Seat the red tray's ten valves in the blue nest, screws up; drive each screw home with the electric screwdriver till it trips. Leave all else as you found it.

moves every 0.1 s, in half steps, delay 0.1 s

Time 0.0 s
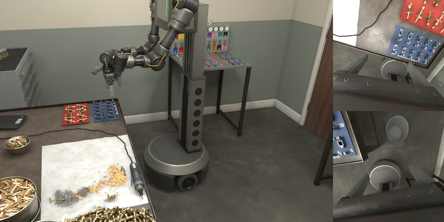C527 R413699758500600500466500594110e476644804 L417673653500600500466500594110e485632682

hold
B500500503
B502500510
B504500520
B505500530
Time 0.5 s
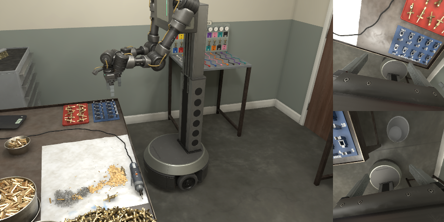C527 R413699756500600500464500593110e475644804 L419673651500600500464500593110e486632681

R498500496 L500502496 B506500539
B508500547
B510500555
R502500499 L502500499 B511501563
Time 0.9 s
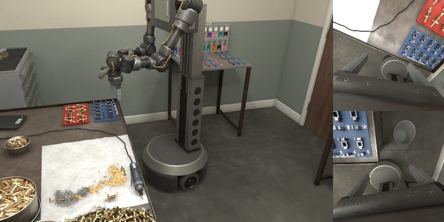C527 R411699741500600500453500588110e468644796 L430673637500600500453500588110e492632676

R501500497 B512501569
B513501574
L502500499 B514501576
B514501580
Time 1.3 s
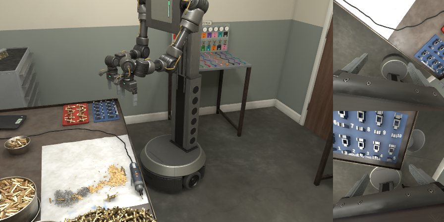C527 R413699714500600500435500576110e457644781 L453673617500600500435500576110e505632668

B514501580
B514501582
B514501581
B514501578
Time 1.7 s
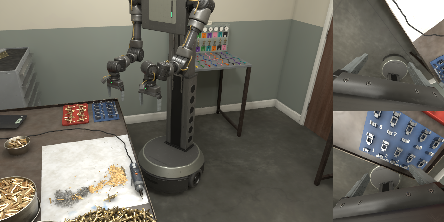C527 R422699685500600500419500558110e448644761 L484673600500600500419500558110e522632663

B513501573
B512501569
B511501563
B510501557
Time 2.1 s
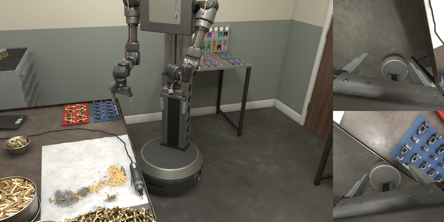C527 R435699661500600500408500539110e444644741 L514673592500600500408500539110e538632662

B508501549
B507501540
L498498501 B506501532
R496500502 B504500522
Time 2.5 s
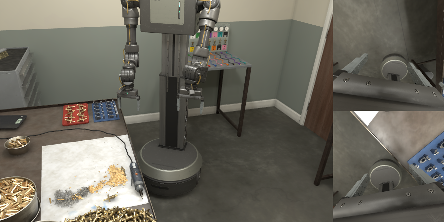C527 R447699648500600500403500526110e444644727 L535673591500600500403500526110e549632663

B502500512
R497500503 L496500502
hold
hold
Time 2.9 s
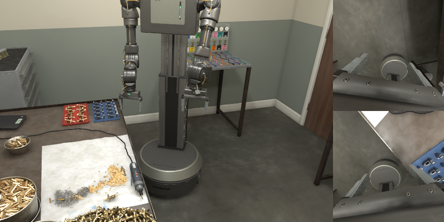C527 R449699645500600500403500523110e445644723 L539673591500600500403500523110e552632663

hold
hold
hold
hold
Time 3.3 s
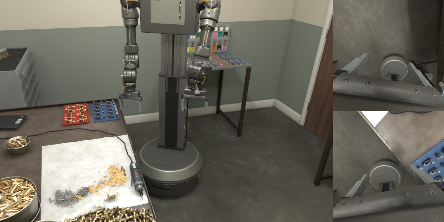C527 R449699645500600500403500523110e445644723 L539673591500600500403500523110e552632663

hold
Re508500498
R500498500
R500492500
R500482500
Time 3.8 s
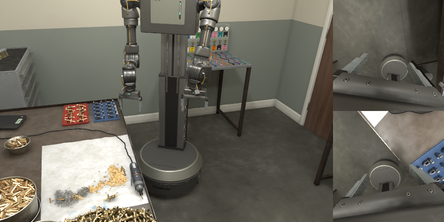C527 R449699645500600500403500523110e446644723 L539673591500600500403500523110e552632663

R500456500
R500430500e523498494
R500416500e530496488
R501418502
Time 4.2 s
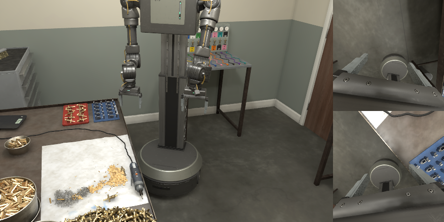C527 R449691645500600500403500523110e448644722 L539673591500600500403500523110e552632663

R500440500
R500464500
hold
hold
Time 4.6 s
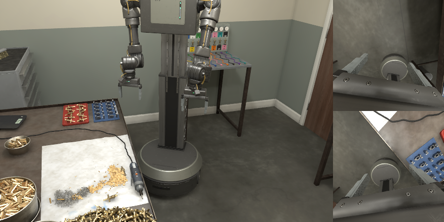C527 R449679645500600500403500523110e452644720 L539673591500600500403500523110e552632663

R500500500
hold
hold
R500504500 L500504500
R500516500e500516500 L500516500e500516500
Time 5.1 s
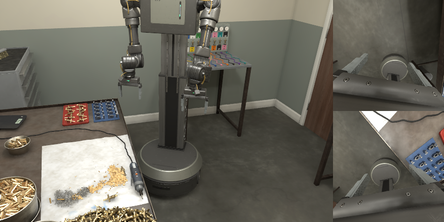C527 R449678645500600500403500523110e452644720 L539673591500600500403500523110e552632663

R501534502e500534500 L500534500e500534500
R501550502e499546503 L500550500e500548500
R500558500e497548503 L500558500e504550500
R500554500e498546501 L500554500e503548501
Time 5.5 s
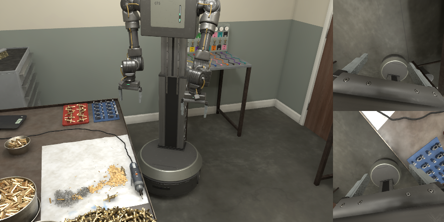C527 R449684645500600500403500523110e452649720 L539679591500600500403500523110e553638663

R500548500e500546500 L500546500e500546500
R500544500e500546500 L500542500e500546500
R500540500e502546499 L500540500e498546501
R500530500e503544497 L500532500e494544501
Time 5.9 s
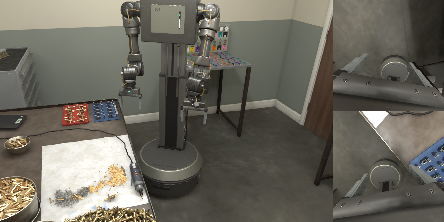C527 R449695645500600500403500523110e451658720 L539689591500600500403500523110e553647663

hold
hold
hold
hold
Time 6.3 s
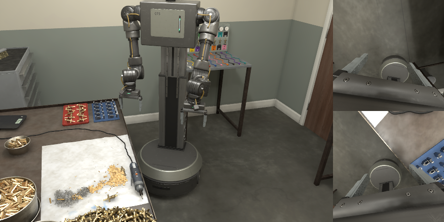C527 R449698645500600500403500523110e452664720 L539693591500600500403500523110e552652663

hold
hold
L497500499
L489492490494506501500
L474478472485514500500
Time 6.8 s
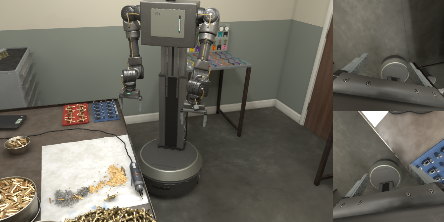C527 R449698645500600500403500523110e452664720 L539693591500600500403500523110e552652663

L454462453474524501500
L432446439465532501500
L411432431459542501500e507488477
L391420431452552500500
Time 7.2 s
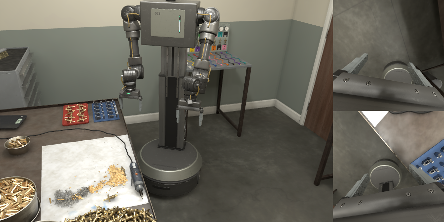C527 R449698645500600500403500523110e452664720 L530687583499599485407504536110e552651660

R498500501 L373410440445558501500
L358406455443564500500e509484472
L348406476442568498500e510484473
L345414499444570497500e509484476
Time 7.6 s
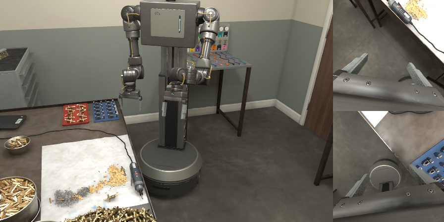C527 R449698645500600500403500523110e452664720 L507670571487588454427523564110e554647655

L350424519447570496500e511482475
L361438538452566496500e510484478
L378454550456560496500e511486482
L395466555463552497500
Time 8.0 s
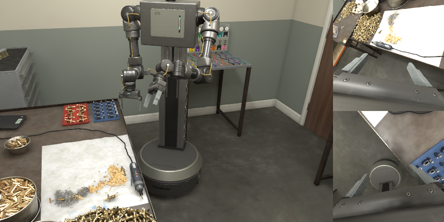C527 R449698645500600500403500523110e452664720 L478655573464569437461550577110e556644649

L421478552472542497500
L446486540479530498500
L470494525488518499500
L485498511496510500500
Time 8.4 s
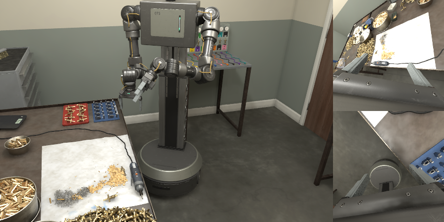C527 R449698645500600500403500523110e452664720 L461650583447557437485567573110e557642647

hold
hold
hold
hold
R502498495498498501500
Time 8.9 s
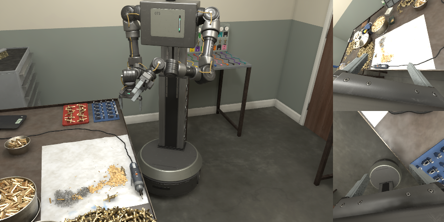C527 R449698645500600500403500523110e452664720 L459650584445556438489568572110e557642647

R502494481495496503500
R503488463488492508500
R503480446481486511500
R508472428475480514500
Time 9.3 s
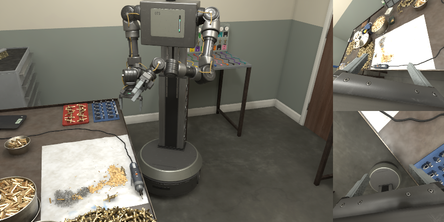C527 R449697641497600495402498519110e450663718 L459650584445556438488568572110e557642647

R516464415469474514500
R525456402464468517500
R533452401462462518500
R544450400460456518500
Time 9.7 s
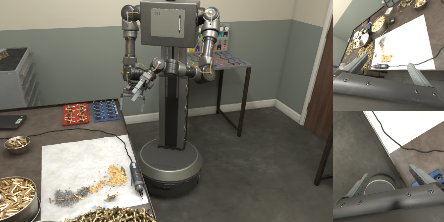C527 R453690624489596473401489502110e442662711 L459650584445556438488568572110e557642647

R552454408461452516500
R558462420464446517500e432462434
R558478440470440516500e427454432
R550494461479434521500e419444434
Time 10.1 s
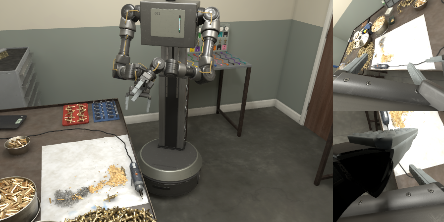C527 R463681606492584446407474474110e429656699 L459650584445556438488568572110e557642647

R538506482488430526500e420438440
R523514498494426534500e422430441
R502528514500424538500e425426447 L501500502
R475542527508428541500e423420452
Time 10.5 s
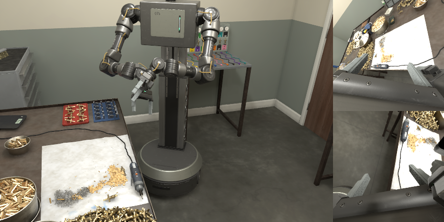C527 R469683603503579438435455439110e413644686 L459650584445556438488568572110e557642647

R443554539515434542500e424416460
R408560549521438545500e424410465
R377562559527446545500e426408473
R350556567534454544500e429406480
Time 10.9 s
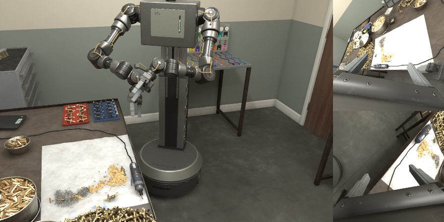C527 R457693611504586449483450415110e398628678 L459650584445556438488568572110e557642647

R332546575536462540500e433406489
R319532581538470540500e437410498
R313518586541478536500e443416504
R313504591541486532500e449418508
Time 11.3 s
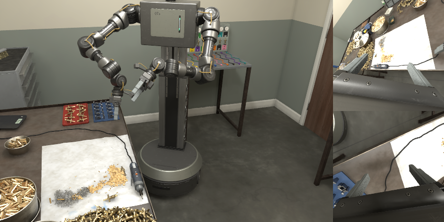C527 R424702626489595470516472405110e385610676 L459650584445556438488568572110e557642647

R323494595539492528500e451424514
R337484595538496524500e460432514
R351476593534500522500e466440516
R368472587531504519500e471450518
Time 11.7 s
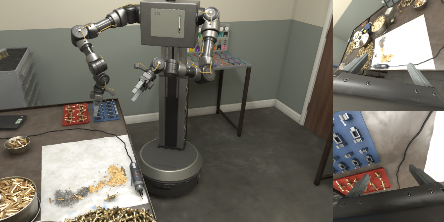C527 R394701642475596491524497403110e375595679 L459650584445556438488568572110e557642647

R391472579526506514500e475458518
R411472570523506511500e481466516
R434476557519504509500e487474510
R452482544514504507500e489478510
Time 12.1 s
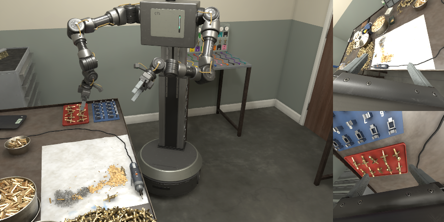C527 R369695659465593511519519404110e369586683 L459650584445556438488568572110e557642647

R471488527508502503500
R486494513505502502500
hold
hold
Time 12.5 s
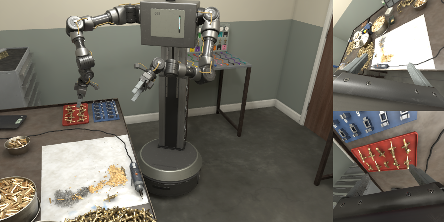C527 R364693664463591517517524405110e367583684 L459650584445556438488568572110e557642647

hold
R502506499500500500460 L500500509497504499460
R504516500500500500460e500518504 L498500521497510497460
R512538497500500500460e506544504 L494500554493524494460
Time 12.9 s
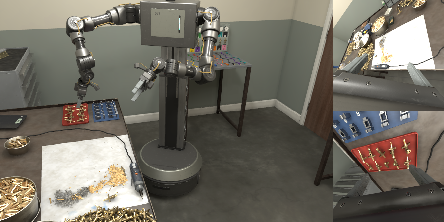C527 R364694664463591517517525405105e368583684 L459650585444556439490569572110e558642647

R518560496498500501460e514568502 L491500586488540492500
R522574494498500501460 L487498620481554491460
R522572496498500501460 L487498638478564490460
R517554494499500498472 L485498648474568492464
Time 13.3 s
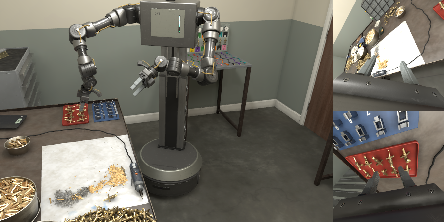C527 R367706663463591517517525405047e370594684 L457650603431554451513575564059e562645650

R510532498 L486502652473570495500
R504512498 L485512654474570497500
L486524656473572499500
L488546655473572504500
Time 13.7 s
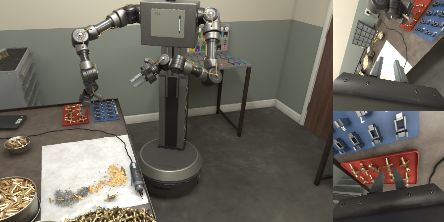C527 R369711663463591517517525405026e374600682 L455650629418550474538583541030e569647652

L490566654475572507500
L490580646478566510500
L492588631481560511500
L494582597484544509500
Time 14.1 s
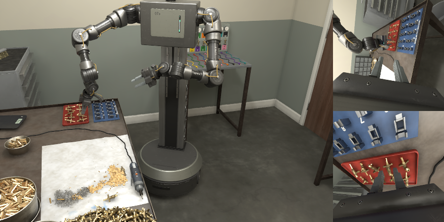C527 R369711662463592517517524405026e374600682 L452662658411546506546589506030e573652659

L497572561490528507500
L498552529497514503500
L501530511
L501512502
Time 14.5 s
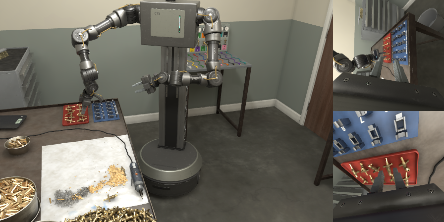C527 R369711662463592517517524405026e374600682 L451676673412542523541591489030e574655665

hold
hold
hold
R492500502
R485504500
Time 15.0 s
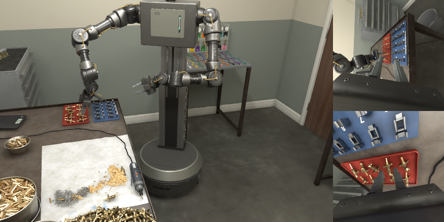C527 R369711662463592517517524405026e374600682 L452677673412542523541591490030e574656666

R480516505
R481528507501498502500
R484536508
R487536506
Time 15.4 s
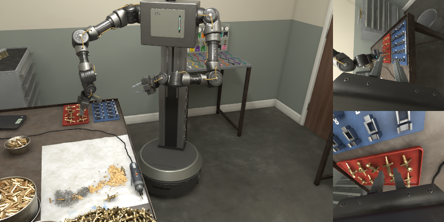C527 R366715663463591517518525405026e374601683 L452677673412542523541591490030e574656666

R489526505
R493516503
R496506502
hold
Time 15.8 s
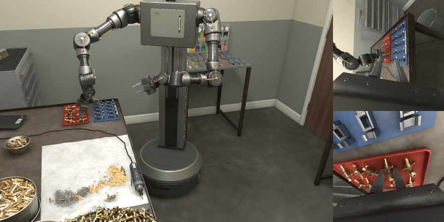C527 R364720664462591517518525405026e375605683 L452677673412542523541591490030e574656666

hold
R500500500500500500474
hold
hold
hold
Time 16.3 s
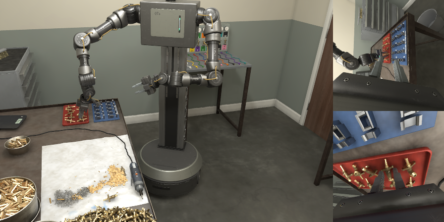C527 R364720664462591517518525405018e375606683 L452677673412542523541591490030e574656666

hold
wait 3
R500490500
R502476499
R503450501499500498500
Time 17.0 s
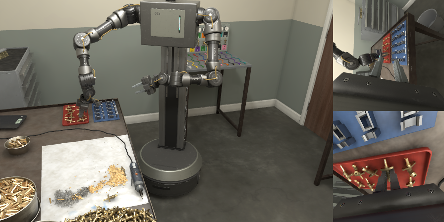C527 R364720664462591517518525405010e375605683 L452677673412542523541591490030e574656666

R509432500
R529434500497500493500
R558454497496500486500
R594476498492498477500e489478505
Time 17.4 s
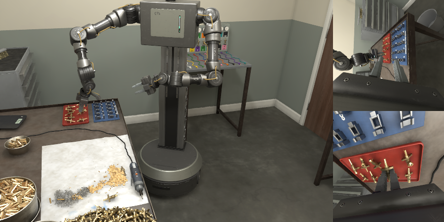C527 R366709664464592515519523404010e370597686 L452677673412542523541591490030e574656666

R624492498490498469500
R642500498488498464500
R644502497490498463500
R638502498489496466500
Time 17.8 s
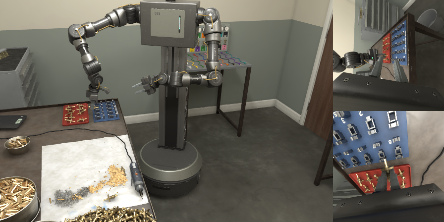C527 R388706663481598509523513404010e368595687 L452677673412542523541591490030e574656666

R626504497489496467500e506518499
R592514499494498477500
R558522497495500485500
R526526499497500493500
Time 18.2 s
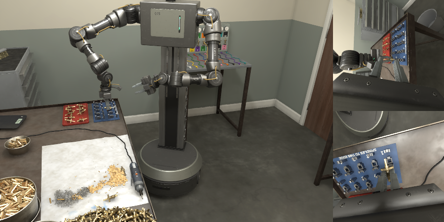C527 R412707663502600502527502404010e369599687 L452677673412542523541591490030e574656666

R509524500
hold
R500506500
hold
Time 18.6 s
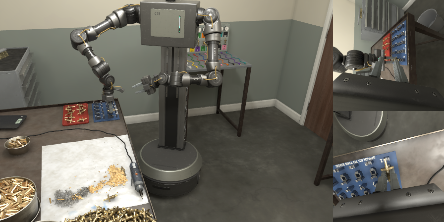C527 R415711663505600501527500404010e371602687 L451677673412542523541591490030e574656666

hold
hold
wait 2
R497502499
R496504500
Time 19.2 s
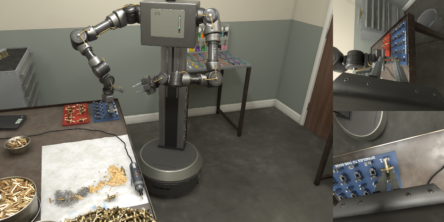C527 R415711663505600501527500404010e371602687 L452677673412542523541591490030e574656666

R496514500502500499500
R498520501
R500526500
R500524500
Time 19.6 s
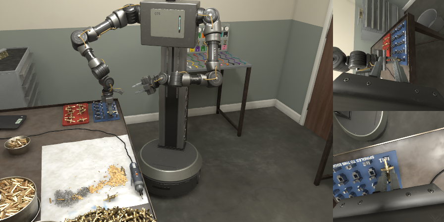C527 R414714663505600502527500404010e371604687 L452677673412542523541591490030e574656666

R500518500
R498512501498500501500
hold
hold
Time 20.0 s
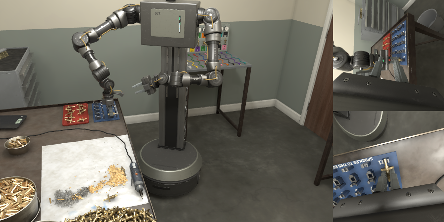C527 R415718663505600501527500404010e372606687 L452677673412542523541591490030e574656666

hold
hold
R497500499500500500516
L500500500
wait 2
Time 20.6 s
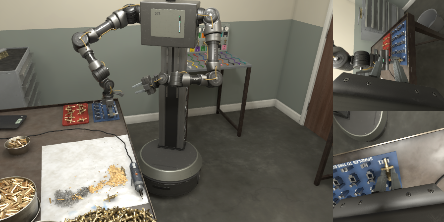C527 R414718663506600501527499404021e372606688 L452677673412542523541591490030e574656666

hold
hold
hold
R501490502
R500478500
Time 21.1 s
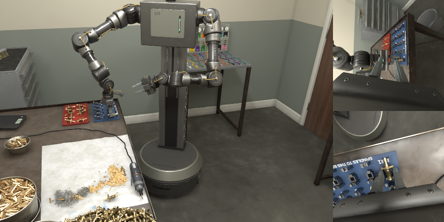C527 R414718663506600501527499404026e372606688 L452677673412542523541591490030e574656666

R497456499501500502500
R493442499
R476448491503502505500
R450466483505502511500e493464490
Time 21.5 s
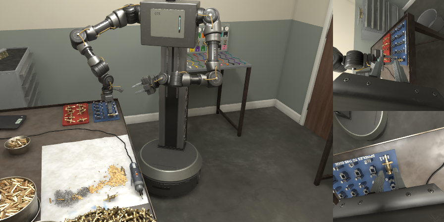C527 R413709662505600501527500404026e370602688 L452677673412542523541591490030e574656666

R419484472507504519500e502470481
R392494462509504524500
R377500458510506526500
R370500457509506529500
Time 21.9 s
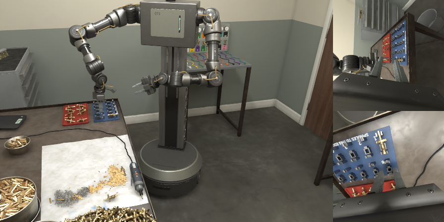C527 R399706658494600505524506403026e370596686 L452677673412542523541591490030e574656666

R368498457510506531500
R371498458512506530500
R380498461511504528500
R392502466509504524500
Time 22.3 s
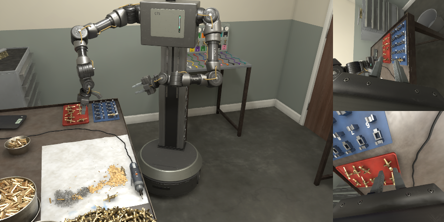C527 R371706648474596514517519403026e374596680 L452677673412542523541591490030e574656666

R417516477506502517500
R441528492503502512500
R469530499
R486524502
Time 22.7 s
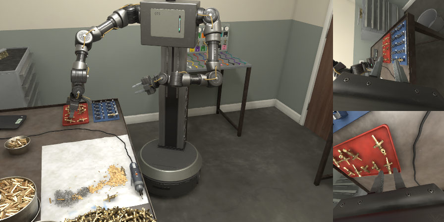C527 R356709645465592518513524404026e381601674 L452677673412542523541591490030e574656666

R495512503
hold
hold
hold
R494502501
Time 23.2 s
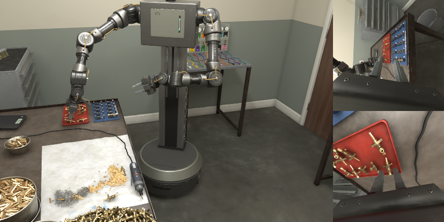C527 R354711645464592518513524404026e382603674 L452677673412542523541591490030e574656666

R486506502
R483518506501500502500
R484528508
R485536507
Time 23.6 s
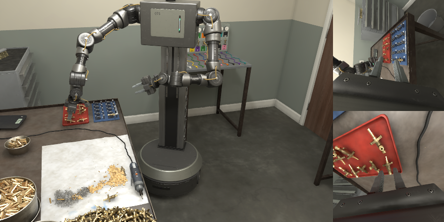C527 R353712645464591518513524404026e383605674 L452677673412542523541591490030e574656666

R486536509
R489526505
R493516503
hold
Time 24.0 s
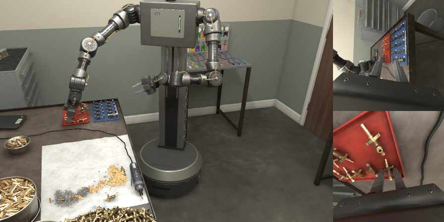C527 R350719647463591519513525404026e387611674 L452677673412542523541591490030e574656666

hold
hold
R500500500500500500474
hold
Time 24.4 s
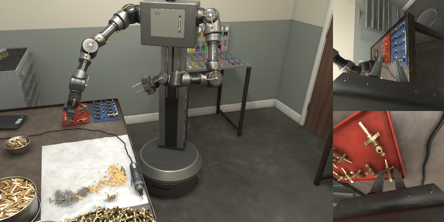C527 R349720647463591518513525404026e388612675 L452677673412542523541591490030e574656666

hold
hold
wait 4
R500488500
R500474500
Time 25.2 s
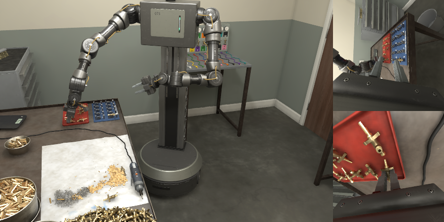C527 R349720647463591519513525404010e388612674 L452677673412542523541591490030e574656666

R503448501
R510430507499500498500
R531434514497498493500
R557454529496498486500
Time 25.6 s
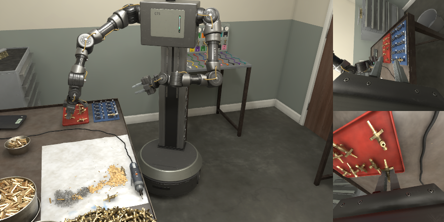C527 R350712647463591518513524404010e380604676 L452677673412542523541591490030e574656666

R591478544493496481500
R616494555492496477500
R630502561492496473500
R638504564491496471500
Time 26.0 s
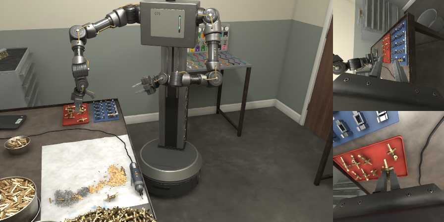C527 R362706653471595514517519403010e369596686 L452677673412542523541591490030e574656666

R638502564491494471500
R636502565491494471500e482510537
R630502563491494471500
R617504558493496475500
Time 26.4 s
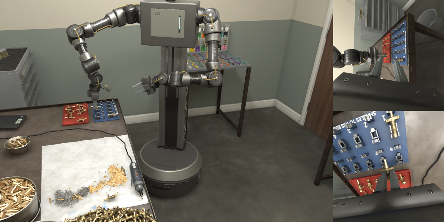C527 R388706665488599506523509403010e364597695 L452677673412542523541591490030e574656666

R590514542495498480500
R558524526498498486500
R528528513
R509524505
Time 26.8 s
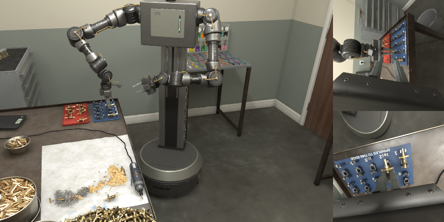C527 R410708675504600502527501404010e364601698 L452677673412542523541591490030e574656666

R501514502
hold
hold
R500502500
R500506500
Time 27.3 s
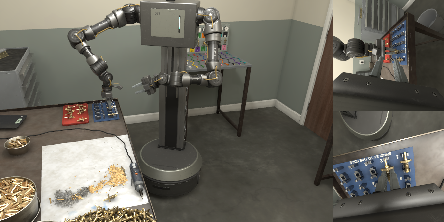C527 R411711676505600502527500404010e364603699 L452677673412542523541591490030e574656666

R500514500
R500522500
R500526500
R500524500
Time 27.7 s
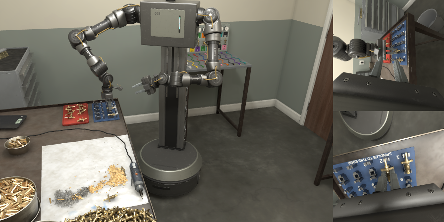C527 R411714676505600502527500404010e365605699 L452677673412542523541591490030e574656666

R500518500
R500510500
hold
R500502500
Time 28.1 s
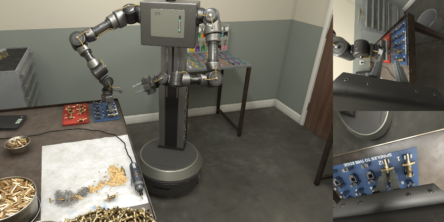C527 R411718676505600502527500404010e366607699 L452677673412542523541591490030e574656666

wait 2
R500502500499500498516
hold
R500502500500500500500
R499502503
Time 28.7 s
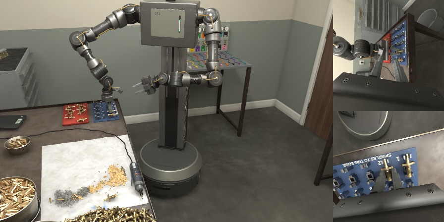C527 R411718676506600501527499404025e366607699 L452677673412542523541591490030e574656666

hold
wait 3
R500490500
R500476500
R498454501e487468500
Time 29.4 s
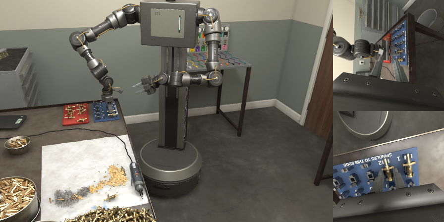C527 R411717676505600501527500404026e366607699 L452677673412542523541591490030e574656666

R493440503498500501500
R476448515495500504500
R455468527491498509500
R426486545486496513500
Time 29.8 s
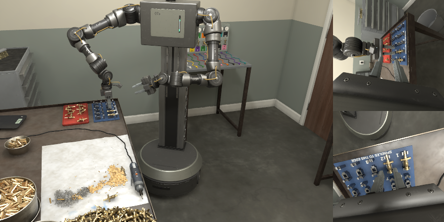C527 R410709676505600500527499404026e362601701 L452677673412542523541591490030e574656666

R402496559481496516500
R390498566479496516500
R384498569478496519500
R384498569476496520500
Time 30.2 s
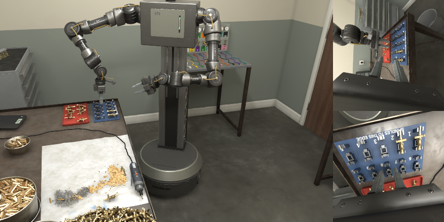C527 R395706685496599490529492405026e354596721 L452677673412542523541591490030e574656666

R384498569476496520500
R392498561478496519500
R402502554479496516500
R427516532484496512500
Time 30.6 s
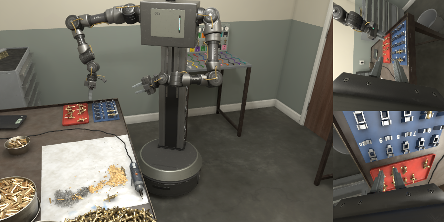C527 R372706699484596475534482408026e351588745 L452677673412542523541591490030e574656666

R451528514490498507500e502512495
R476530496
R488522492
hold
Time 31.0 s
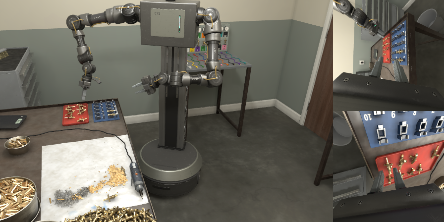C527 R358710704478591466537476410026e351588748 L452677673412542523541591490030e574655666

R500504500
hold
hold
hold
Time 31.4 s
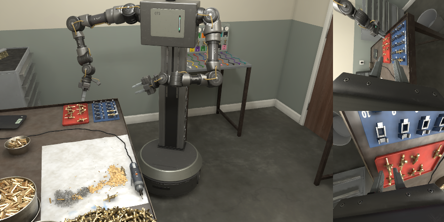C527 R358712704478591466537476410026e351590746 L452677673412542523541591490030e574655666

R494500496
R487504495
R484516490
R488528488
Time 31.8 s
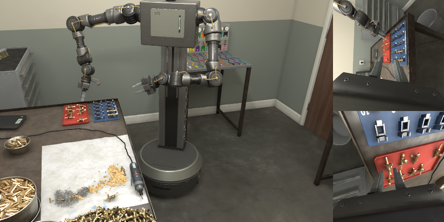C527 R357712704478591466537476410026e351590746 L452677673412542523541591490030e574655666

R491536484
R490534487
R493526490
R496514495
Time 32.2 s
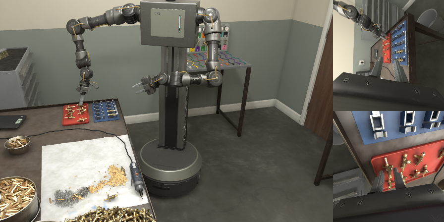C527 R354718701478592466537476410026e352595742 L452677673412542523541591490030e574656666

R499506498
hold
hold
R500500500498500501474
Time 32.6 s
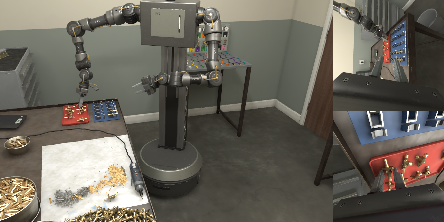C527 R354720700478591466537476410026e353596740 L452677673412542523541591490030e574655666

hold
hold
hold
hold
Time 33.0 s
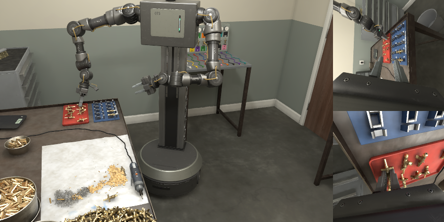C527 R354720700478591465537475411010e353596741 L452677673412542523541591490030e574655666

hold
R501488502
R503474501
R504446498502500499500
R512428497
R533434491506500495500
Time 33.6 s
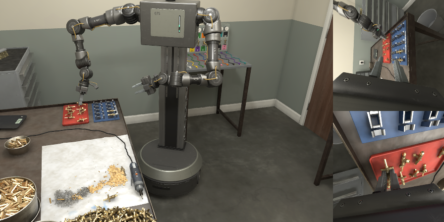C527 R354715700478591466537476410010e352593743 L452677673412542523541591490030e574656666

R566456485513502490500
R602480477521504484500
R628496472526504479500e502524424
R641504468528504478500e508538393
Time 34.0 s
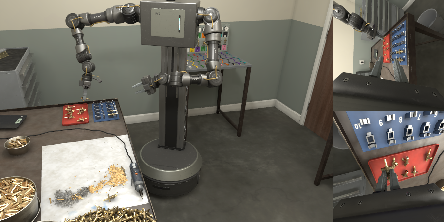C527 R366705698483595473534480408010e351587745 L452677673412542523541591490030e574656666

R644502469529506478500e517542375
R639502471529506478500e528544370
R629502474526504479500e535540376
R598512479519504484500
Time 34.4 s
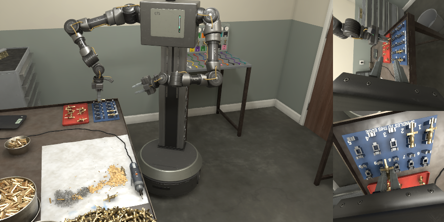C527 R393706692497600491529493405010e354595723 L452677673412542523541591490030e574655666

R565520488513502490500
R532526494
R511524499
R503514501
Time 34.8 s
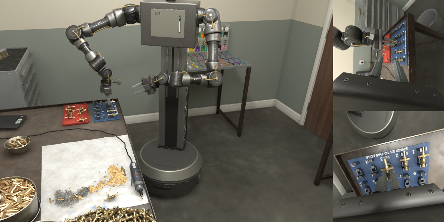C527 R407709689505600501527500404010e359601709 L452677673412542523541591490030e574656666

hold
hold
hold
R500502500
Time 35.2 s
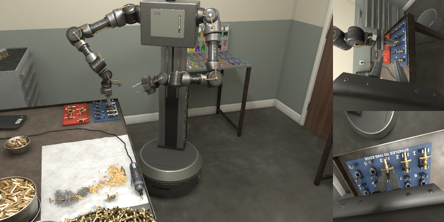C527 R408711689505600501528500404010e359602709 L452677673412542523541591490030e574656666

R500506500
R500514500
R502522499
R500526500
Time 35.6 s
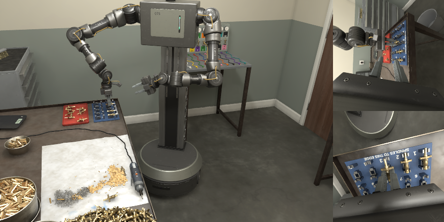C527 R407712689505600501527500404010e360603709 L452677673412542523541591490030e574656666

R500526500
R500518500
R500510500
R500504500
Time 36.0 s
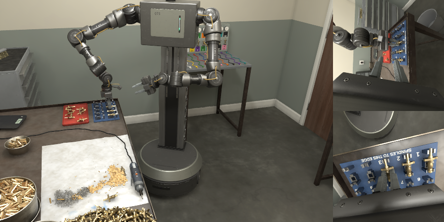C527 R408717689505600501528500404010e361606708 L452677673412542523541591490030e574656666

hold
hold
R500500500500500500516
hold
hold
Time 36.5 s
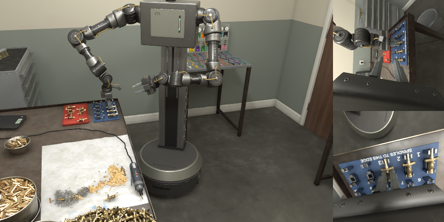C527 R408718689505600501528500404010e361606708 L452677673412542523541591490030e574656666

hold
hold
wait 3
R500490500
R500476500
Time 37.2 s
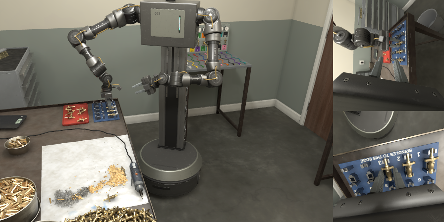C527 R407718689505600501528500404026e361606708 L452677673412542523541591490030e574656666

R500454500
R494440501
R470450501495498504500
R441468501491496509500e475460540
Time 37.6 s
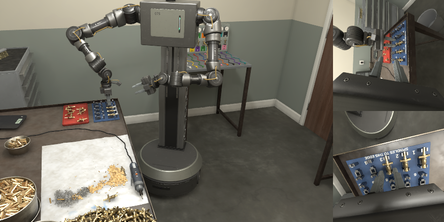C527 R406709689505600501528499404026e359602710 L452677673412542523541591490030e574656666

R406488502486494513500
R379496501481492516500
R364500501477490517500
R359498501475490518500
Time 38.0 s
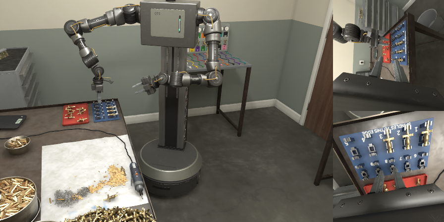C527 R387706689496599490532492406026e354594721 L452677673412542523541591490030e574656666

R359496501475490518500
R359496501475490518500
R369498499476490515500
R382502497478492515500
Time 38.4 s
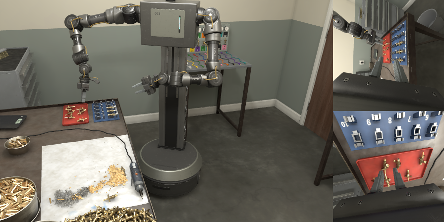C527 R360706689486595474540482410026e351588739 L452677673412542523541591490030e574656666

R413516492484494509500e501504502
R442528489490496507500
R471530485
R490524492
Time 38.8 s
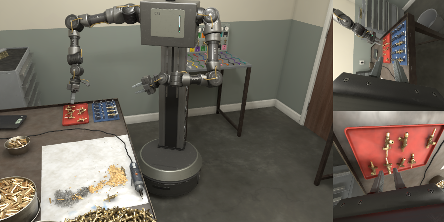C527 R344709688481592464545476414026e351588742 L452677673412542523541591490030e574656666

R497512495
hold
hold
hold
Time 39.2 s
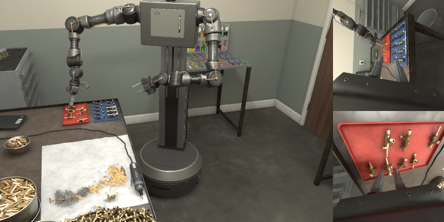C527 R343712687481591464545476414026e351591739 L452677673412542523541591490030e574656666

hold
R495502498
R487504495500502500500
R486516489
R490528487
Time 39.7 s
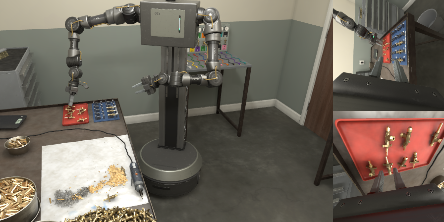C527 R342712686481591464545476414026e351591739 L452677673412542523541591490030e574656666

R491536486
R491534486
R495526489
R497514495
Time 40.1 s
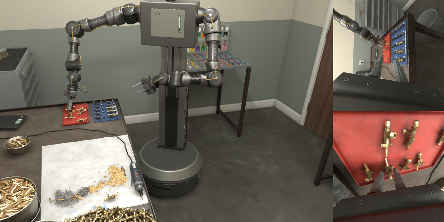C527 R340719683481591464544476414026e353596734 L452677673412542523541591490030e574656666

R499506498
hold
hold
R500500500500500500474
hold
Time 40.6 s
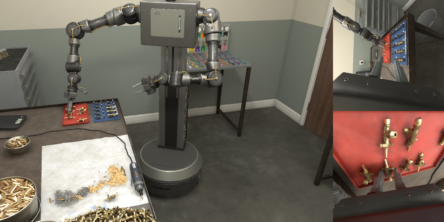C527 R339720683481591464544476414026e353598732 L452677673412542523541591490030e574656666

hold
hold
hold
hold
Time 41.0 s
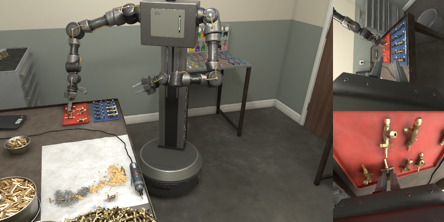C527 R339720683481591464544476414010e353598732 L452677673412542523541591490030e574656666

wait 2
R500488500
R503474501
R503448501
R508428503502500499500
R530434508505502496500
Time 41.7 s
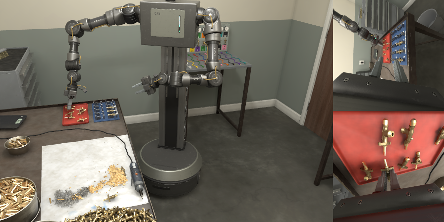C527 R340715683481591464544476414010e352594735 L452677673412542523541591490030e574656666

R560454516510504493500
R594480527516506488500
R620492535522508485500
R636500541523510483500e502506471
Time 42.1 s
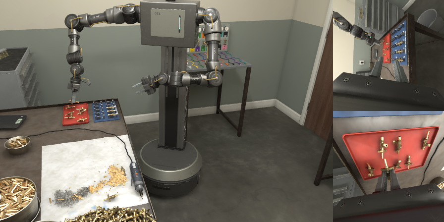C527 R350706686484594470541479411010e351587741 L452677673412542523541591490030e574656666

R640502541523510483500
R641502543525508482500
R644502544524508480500
R636502541522508481500
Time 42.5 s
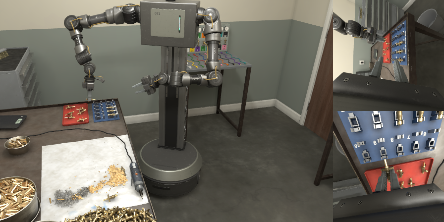C527 R377706694493599486534489406010e351589734 L452677673412542523541591490030e574656666

R622504536521508484500
R591512526516506488500e515532442
R559522517511504490500e517528455
R528526507
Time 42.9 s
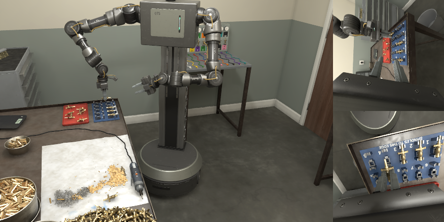C527 R400707701504600499528498404010e354596723 L452677673412542523541591490030e574656666

R511524504
hold
hold
R500500500
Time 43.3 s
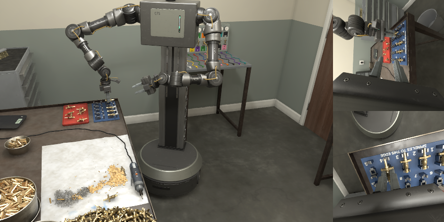C527 R404711702506600502527500404010e356600720 L452677673412542523541591490030e574656666

hold
hold
R500502500
R500506500
R500514500
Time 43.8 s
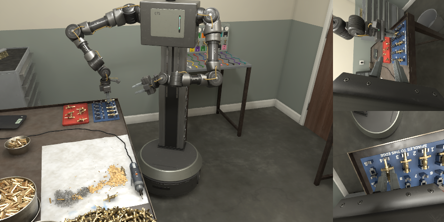C527 R404711702506600502527500404010e356600720 L452677673412542523541591490030e574656666

R500520500
R500526500
R500526500
R500520500
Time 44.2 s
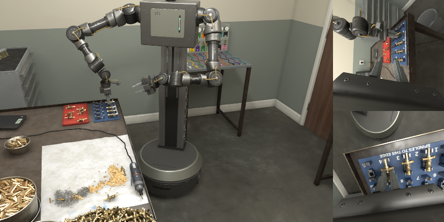C527 R404716702506600502527500404010e357602719 L452677673412542523541591490030e574656666

R500510500
hold
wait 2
R498500501500500500516
hold
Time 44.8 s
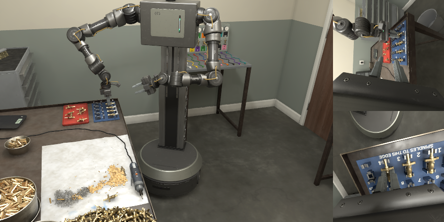C527 R404718702506600502527500404010e357604719 L452677673412542523541591490030e574656666

hold
hold
hold
hold
R502500499
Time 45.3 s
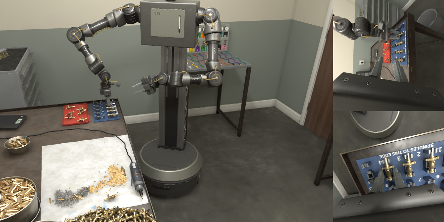C527 R404718702506600502527500404026e357604719 L452677673412542523541591490030e574656666

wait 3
R500488500
R500474500
R497452499
R493438494502500499500
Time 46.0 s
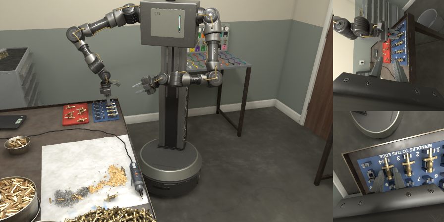C527 R404716702506600502527500404026e357602719 L452677673412542523541591490030e574656666

R473448479507496497500
R449470462513494494500
R423490443520490491500
R403498428523486487500e508480446
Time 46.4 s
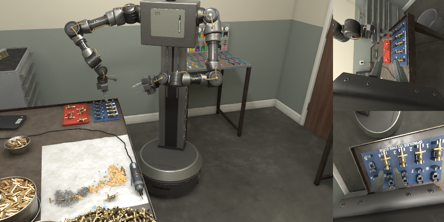C527 R399706699508600505529503404026e354595720 L452677673412542523541591490030e574656666

R393500422525484486500e518486424
R391498421525484488500
R397496424525486488500
R408498435524488491500
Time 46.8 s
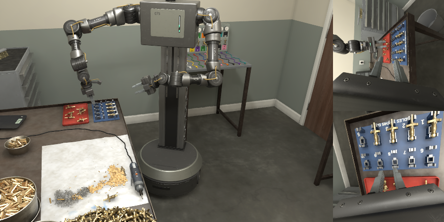C527 R379706684515596523539515409026e357593707 L452677673412542523541591490030e574656666

R432508452517492494500
R460520475510494498500
R483528497506496499500
R496524506
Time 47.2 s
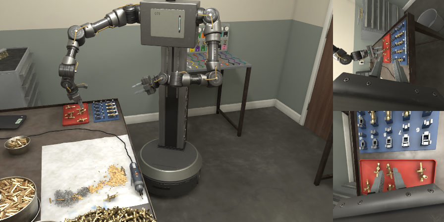C527 R365706674519592535545523414026e367598690 L452677673412542523541591490030e574656666

R502516508
hold
hold
hold
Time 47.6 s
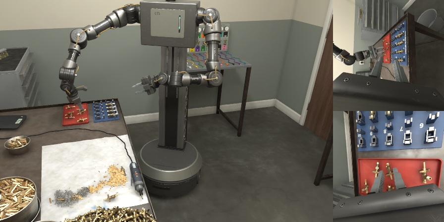C527 R364711675519591537547525415026e370601688 L452677673412542523541591490030e574656666

R496504500500502500500
R491512500
R494524505500504500500
R500532509
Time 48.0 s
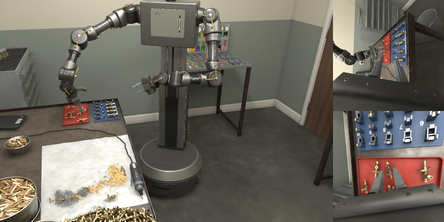C527 R363712675519591536546525415026e371602687 L452677673412542523541591490030e574656666

R504534514
R507534515
R505526511
R503516505
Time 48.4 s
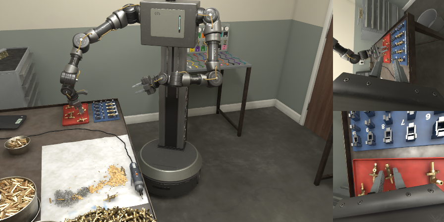C527 R364719677519591536545525414026e373607688 L452677673412542523541591490030e574656666

R501506502
hold
hold
R500500500500500500474
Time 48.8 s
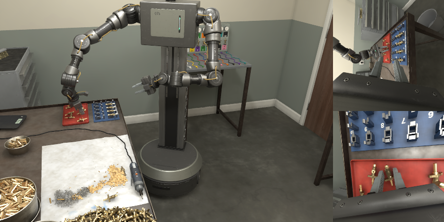C527 R364720678519591536545525414026e374609688 L452677673412542523541591490030e574656666

hold
hold
hold
hold
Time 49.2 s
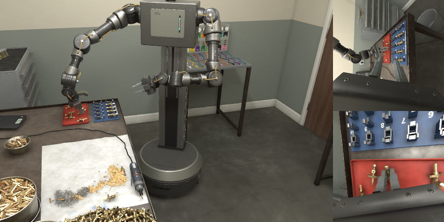C527 R364720678519591536545525414010e374609688 L452677673412542523541591490030e574656666

hold
R500488500
R500474500
R500446500498498501500
R504428498498492501500
R507434497496474502500
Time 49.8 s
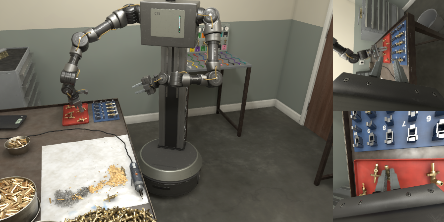C527 R364715678519591536545524414010e370605690 L452677673412542523541591490030e574656666

R516456491495450503500
R523478483490422502500
R528492476486402502500
R533500471482390499500e496490502
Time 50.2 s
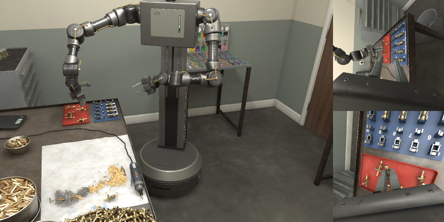C527 R366706676506593536569522431010e365594691 L452677673412542523541591490030e574656666

R535502471481388498500e493496510
R538502472481386493500e491494513
R540500468484388490500e490496516
R543500469487388486500
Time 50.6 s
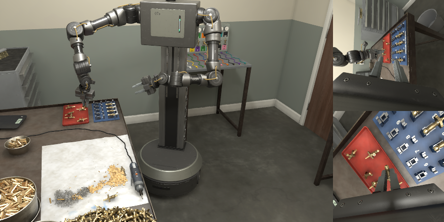C527 R373706670485597520599516496010e365592692 L452677673412542523541591490030e574656666

R545500468489386485500
R546500470492386484500e487500524
R547500474494386483500
R549502477500386480500
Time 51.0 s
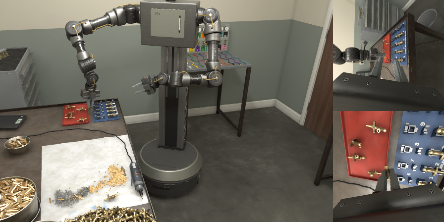C527 R382706664487599501575509565010e363592695 L452677673412542523541591490030e574656666

R547500478502386481500
R546498476505392482500
R542500481507402486500
R532510488507426490500
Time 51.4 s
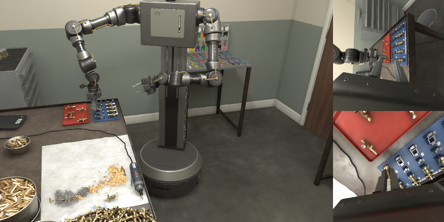C527 R390706660499600496519504598010e363591694 L452677673412542523541591490030e574656666

R519520493504452494500
R508526498503476497500
R502522499
R500514500
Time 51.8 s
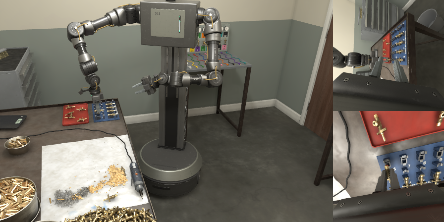C527 R396709658507600502472500596010e367592688 L452677673412542523541591490030e574656666

hold
hold
R500498500
hold
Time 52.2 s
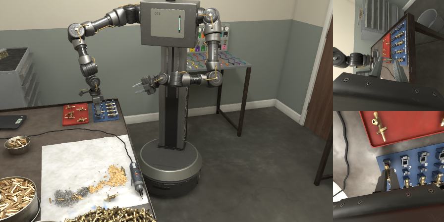C527 R396711658507600502472500596010e367594688 L452677673412542523541591490030e574656666

hold
R500502500
R501506502e504500494
R501514502
R500520500
R500526500
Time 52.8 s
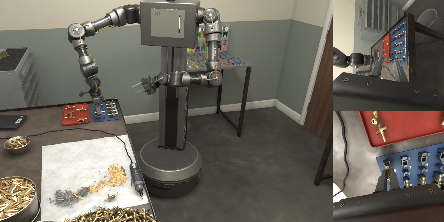C527 R396712658506600502472500596010e368594687 L452677673412542523541591490030e574656666

R500524500
R500518500
R503510501
R503504501
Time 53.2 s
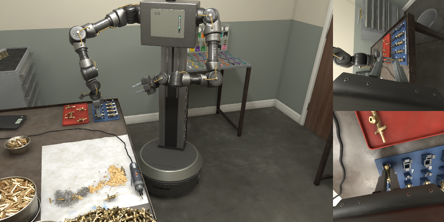C527 R395717658506600502472500596010e369597686 L452677673412542523541591490030e574656666

hold
R503500501500500500500
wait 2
R503500501500500500516
hold
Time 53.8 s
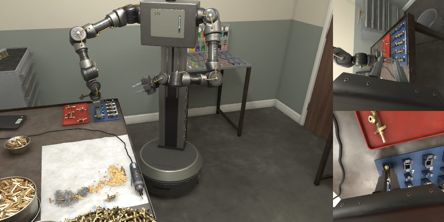C527 R395718658506600502472500596010e370598686 L452677673412542523541591490030e574656666

hold
hold
hold
hold
R502490499
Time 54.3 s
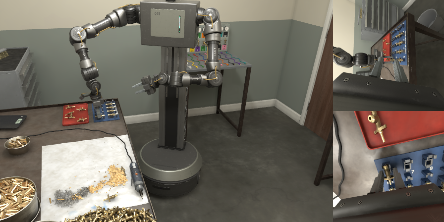C527 R396718658506600502472500596026e370598686 L452677673412542523541591490030e574656666

R500476500
R500454500500502500500
R497440503500506500500
R484448509500524500500
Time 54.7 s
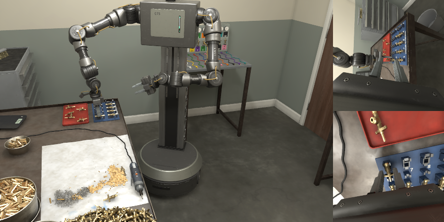C527 R396713658506600502472500596026e368595687 L452677673412542523541591490030e574656666

R469468519501544502500
R451488532500570504500
R439496539500590504500
R431500545501602506500
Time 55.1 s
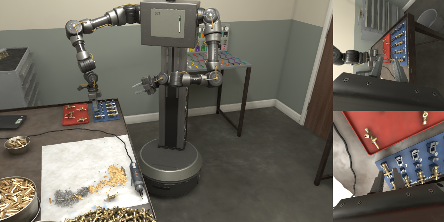C527 R392706660505600500492500600026e362590694 L452677673412542523541591490030e574656666

R428500544503606505500e473498561
R427500547504608505500e478498557
R426500545504608505500e479496556
R427500547504608505500e482498552
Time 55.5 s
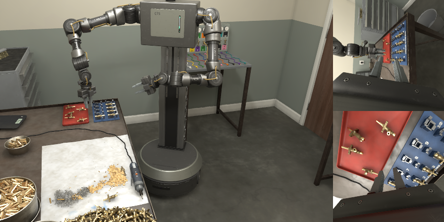C527 R376706670501600500565500576026e357590707 L452677673412542523541591490030e574656666

R428500549506610504500e485498549
R430498548505608502500e488500545
R430500548507608501500e490496544
R429500546506610499500
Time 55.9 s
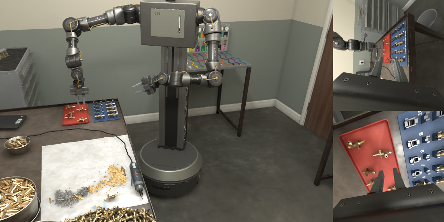C527 R362706679500600503599500513026e354590717 L452677673412542523541591490030e574656666

R431500547505608497500
R431500547505608497500
R433500546505608497500
R436500543504600498500
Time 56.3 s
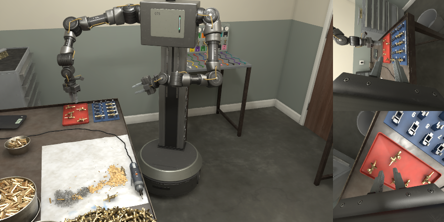C527 R350706687504600506587499450026e352590725 L452677673412542523541591490030e574656666

R445502534503588497500
R462512527501564497500
R479524516501540497500
R493528508500518500500
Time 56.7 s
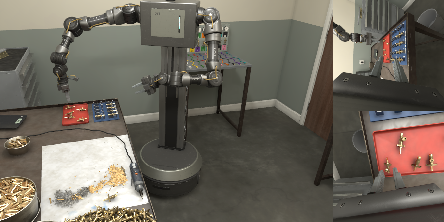C527 R337707696510599504534500406026e352592730 L452677673412542523541591490030e574656666

R498524501
R502512499
R502504499
hold
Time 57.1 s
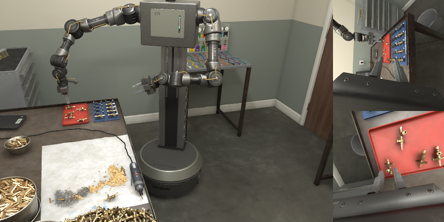C527 R336711697511599503526500404026e353595728 L452677673412542523541591490030e574656666

hold
R496504500
R490510498
R491524500
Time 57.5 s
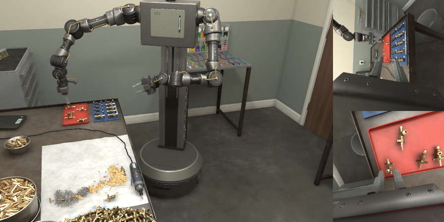C527 R336712697511599503527500404026e353595728 L452677673412542523541591490030e574656666

R496534502500498500500
R503540501
R504538500
R503528501
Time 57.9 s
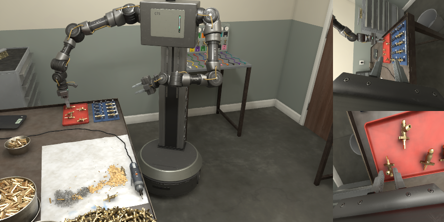C527 R335718697511599503527500404026e355600725 L452677673412542523541591490030e574656666

R501516502
hold
R502502499
hold
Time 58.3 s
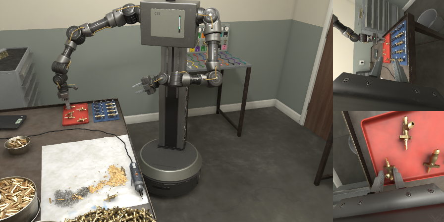C527 R336722697511599503528500404026e356603723 L452677673412542523541591490030e574656666

R500500500500500500474
hold
hold
hold
hold
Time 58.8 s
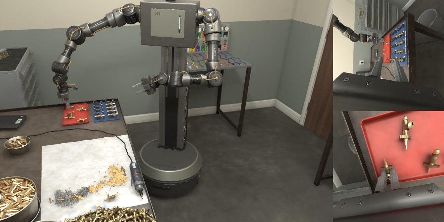C527 R336722697511599503528500404010e356603723 L452677673412542523541591490030e574656666

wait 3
R501490502
R503478501
R502452499
R505426497e478440528
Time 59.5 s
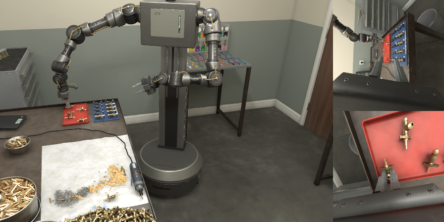C527 R336720697511599503527500404010e355602724 L452677673412542523541591490030e574656666

R521406497501504497500e476426538
R541400494502508495500
R576402487503512492500
R602412482503516488500
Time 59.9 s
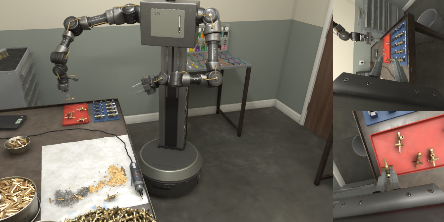C527 R340704696512599503525500403010e351589732 L452678673412542523541591490030e574656666

R624438478502520486500
R634464475502522486500
R639486476502522486500
R638496474501522484500
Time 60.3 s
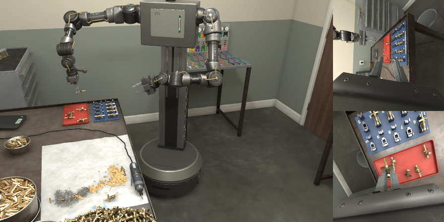C527 R361691692519598502513500401010e350583738 L452677673412542523541591490030e574656666

R638500474501522484500
R636500475500522485500e505518467
R635498473500522485500
R635498473498522486500 L500500500
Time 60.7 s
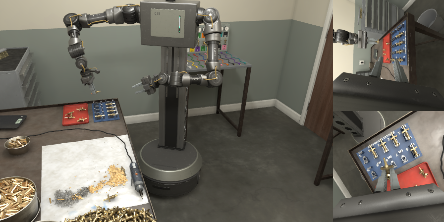C527 R388690687529596499498500400010e351586733 L452677673412542523541591490030e574656666

R633498474499522487500 L490506502
R631498475499522487500 L477510506499500498500
R618498479499520487500 L453520513498502496500
R597498482497516488500 L435528517497502495500
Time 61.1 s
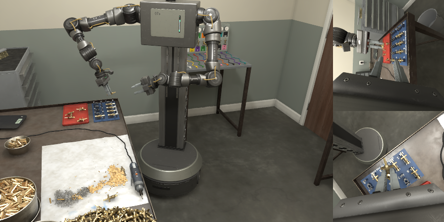C527 R414690682536593494483500401010e353593725 L450678673412542523541591490030e572656666

R562498487498510492500 L433530518
R534500493500506496500 L443526515498500496500
R513500499499502498500 L461520511
L477512508500500500470
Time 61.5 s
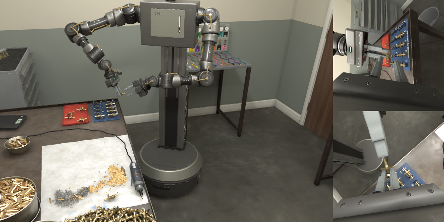C527 R428690679541591490475500403010e355598719 L439683676414545523543590488030e560656668

L490506502
hold
hold
hold
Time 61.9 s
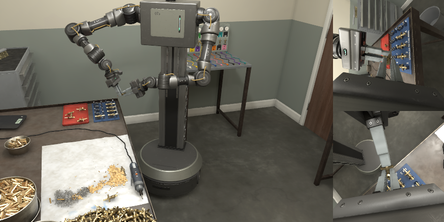C527 R429690679541591489475500403010e355599719 L434686677414545524543589488006e556656669

hold
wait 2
R500500500500500500540
hold
hold
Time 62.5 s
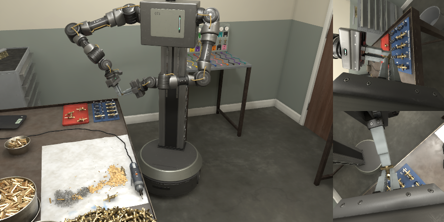C527 R429690679541591489475500403010e355599719 L434686677414545523543589488005e556656669

hold
hold
hold
hold
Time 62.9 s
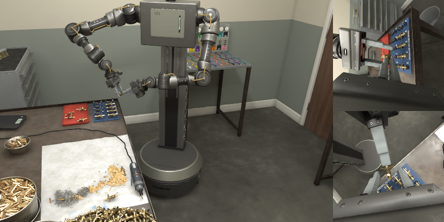C527 R429690679541591489475500403050e355599719 L434686677414545523543589488005e557656669

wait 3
L500500500507496497500
L500500500522488494500
L501500502545476488500
L501500502573462482500
L501498502592452475500
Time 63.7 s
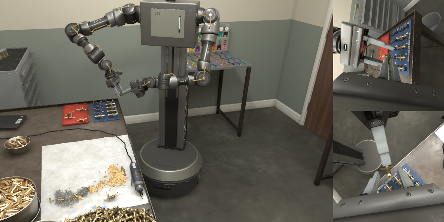C527 R429690679541591489475500403050e355599719 L434686677414545523547588504005e556657671

L501500502600448474500
L499500503602446473500
L501500502604446472500e477514564
L501500502604446472500
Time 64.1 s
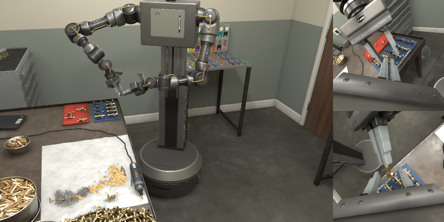C527 R429690679541591489475500403050e355599719 L434686678414545523549561563005e554660681

L501500502602446473500
L501500502602446473500e485504534
Re499494494 L501500502604446472500e495502513
L500500500602446473500e501500502
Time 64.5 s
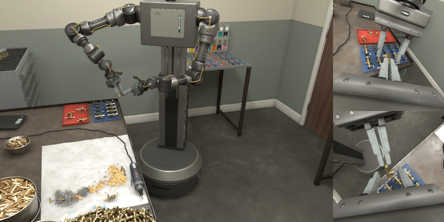C527 R429690679541591489475500403050e355599719 L434686678414545523518485597005e549662692

L500500500603446475500e502500499
L501500502603446475500e505500496
L501500502605446474500e502500499
L501498502588454477500e500500500
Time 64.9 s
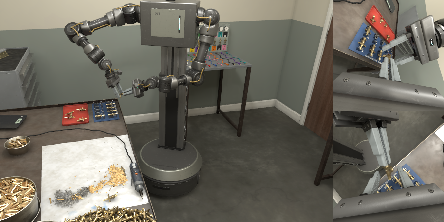C527 R429690679541591489475500403050e355598718 L434686678414545522478426563005e549662692

L501498502567466482500
L500500500539478489500e502500499
L500500500518490496500
hold
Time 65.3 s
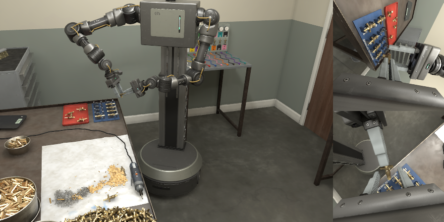C527 R429690679541591489475500403050e355598718 L435686678414545523458411517005e549662692

hold
hold
R500500500500500500460
R500500500500500500460
R500500500500500500460
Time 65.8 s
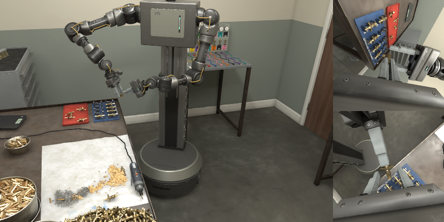C527 R429690679541591489475500403050e355598718 L435686678414545522457411512005e550662692

R502498499500500500461
hold
hold
R500500500
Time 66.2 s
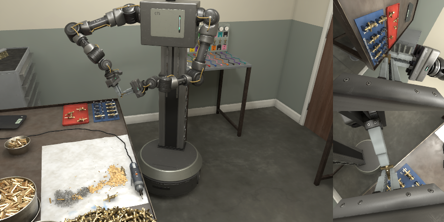C527 R429690679541591489475500403010e355598718 L435686678414545522457411512005e550662692

hold
hold
hold
L500500500500500500525
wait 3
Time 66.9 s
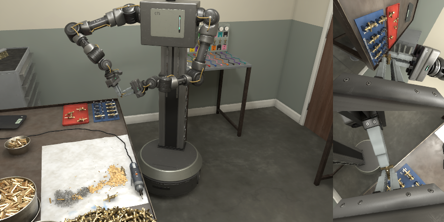C527 R429690679541591489475500403010e355598718 L434686678414545522457411512021e550662692

hold
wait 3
L506496499
L516492497
R497502503501498502500 L539482489501500502500
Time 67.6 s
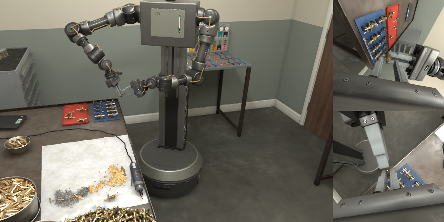C527 R429690679541591489475500403010e355598718 L435686678414545522457411512030e550662692

R491504513501496506500 L560472481502500504500
R476514533501488513500 L571466476
R459524554505478520500 L570466479502500504500
R440534576504468527500 L550474484
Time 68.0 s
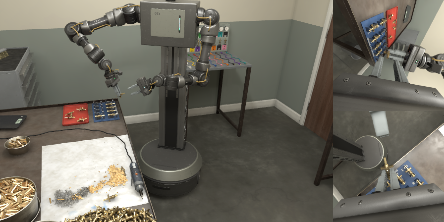C527 R426692683536593492480500402010e355598719 L446680674413544522458410512030e557663690

R427540591503462534500 L529486491
R421544600502460537500 L510494498501502502500
R418544599500460538500 L504498500
R425540590498462534500
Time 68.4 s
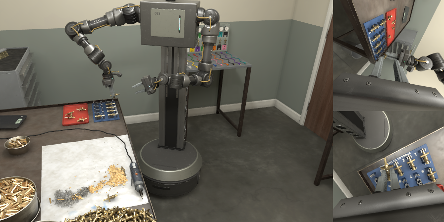C527 R412700701516599500505500400010e354598725 L452677673412542523459409511030e563663689

R436534576496466530500
R455532551497476521500
R474530530497488512500
R490526511498496505500
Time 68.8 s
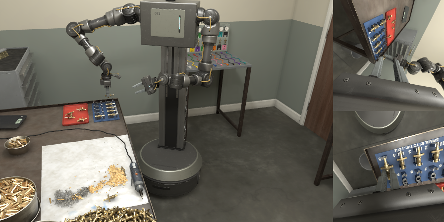C527 R401707714498600500525500403010e353598734 L452677673412542523459409511030e563663688

R496520502
hold
R502504499
hold
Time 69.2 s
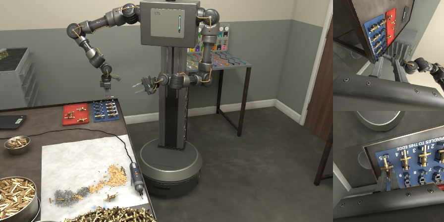C527 R400710715497600499526500404010e354600734 L452677673412542523459409511030e563663688

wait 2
R502502499500498500500
R501506497
R502514499e502506490
R500522500e504510489
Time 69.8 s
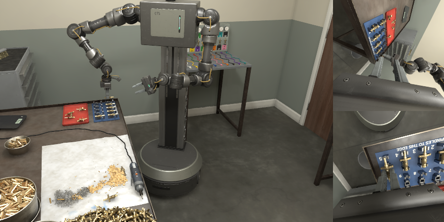C527 R400711715497600499527500404010e354601734 L452677673412542523459409511030e563663688

R500528500
R500528500 L500500500
R502520499
R500512500
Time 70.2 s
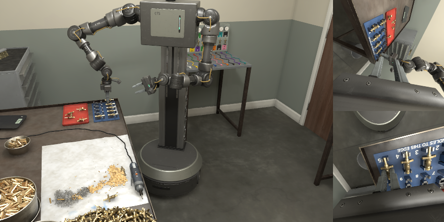C527 R400716715497600499527500404010e355604732 L452677673412542523459409511030e563663688

R500504500
hold
hold
R500500500500500500516
hold
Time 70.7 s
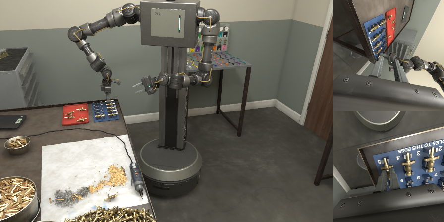C527 R400718715497600499527500404010e356605732 L452677673412542523459409511030e563663688

hold
hold
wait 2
R500490500
R500476500
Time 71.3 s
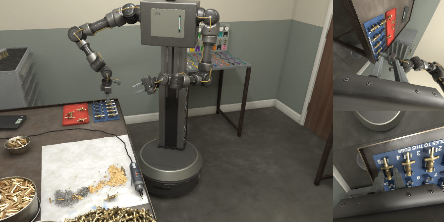C527 R400718715497600499527500404026e356605732 L452677673412542523459409511030e563663688

R499454498
R497442493499500498500
R490450474501498497500
R478470453501496497500
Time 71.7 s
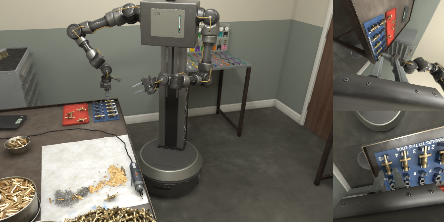C527 R399710714497600499527500404026e354600734 L452677673412542523459409511030e563663688

R462486423502494495500
R450496397502494495500
R444500385504494494500e504492441
R443500381504494494500e507494435
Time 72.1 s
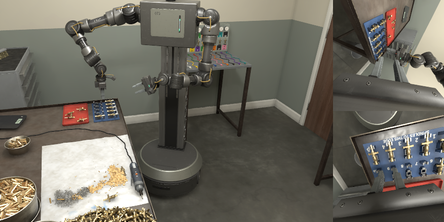C527 R394706703500600499530500405026e353596730 L452677673412542523459409511030e563663688

R442498379503492492500e511496433
R443498381501492493500e516502431
R442500379502492495500e523506421
R444500383502494495500e529508416
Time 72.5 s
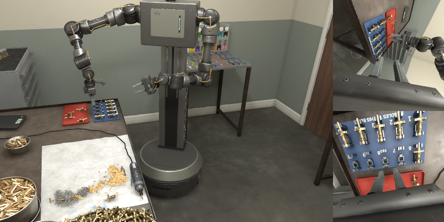C527 R382706677506600502535500406026e355596716 L452677673412542523459409511030e563663688

R447500390502494495500
R453502403502494495500
R466514432
R481524458500498500500
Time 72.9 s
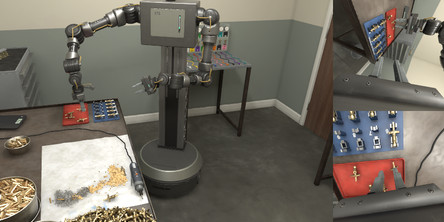C527 R371706655510599504539500408026e362598700 L452677673412542523459409511030e563663688

R492528484
R497522495
R501514502500500500500
hold
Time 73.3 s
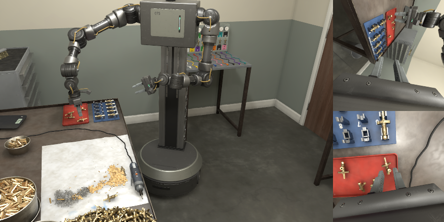C527 R369710650510599504540500408026e367602693 L452677673412542523459409511030e563663688

hold
hold
R494504501500498500500
R487510501
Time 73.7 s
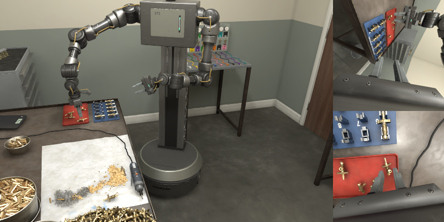C527 R369712650510599505540500408026e367602693 L452677673412542523459409511030e563663688

R489522501500498500500
R498532501
R503540501
R503538503
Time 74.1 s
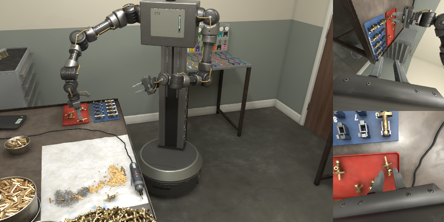C527 R367715650511599505541500409026e369605692 L452677673412542523459409511030e563663688

R503528501
R503516501
R500508500
R500502500
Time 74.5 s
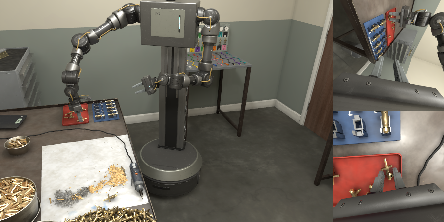C527 R368722651511599505541500409026e372609691 L452677673412542523459409511030e563663688

hold
R500498500500500500474
hold
hold
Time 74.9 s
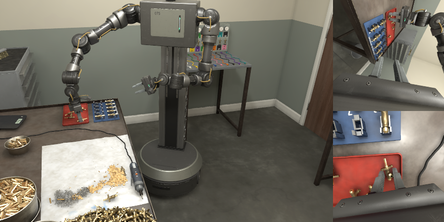C527 R368722651511599505541500409016e372609690 L452677673412542523459409511030e563663688

R502500499
hold
hold
R500492500
R500480500
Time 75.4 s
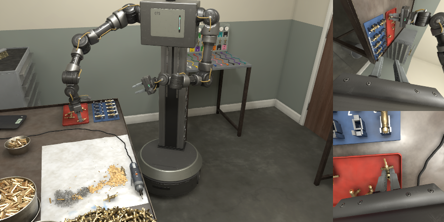C527 R368722650511599505541500409010e372609690 L452677673412542523459409511030e563663688

R500452500
R505426502
R518406509501506497500
R538398520502512495500
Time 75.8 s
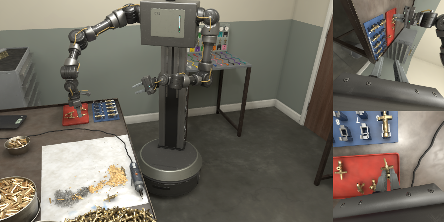C527 R368711651510599504541500409010e367603693 L452677673412542523459409511030e563663688

R569402534504520489500e456442549
R594412547507528486500
R614438555507536481500
R624464557504540480500
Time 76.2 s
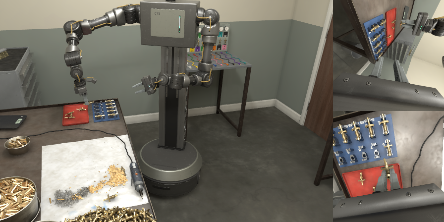C527 R382693657517598504527500404010e359592703 L452677673412542523459409511030e563663688

R627486560503540479500
R626494558502540479500 L498500501
R626498558502540479500 L488504503
R624500557502540479500 L477510506499500498500
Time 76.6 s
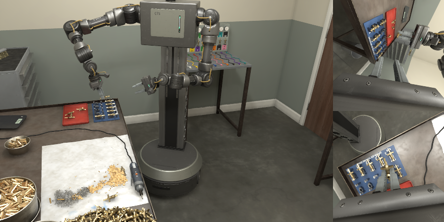C527 R406690669530595499500499400010e356594713 L452677673412542523459409511030e563663688

R611500550500536480500 L453522513500502496500
R592500541497530484500 L434530515499502494500
R559500528498520490500e501512513 L431530517
R531500514499510494500 L443526515498500496500
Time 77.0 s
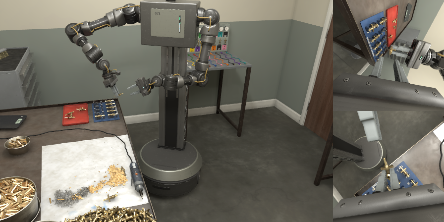C527 R425689677539592491479500402010e356599719 L444681675413544524458410512030e556663689

R513500505 L461520511
L477514506499500498470
hold
hold
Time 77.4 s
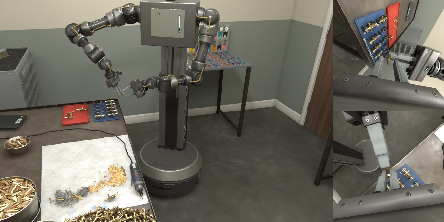C527 R429690679541591489475500403010e356600720 L434686677414546524456411512030e549661690

R500500500500502500500 L500500500
hold
hold
hold
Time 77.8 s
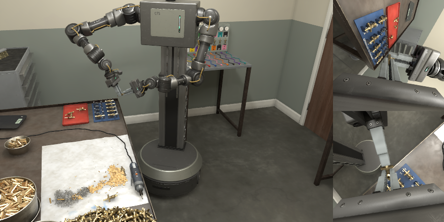C527 R429690679541590489474500403010e356600720 L434686677414546524456411512005e549661690

hold
R501500502501500502540
hold
hold
R500500500500500500500
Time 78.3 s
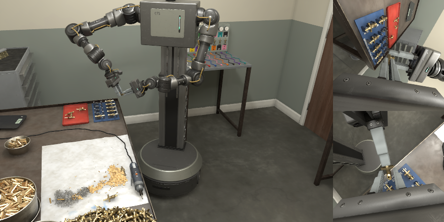C527 R429690679541591489474500403033e356600720 L434686677414546524456411512005e549661690

hold
hold
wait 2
L500498500493504503500
L500498500479512507500
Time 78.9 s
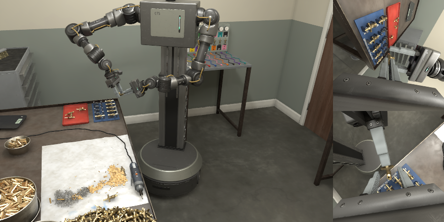C527 R429690679541591489474500403050e356600720 L434686677414546524456411513005e548661690

L500500500456524514500
L500500500428538520500
L502500499408548525500
L502498499399554529500
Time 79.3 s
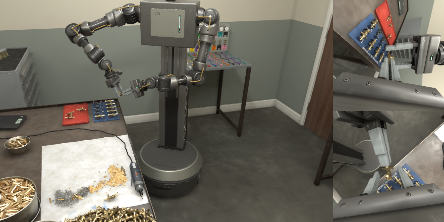C527 R429690679541591489474500403050e356600720 L434686677414546524467416543005e550661686

L502498499397556530500
L501498502396556528500
L501500502396554528500
L500500500398554527500
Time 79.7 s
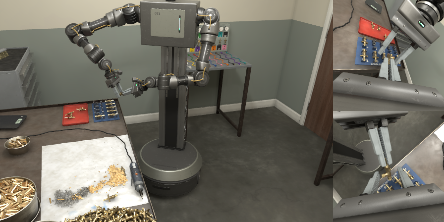C527 R429690679541591489474500403050e356600720 L434685678415546524511471595005e554658675

L500498500397556530500
L500498500397556530500
L502500499397556530500
L500500500398554527500
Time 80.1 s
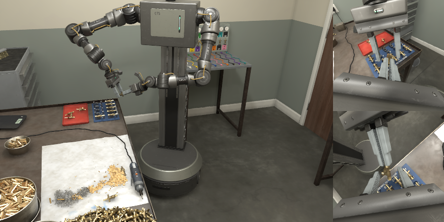C527 R429690679541591489474500403050e356600720 L434685678415546524542534584005e556654665

L500498500396554528500
L500498500396554528500
L502500499412548525500
L501500502436536519500
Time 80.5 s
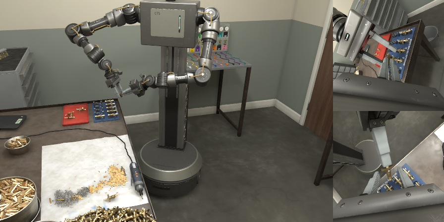C527 R429690679541591489474500403050e356600720 L434685677415547523550585514005e556648655

L501500502461522511500
hold
L500498500
hold
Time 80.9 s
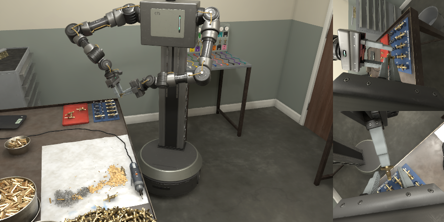C527 R429690679541591489474500403050e356600720 L434685678415546524544589487005e555645651

hold
R500500500500500500460
R500500500500500500460
R500498500500500500460
R500498500500500500460
R500500500500500500468
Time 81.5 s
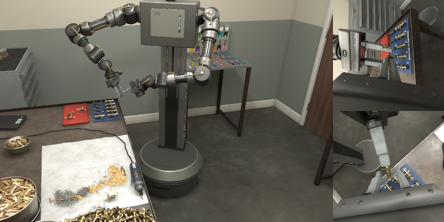C527 R429690679541591489474500403031e356600720 L434685677415546524544589487005e555645651

hold
hold
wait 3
L500498500500500500525
hold
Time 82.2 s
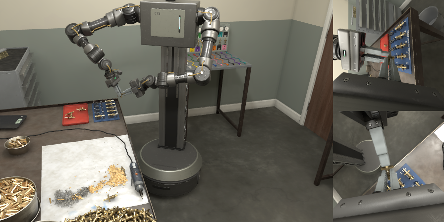C527 R429690679541591489474500403010e356600720 L434685677415546524545589487005e555645651

hold
hold
R502498499
hold
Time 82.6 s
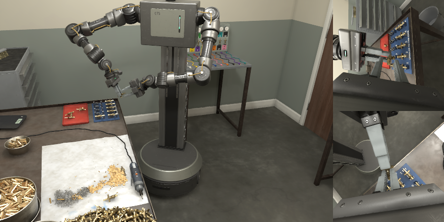C527 R429690679541591489474500403010e356600720 L434685677415546524545589487030e555645651

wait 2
L508498498
R498500501 L518492496501500502500e517496490
R493504499501496502500 L540482490502500504500e543494483
R483508497501492506500 L559474484502498504500
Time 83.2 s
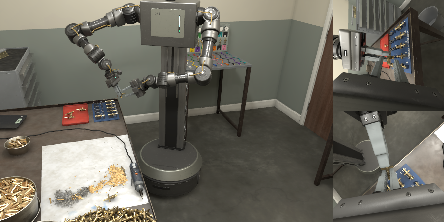C527 R429690679541591489474500403010e356600720 L435685677415546524545589487030e557645650

R456520492503482516500 L572470480502498504500
R424532484504470529500 L570468481503498505500
R395546478504458538500 L553476486
R377552473501452546500 L530486493
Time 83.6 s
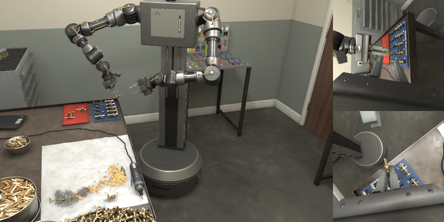C527 R423692678535593494483500402010e356599717 L446680674413544523543590489030e570643647

R375552472499452545500
R384548472495456542500
R414542480495468531500e510506478 L501500502
R446536488497480521500
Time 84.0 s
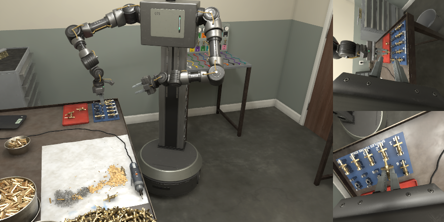C527 R400702673509600501514500401010e359600709 L452677673413543523541590489030e575642646

R477528493498490510500
R492522497
R498514501
hold
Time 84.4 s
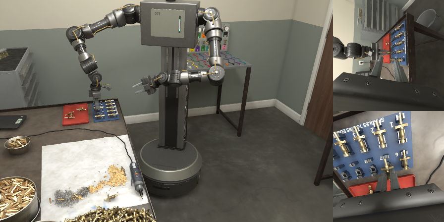C527 R391709670497600500526500404010e360602707 L452677673413543523541590489030e575643646

hold
hold
hold
hold
R504502498498500501500
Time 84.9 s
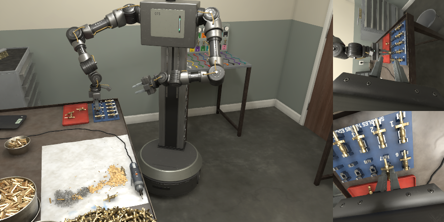C527 R391710670497600499526500404010e360603707 L452677673413543523541590489030e575643646

R506508499498498501500
R504516500
R502524499
R500528500
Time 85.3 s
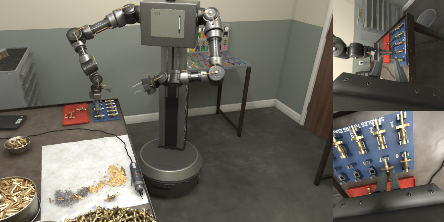C527 R391712670496600499527500404010e361604707 L452677673413543523541590489030e575643646

R500528500
R500522500
R502512499
R502504499
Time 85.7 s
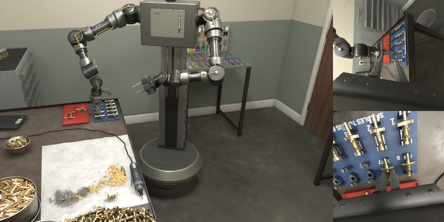C527 R391717670496600499527500404010e362607706 L452677673413543523541590489030e575643646

hold
hold
R500500500500500500516
hold
hold
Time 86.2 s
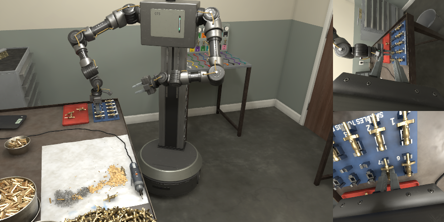C527 R391718670496600499527500404010e362607706 L452677673413543523541590489030e575643646

hold
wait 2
R500488500
R500474500
R497452499
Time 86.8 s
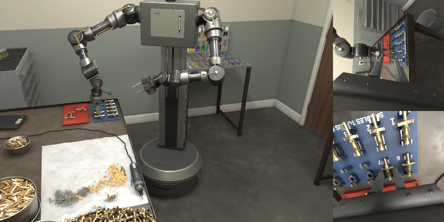C527 R391717670496600499527500404026e362607706 L452677673413543523541590489030e575643646

R490440498
R464450493499498503500
R433472485499496503500
R399490476500492504500
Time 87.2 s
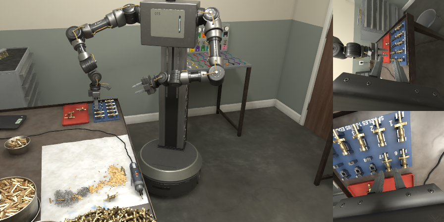C527 R389707670496600498528499404026e359601709 L452677673413543523541590489030e575643646

R377498471499490507500
R370500472497490508500e493478503
R380502474497492508500e497484497
R408512478498494505500
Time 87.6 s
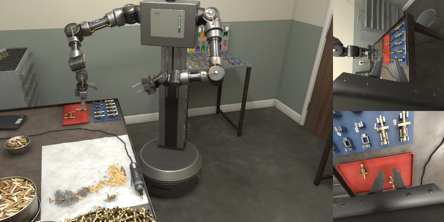C527 R366706665492600497533500406026e357597711 L452677673413543523541590489030e575642646

R440526486499496503500
R470530492499496503500
R488524497
R498514501
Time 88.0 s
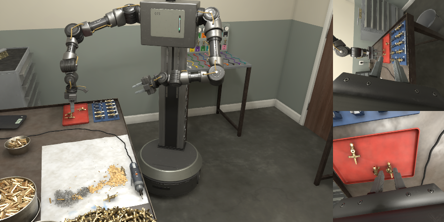C527 R353710661490599496536500407026e358598709 L452677673413543523541590489030e575643646

hold
hold
hold
hold
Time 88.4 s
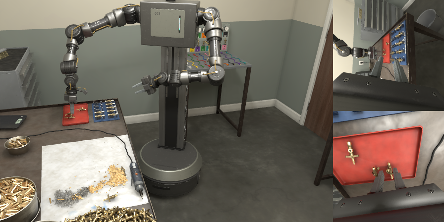C527 R352712662489599496537500407026e359599709 L452677673413543523541590489030e575642646

R495502498500504500500
R488508497500506500500
R488520497
R490532498
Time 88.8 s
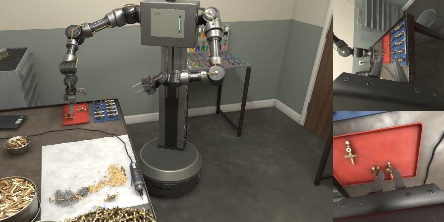C527 R351713661489599496535500406026e359600708 L452677673413543523541590489030e575642646

R496540500
R496538500
R497528499
R497516499
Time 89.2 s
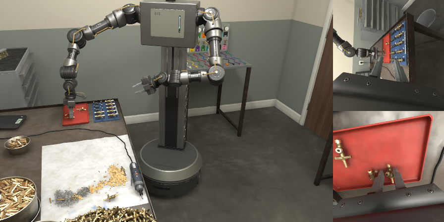C527 R350720661489599496534500406026e362605705 L452677673413543523541590489030e575642646

hold
hold
hold
R500500500500500500474
hold
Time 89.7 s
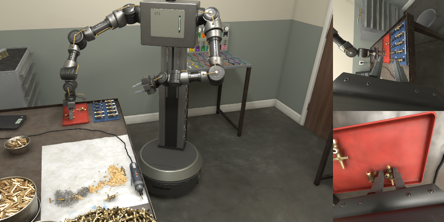C527 R349722661489599496535500406026e363606705 L452677673413543523541590489030e575642646

hold
hold
hold
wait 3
R501490502
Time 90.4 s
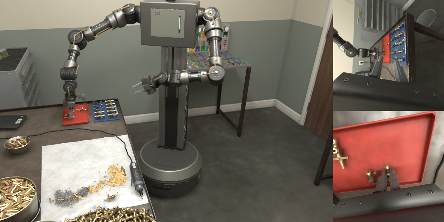C527 R349722661489599496535500406010e363606705 L452677673413543523541590489030e575642646

R501474502
R502442499
R509414500500494500500
R525394506499476503500
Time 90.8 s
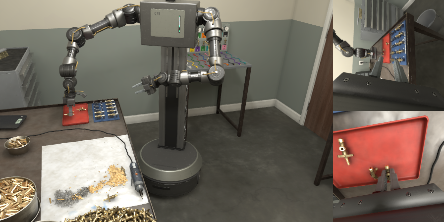C527 R350717661489599496534500406010e361603707 L452677673413543523541590489030e575643646

R549390510498454505500
R580400516494424507500
R604420520493402508500
R620450522491388509500e483470545
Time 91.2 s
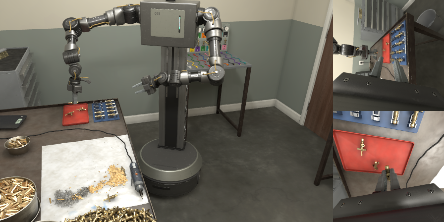C527 R361694663488599489566500425010e354590716 L452677673413543523541590489030e575642646

R627476523487384506500e493486532
R630494524486382502500
R633500525485382500500
R634502528486382498500
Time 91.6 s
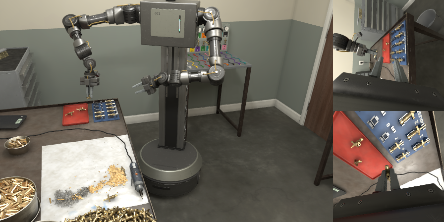C527 R385689667498597474600500493010e352586724 L452677673413543523541590489030e575642646

R635500530484382494500 L498500501
R635498530487382491500 L490504502
R633500531489384490500e510520465 L476510505
R622500530490394489500e513518448 L452522511499502498500
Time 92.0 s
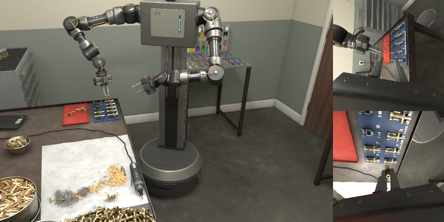C527 R411689673523594474575500567010e352590725 L451678673413543523541590489030e574643646

R601500528494410487500 L434530515498502496500
R569500521498438490500 L433530518
R539500513499464494500 L443526515
R517500508499484498500 L461520511
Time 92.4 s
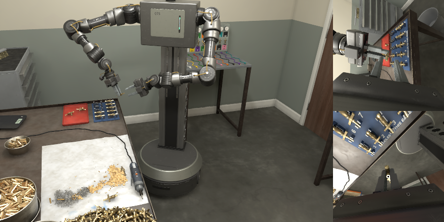C527 R428689678540591488530500595010e355593715 L439683676413544524542590488030e562645649

L476512509499500498470
L488506503
hold
L500500500
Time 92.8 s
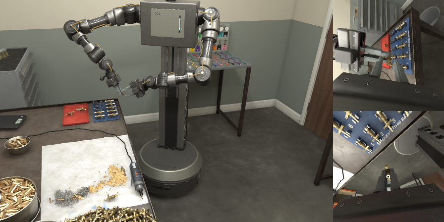C527 R430689679541591489525500597010e355594714 L434686677414545524543589488030e556645651

hold
hold
hold
hold
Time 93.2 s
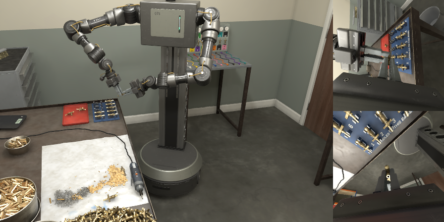C527 R430689679541591489525500597010e355594714 L434686677414545524543589488005e556645651

hold
hold
R500500500500500500540
hold
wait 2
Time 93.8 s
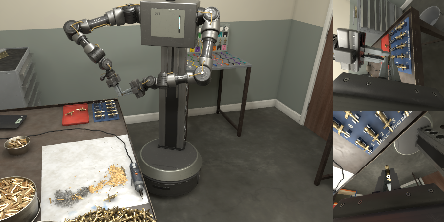C527 R430689679541591489525500597019e355594714 L434686677414545524543589488005e556645651

hold
hold
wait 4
L500500500508496498500
L500500500520488495500
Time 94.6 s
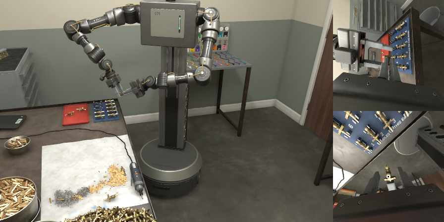C527 R430689679541591489526500597050e355594714 L434686677414545524543589488005e556645651

L500500500545476488500
L500498500573462482500
L500498500595452476500
L500500500602448473500
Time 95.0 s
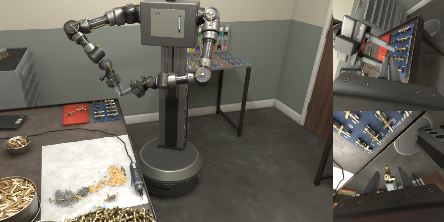C527 R430689679541591489526500597050e355594714 L434686677414545524549585520005e557648655

L502500499604446472500e500526544
L500500500602446473500
L500500500602446473500
L500500500602448473500
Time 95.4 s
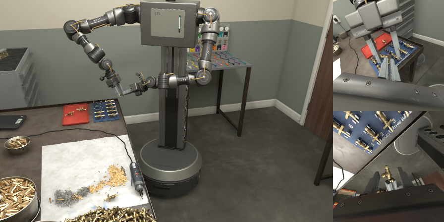C527 R430689679541591489526500597050e355594714 L434686677413544523541538583005e557654665

L500500500602448473500
L500500500604446472500
L500500500604446472500
L500498500602448473500
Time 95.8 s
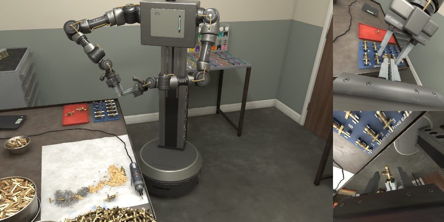C527 R430689679541591489526500597050e355594714 L434686677414545523508467594005e555659675

L502500499602448473500
L500500500604446472500
L501500502590452476500
L500500500567466482500
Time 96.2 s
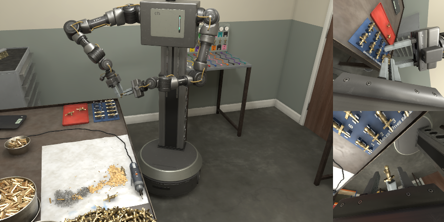C527 R430689679541591489526500597050e355594714 L434686677414545523474421556005e551661686

L500500500538480491500
L500500500516492497500
hold
L500498500500500500500
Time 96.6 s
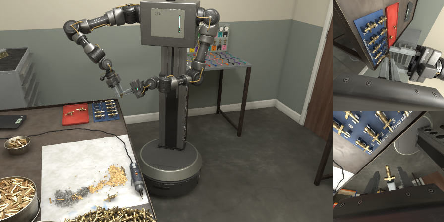C527 R430689679541591489526500597050e355594714 L434686677414545523457410513005e549662691

L500498500
R500500500500500500460
R500500500500500500460
R500500500500500500460
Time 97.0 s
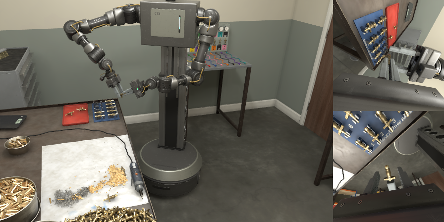C527 R430689679541591489526500597050e355594714 L434686677414545523457411513005e549662691

R502500499500500500463
hold
hold
R500498500
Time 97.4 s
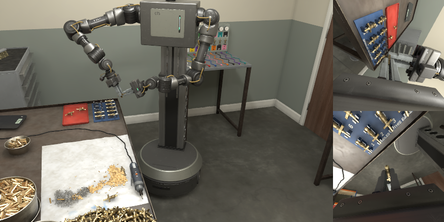C527 R430689678541591489526500597011e355594714 L434686677414545523457411513005e549662691

hold
hold
hold
L500500500500500500525
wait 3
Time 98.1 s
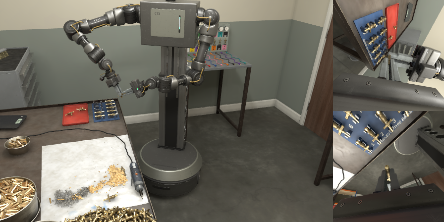C527 R430689678541591489526500597010e355594714 L434686677413545523457410513005e549662691

hold
hold
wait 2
L508498498
R500500500 L518492496
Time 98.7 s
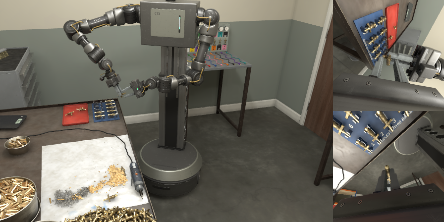C527 R430689678541591489526500597010e355594714 L434686677413545523457411513030e549662691

R494504501501498502500 L540482490503500501500
R480508505502494508500 L559472486
R449520508503482516500 L571468483502500504500
R417534512504470527500 L569468482502500504500
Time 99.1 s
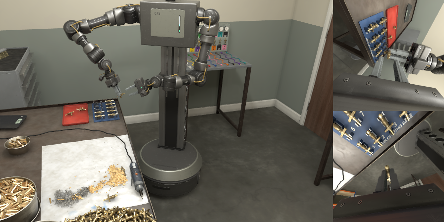C527 R428690679540591490524500597010e355594714 L441683676413544523457410512030e554663691

R386548515503458536500 L551476487
R369552517502454543500e503492483 L528484494501500502500
R364552516500452544500e503496488 L510494498
R378548512497456541500e499500498 L502498499
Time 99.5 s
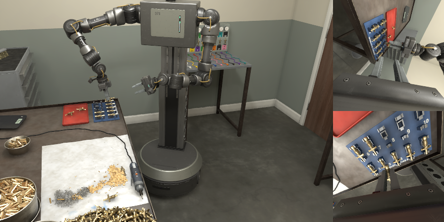C527 R408698682520598500499501600010e355592712 L452678673412543523459409511030e562664689

R409542509496468530500e501508502
R441536505496480520500
R472530502498490510500
R489524501
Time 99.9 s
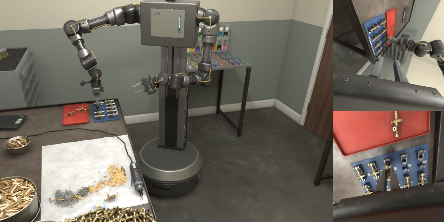C527 R388708683498600500475500597010e356593712 L452677673412542523459409511030e563664689

R500514500
R500506500498500501500
hold
hold
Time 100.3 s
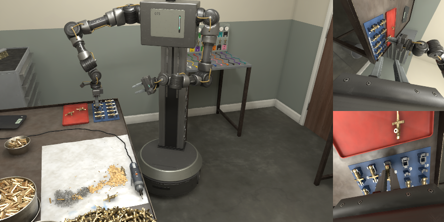C527 R388710683497600499474500597010e356595711 L452677673412542523459409511030e563664689

hold
hold
R503502501502498499500
R505506502502496499500
R503514503
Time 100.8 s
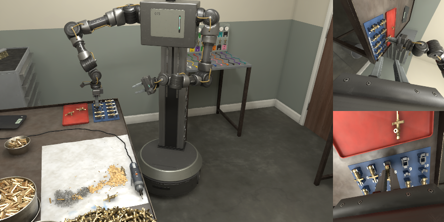C527 R388711684497600499474500596010e356595712 L452677673412542523459409511030e562664689

R501522502
R500528500
R502528499
R500520500
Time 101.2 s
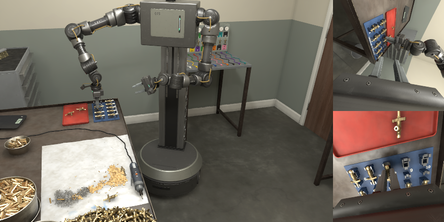C527 R388714684498600500472500596010e358598710 L452677673412542523459409511030e562664689

R505516502501500497500
hold
hold
hold
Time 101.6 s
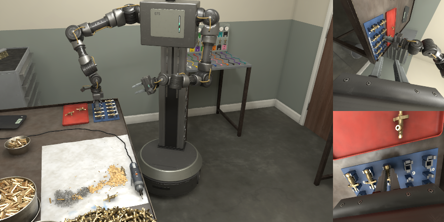C527 R388718684497600500473500596010e358600710 L452677673412542523459409511030e562664689

R505498502502500499516
hold
hold
hold
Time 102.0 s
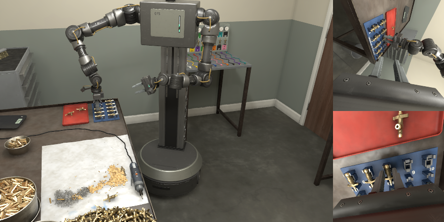C527 R388718684498600500473499596026e359600709 L452677673412542523459409511030e563664689

hold
hold
R500488500
R500474500
R497452499
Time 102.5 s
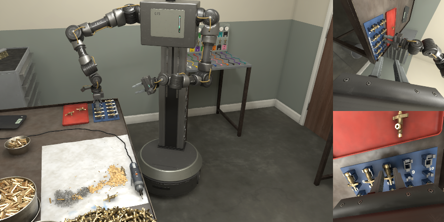C527 R388717684498600500473499596026e358599709 L452677673412542523459409511030e563664689

R488438503498502501500
R459448508497506503500
R429472513497510508500
R399490516498514510500e485468538
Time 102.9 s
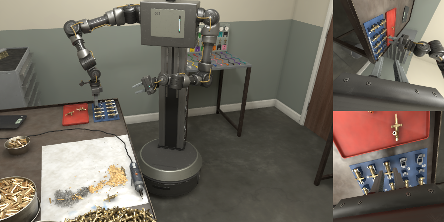C527 R387708684498600500473500596026e355593714 L452677673412542523459409511030e563664689

R389500518498516510500e489462518 L500500500
R406514515500514509500e495466494
R436526510499510507500e502490481
R466526503e506506480
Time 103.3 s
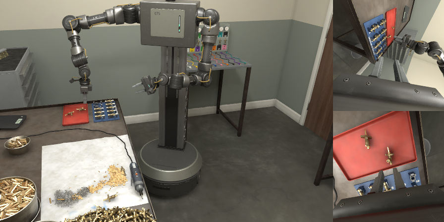C527 R366707688491600499484500599026e353586719 L452677673412542523459409511030e563664689

R486522502e505510487
R498514501
hold
hold
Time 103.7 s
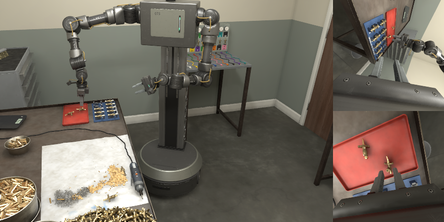C527 R361711688489599499486500599026e353587716 L452677673412542523459409511030e563664689

hold
R504504500
R509510500
R506522499
R502532499
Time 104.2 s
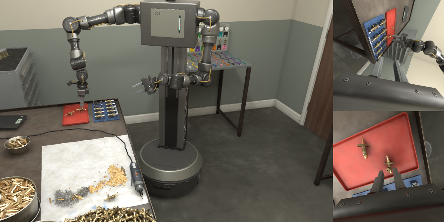C527 R362712688489599498486500599026e354588715 L452677673412542523459409511030e563664689

R497538499
R496538500
R497528499
R500516500
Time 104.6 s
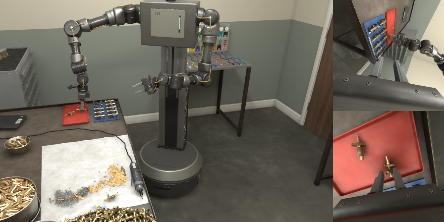C527 R362719688489599499486500599026e356593712 L452677673412542523459409511030e563664689

R500506500
hold
hold
R500500500500500500474
hold
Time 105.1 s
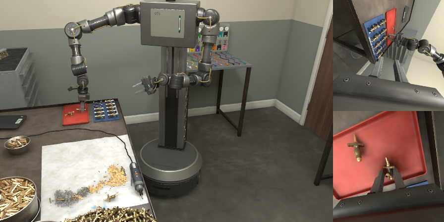C527 R362722688489599499486500599026e356595711 L452677673412542523459409511030e563664689

hold
hold
hold
hold
R500490500
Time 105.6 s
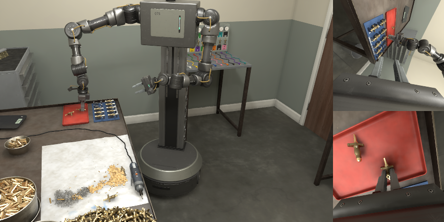C527 R362722688489599499486500599010e356595711 L452677673412542523459409511030e563664689

R502476499
R502446499
R503420501500506500500e478452543
R513400499499520503500e478454557
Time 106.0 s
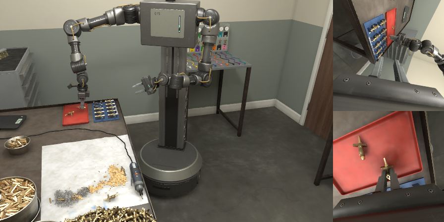C527 R362715688489599498486500599010e355591713 L452677673412542523459409511030e563664689

R526396499500540504500e482464552
R541402499501568506500e492476521
R556416496503592507500
R564448495506606508500
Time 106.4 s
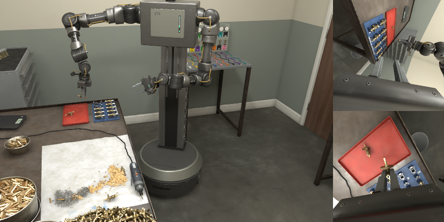C527 R366697688487599501511501599010e351584723 L452677673412542523459409511030e563664689

R568474495507610510500
R573494497509614509500
R575498496510614507500e528514423
R573500497509612505500e524508438
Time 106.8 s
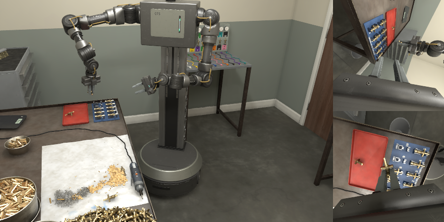C527 R381690687488598517581500559010e355585710 L452677673412542523459409511030e563664689

R575498496511612504500e519510456
R577500495512614501500e513518476
R578498493510614498500e506518495
R579500490509614496500e498518514
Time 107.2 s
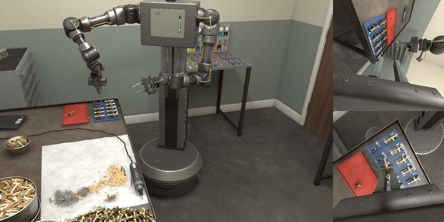C527 R396690686504596528599500487010e359587701 L452677673412542523459409511030e563664689

R578498488509614496500e493522528
R578498488508614494500
R577498486507614492500 L498500501
R577498484504612489500 L490504502
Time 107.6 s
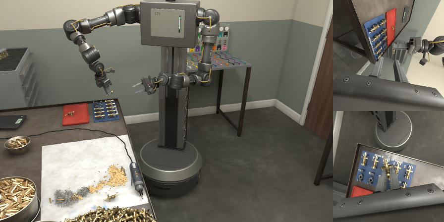C527 R411690683527594521562500421010e358591705 L452677673412542523459409511030e563664689

R574498483502610490500 L477510506499500498500
R565498483500600491500 L453522513500500496500
R554498484500586491500e493516538 L434530519500500496500
R534498489499560494500e497510526 L433532518
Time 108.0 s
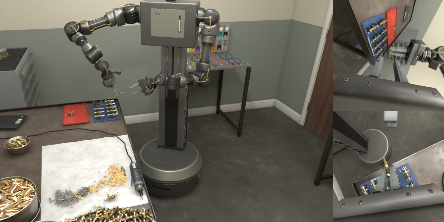C527 R425690680540592499496500400010e356596715 L446680674413544523458410511030e559663689

R519498493498534496500e498504514 L445528514498500496500
R508500498499514498500 L461520511
L475512507500500500470
L488504503
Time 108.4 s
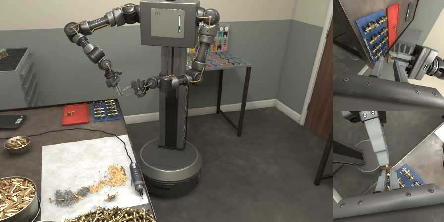C527 R429690679541591489474500403010e355598718 L435685677414545523456411512030e550662691

hold
L500500500
hold
hold
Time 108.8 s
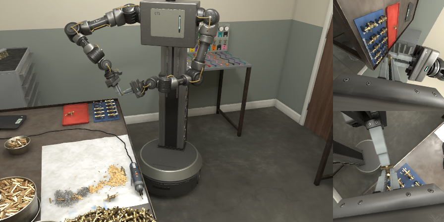C527 R429690679541591489474500403010e355598718 L434686677414545523457411511005e548662691

hold
hold
R502500499500500500540
hold
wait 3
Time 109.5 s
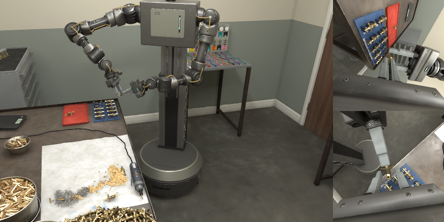C527 R429690679541591489474500403044e355598718 L434686677414545523457411511005e548662691

hold
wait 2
L500500500492504502500
L500500500478510506500
L502500499455522512500
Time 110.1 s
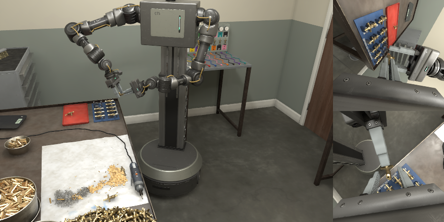C527 R429690679541591489474500403050e355598718 L434686678414545523457411513005e549662691

L502498499428538520500
L500498500406548526500
L500498500398552527500
L500500500396554528500
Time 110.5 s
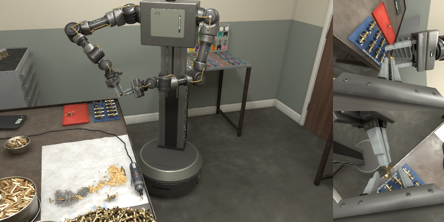C527 R429690679541591489474500403050e355598718 L434686677414545523471419550005e552661685

L502500499398554527500
L502500499396554528500
L501498502398554527500e514478439
L501498502396554528500
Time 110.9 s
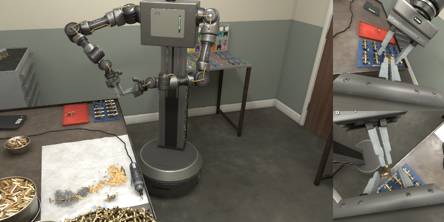C527 R429690679541591489474500403050e355598718 L434686677414545523515479597005e556658674

L502500499396554528500
L500500500396554528500
L500498500396554528500
L500500500396554528500
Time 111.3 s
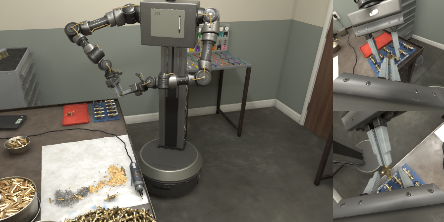C527 R429690679541591489474500403050e355598718 L434686677414545523543541580005e557653663

L502500499398554527500
L500498500412546523500
L500498500435534517500
L500500500461520511500
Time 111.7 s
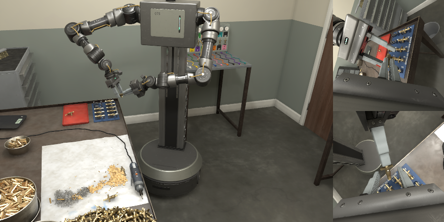C527 R429690679541591489474500403050e355598718 L434686677414545524548587508005e556647654

hold
hold
hold
R500498500500500500460
R500500500500500500460
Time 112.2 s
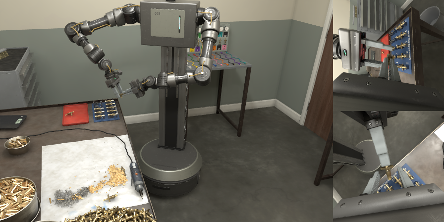C527 R429690679541591489474500403050e355598718 L434686677414545524544589488005e556646652

R500500500500500500460
R500500500500500500460
R500498500500500500470
hold
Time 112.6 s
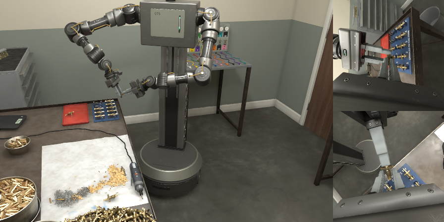C527 R429690679541591489474500403016e355598718 L434686677414545524544589489005e556646652

R500500500
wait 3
L501498502500500500525
hold
hold
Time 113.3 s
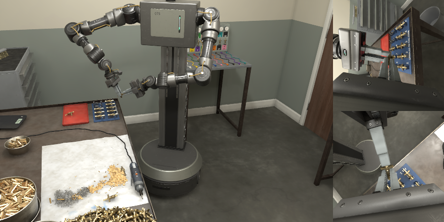C527 R429690679541591489474500403010e355598718 L434686677414545523544589489005e556646652

R500500500
hold
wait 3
L507498497
L517492494
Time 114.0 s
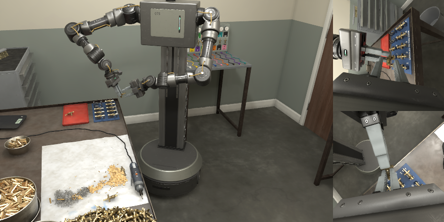C527 R429690679541591489474500403010e355598718 L434685677414545523544589489030e556646652

R495502503499498503500 L539482489499500503500
R485504507500494504500 L559474486500500504500
R462514518503486512500 L573468482e575486476
R436524528505478520500 L571468483502500504500e573484477
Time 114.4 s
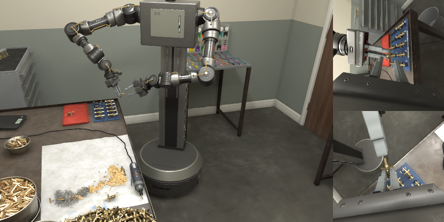C527 R427690679540591490476500403010e355597718 L441683676413544523542590488030e563645650

R406534539504470529500 L551476485e554486484
R387540546503464534500 L530486493501500502500e532494494
R379542547501460535500 Le513496499
R378542545499460536500
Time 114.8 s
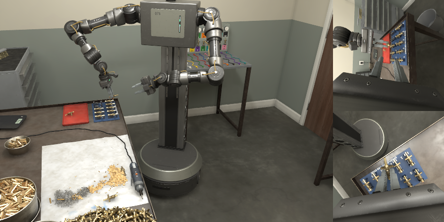C527 R411696686525597498495500400010e354595721 L452677673412542523541591489030e574643646

R387540541496462535500
R402534536496468530500 L500500500
R432532525497476521500
R458530515497486512500
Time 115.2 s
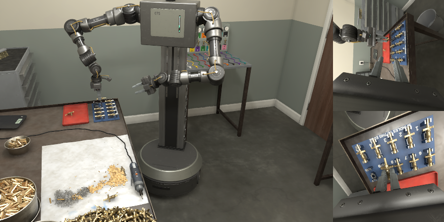C527 R391703694505600501518500402010e353594727 L452677673412542523541591489030e575642646

R483526506
R495520503499498503500
R500512500
hold
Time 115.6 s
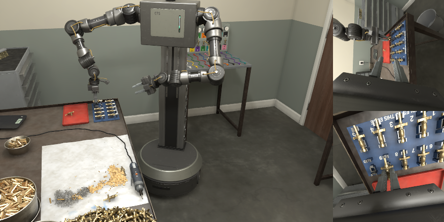C527 R383710696497600499526500404010e353596728 L452677673412542523541591489030e575642646

hold
hold
R503502501
R503506501
R503516501
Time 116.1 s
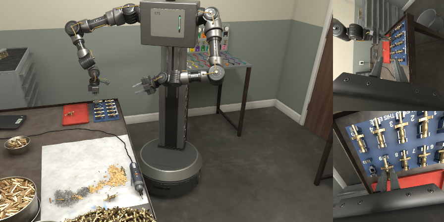C527 R384710696497600499526500404010e353596728 L452677673412542523541591489030e575642646

R503524501
R503528501
R502526499
R500520500
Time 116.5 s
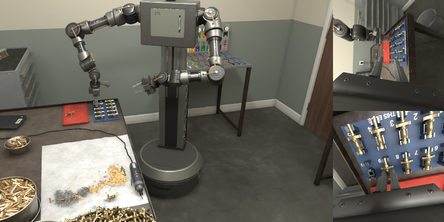C527 R384714696497600499526500404010e354599727 L452677673412542523541591489030e575642646

R500512500
hold
hold
R502500499
hold
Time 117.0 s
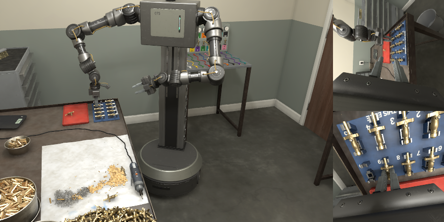C527 R384717696497600499527500404010e355601726 L452677673412542523541591489030e575642646

hold
R502500499499500498516
hold
hold
hold
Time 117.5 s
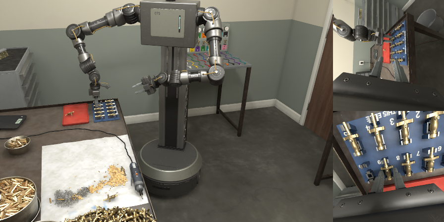C527 R384718696498600499526500404026e355601726 L452677673412542523541591489030e575642646

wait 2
R501488502
R498476501
R497454499e488468508
R492440497499500498500
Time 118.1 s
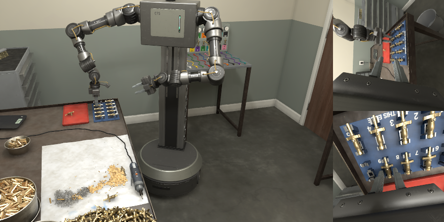C527 R384715696498600499526499404026e354599727 L452677673412542523541591489030e575642646

R474448488497502493500
R452470476496506486500
R422488461492508477500
R403496448489510472500
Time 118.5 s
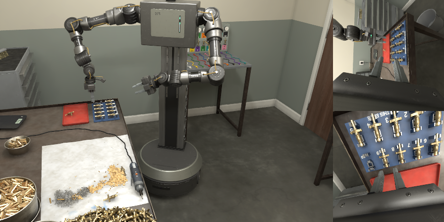C527 R378706693504600497524496403026e352592731 L452677673412542523541591489030e575643646

R389498441488510468500
R386498438485510467500
R392496442486510469500
R405500447486510474500
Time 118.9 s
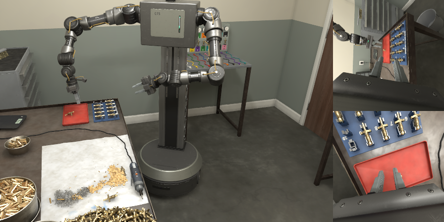C527 R356706682525596487515483403026e352591732 L452677673412542523541591489030e575643646

R435510460489508481500
R465522472492506488500
R491526484
R503522492
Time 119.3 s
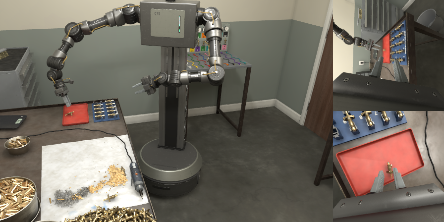C527 R345707675535591480508475403026e355598722 L452677673413542523541591489030e575643646

hold
hold
hold
R496506500502502499500
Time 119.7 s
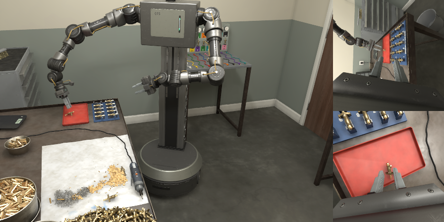C527 R345710674535591479508475403026e356601720 L452677673412542523541591489030e575643646

R492514497502504499500
R497524495500504500500
R506532493500504500500
R510534493
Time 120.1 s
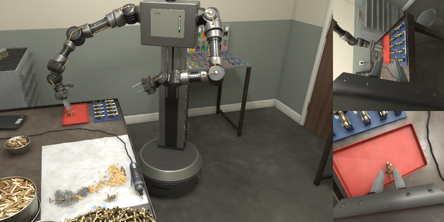C527 R344714673535591479506475403026e357603718 L452677673412542523541591489030e575643646

R514534491
R510524493
R506516495
R502506499
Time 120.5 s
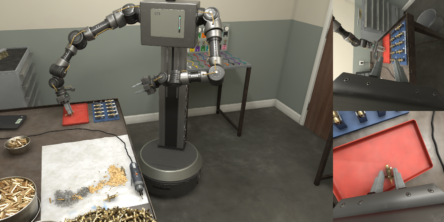C527 R346719672535591479505476403026e360609715 L452677673412542523541591489030e575643646

hold
hold
R500500500500500500474
hold
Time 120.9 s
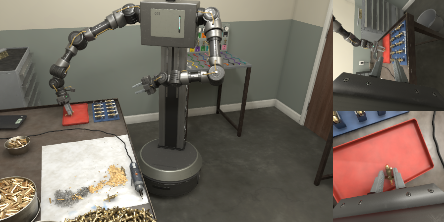C527 R347720672535591479505476403026e361610715 L452677673412542523541591489030e575643646

hold
hold
hold
hold
R501488502
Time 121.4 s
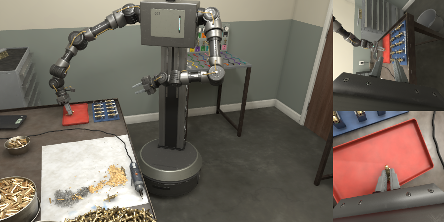C527 R347720672535591479505476403010e361610715 L452677673412542523541591489030e575643646

R501474502
R500446500501502502500
R503428503501506502500
R510434511502526504500e464432565
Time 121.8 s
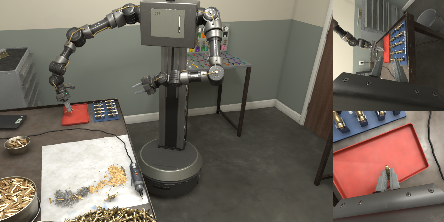C527 R347713672534592479504476403010e358605718 L452677673412542523541591489030e575643646

R517456518504548505500
R528478531508576507500
R533492538511598510500
R537498547513610509500
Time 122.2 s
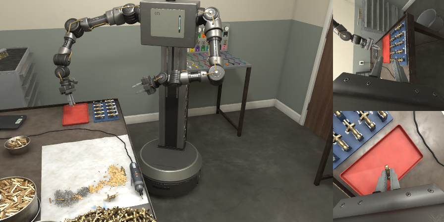C527 R350706675524593473476479405010e352594733 L452677673412542523541591489030e575642646

R540500548516612506500
R541500551516614501500
R543500551517612499500
R543500555518612496500
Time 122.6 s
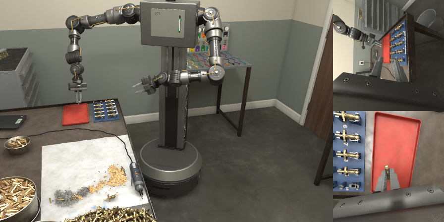C527 R357706684498597475418485445010e351591742 L452677673412542523541591489030e575642646

R545502554518612492500e502510479
R548502555516614488500
R549500554514616487500
R552500555510616484500
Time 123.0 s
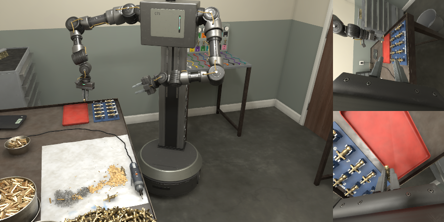C527 R367706696490599494404492525010e352592740 L452677673412542523541591489030e575642646

R553500553508614483500
R550500547505608482500
R546502543501600484500
R537510532499576487500
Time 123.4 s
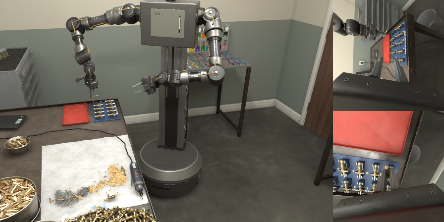C527 R377706706500600502446498584010e352593742 L452677673412542523541591489030e575642646

R523520520498548492500
R510526508500522496500
R503524503
R502514499500502500500
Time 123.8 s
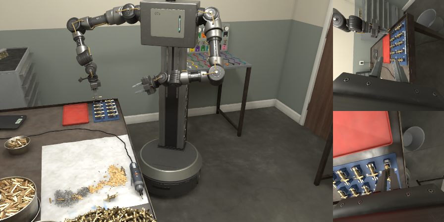C527 R381710710506600501474501596010e352594744 L452677673412542523541591489030e575642646

hold
hold
hold
hold
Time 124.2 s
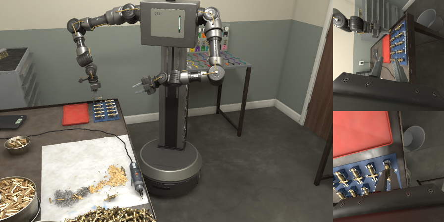C527 R381711710506600501474501597010e352595744 L452677673412542523541591489030e575642646

R500502500500498500500
R500506500
R501514502
R500522500
R500526500
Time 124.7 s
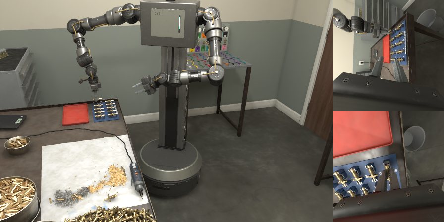C527 R381712710506600501473501596010e353596743 L452677673412542523541591489030e575642646

R500524500
R500518500
R501510502
R501504502
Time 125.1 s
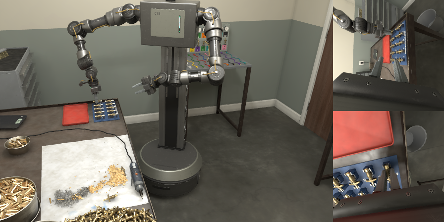C527 R381717710506600501473501596010e354599742 L452677673412542523541591489030e575642646

hold
hold
R501500502502500499516
hold
hold
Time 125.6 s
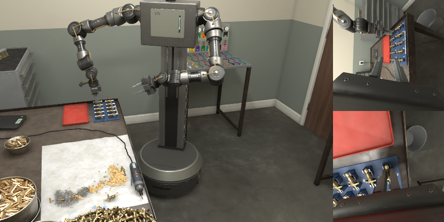C527 R381718710506600501473501596010e354600742 L452677673412542523541591489030e575642646

hold
hold
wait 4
R502492499 L509490496500498500520
R502478499 L522474490497494497500
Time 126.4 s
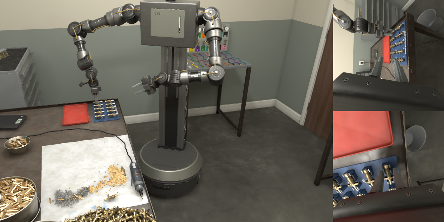C527 R381718710506600502473500596026e354600742 L452677673412542523541591489030e575642646

R502450499 L552448474490486493500
R500426500 L577428462489480490500
R502430499497498499500e492460530 L577438462489480490500
R506448495497496497500e498480529 L561464470492484493500
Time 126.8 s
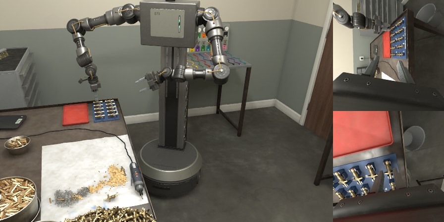C527 R381709710506600501473500596026e352594744 L460669668413547514546588488050e583639643

R508462494498496496500e502494528 L546482476492486493500
R506466493498496496500e504500527 L542486476492488493500
R506466495499496498500e505508531 L542486476495488494500
R515458489496492495500e507508530 L554490473494486492500
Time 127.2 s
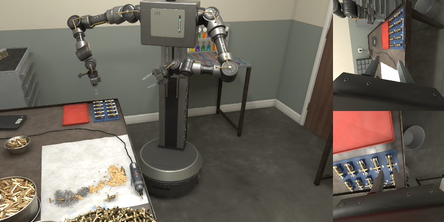C527 R383700709508600500471503596026e352591750 L471663663415552502551585488050e592634641

R542432463488476488500e499490518 L586496458490478487500
R569406435477460480500e495476503 L617500444486470480500
R594392413468444473500e493478485 L637504434485466478500
R606390405462438471500e496496482 L639504434486466475500
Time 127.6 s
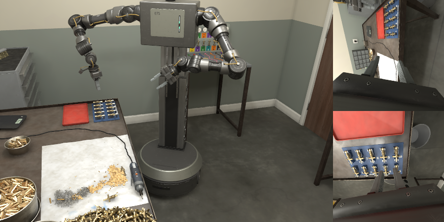C527 R388690705514599496461509592026e352590754 L484662657419557490558581490050e605629642

R612388400456432472500 L641506433488464475500
R613388401453430475500 L639504434488464475500
R613388401450430477500 L641506433490464474500
R613386401449430480500 L642506435491464471500e562410496
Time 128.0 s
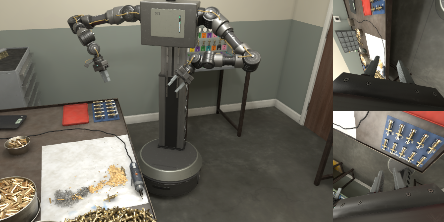C527 R408669686536591481432539562026e352592749 L511662644434567467572570499050e624619646

R613384401447430480500 L644504436496464471500e546396481
R610388405446430483500 L642504436496464471500e532392474
R610394405442430485500e528540379 L646506435497464470500e518392472
R608408408440432486500e534528374 L647506437499464470500
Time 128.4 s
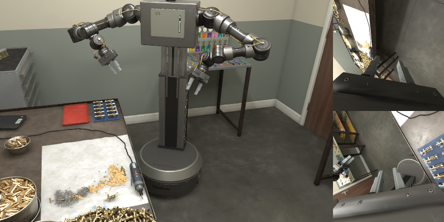C527 R433644665561575474422563500026e356604731 L542663630460576449582554516050e635600645

R608436410439434486500 L650506437502462471500
R609464412438434489500 L650506437504462470500
R607484413436434490500 L650506439506462471500
R605492412436436490500 L650504439506462471500e515452509
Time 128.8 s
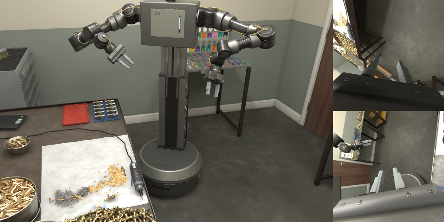C527 R451631650576561478438559449026e365612706 L566663620485580443585540534050e637584642

R606496414435436488500 L649504442509462472500
R601498418436440490500 L646502444511464471500
R587500427441446492500 L647500445512464473500
R571500439451456494500 L641500448512464474500
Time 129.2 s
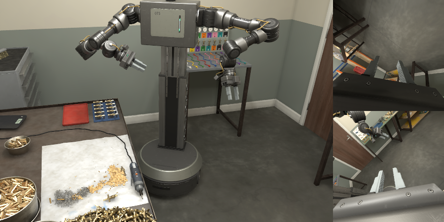C527 R475629631588546493480525405026e382617684 L598664607517583448579520558050e641576646

R546500461467472495500 L628498454513468476500e501486497
R524500480483486497500 L609498463510472480500e495486489
R506500493493496499500 L572496475507480486500e491494491
L536496488505490491500
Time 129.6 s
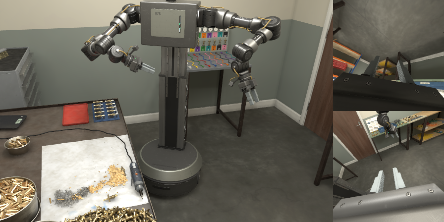C527 R486629622590543503502501400026e392613672 L624664598540583460566504575050e643574647

L513498494503496497500
hold
hold
hold
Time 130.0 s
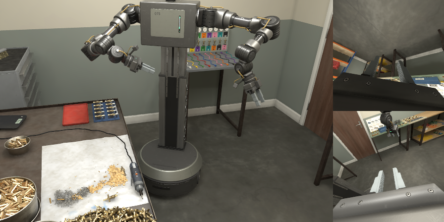C527 R485629622590543502503500400026e392613671 L629664596545582464562500578050e642574646

hold
B500500498
B500500491
B500500481
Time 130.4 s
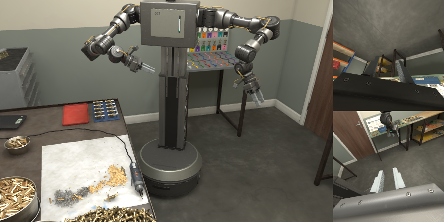C527 R485629622590543502502500400026e392613672 L628664595544582464562500578050e642574646

B500500471
B500500462
L496498500 B500500454
R496500502 B500500446
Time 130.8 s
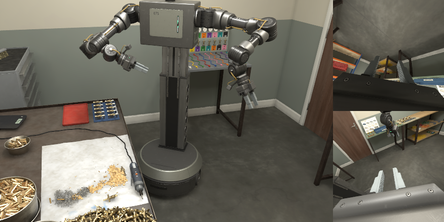C527 R474629625590543493493500400026e387613681 L614664585541582460570500572050e634574636

L497500499 B500500440
B500500434
B500500428
L498498501 B500500424
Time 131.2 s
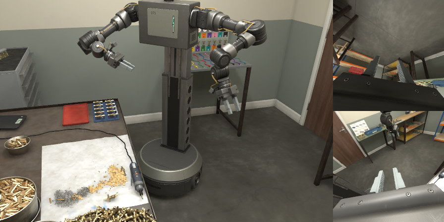C527 R456629632588543479477500403026e378613704 L588664570534582454580500560050e613574616

B500500421
R499500503 L498498501 B500500419
B500500418
B500500419
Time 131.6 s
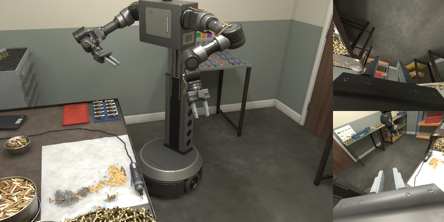C527 R429629651579543457452500412026e373613736 L539664556521582447593500537050e581574595

B500500421
B500500421
B500500424
B500500429
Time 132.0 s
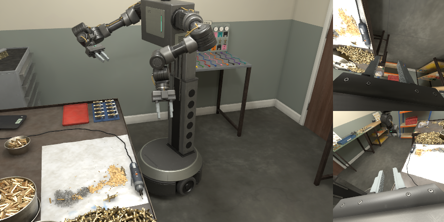C527 R412629670569543441435500424026e376613770 L500664554509582444599500516050e544574583

B500500437
B500500443
L504500498 B500500449
B500500456
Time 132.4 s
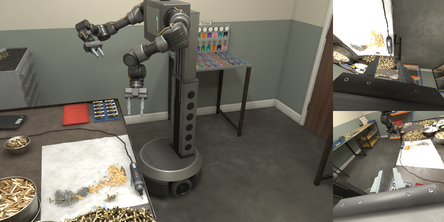C527 R399629693554543428420500440026e385613796 L460664561497582443600500495050e512574579

R501500497 B500500466
L503500501 B500500475
B500500483
R503498497 L505500497
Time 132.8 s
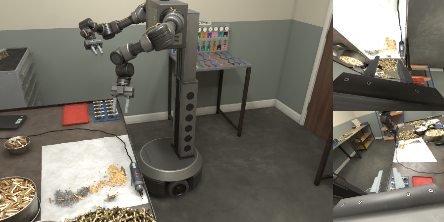C527 R395629704547543423414500448026e392614809 L443664567491582443599500485050e495574580

hold
hold
R500500500
hold
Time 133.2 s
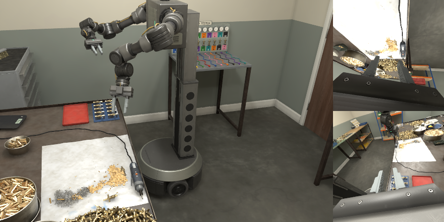C527 R395629704546543422414500449026e392613810 L443664567491582444599500484050e493574580

hold
hold
hold
hold
R500508500e500508500 L500508500e500508500
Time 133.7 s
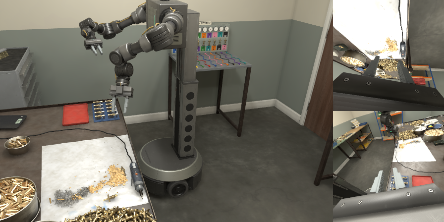C527 R395629704546543422414500449026e392613810 L443664567491582444599500484050e493574580

R500522500e500522500 L500522500e500522500
R500540500e500538500 L500538500e500538500
R500552500e502548499 L500552500e498548501
R500556500e503550501 L500556500e498550501
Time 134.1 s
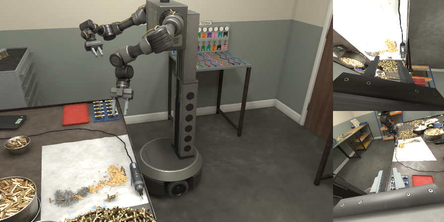C527 R395633704546543422414500449026e392617810 L443668567491582444599500484050e493578580

R500552500e503548501 L500552500e498548501
R501544502e500544500 L500544500e500544500
R501542502e500544500 L501542502e502544499
R500540500e500542500 L501540502e502542499
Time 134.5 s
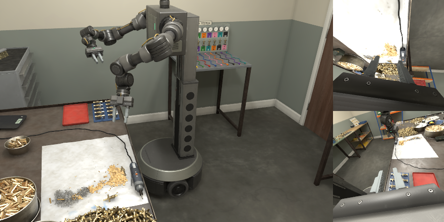C527 R395643704547543422414500449026e393627810 L443678567491582444599500484050e493587581

R500538500e498540501 L502538499e502540499
R500528500e496536500 L500528500e504536498
hold
hold
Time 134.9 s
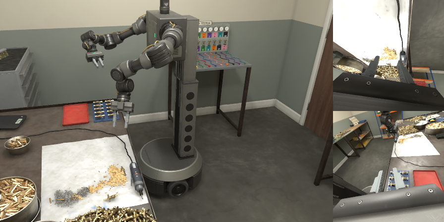C527 R395650704546543422414500449026e392635810 L443685567491582444599500484050e493595580

hold
hold
hold
L503504492500498500497
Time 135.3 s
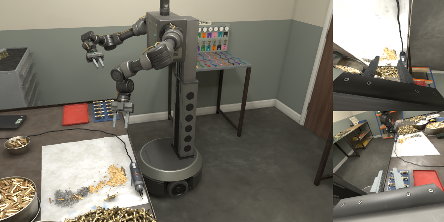C527 R395651704546543422414500449026e392635810 L443686567491582444599500484050e493596580

L510506478500496500500
L523516450500488500500
L536526420500482500500
L549536391500476500500
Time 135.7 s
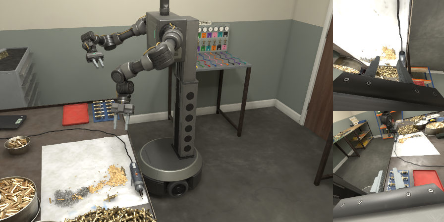C527 R395651704546543422414500449026e392635810 L445687563493582443599500488047e496597580

L554542378500472500500
L559544369498470501500e513512499
L558542372498472501500
L553538376498472501500
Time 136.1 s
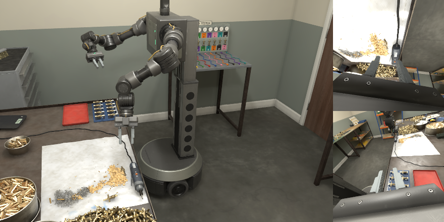C527 R395651704546543422414500449026e392635810 L455695540504582443600500506047e501600579

L549538387500474500500
L538538414500480500500
L525536444500488500500
L511532475
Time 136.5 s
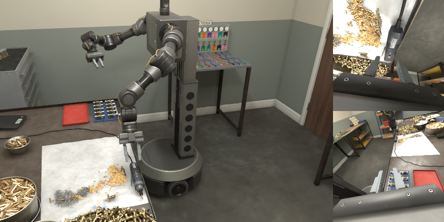C527 R395651704546543422414500449026e392635810 L464702520513582444598500522047e496606581

L503526492498498501500
L500516500
hold
hold
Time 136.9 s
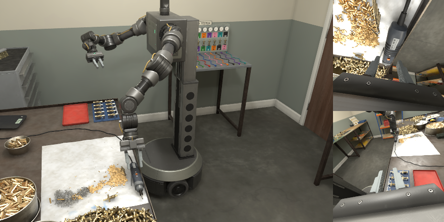C527 R395651704546543422414500449026e392635810 L466708515515582445597500526047e492610582

hold
hold
L499506503
L500514504
L499526507
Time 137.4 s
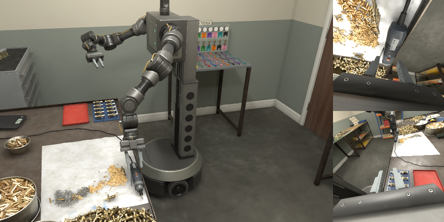C527 R395651704546543422414500449026e392635810 L466709515515582444597500526047e492610582

L498532505
L493526503
L487512501
L486502498
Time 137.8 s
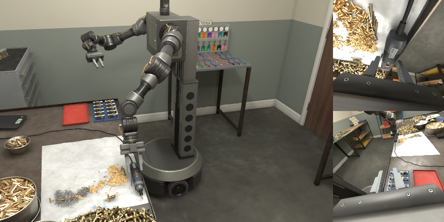C527 R395651704546543422414500449026e392635810 L466714516515582444597500526047e490614584

L488500497
L492500497
hold
L498504501
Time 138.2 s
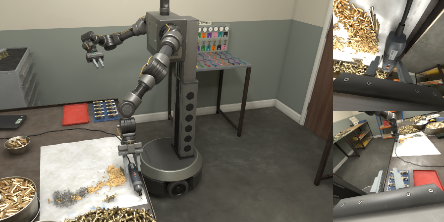C527 R395651704546543422414500449026e392635810 L463714515515582444597500526047e487616585

L500510500
L500522500
L500532500
L500528500
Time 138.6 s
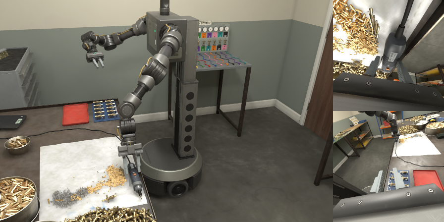C527 R395651704546543422414500449026e392635810 L463715515515582444597500526047e486618585

L498520501
hold
L500504500
hold
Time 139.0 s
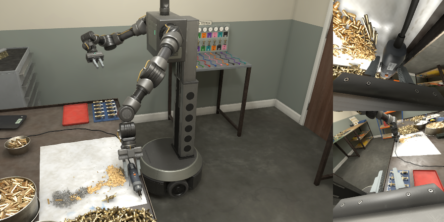C527 R395651704546543422414500449026e392635810 L463720515515582444597500526047e484621587

L500500500500500500460
L500500500500500500460
L500498500500500500460
L500498500500500500490
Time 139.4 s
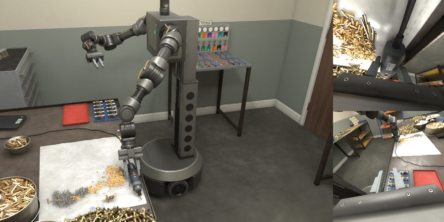C527 R395651704546543422414500449026e392635810 L463721515515582444597500526041e484622587

L500498500500500500490
L500498500500500500490
hold
hold
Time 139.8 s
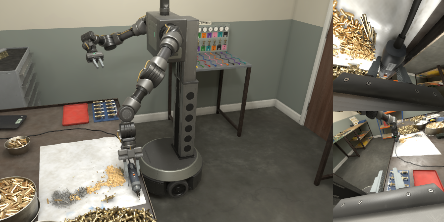C527 R395651704546543422414500449026e392635810 L463721515515582444597500526041e484622587

hold
hold
hold
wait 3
R497500508500502500486 L498492501
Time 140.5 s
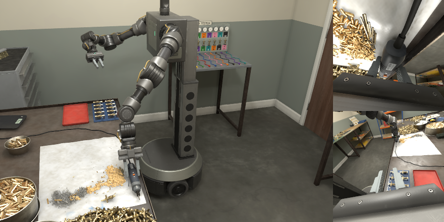C527 R395651704546543422414500449026e392635810 L463721515515582444597500526041e484622587

R495500513 L498482501
R495500513 L500460500
R498500510497502499500 L503436501
L499412507500498500500
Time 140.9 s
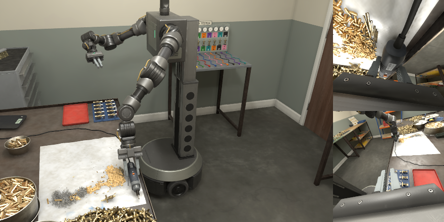C527 R394651706546543422414500449012e393635812 L463718515515582445597500526041e486619586

R502498504500500500500 L495402513505498502500e535424475
R501498502 L483398530513498505500
L473402550522496510500
L456402577528496513500
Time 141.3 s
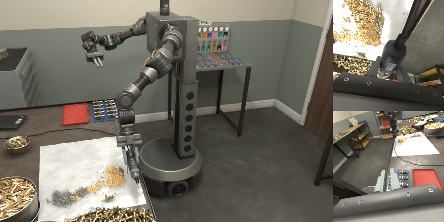C527 R394651706546542422414500450012e393636812 L462701518514585449596500527041e493605581

L445402600534496515500
L436400618538496515500
L436400624540494515500
L433398628541494516500e499444503
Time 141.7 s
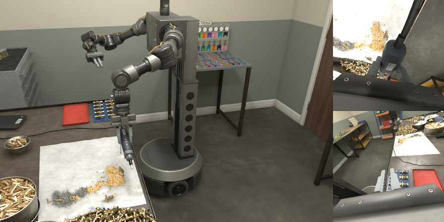C527 R394651706546542422414500450012e393636812 L452683535506595469595503530041e499594579

L437398630541494516500e495432504
L441398631539494517500e501426506
L444396632539494517500e499438507
L447396633541496516500e503446507
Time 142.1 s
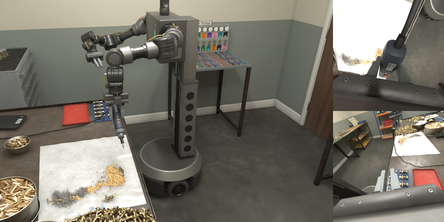C527 R394651706546542422414500450012e393636812 L440664560496600496593505535041e499583580

L449400634541496516500e503456507
L452410635541496516500e511464506
L453424636541494516500e512486501
L456448637541494516500e516504497
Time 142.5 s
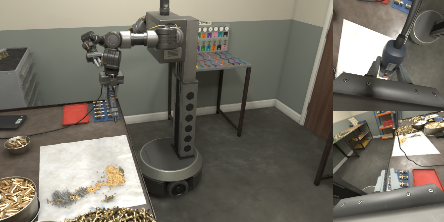C527 R394651706546542422414500450012e393636812 L430646585485596522591505540041e501574581

L459470636541494516500e516526492
L462482637541496518500e518536492
L466488632541496518500e518542492
L468488636541496518500e515536493
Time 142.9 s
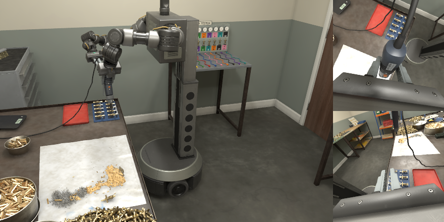C527 R394651706546542422414500450012e393636812 L423640608475587542589504545041e504578580

L472486634541494516500e507530497
L475486637537496514500
L479486635533496514500
L481488635522498510500
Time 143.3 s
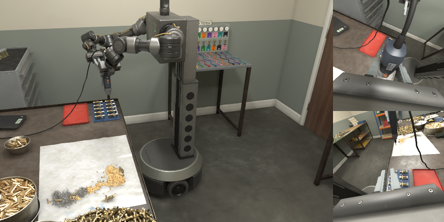C527 R394651706546542422414500450012e393636812 L416638637463567564587501549041e505584579

L484490633514498507500
L487492629508500503500e428496511
L493494622e422492516
L495494599e429492517
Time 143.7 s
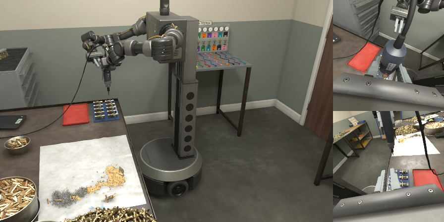C527 R394651706546542422414500450012e393636812 L413638659459559570586500551041e495586580

L499494578e441494516
L500496548e463498510
L501496526e479498507
hold
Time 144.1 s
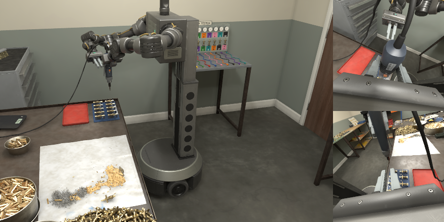C527 R394651706546542422414500450012e393636812 L412637677459558570586500550041e483585584

hold
hold
L501496502
hold
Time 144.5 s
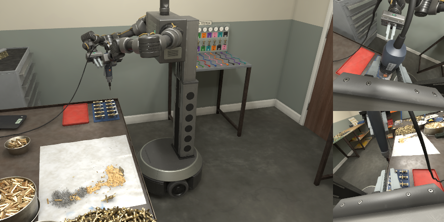C527 R394651706546542422414500450012e393636812 L412637679459558570587500550041e482585584

R501498502
L503496503
L503496503501500502500
R503500501
L500498500
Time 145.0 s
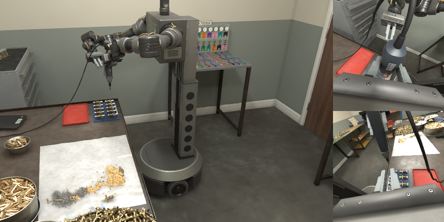C527 R394651706546542422414500450012e393636812 L412637679459558571587500550041e481585584

hold
R501498502
hold
R503500501
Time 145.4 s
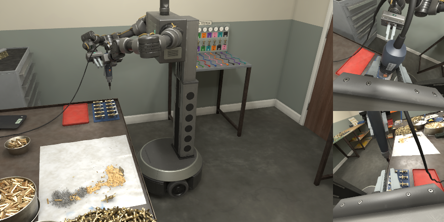C527 R394651706546542422414500450012e393636813 L412638679459558571587500550041e481585584

R505504496 L502498499
R508512490 L502506499
R515528475 L502522499
R522546461 L502538499
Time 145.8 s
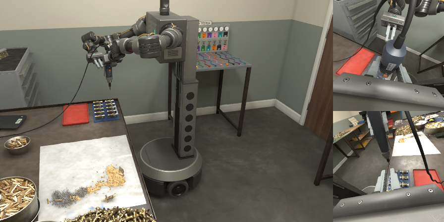C527 R395652706546542422414500450012e393636812 L412638679459558571587500550041e481585584

R530558451 L502552499
R532566446 L502560499
R534566445 L504566498
R534566445 L504566498e495536503
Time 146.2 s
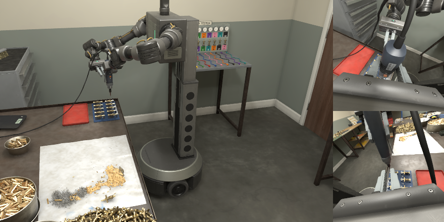C527 R401664695546542422414500449012e396643805 L412650679459558571586500550041e480592584

R533562447 L504568498e495534503
R529556453 L502564499e495534503
R519540469 L502558499e494534505
R514524483500502500540 L502550499
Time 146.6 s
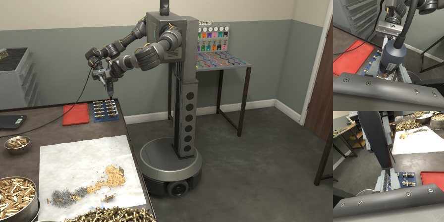C527 R407676685546542422414500449012e400649797 L412663679459558571587500550041e479599585

R506508493500502500540 L502532499
R504502498500500500540 L503514501
R503502497500500500540 L503502501503500501500
R507504490500500500540
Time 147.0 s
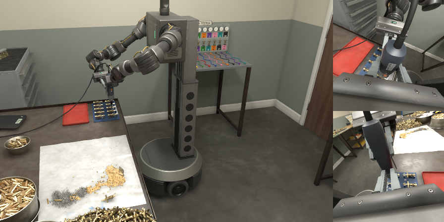C527 R408678684546542422413500450012e401651795 L412670679459558571587500550041e478604586

R514512478500500500540
R522518466498500501540
R525522460500500500528
R524520460
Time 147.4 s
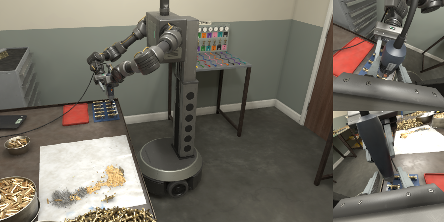C527 R410680680546542422413500450050e402652791 L412670679459557571587500550041e478604586

R517514470
R511510482
hold
R504500498
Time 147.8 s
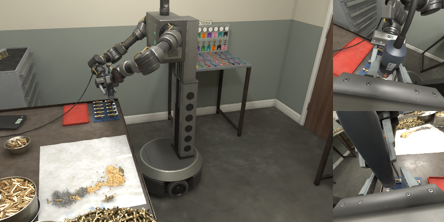C527 R413684673546542422414501450063e404654785 L412670679459557571587500550041e478604586

hold
hold
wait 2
R498502501498500501491 L497500499
R496506500 L497504499
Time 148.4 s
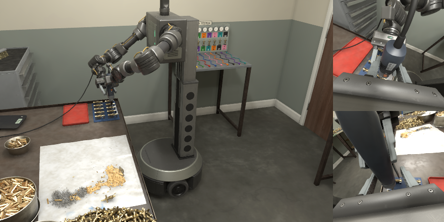C527 R414684673546542422413501450063e404654785 L412670679459557571587500550041e478604586

R496508500 L497504499
R500506500 L500504500
R501506502 L501502502
R503506501 L503504501
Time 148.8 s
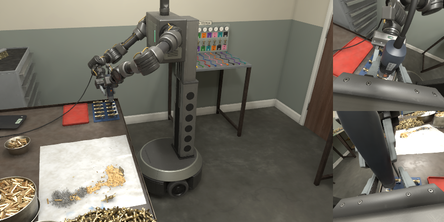C527 R413685673545542421413500450054e405654785 L411671678459557571587500550041e478605586

R500506500
R500504500 L502502499
R500504500 L500502500
hold
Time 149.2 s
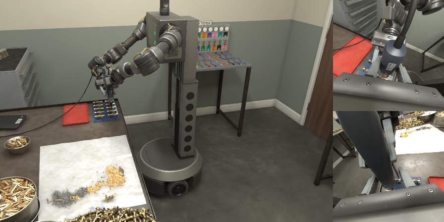C527 R413686673546542421413500450055e405654785 L412672679459557571587500550041e478606586

R501502502
hold
hold
hold
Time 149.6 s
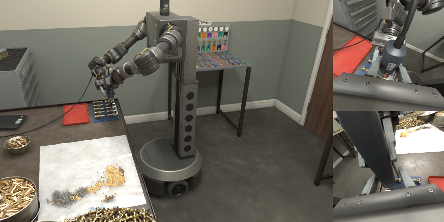C527 R413687673545542421413500450054e405654785 L412672679459557571587500550041e478606586

hold
L503506497
L504512494
hold
R502502499500500500490
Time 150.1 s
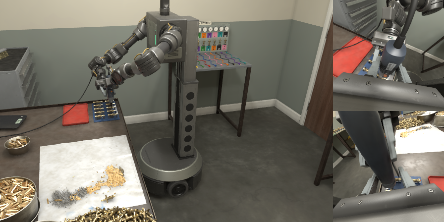C527 R413686673545542421413500450054e405654785 L412672678458556572587500550041e478606586

R500504500 L501514497
R501506502
R501506502 L501516497
R498508501 L503516497
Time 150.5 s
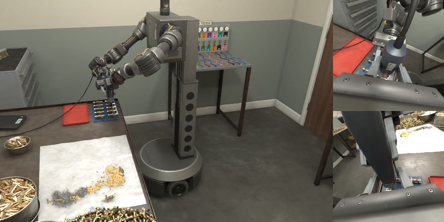C527 R414687673545542421413500450048e405655785 L412673678458555572586500550041e479607586

hold
R497506499 L502514495
hold
R498506501503500501500 L503514497495500498500
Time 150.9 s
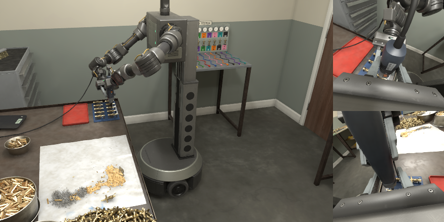C527 R414687673545541421413500450048e405655785 L412673678458555572586500550041e479607586

hold
hold
hold
R498494501502500499510 L501500497
R496482502502500499507 L500486500
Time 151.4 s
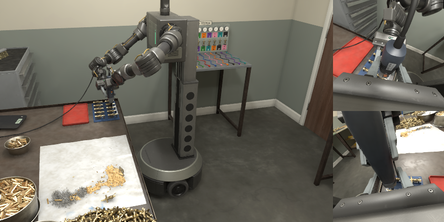C527 R414687673545542421413499450048e405655785 L412673678458555572586500550041e479607586

R493476514 L495480513
R492478530 L491474533
R488486550 L488480554e455500521
R484492556 L483488563503500501500e447502524
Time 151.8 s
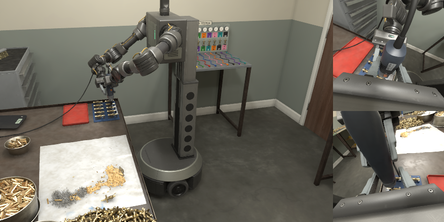C527 R412684677545542422413500450055e404654788 L411670681459557571586500550041e476605586

R485500549 L486496555
R491506533 L490502535503500501500
R497506517 L497504517
R502506504 L500504504
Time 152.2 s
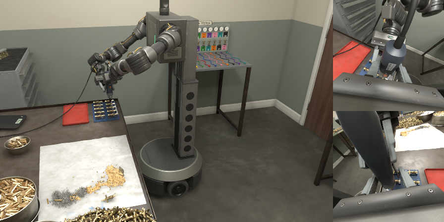C527 R410684685545542421413500450055e404654796 L408670691459557571586500550041e467607591

R503506501 L502502499
R500506500 L502502499
hold
R500502500
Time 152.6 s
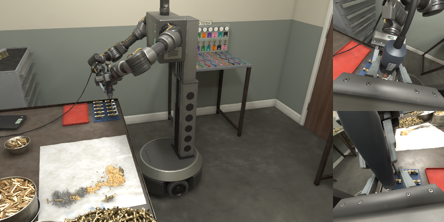C527 R410685686545542421413500450055e404654796 L408672691459556571586500550041e467608591

hold
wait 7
L502500499
R503502501
R503504501 L502502499
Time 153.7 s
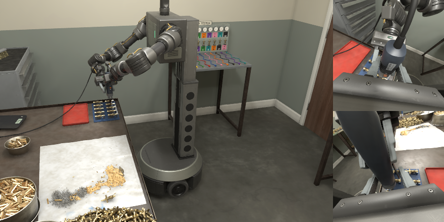C527 R410685686545542421413500450055e404654796 L408672691459556571586500550041e467608591

R503506501 L503502501
R500504500
L501502502
R500502500
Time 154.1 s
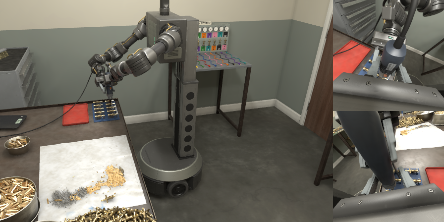C527 R410686686545542421413500450055e404655796 L408672691458556571586500550041e467609591

hold
hold
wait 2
R501498497 L501502497
hold
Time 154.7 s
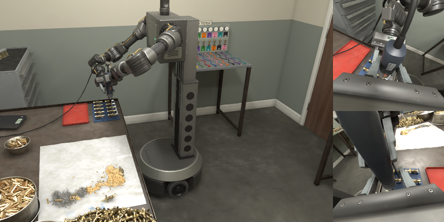C527 R410686686545542421413500450055e404655796 L408672691458556571586500550041e467609592

R500500500 L500502500
R498500505 L500502504
R500500504
R500500500 L501502502
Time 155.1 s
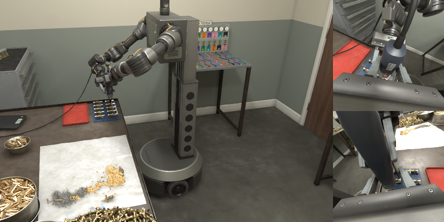C527 R410686686545542422413500450055e404655796 L408672691458556572586500550041e467609591

hold
hold
hold
hold
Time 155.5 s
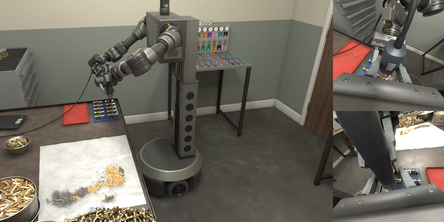C527 R410686685545542421413500450055e404655796 L408672691458556571586500550041e467609591

hold
L501508497
L504514494
hold
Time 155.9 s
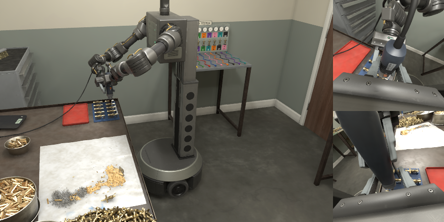C527 R410686686545542421413500450055e404655796 L408672691458556572586500550041e467609591

R501502502500500500490
R503502503 L499494503
R504504505 L501496502
hold
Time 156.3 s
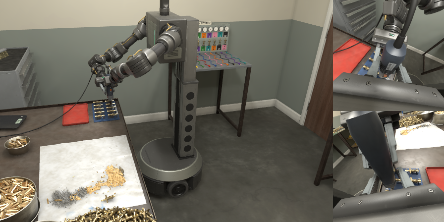C527 R410687686546542422414500450049e404655796 L409675690459557571586500550041e468610591

R501506502 L502498499
R500506500500500500496
R501506502
R501504502
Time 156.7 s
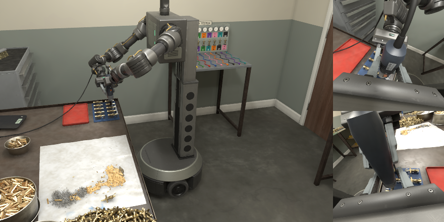C527 R410687686545542421413500450049e405655796 L409675690459557571586500550041e468610591

L503494501
hold
hold
R501492502503500501510 L502480499
R501484502503500501506 L501468502
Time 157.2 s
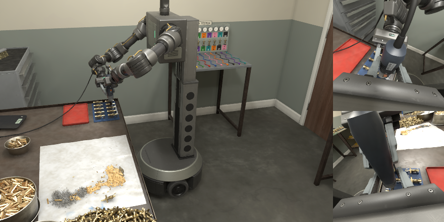C527 R410687686546541421413500450049e405655797 L409676690458557571586500550041e468610591

R498484501 L498468505
R498492501 L494480507
R497496499 L496494506498500501500
L499500503
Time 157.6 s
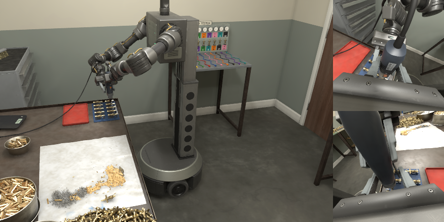C527 R410685686545543422413500450055e404654797 L408671691459556571586500550041e467608591

R500502500 L501500502
R501502502
hold
L502498499
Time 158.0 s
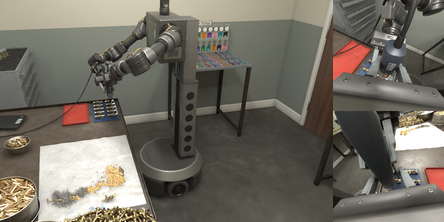C527 R410685686545543422414500450055e404654796 L408672691459557571587500550041e467608592

hold
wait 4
R502498504 L502498504
R503498505 L501498506
R500500504
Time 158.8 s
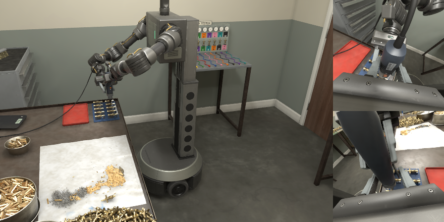C527 R410685686545543422413500450055e404654797 L408672691459557571586500550041e467608592

R501502502 L501498502
R500504500 L500500500
R502504499 L502502499
R501504502
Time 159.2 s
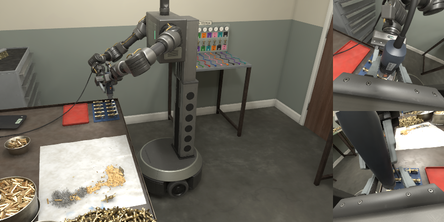C527 R410686686545543422413500450055e404654797 L408672692459557571587500550041e466609592

R501504502 L502502499
hold
hold
hold
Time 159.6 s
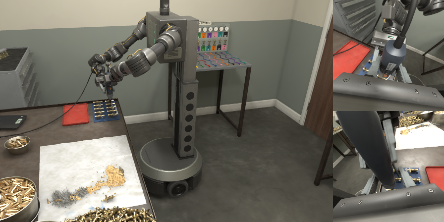C527 R410686687545543422413500450055e404655797 L408673692458557571586501550041e466610592

hold
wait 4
L504494498
hold
hold
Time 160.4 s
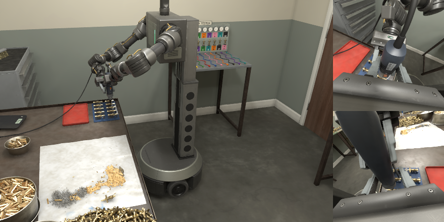C527 R410686687545543422413500450055e404655797 L408673692458557571587501550041e466610592

hold
R502494499 L501494497
R502490499 L501488497
R502488499 L502486499
R502492499 L502488499
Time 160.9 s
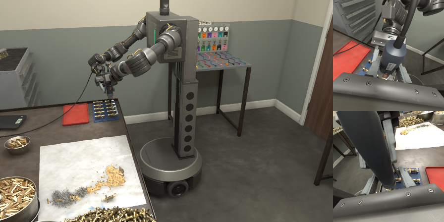C527 R410685686545543422413500450055e404654797 L408672692459557571586500550041e467609592

L502496499503500501500
R502500499 Le502498499
R502502499 L502500499
L501498502
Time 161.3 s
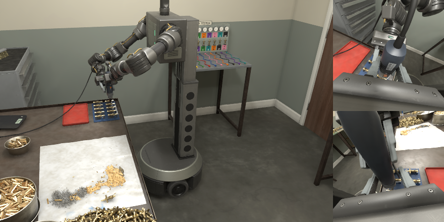C527 R410685686545543422413500450055e404654797 L409671692459557571586500550041e467608591

R501502502
hold
hold
L502498499
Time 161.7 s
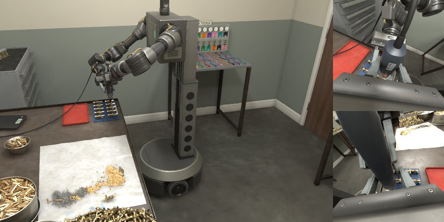C527 R410685686545543422413500450055e404654797 L408672692459556571586500550041e466608592

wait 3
R501498497 L501496497
R502498495 L502496495
R502500495 L502496495
L503498497
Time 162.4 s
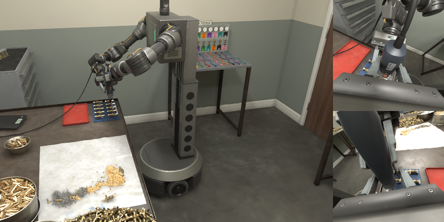C527 R410685686545543422413500450055e404654796 L409672691459556571586500550041e467608591

R500504500 L502500499
R501504502 L501502502
R501504502 L501502502
R503502501
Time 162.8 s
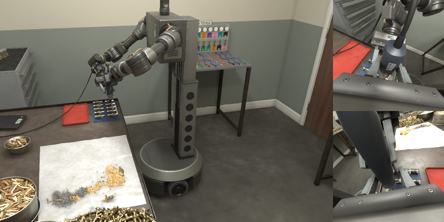C527 R410686685545543422413500450055e404655796 L409672691458556571586500550041e467608591

L502500499
hold
R500500500
hold
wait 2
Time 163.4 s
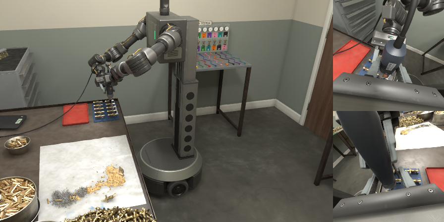C527 R410686685545543422413500450055e404655796 L409673691459557571586500550041e467609591

R501494502 L500492500
R501490502 L500488500
R500490500 L502486499
R500492500 L503488501
R502496499
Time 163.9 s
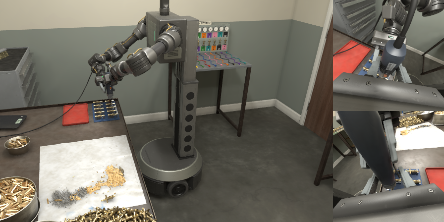C527 R410685685545543422414500450055e404654796 L409672691459556571587500550041e467608591

R500500500 L500498500
R500504500 L500500500
L500500500
hold
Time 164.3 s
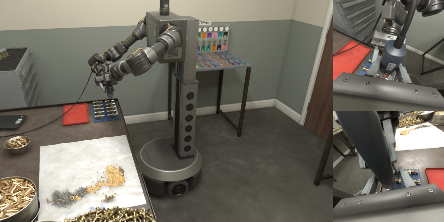C527 R410685685545543422413500450055e404654796 L409671691459556571586500550041e467608591

hold
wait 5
R502500504 L502496504
R501500506 L501498506
hold
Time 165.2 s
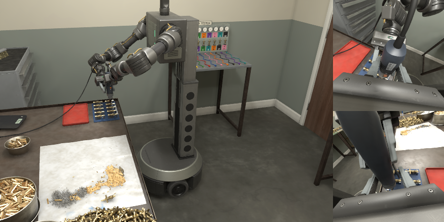C527 R410685685545543422414500450055e404654796 L409672691458556571586500550041e467608591

R499502503
R501504502 L500500500
R501504502 L502502499
R500504500 L502502499
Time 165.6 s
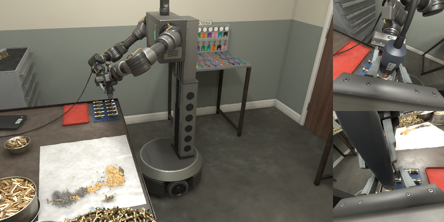C527 R410686686545543422413500450055e404655797 L408672692459556571586500550041e467609592

L502500499
hold
hold
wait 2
R501500502
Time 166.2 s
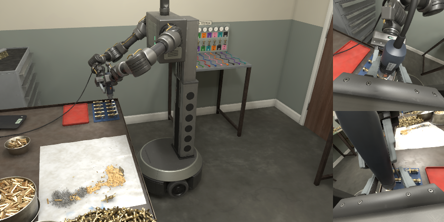C527 R410686686545543422413500450055e404655797 L409673692458556572586500550041e467609592

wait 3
L503506497
L504510494
R502500499 L504512494
R502502499500500500490
R501504502
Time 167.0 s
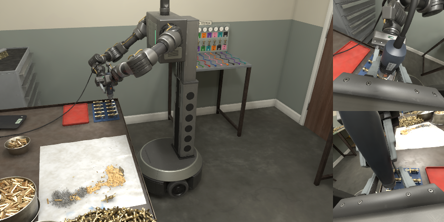C527 R410686686545543422413500450055e404655797 L409673691458555572587500550041e468610591

R502506504 L501514497
R499508503
L503512497
R500506500500500500500 L503512497
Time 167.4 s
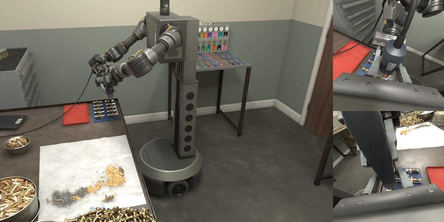C527 R411687686545542422413500450049e405655797 L409673691458555572586500550041e468610591

R498506501
hold
L501512497
hold
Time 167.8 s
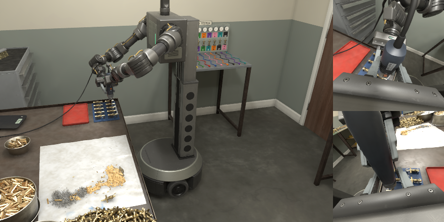C527 R411687686545542421413499450049e405655797 L409673691458555572586500550041e468610591

hold
R498496501502500499510 L501498497
R497486503502500499506 L500484500
R494478516 L495478513
R491478533 L492474535e466486518
R488486550 L486482555e450494530
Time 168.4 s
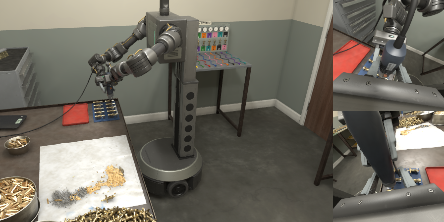C527 R410685687545542421413500450055e404655798 L409672691459557571586500550041e467609591

R485494558 L483490563
R486502551 L484496556
R490504535 L489500538
R496506515 L495502518
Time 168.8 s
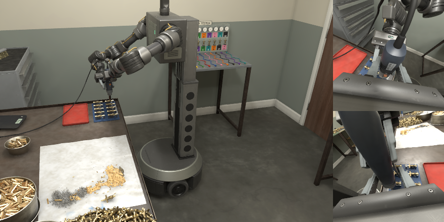C527 R407683697545542421413500450055e404654807 L406670703459557571587500550041e457609598

R502506504 L500504504
R502506499 L502504499
R500506500 L502502499
L501500502
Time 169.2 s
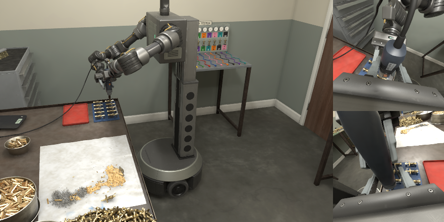C527 R407684699545542421413500450055e404654808 L405671705458556571586500550041e455610600

hold
L502498499
hold
hold
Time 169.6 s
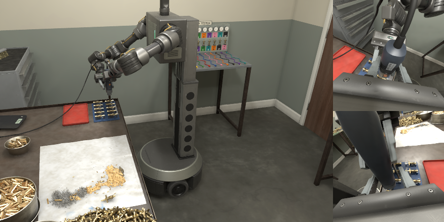C527 R406685699545542421413500450055e404654808 L405672705459556571586500550041e455611600

hold
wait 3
R502502499 L502498499
hold
R502504499 L502500499
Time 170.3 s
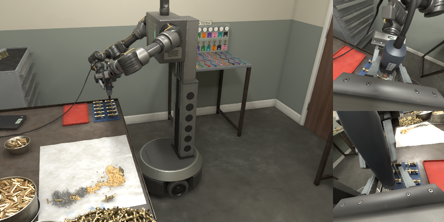C527 R406685699545542421413500450055e404654808 L405672705459556571586500550041e455611600

R502504499 L502502499
R503504501 L502502499
R501504502 L502500499
L502500499
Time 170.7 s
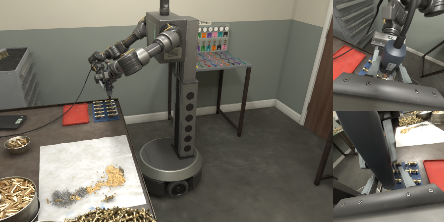C527 R407686699545542421413500450055e404654808 L405672705458556572587500550041e456611599

R500500500
hold
hold
hold
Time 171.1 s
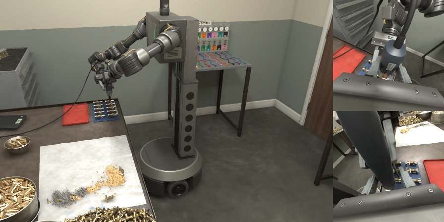C527 R406686699545542421413500450055e404654808 L405673705458556572586500550041e456612599

R502496499 L502492499
R502492499 L502488499
R500490500 L500486500498500501500
R501490502 L501488502
R501496502
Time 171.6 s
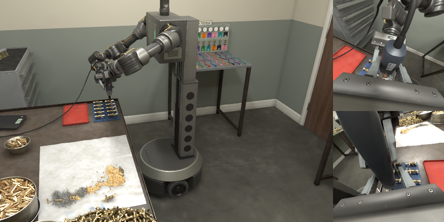C527 R406685699545542421413500450055e404654808 L405672704458557571586500550041e456611599

L503498501
R500504500 L500500500
L500500500
hold
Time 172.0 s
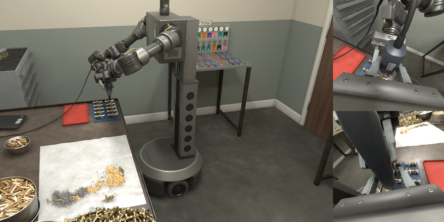C527 R406685699545542421413500450055e404654808 L405672705458557571586501550041e455611600

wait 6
R503500501 L504498498
R504502500 L505500497
R504504498 L504502498
R502504499
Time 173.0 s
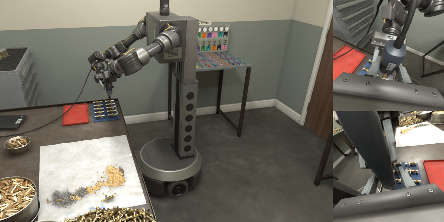C527 R407685699545542421413500450055e404654808 L405672704458557571586501550041e456611599

R502504499 L500500500
R501504502 L503500501
L503500501
hold
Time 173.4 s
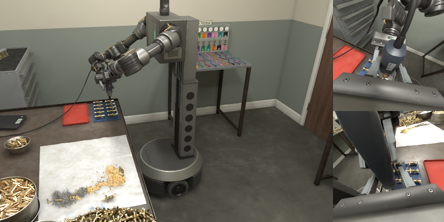C527 R407686699545542421413500450055e404654808 L405673704458557571586501550041e456612599

hold
hold
hold
L503506497
L504510494
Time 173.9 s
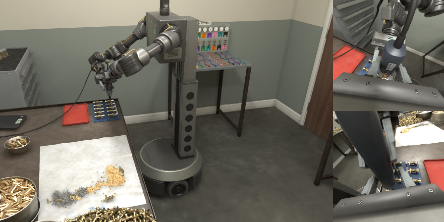C527 R407686699545542421413500450055e404654808 L405673705458556571586501550041e456612599

R502500499 L506512493
R502502499500500500490
R502504499
R501506502 L501514497
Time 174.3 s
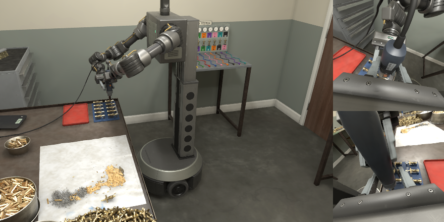C527 R407687699545542421413500450054e405655808 L406673704457555572586501550041e458613598

R501506502 L501514497
R499506503 L501514497
R498506501 L502512495
L502512495
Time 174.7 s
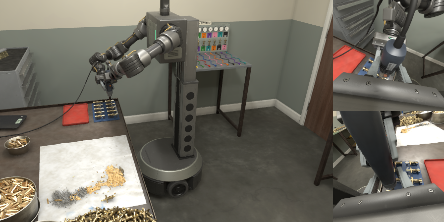C527 R408687699545542421413500450048e405655808 L406673704458555572586501550041e457613599

hold
hold
R498492501502500499510 L501498497
R497482503502500499506 L502484499
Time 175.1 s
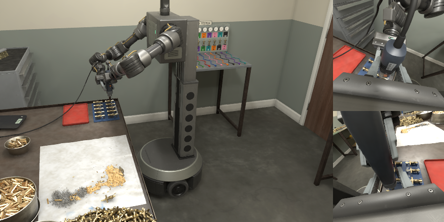C527 R408687699545542421413499450048e405655808 L406673704457555572586501550041e458614598

R492476517 L497478512e478472510
R492476535 L490476531
R486486551 L486482555
R483494559 L479490565
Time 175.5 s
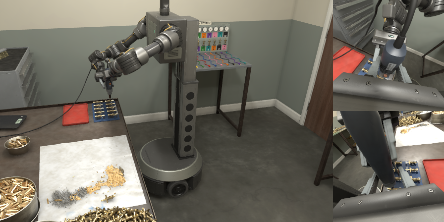C527 R406684703545542421413500450054e404654811 L405670707458557571586501550041e454610600

R483502550 L482496557
R489504534 L489500538500500500500
R497506517 L497502517
R501506506 L502502504
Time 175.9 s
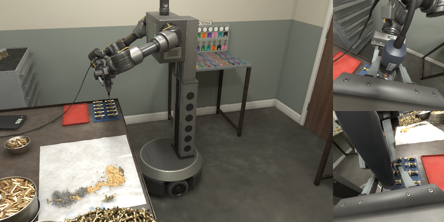C527 R403684711545542421413500450054e404652818 L402670717459557571587501550041e446611608

R502506499 L502502499
R501504497 L502502499
hold
R502502499
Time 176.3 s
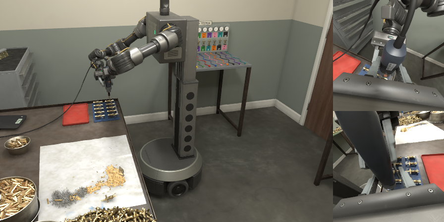C527 R403685712545542421413500450054e405652819 L402672717458557571586501550041e445612609

hold
hold
R501500502 L500498500
L500498500
hold
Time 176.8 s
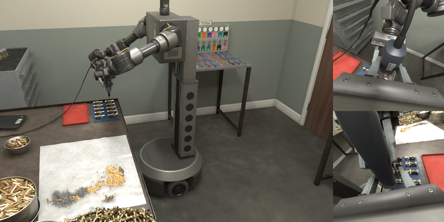C527 R403685712545542421413500450054e405652819 L402672717458557571586501550041e445613609

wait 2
R500500500 L500498500
R498502501 L500500500
R498504501 L500502500
R500504500 L500502500
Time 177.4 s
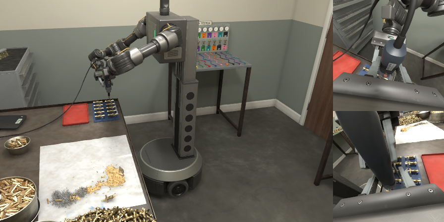C527 R403686712545542421413500450054e405652819 L402672718458557571586501550041e445613609

R502504499
L502500499
L502500499
hold
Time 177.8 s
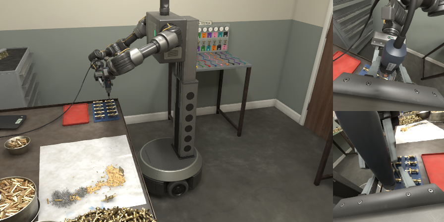C527 R403686712545542421413500450054e405652818 L401673718458557571586501550041e445614609

hold
hold
R500494500 L502492499
R501490502 L502488499
R503488501 L502486499
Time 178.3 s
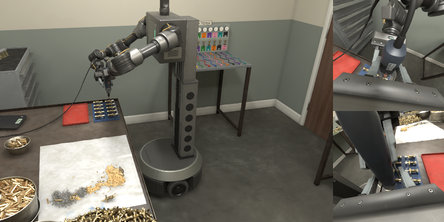C527 R403686712545542421413500450054e405652818 L401673718458557571586501550041e446614609

R503492501 L503488501
R502496499 L503494501
R500500500 Le497494503
R502502499 L502500499
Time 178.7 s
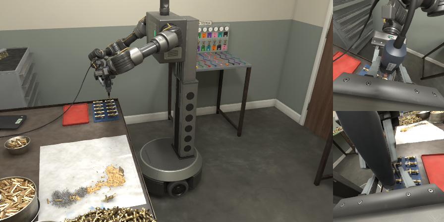C527 R403685712545542421413500450054e405652819 L402671718458557571586501550041e445613609

R502502499
hold
R500500500
hold
hold
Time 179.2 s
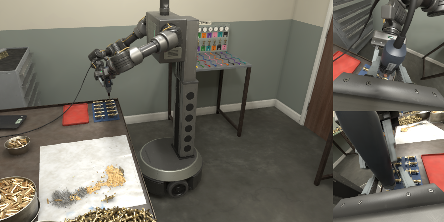C527 R403685712545542421413500450054e405652819 L402672718458557571586501550041e445612609

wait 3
R502500499 L502498499
R501502497 L501500497
R501504497 L501502497
R502504499 L501502497
R501504502 L502502499
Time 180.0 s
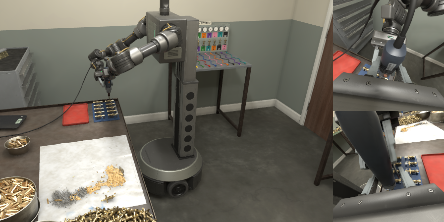C527 R403686711545542421413500450054e405652818 L402672717458557571586501550041e445612609

R501504502
hold
L500500500
hold
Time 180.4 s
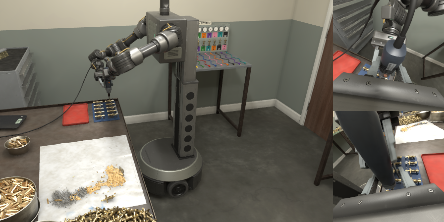C527 R403686712545542421413500450054e405652818 L402673717458557571586501550041e445613609

hold
hold
L503506497
L504510494
L504512494
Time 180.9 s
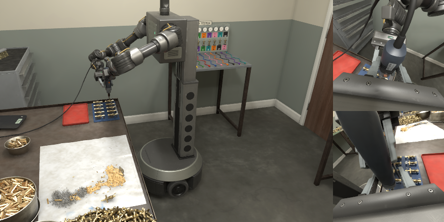C527 R403686712545542421413500450054e405652818 L402673717458557571586501550041e446613609

R502502499500500500490
R501504502
R503506501 L501514497
R498508501
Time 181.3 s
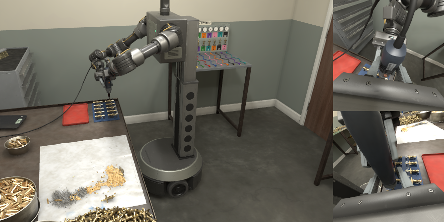C527 R404686712545542421413500450048e405652818 L402673717458556572586501550041e447614608

R500508500 L503514497
hold
R499506503 L503512497
hold
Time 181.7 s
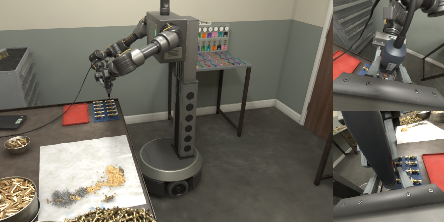C527 R404687712545542421413500450048e405653818 L402673716458555572586501550041e447615608

hold
R499496503502500499510 L501498497
R496484502502500499507 L501486497
R491478500 L491478495
R480478494 L479472498
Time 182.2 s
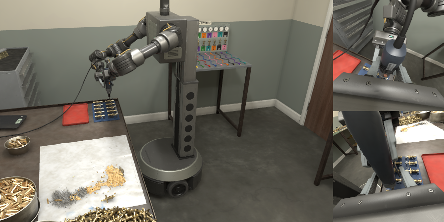C527 R403686712545542421413500450058e405653819 L402673716458557571586500550041e447614608

R459486488 L456482492
R436494481 L434490486e485482511
R424500478 L421496481e483482515
R426502477 L424496482
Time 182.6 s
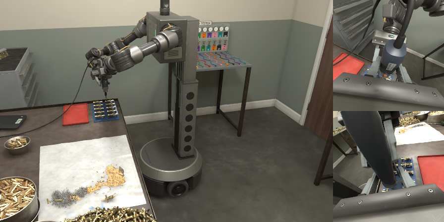C527 R396683710545542421413500450055e401648814 L395670715459557571587500550041e444610609

R442500485501500502500 L444498488
R465502490 L465500492
R487504495 L488502497
R497506497 L497502499
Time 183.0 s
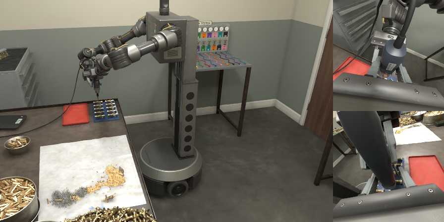C527 R384683706546542422414500450055e395642805 L383670712459557571587500550041e442608612

R500506500 L502502499
L502502499
R503502501
R503502501
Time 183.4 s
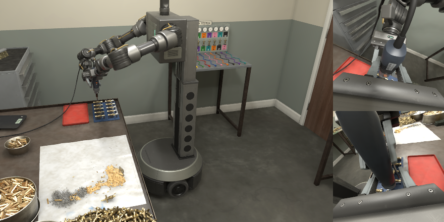C527 R383685706545542422413500450055e395641804 L382672712458557571586501550041e441609612

hold
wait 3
L502498499
hold
hold
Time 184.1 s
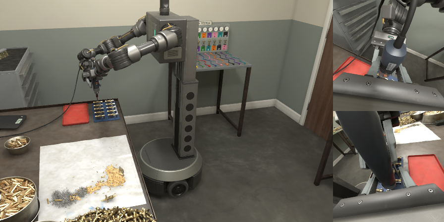C527 R383685706545542422413500450055e395641804 L382672712458557571586501550041e441609612

hold
R501500502 L501496502
R500502504 L500498504
L500500504
R501504502 L501502502
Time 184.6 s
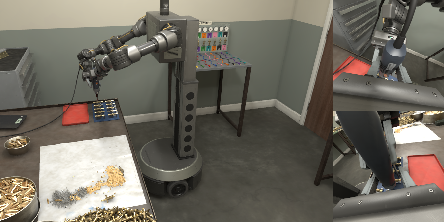C527 R383685706545542422413500450055e395641804 L382672712458557571586501550041e441609613

R502504499
R502504499 L502500499
hold
hold
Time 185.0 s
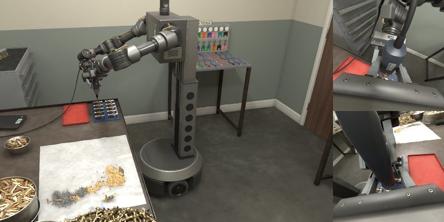C527 R383686707545542422413500450055e395642804 L382673712458557571586501550041e441610613

hold
L503506497
L504510494
L504512494
R502502499500500500490
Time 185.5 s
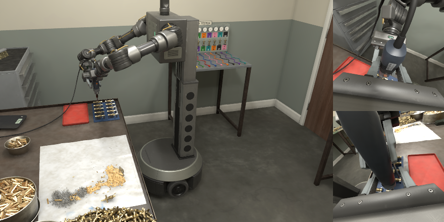C527 R383686707545542422413500450055e395642804 L382673712458556571587501550041e442610612

R501504502
R501506502 L501514497
R501506502
R498508501 L503514497
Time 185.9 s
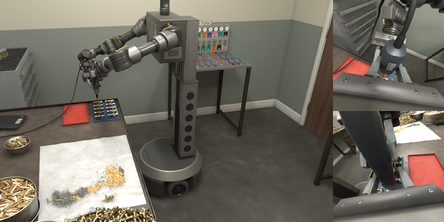C527 R384686707545542421413500450049e395642804 L382673712458556572587501550041e442611612

R498508501 L502514495
hold
L503512497
hold
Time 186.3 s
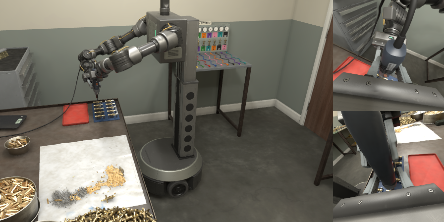C527 R384687707545542421414499450049e395642804 L382673712458555572586501550041e443612612

hold
R499494503502500499510 L503498497
R500484500502500499506 L502486495
R503478488 L503478483
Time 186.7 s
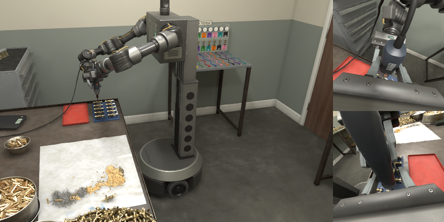C527 R384687707545542421413500450059e396642804 L382673711458556571586501550041e443612612

R507480468 L508474474e511474482
R516486449 L514480454e525478469
R518494439 L516490444
R514500445 L512498450
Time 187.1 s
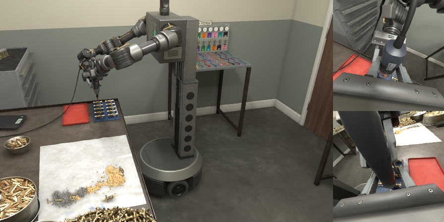C527 R385683700545542422413500450055e395642801 L384670705459557571586501550041e445607608

R509504463 L509500467
R503506483 L504504485
R503506497 L503504497
R501506502 L501502502
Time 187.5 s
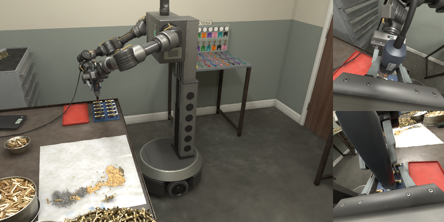C527 R387684693545542422413500450055e395642794 L385671699459557571586501550041e450607604

R501506502 L500502500
hold
hold
hold
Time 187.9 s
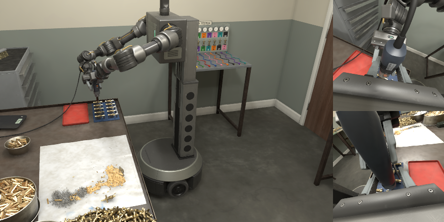C527 R387685693545542422413500450055e395643794 L385672699459557571587501550041e450607604

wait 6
R502502499 L503498501
L503500501
R503504501 L503502501
R501504502 L502502499
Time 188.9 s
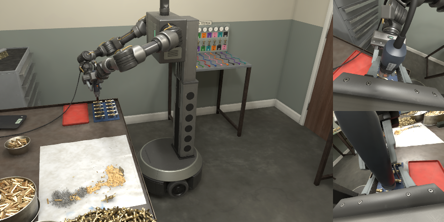C527 R387685693545542422413500450055e395643794 L385672699458557571586501550041e450608604

R501504502
R500502500 L502500499
hold
hold
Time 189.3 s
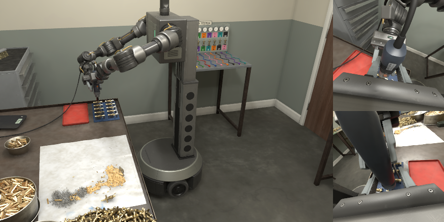C527 R387686693545542422413500450055e396643794 L385673699458557571586501550041e450608604

hold
L503506497
L504510494
R503502501 L504512494
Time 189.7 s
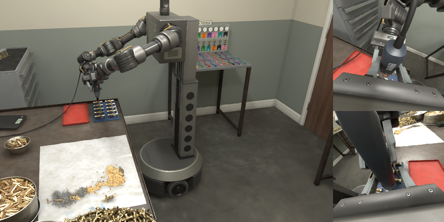C527 R387686693545542421413500450055e396643794 L386673699458556571587501550041e450609604

R503504501500500500490
hold
R501506502 L501514497
R498506501 L503514497
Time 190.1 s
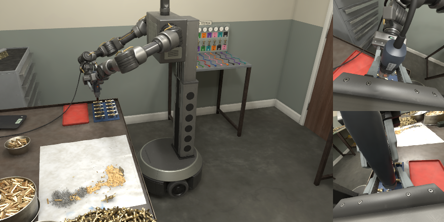C527 R388686693545542421413500450049e396643794 L386673699458555572586501550041e451609603

R498506501
R498506501 L502512495
R498506501 L503512497
hold
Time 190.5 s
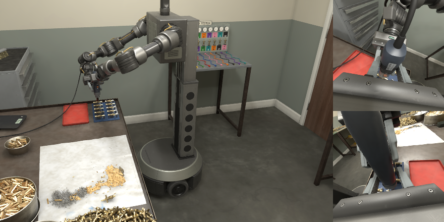C527 R388687693545542421413499450048e396644794 L386673698458555572586501550041e451610603

hold
R498496501502500499510 L503498497
R497486499502500499506 L504486494
R500480487 L505478482
R507478472 L507476468
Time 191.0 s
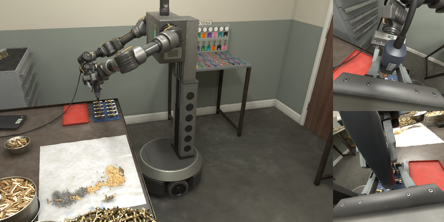C527 R387686693545542421413500450054e396644794 L386673698458556571586500550041e451609603

R517484450 L513482457e528478474
R519492441 L516490449e533482471
R513500448 L511496453
R507504464 L509502467
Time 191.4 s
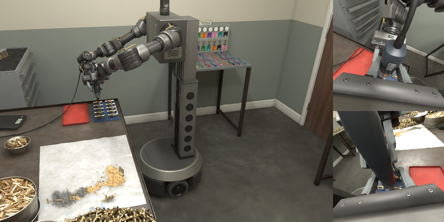C527 R390683684546542422414500450054e396642788 L388670689458557571586501550041e456605598

R503506483 L504504485
R503506497 L501504497
R501504502 L501502502
R501504502 L501502502
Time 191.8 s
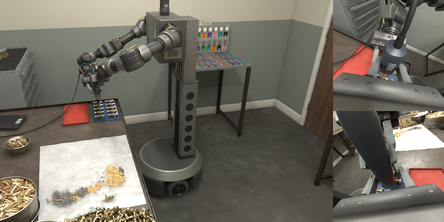C527 R390684680546542421413500450054e396642783 L389671686459557571587501550041e459605596

R500504500
R502502499
hold
hold
hold
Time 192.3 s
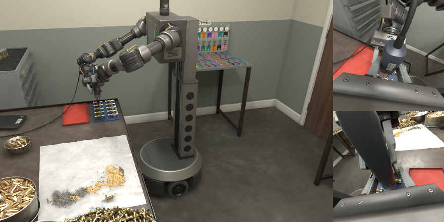C527 R390685680546542421413500450054e397642783 L389672686458557571586501550041e458606596

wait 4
R501500502 L502498499
R501502502 L503500501
R501504502 L503502501
R501504502 L501502502
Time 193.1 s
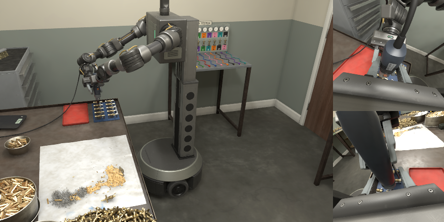C527 R390685680545542421413500450055e397642783 L389672686458557571586501550041e458606596

R500504500
R502504499 L500500500
hold
hold
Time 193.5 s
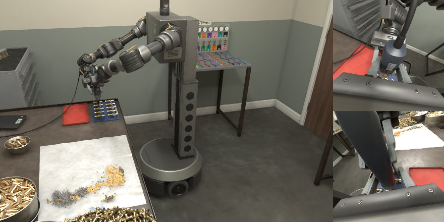C527 R390686680546542421413500450054e397642783 L389673686459557571587501550041e458606597

hold
L503506497
L506510493
R501500502 L506512493
R501502502500500500490
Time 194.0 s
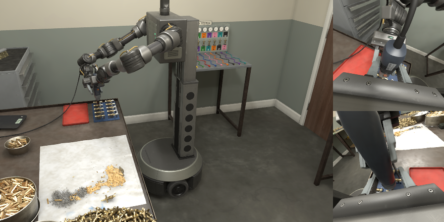C527 R391686680545542421413500450054e397642783 L389673686458556572587501550041e459607596

R500504500
R501506502 L501514497
R498508501
L503514497
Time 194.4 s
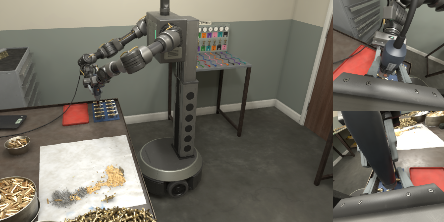C527 R391687681545542421414500450048e397643783 L389673685458555572586501550041e460607596

R498508501
L503512497
hold
hold
R498496501503500501510 L503498497
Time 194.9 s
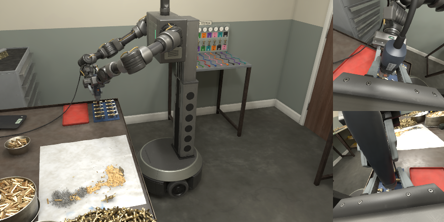C527 R391687681545541421413499450048e397643783 L389673685458555572586501550041e460608596

R499486498503500501506 L502486495
R502478486 L506478484
R509478472 L510476473
R515486451 L514482458
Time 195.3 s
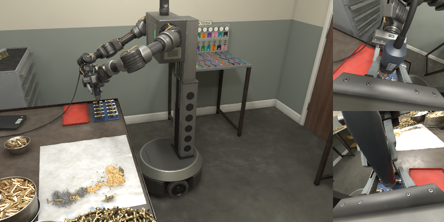C527 R391685679545542421413500450054e397643783 L390671683459557571586500550041e460606595

R515494442 L516490449
R513500448 L510498451e527490483
R510504465 L508502465
R505506482 L505502487
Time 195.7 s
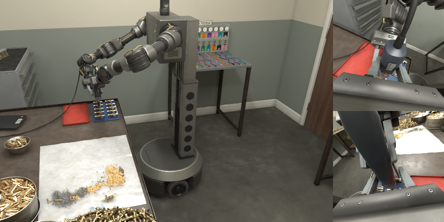C527 R393683670545542422414500450054e398640774 L392670675458557571586501550041e467603591

R500506496 L501502497
R501504502 L501502502
R500504500 L500502500
R502504499
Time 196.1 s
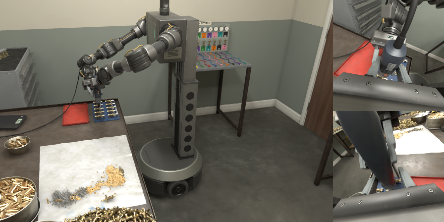C527 R394685668545542422414500450054e398640771 L393671673459557571587501550041e468603590

L502500499
L503498501
hold
hold
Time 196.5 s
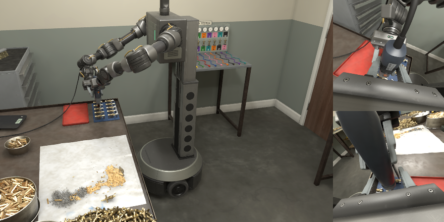C527 R394685667545542422413500450054e399640771 L393672673458557571586501550041e468604590

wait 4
R500500500
R500502500 L501498497
R502504499 L501500497
R502504499 L502502499
L501502502
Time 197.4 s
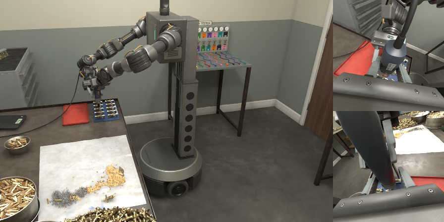C527 R394686667545542422413500450054e399640770 L392672673458557571586501550041e468604590

R501502502
hold
hold
hold
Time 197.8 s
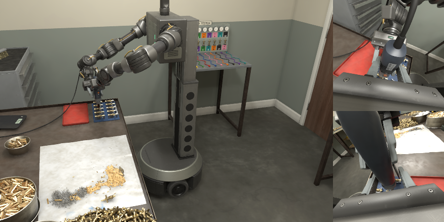C527 R394686667545542422413500450054e399640770 L392673673458557571586501550041e467604591

R500500500 L503506497
L506510493
L506512493
R501502502500500500490
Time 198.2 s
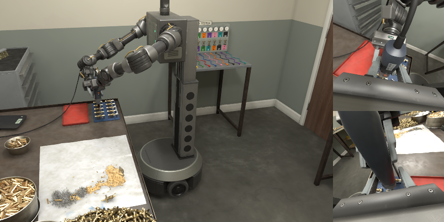C527 R394686667545542422413500450054e399640770 L393673672458556571587501550041e468605590

R501504502
R501506502 L501514497
R501508502
L503514497
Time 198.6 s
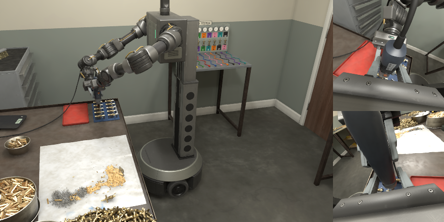C527 R395687668545542421413499450048e399641771 L393673672458555572587501550041e469605590

R500508500 L502514495
hold
R498506501 L503512497
hold
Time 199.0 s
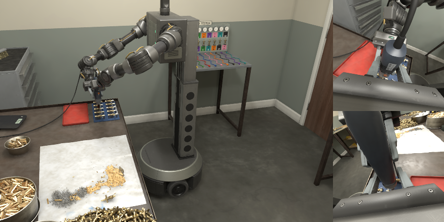C527 R395687667545542421413499450048e399641770 L393673672458555572586501550041e469606590

hold
R498496501502500499510 L503498497
R499486498502500499507 L504486494
R502478486 L506478484
R509478472 L507474472
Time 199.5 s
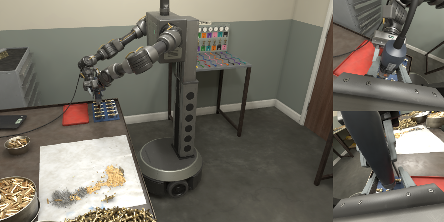C527 R394686667545542421413500450056e399641771 L393673671458556571586501550041e469605590

R516486453 L511482457
R516494444 L514490449
R513500448 L512498455e527488487
R508504465 L507500468
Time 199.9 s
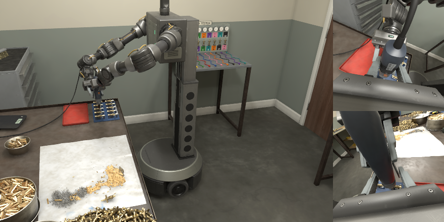C527 R397683659546542422414500450055e400638763 L395670664459557571586501550041e474602587

R504504485 L505502487498500501500
R501506497 L501504497
R501506502 L501504502
hold
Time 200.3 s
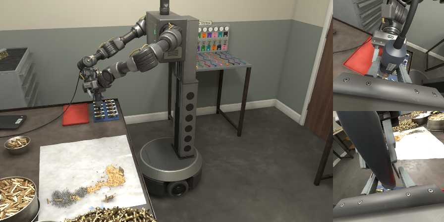C527 R397684654545542422413500450055e402635757 L396671660458558570586501550041e476601586

R502504499 L502500499
hold
L501498502
hold
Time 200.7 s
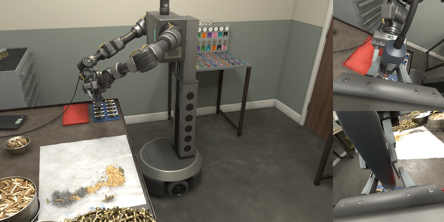C527 R398685654545542422414500450055e403635756 L396672660458558570586501550041e476601586

hold
hold
L502496499
hold
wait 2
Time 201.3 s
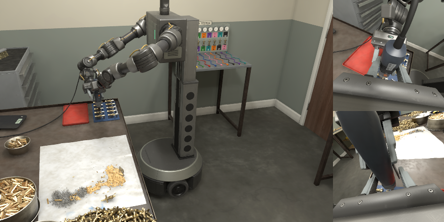C527 R398685654545542422413500450055e403635756 L396672660458558570586501550041e476601586

R501500502
R502502504 L503498501
L503500501
R503504501 L503502501
L501500502
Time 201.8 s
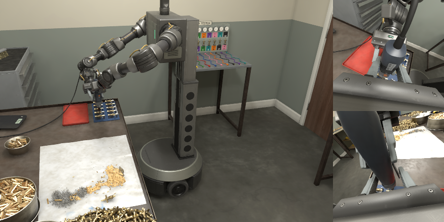C527 R398686655545542422413500450055e403635757 L396672660458558570586501550041e476602586

R502504499 L501500502
hold
hold
hold
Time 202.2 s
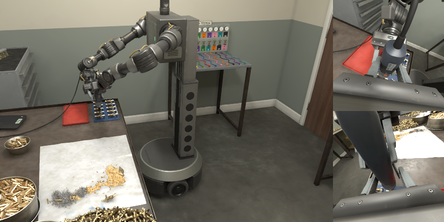C527 R398686655545542422413500450055e403635756 L396673660458558570586501550041e476602586

L501498497
R502498499
R501498502 L500498500
R500500504 L500498504
hold
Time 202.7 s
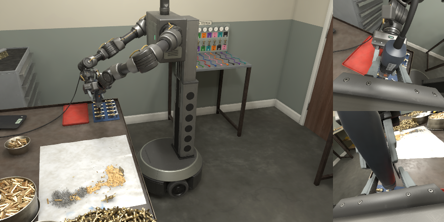C527 R398686655545542422413500450055e403635756 L396673660458558570586501550041e476602586

R500500500 L500498500
L502498499
hold
hold
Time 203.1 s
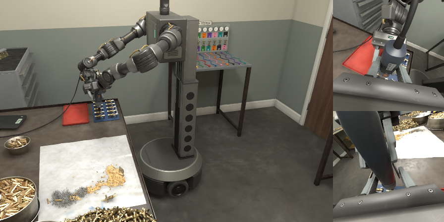C527 R398686655545542422413500450055e403635756 L396673660458558570586501550041e476602586

hold
hold
L503504497
L504510494
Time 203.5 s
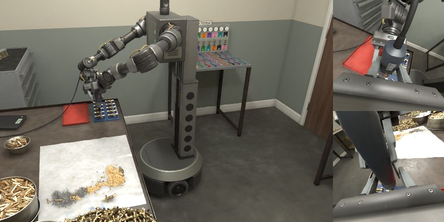C527 R398686655545542422413500450055e403635756 L396673660458558570586501550041e476602586

L506512493
R501502502500500500490
R500504500
R501506502 L501514497
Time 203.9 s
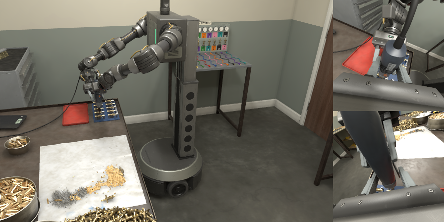C527 R398686655545542421413499450055e403635756 L397673660458556571586502550041e477603586

R501508502
R500508500 L503514497
R500508500502500499496
L502512495
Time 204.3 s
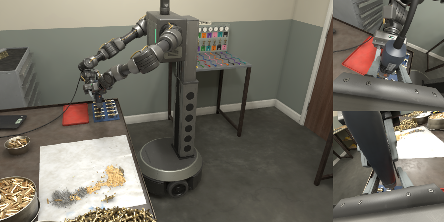C527 R398687655545542421414499450048e403636756 L397673659458556571586501550041e477603586

R498506501502500499500
L501512497497500497500
hold
hold
R499496503502500499510 L503498497
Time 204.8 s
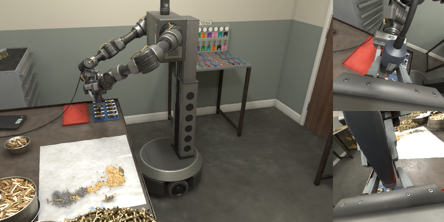C527 R398687655545541421413499450048e403636756 L397673659458556571586501550041e477603586

R499486503502500499506 L504486498
R506478504 L509478500
R522478510 L520472506
R546486514 L543480517
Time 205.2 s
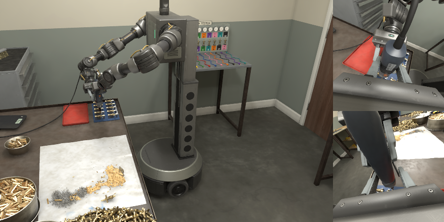C527 R399684655545542421413500450054e402637758 L398672659459558570586501550041e478602585

R564494519 L562490524
R574498521 L572496526
R573500519 L571496525e541500488
R558502515 L556498521e529496491
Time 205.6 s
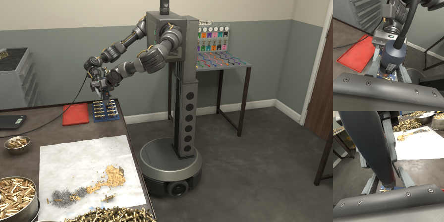C527 R409683658545542421413500450054e404646768 L408670663458558570586501551041e485601583

R536504512 L535500515
R516504506 L516502506
R505506502 L505506502
R502508499 L502504499
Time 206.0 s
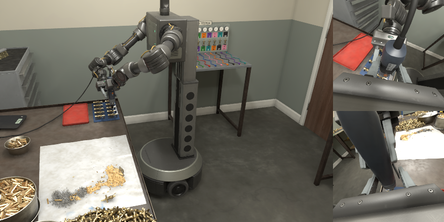C527 R417684660545542421413500450054e407653773 L416671666458558570586501550041e489601582

L502502499
R501502502
R501500502 L501498502
hold
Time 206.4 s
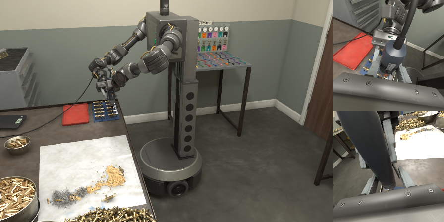C527 R417685660545542421413500450054e407653772 L416672665458558570586501550041e489602582

hold
hold
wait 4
R500502500 L501498497
R501504497 L501500497
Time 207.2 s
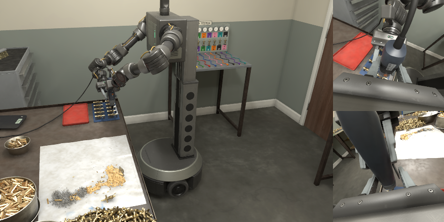C527 R417685660545542421413500450054e407653772 L416672666458558570586501550041e489602582

R501504497 L501502497
R502504499 L502502499
R500504500 L502502499
hold
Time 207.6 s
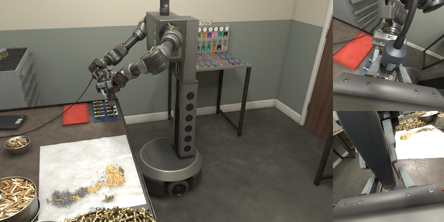C527 R417686659546542421413500450054e408653772 L416673665458557571586501550041e489602582

hold
R501500502 L500500500
hold
hold
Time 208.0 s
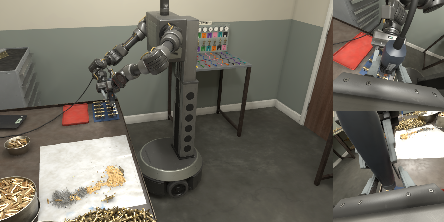C527 R417686659545542421413500450054e408653772 L416673665458557571586501550041e489603582

hold
R500494500 L502492499
R500490500 L502488499
R501488502 L503486501
L502488504500500500500
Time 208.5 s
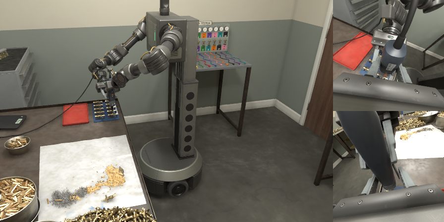C527 R417686659545542421413500450054e408653772 L416673665458558570586501550041e489602582

hold
R501502502 L501498502
L500500500
hold
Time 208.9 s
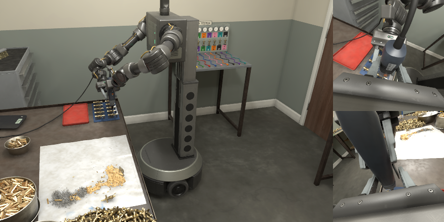C527 R417685660545542421413500450054e407653772 L416671665459558570586501550041e489602582

hold
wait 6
R500500500 L502498499
R501502497 L501500497
R501504497 L501502497
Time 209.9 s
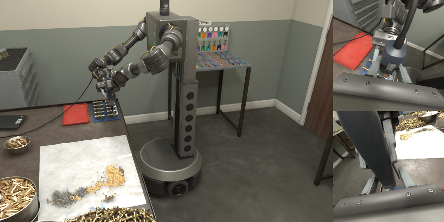C527 R417685660545542421413500450054e407653772 L416672665459558570586501550041e489602582

R502504499 L502502499
R501504502
R501504502 L501500502
L500500500
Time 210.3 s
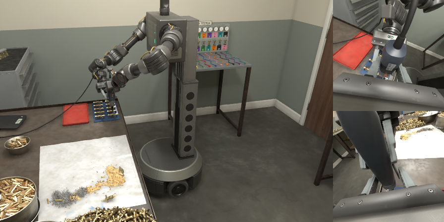C527 R417686659546542421413500450054e408653772 L416673665459558570586501550041e489602582

hold
hold
L505506496
L506512493
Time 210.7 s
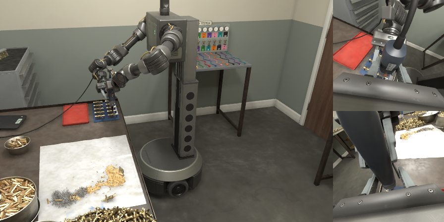C527 R417687659545542421413500450054e408653772 L416673665459558571586501550041e489602582

L506512493
R502502499500500500490
R500504500 L502514495
R501506502
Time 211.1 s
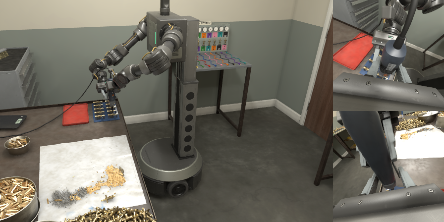C527 R418686659545542421413500450055e408653772 L417673664458556571587501550041e490603582

R503506501
R498508501 L503516497
L502514495
R498506501 L502514495
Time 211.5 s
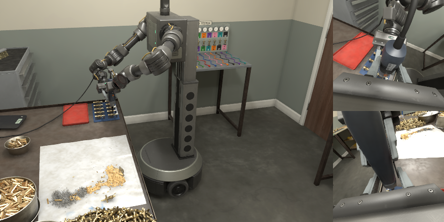C527 R418687660545542421413500450048e408654772 L417673664458556571586501550041e490603582

hold
hold
R496498502503500501516 L502502495
R496490502 L502492495
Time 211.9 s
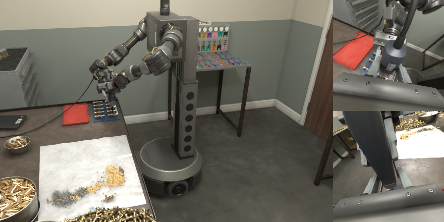C527 R418687660545541421413499450048e408654772 L417673664458556572586501550041e490603582

R495478504 L502480495
R493468510 L501470497
R488464526 L501462502
R478462543 L502460504
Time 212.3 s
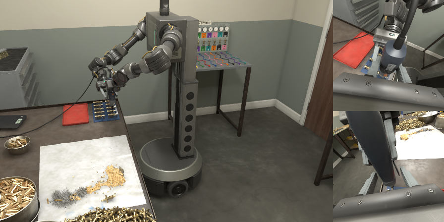C527 R417683660545542422413500450064e407653773 L417670663459558570586501550041e491601581

R465456562 L501452502
R457450573499498498460 L500440500
R454446581499498498460 L499430498e515462495
R456444582500498500460 L498426492e519462493
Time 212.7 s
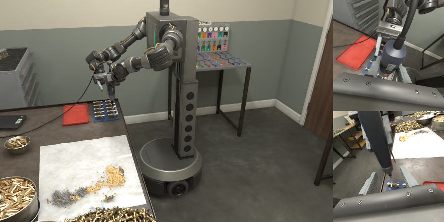C527 R410674673546542422414500450059e402651782 L417661663459558570586501550041e493598580

R455444583500500500460 L499428474
R455446580 L495430452
R457448575 L492434425
R462454566 L490442403
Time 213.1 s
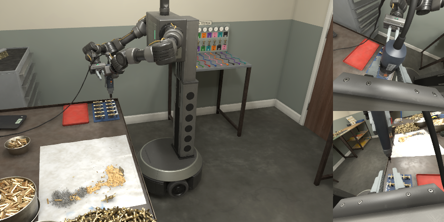C527 R401664689545542422413500450017e397645796 L416647657459558570587501550041e498591579

R474468545 L494462392496500500500
R488482526 L496480387490502498500
L501494383481502493500
L503502382473504488500e490466502
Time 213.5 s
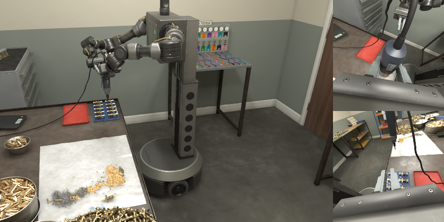C527 R396658697546542422414500450012e395641803 L415641636460562568587502549041e506588579

L508504379463504486500
R499500503 L513504381458506484500
L519504383457506483500
L522504382457506483500
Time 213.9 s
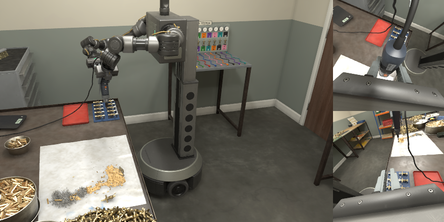C527 R396658697546542422414500450012e394641803 L417642613469580551589505546041e503581580

L527512382457506483500e462460513
L531522380456506481500e468462512
L535540385456506481500
L538560386456506481500
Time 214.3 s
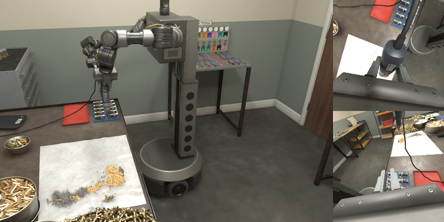C527 R396658697546542422414500450012e394641803 L422645589481594527591506541041e496574582

L544578385456506481500
L547584383456506481500
L550586384454506482500e482524499
L554584387454506482500e486532498
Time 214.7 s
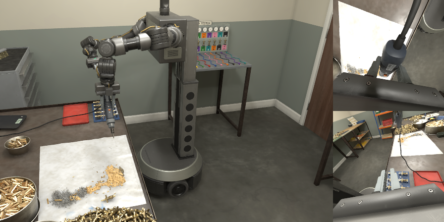C527 R396658697546542422414500450012e394641803 L430661567494600500594506535041e492575582

L559584389454506482500e489552494
L562582390454506482500e498568492
L566584390456506481500e504570494
L570582390456506481500e502568495
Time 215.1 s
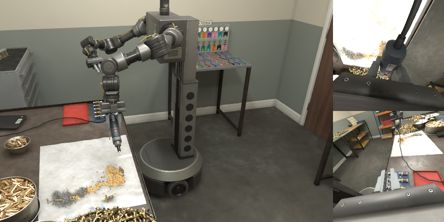C527 R396658697546542422414500450012e394641803 L441678546505595470595504530041e490585582

L574582393459504484500e508570498
L575580399465504485500e509570500
L573582411475502489500e502564504
L565580426484502494500
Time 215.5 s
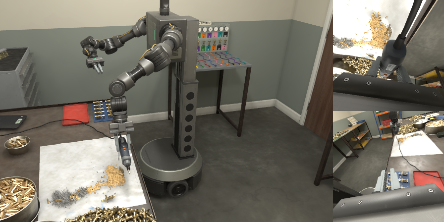C527 R396658697546542422414500450012e394641803 L454695525513585449597501526041e491598581

L548572447
L533560467
L517540484
L510520493497500497500
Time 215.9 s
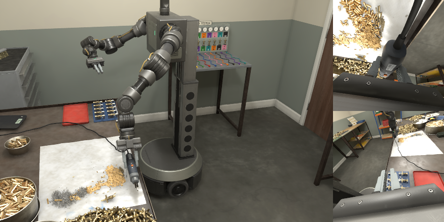C527 R396658697546542422414500450012e394641803 L462709515513583446597501525041e489609583

hold
hold
hold
L501500502495500498500
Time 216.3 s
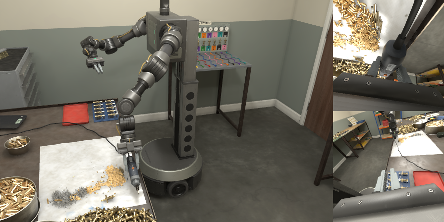C527 R396658697546542422414500450012e394641803 L463711515514582445597500525041e488612584

L501506502
L501516502495500498500
L501524502495500498500
L501532502
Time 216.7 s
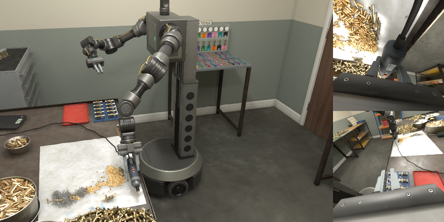C527 R396658697546542422414500450012e394641803 L463714515515581444597500526041e487614584

L501532502495500498500
L501522502
L502510504
L501502502
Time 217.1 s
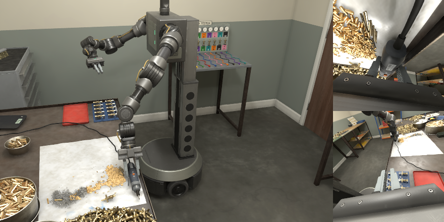C527 R396658697546542422414500450012e394641803 L463720515515580442597500525041e483620587

hold
L499496503
hold
hold
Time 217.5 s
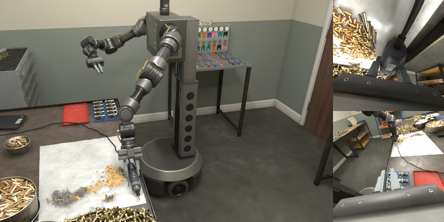C527 R396658697546542422414500450012e394641803 L463721515515580442597500525041e483621588

hold
hold
hold
hold
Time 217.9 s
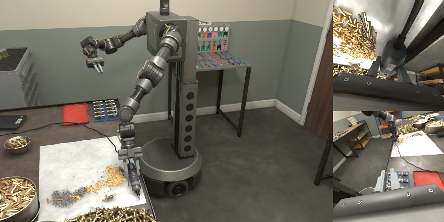C527 R396658697546542422414500450012e394641803 L463721515515580442597500525041e483621588

L500500500498500501510
L500500500498500501507
hold
hold
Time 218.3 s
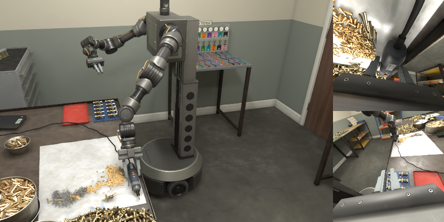C527 R396658697546542422414500450012e394641803 L463721515515580442597500525048e483621588

L500496500
L500488500
L501468502
L501442502
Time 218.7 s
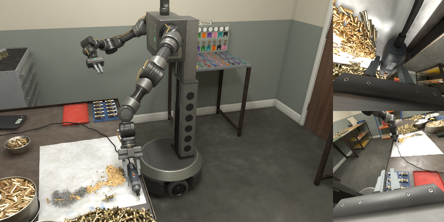C527 R396658697546542422414500450012e394641803 L463720515515580441597500525048e484620587

R500500500500500500540 L501420502
R502500499500500500540 L500408500
R503498501500500500540 L500406500502500499540
R501498502500500500540 L500410500502500499540
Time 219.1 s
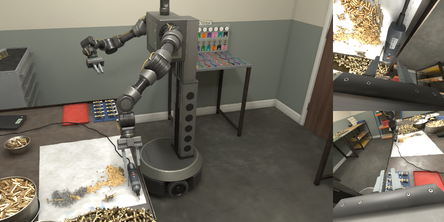C527 R396658697546542422414500450015e394641803 L463706515515580441597501525048e490609582

R498500501500500500540 L500428500500500500540
R498500501500500500540 L500452500500500500540
R500500500500500500540 L500476500499500498534
R500500500500500500540
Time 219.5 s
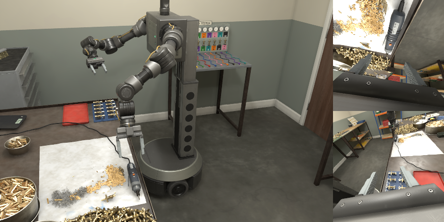C527 R396658697546542422414500450064e394641803 L463691515515580442597500525090e497600580

R500500500500500500531 L500498500
hold
hold
hold
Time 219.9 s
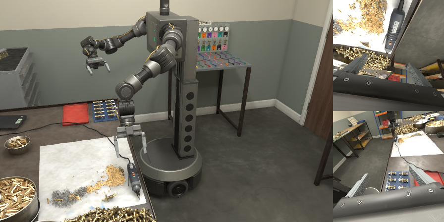C527 R396658697546542422414500450109e394641803 L463690515515580441597500525110e497600580

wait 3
R500500500 L498500501
hold
hold
L500500500
R500500500
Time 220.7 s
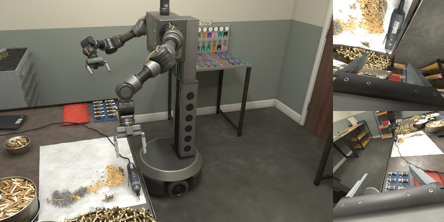C527 R396658697546542422414500450109e394641803 L463691515515580441597500525110e496600580

hold
hold
hold
hold
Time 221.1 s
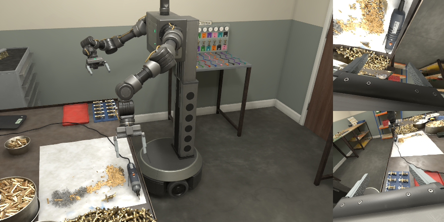C527 R396658697546542422414500450109e394641803 L463691515515580441597500525110e496600580

hold
hold
hold
hold
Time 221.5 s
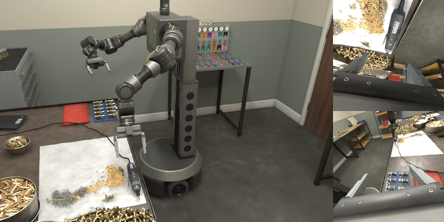C527 R396658697546542422414500450109e394641803 L463691515515580441597500525110e496600580

done
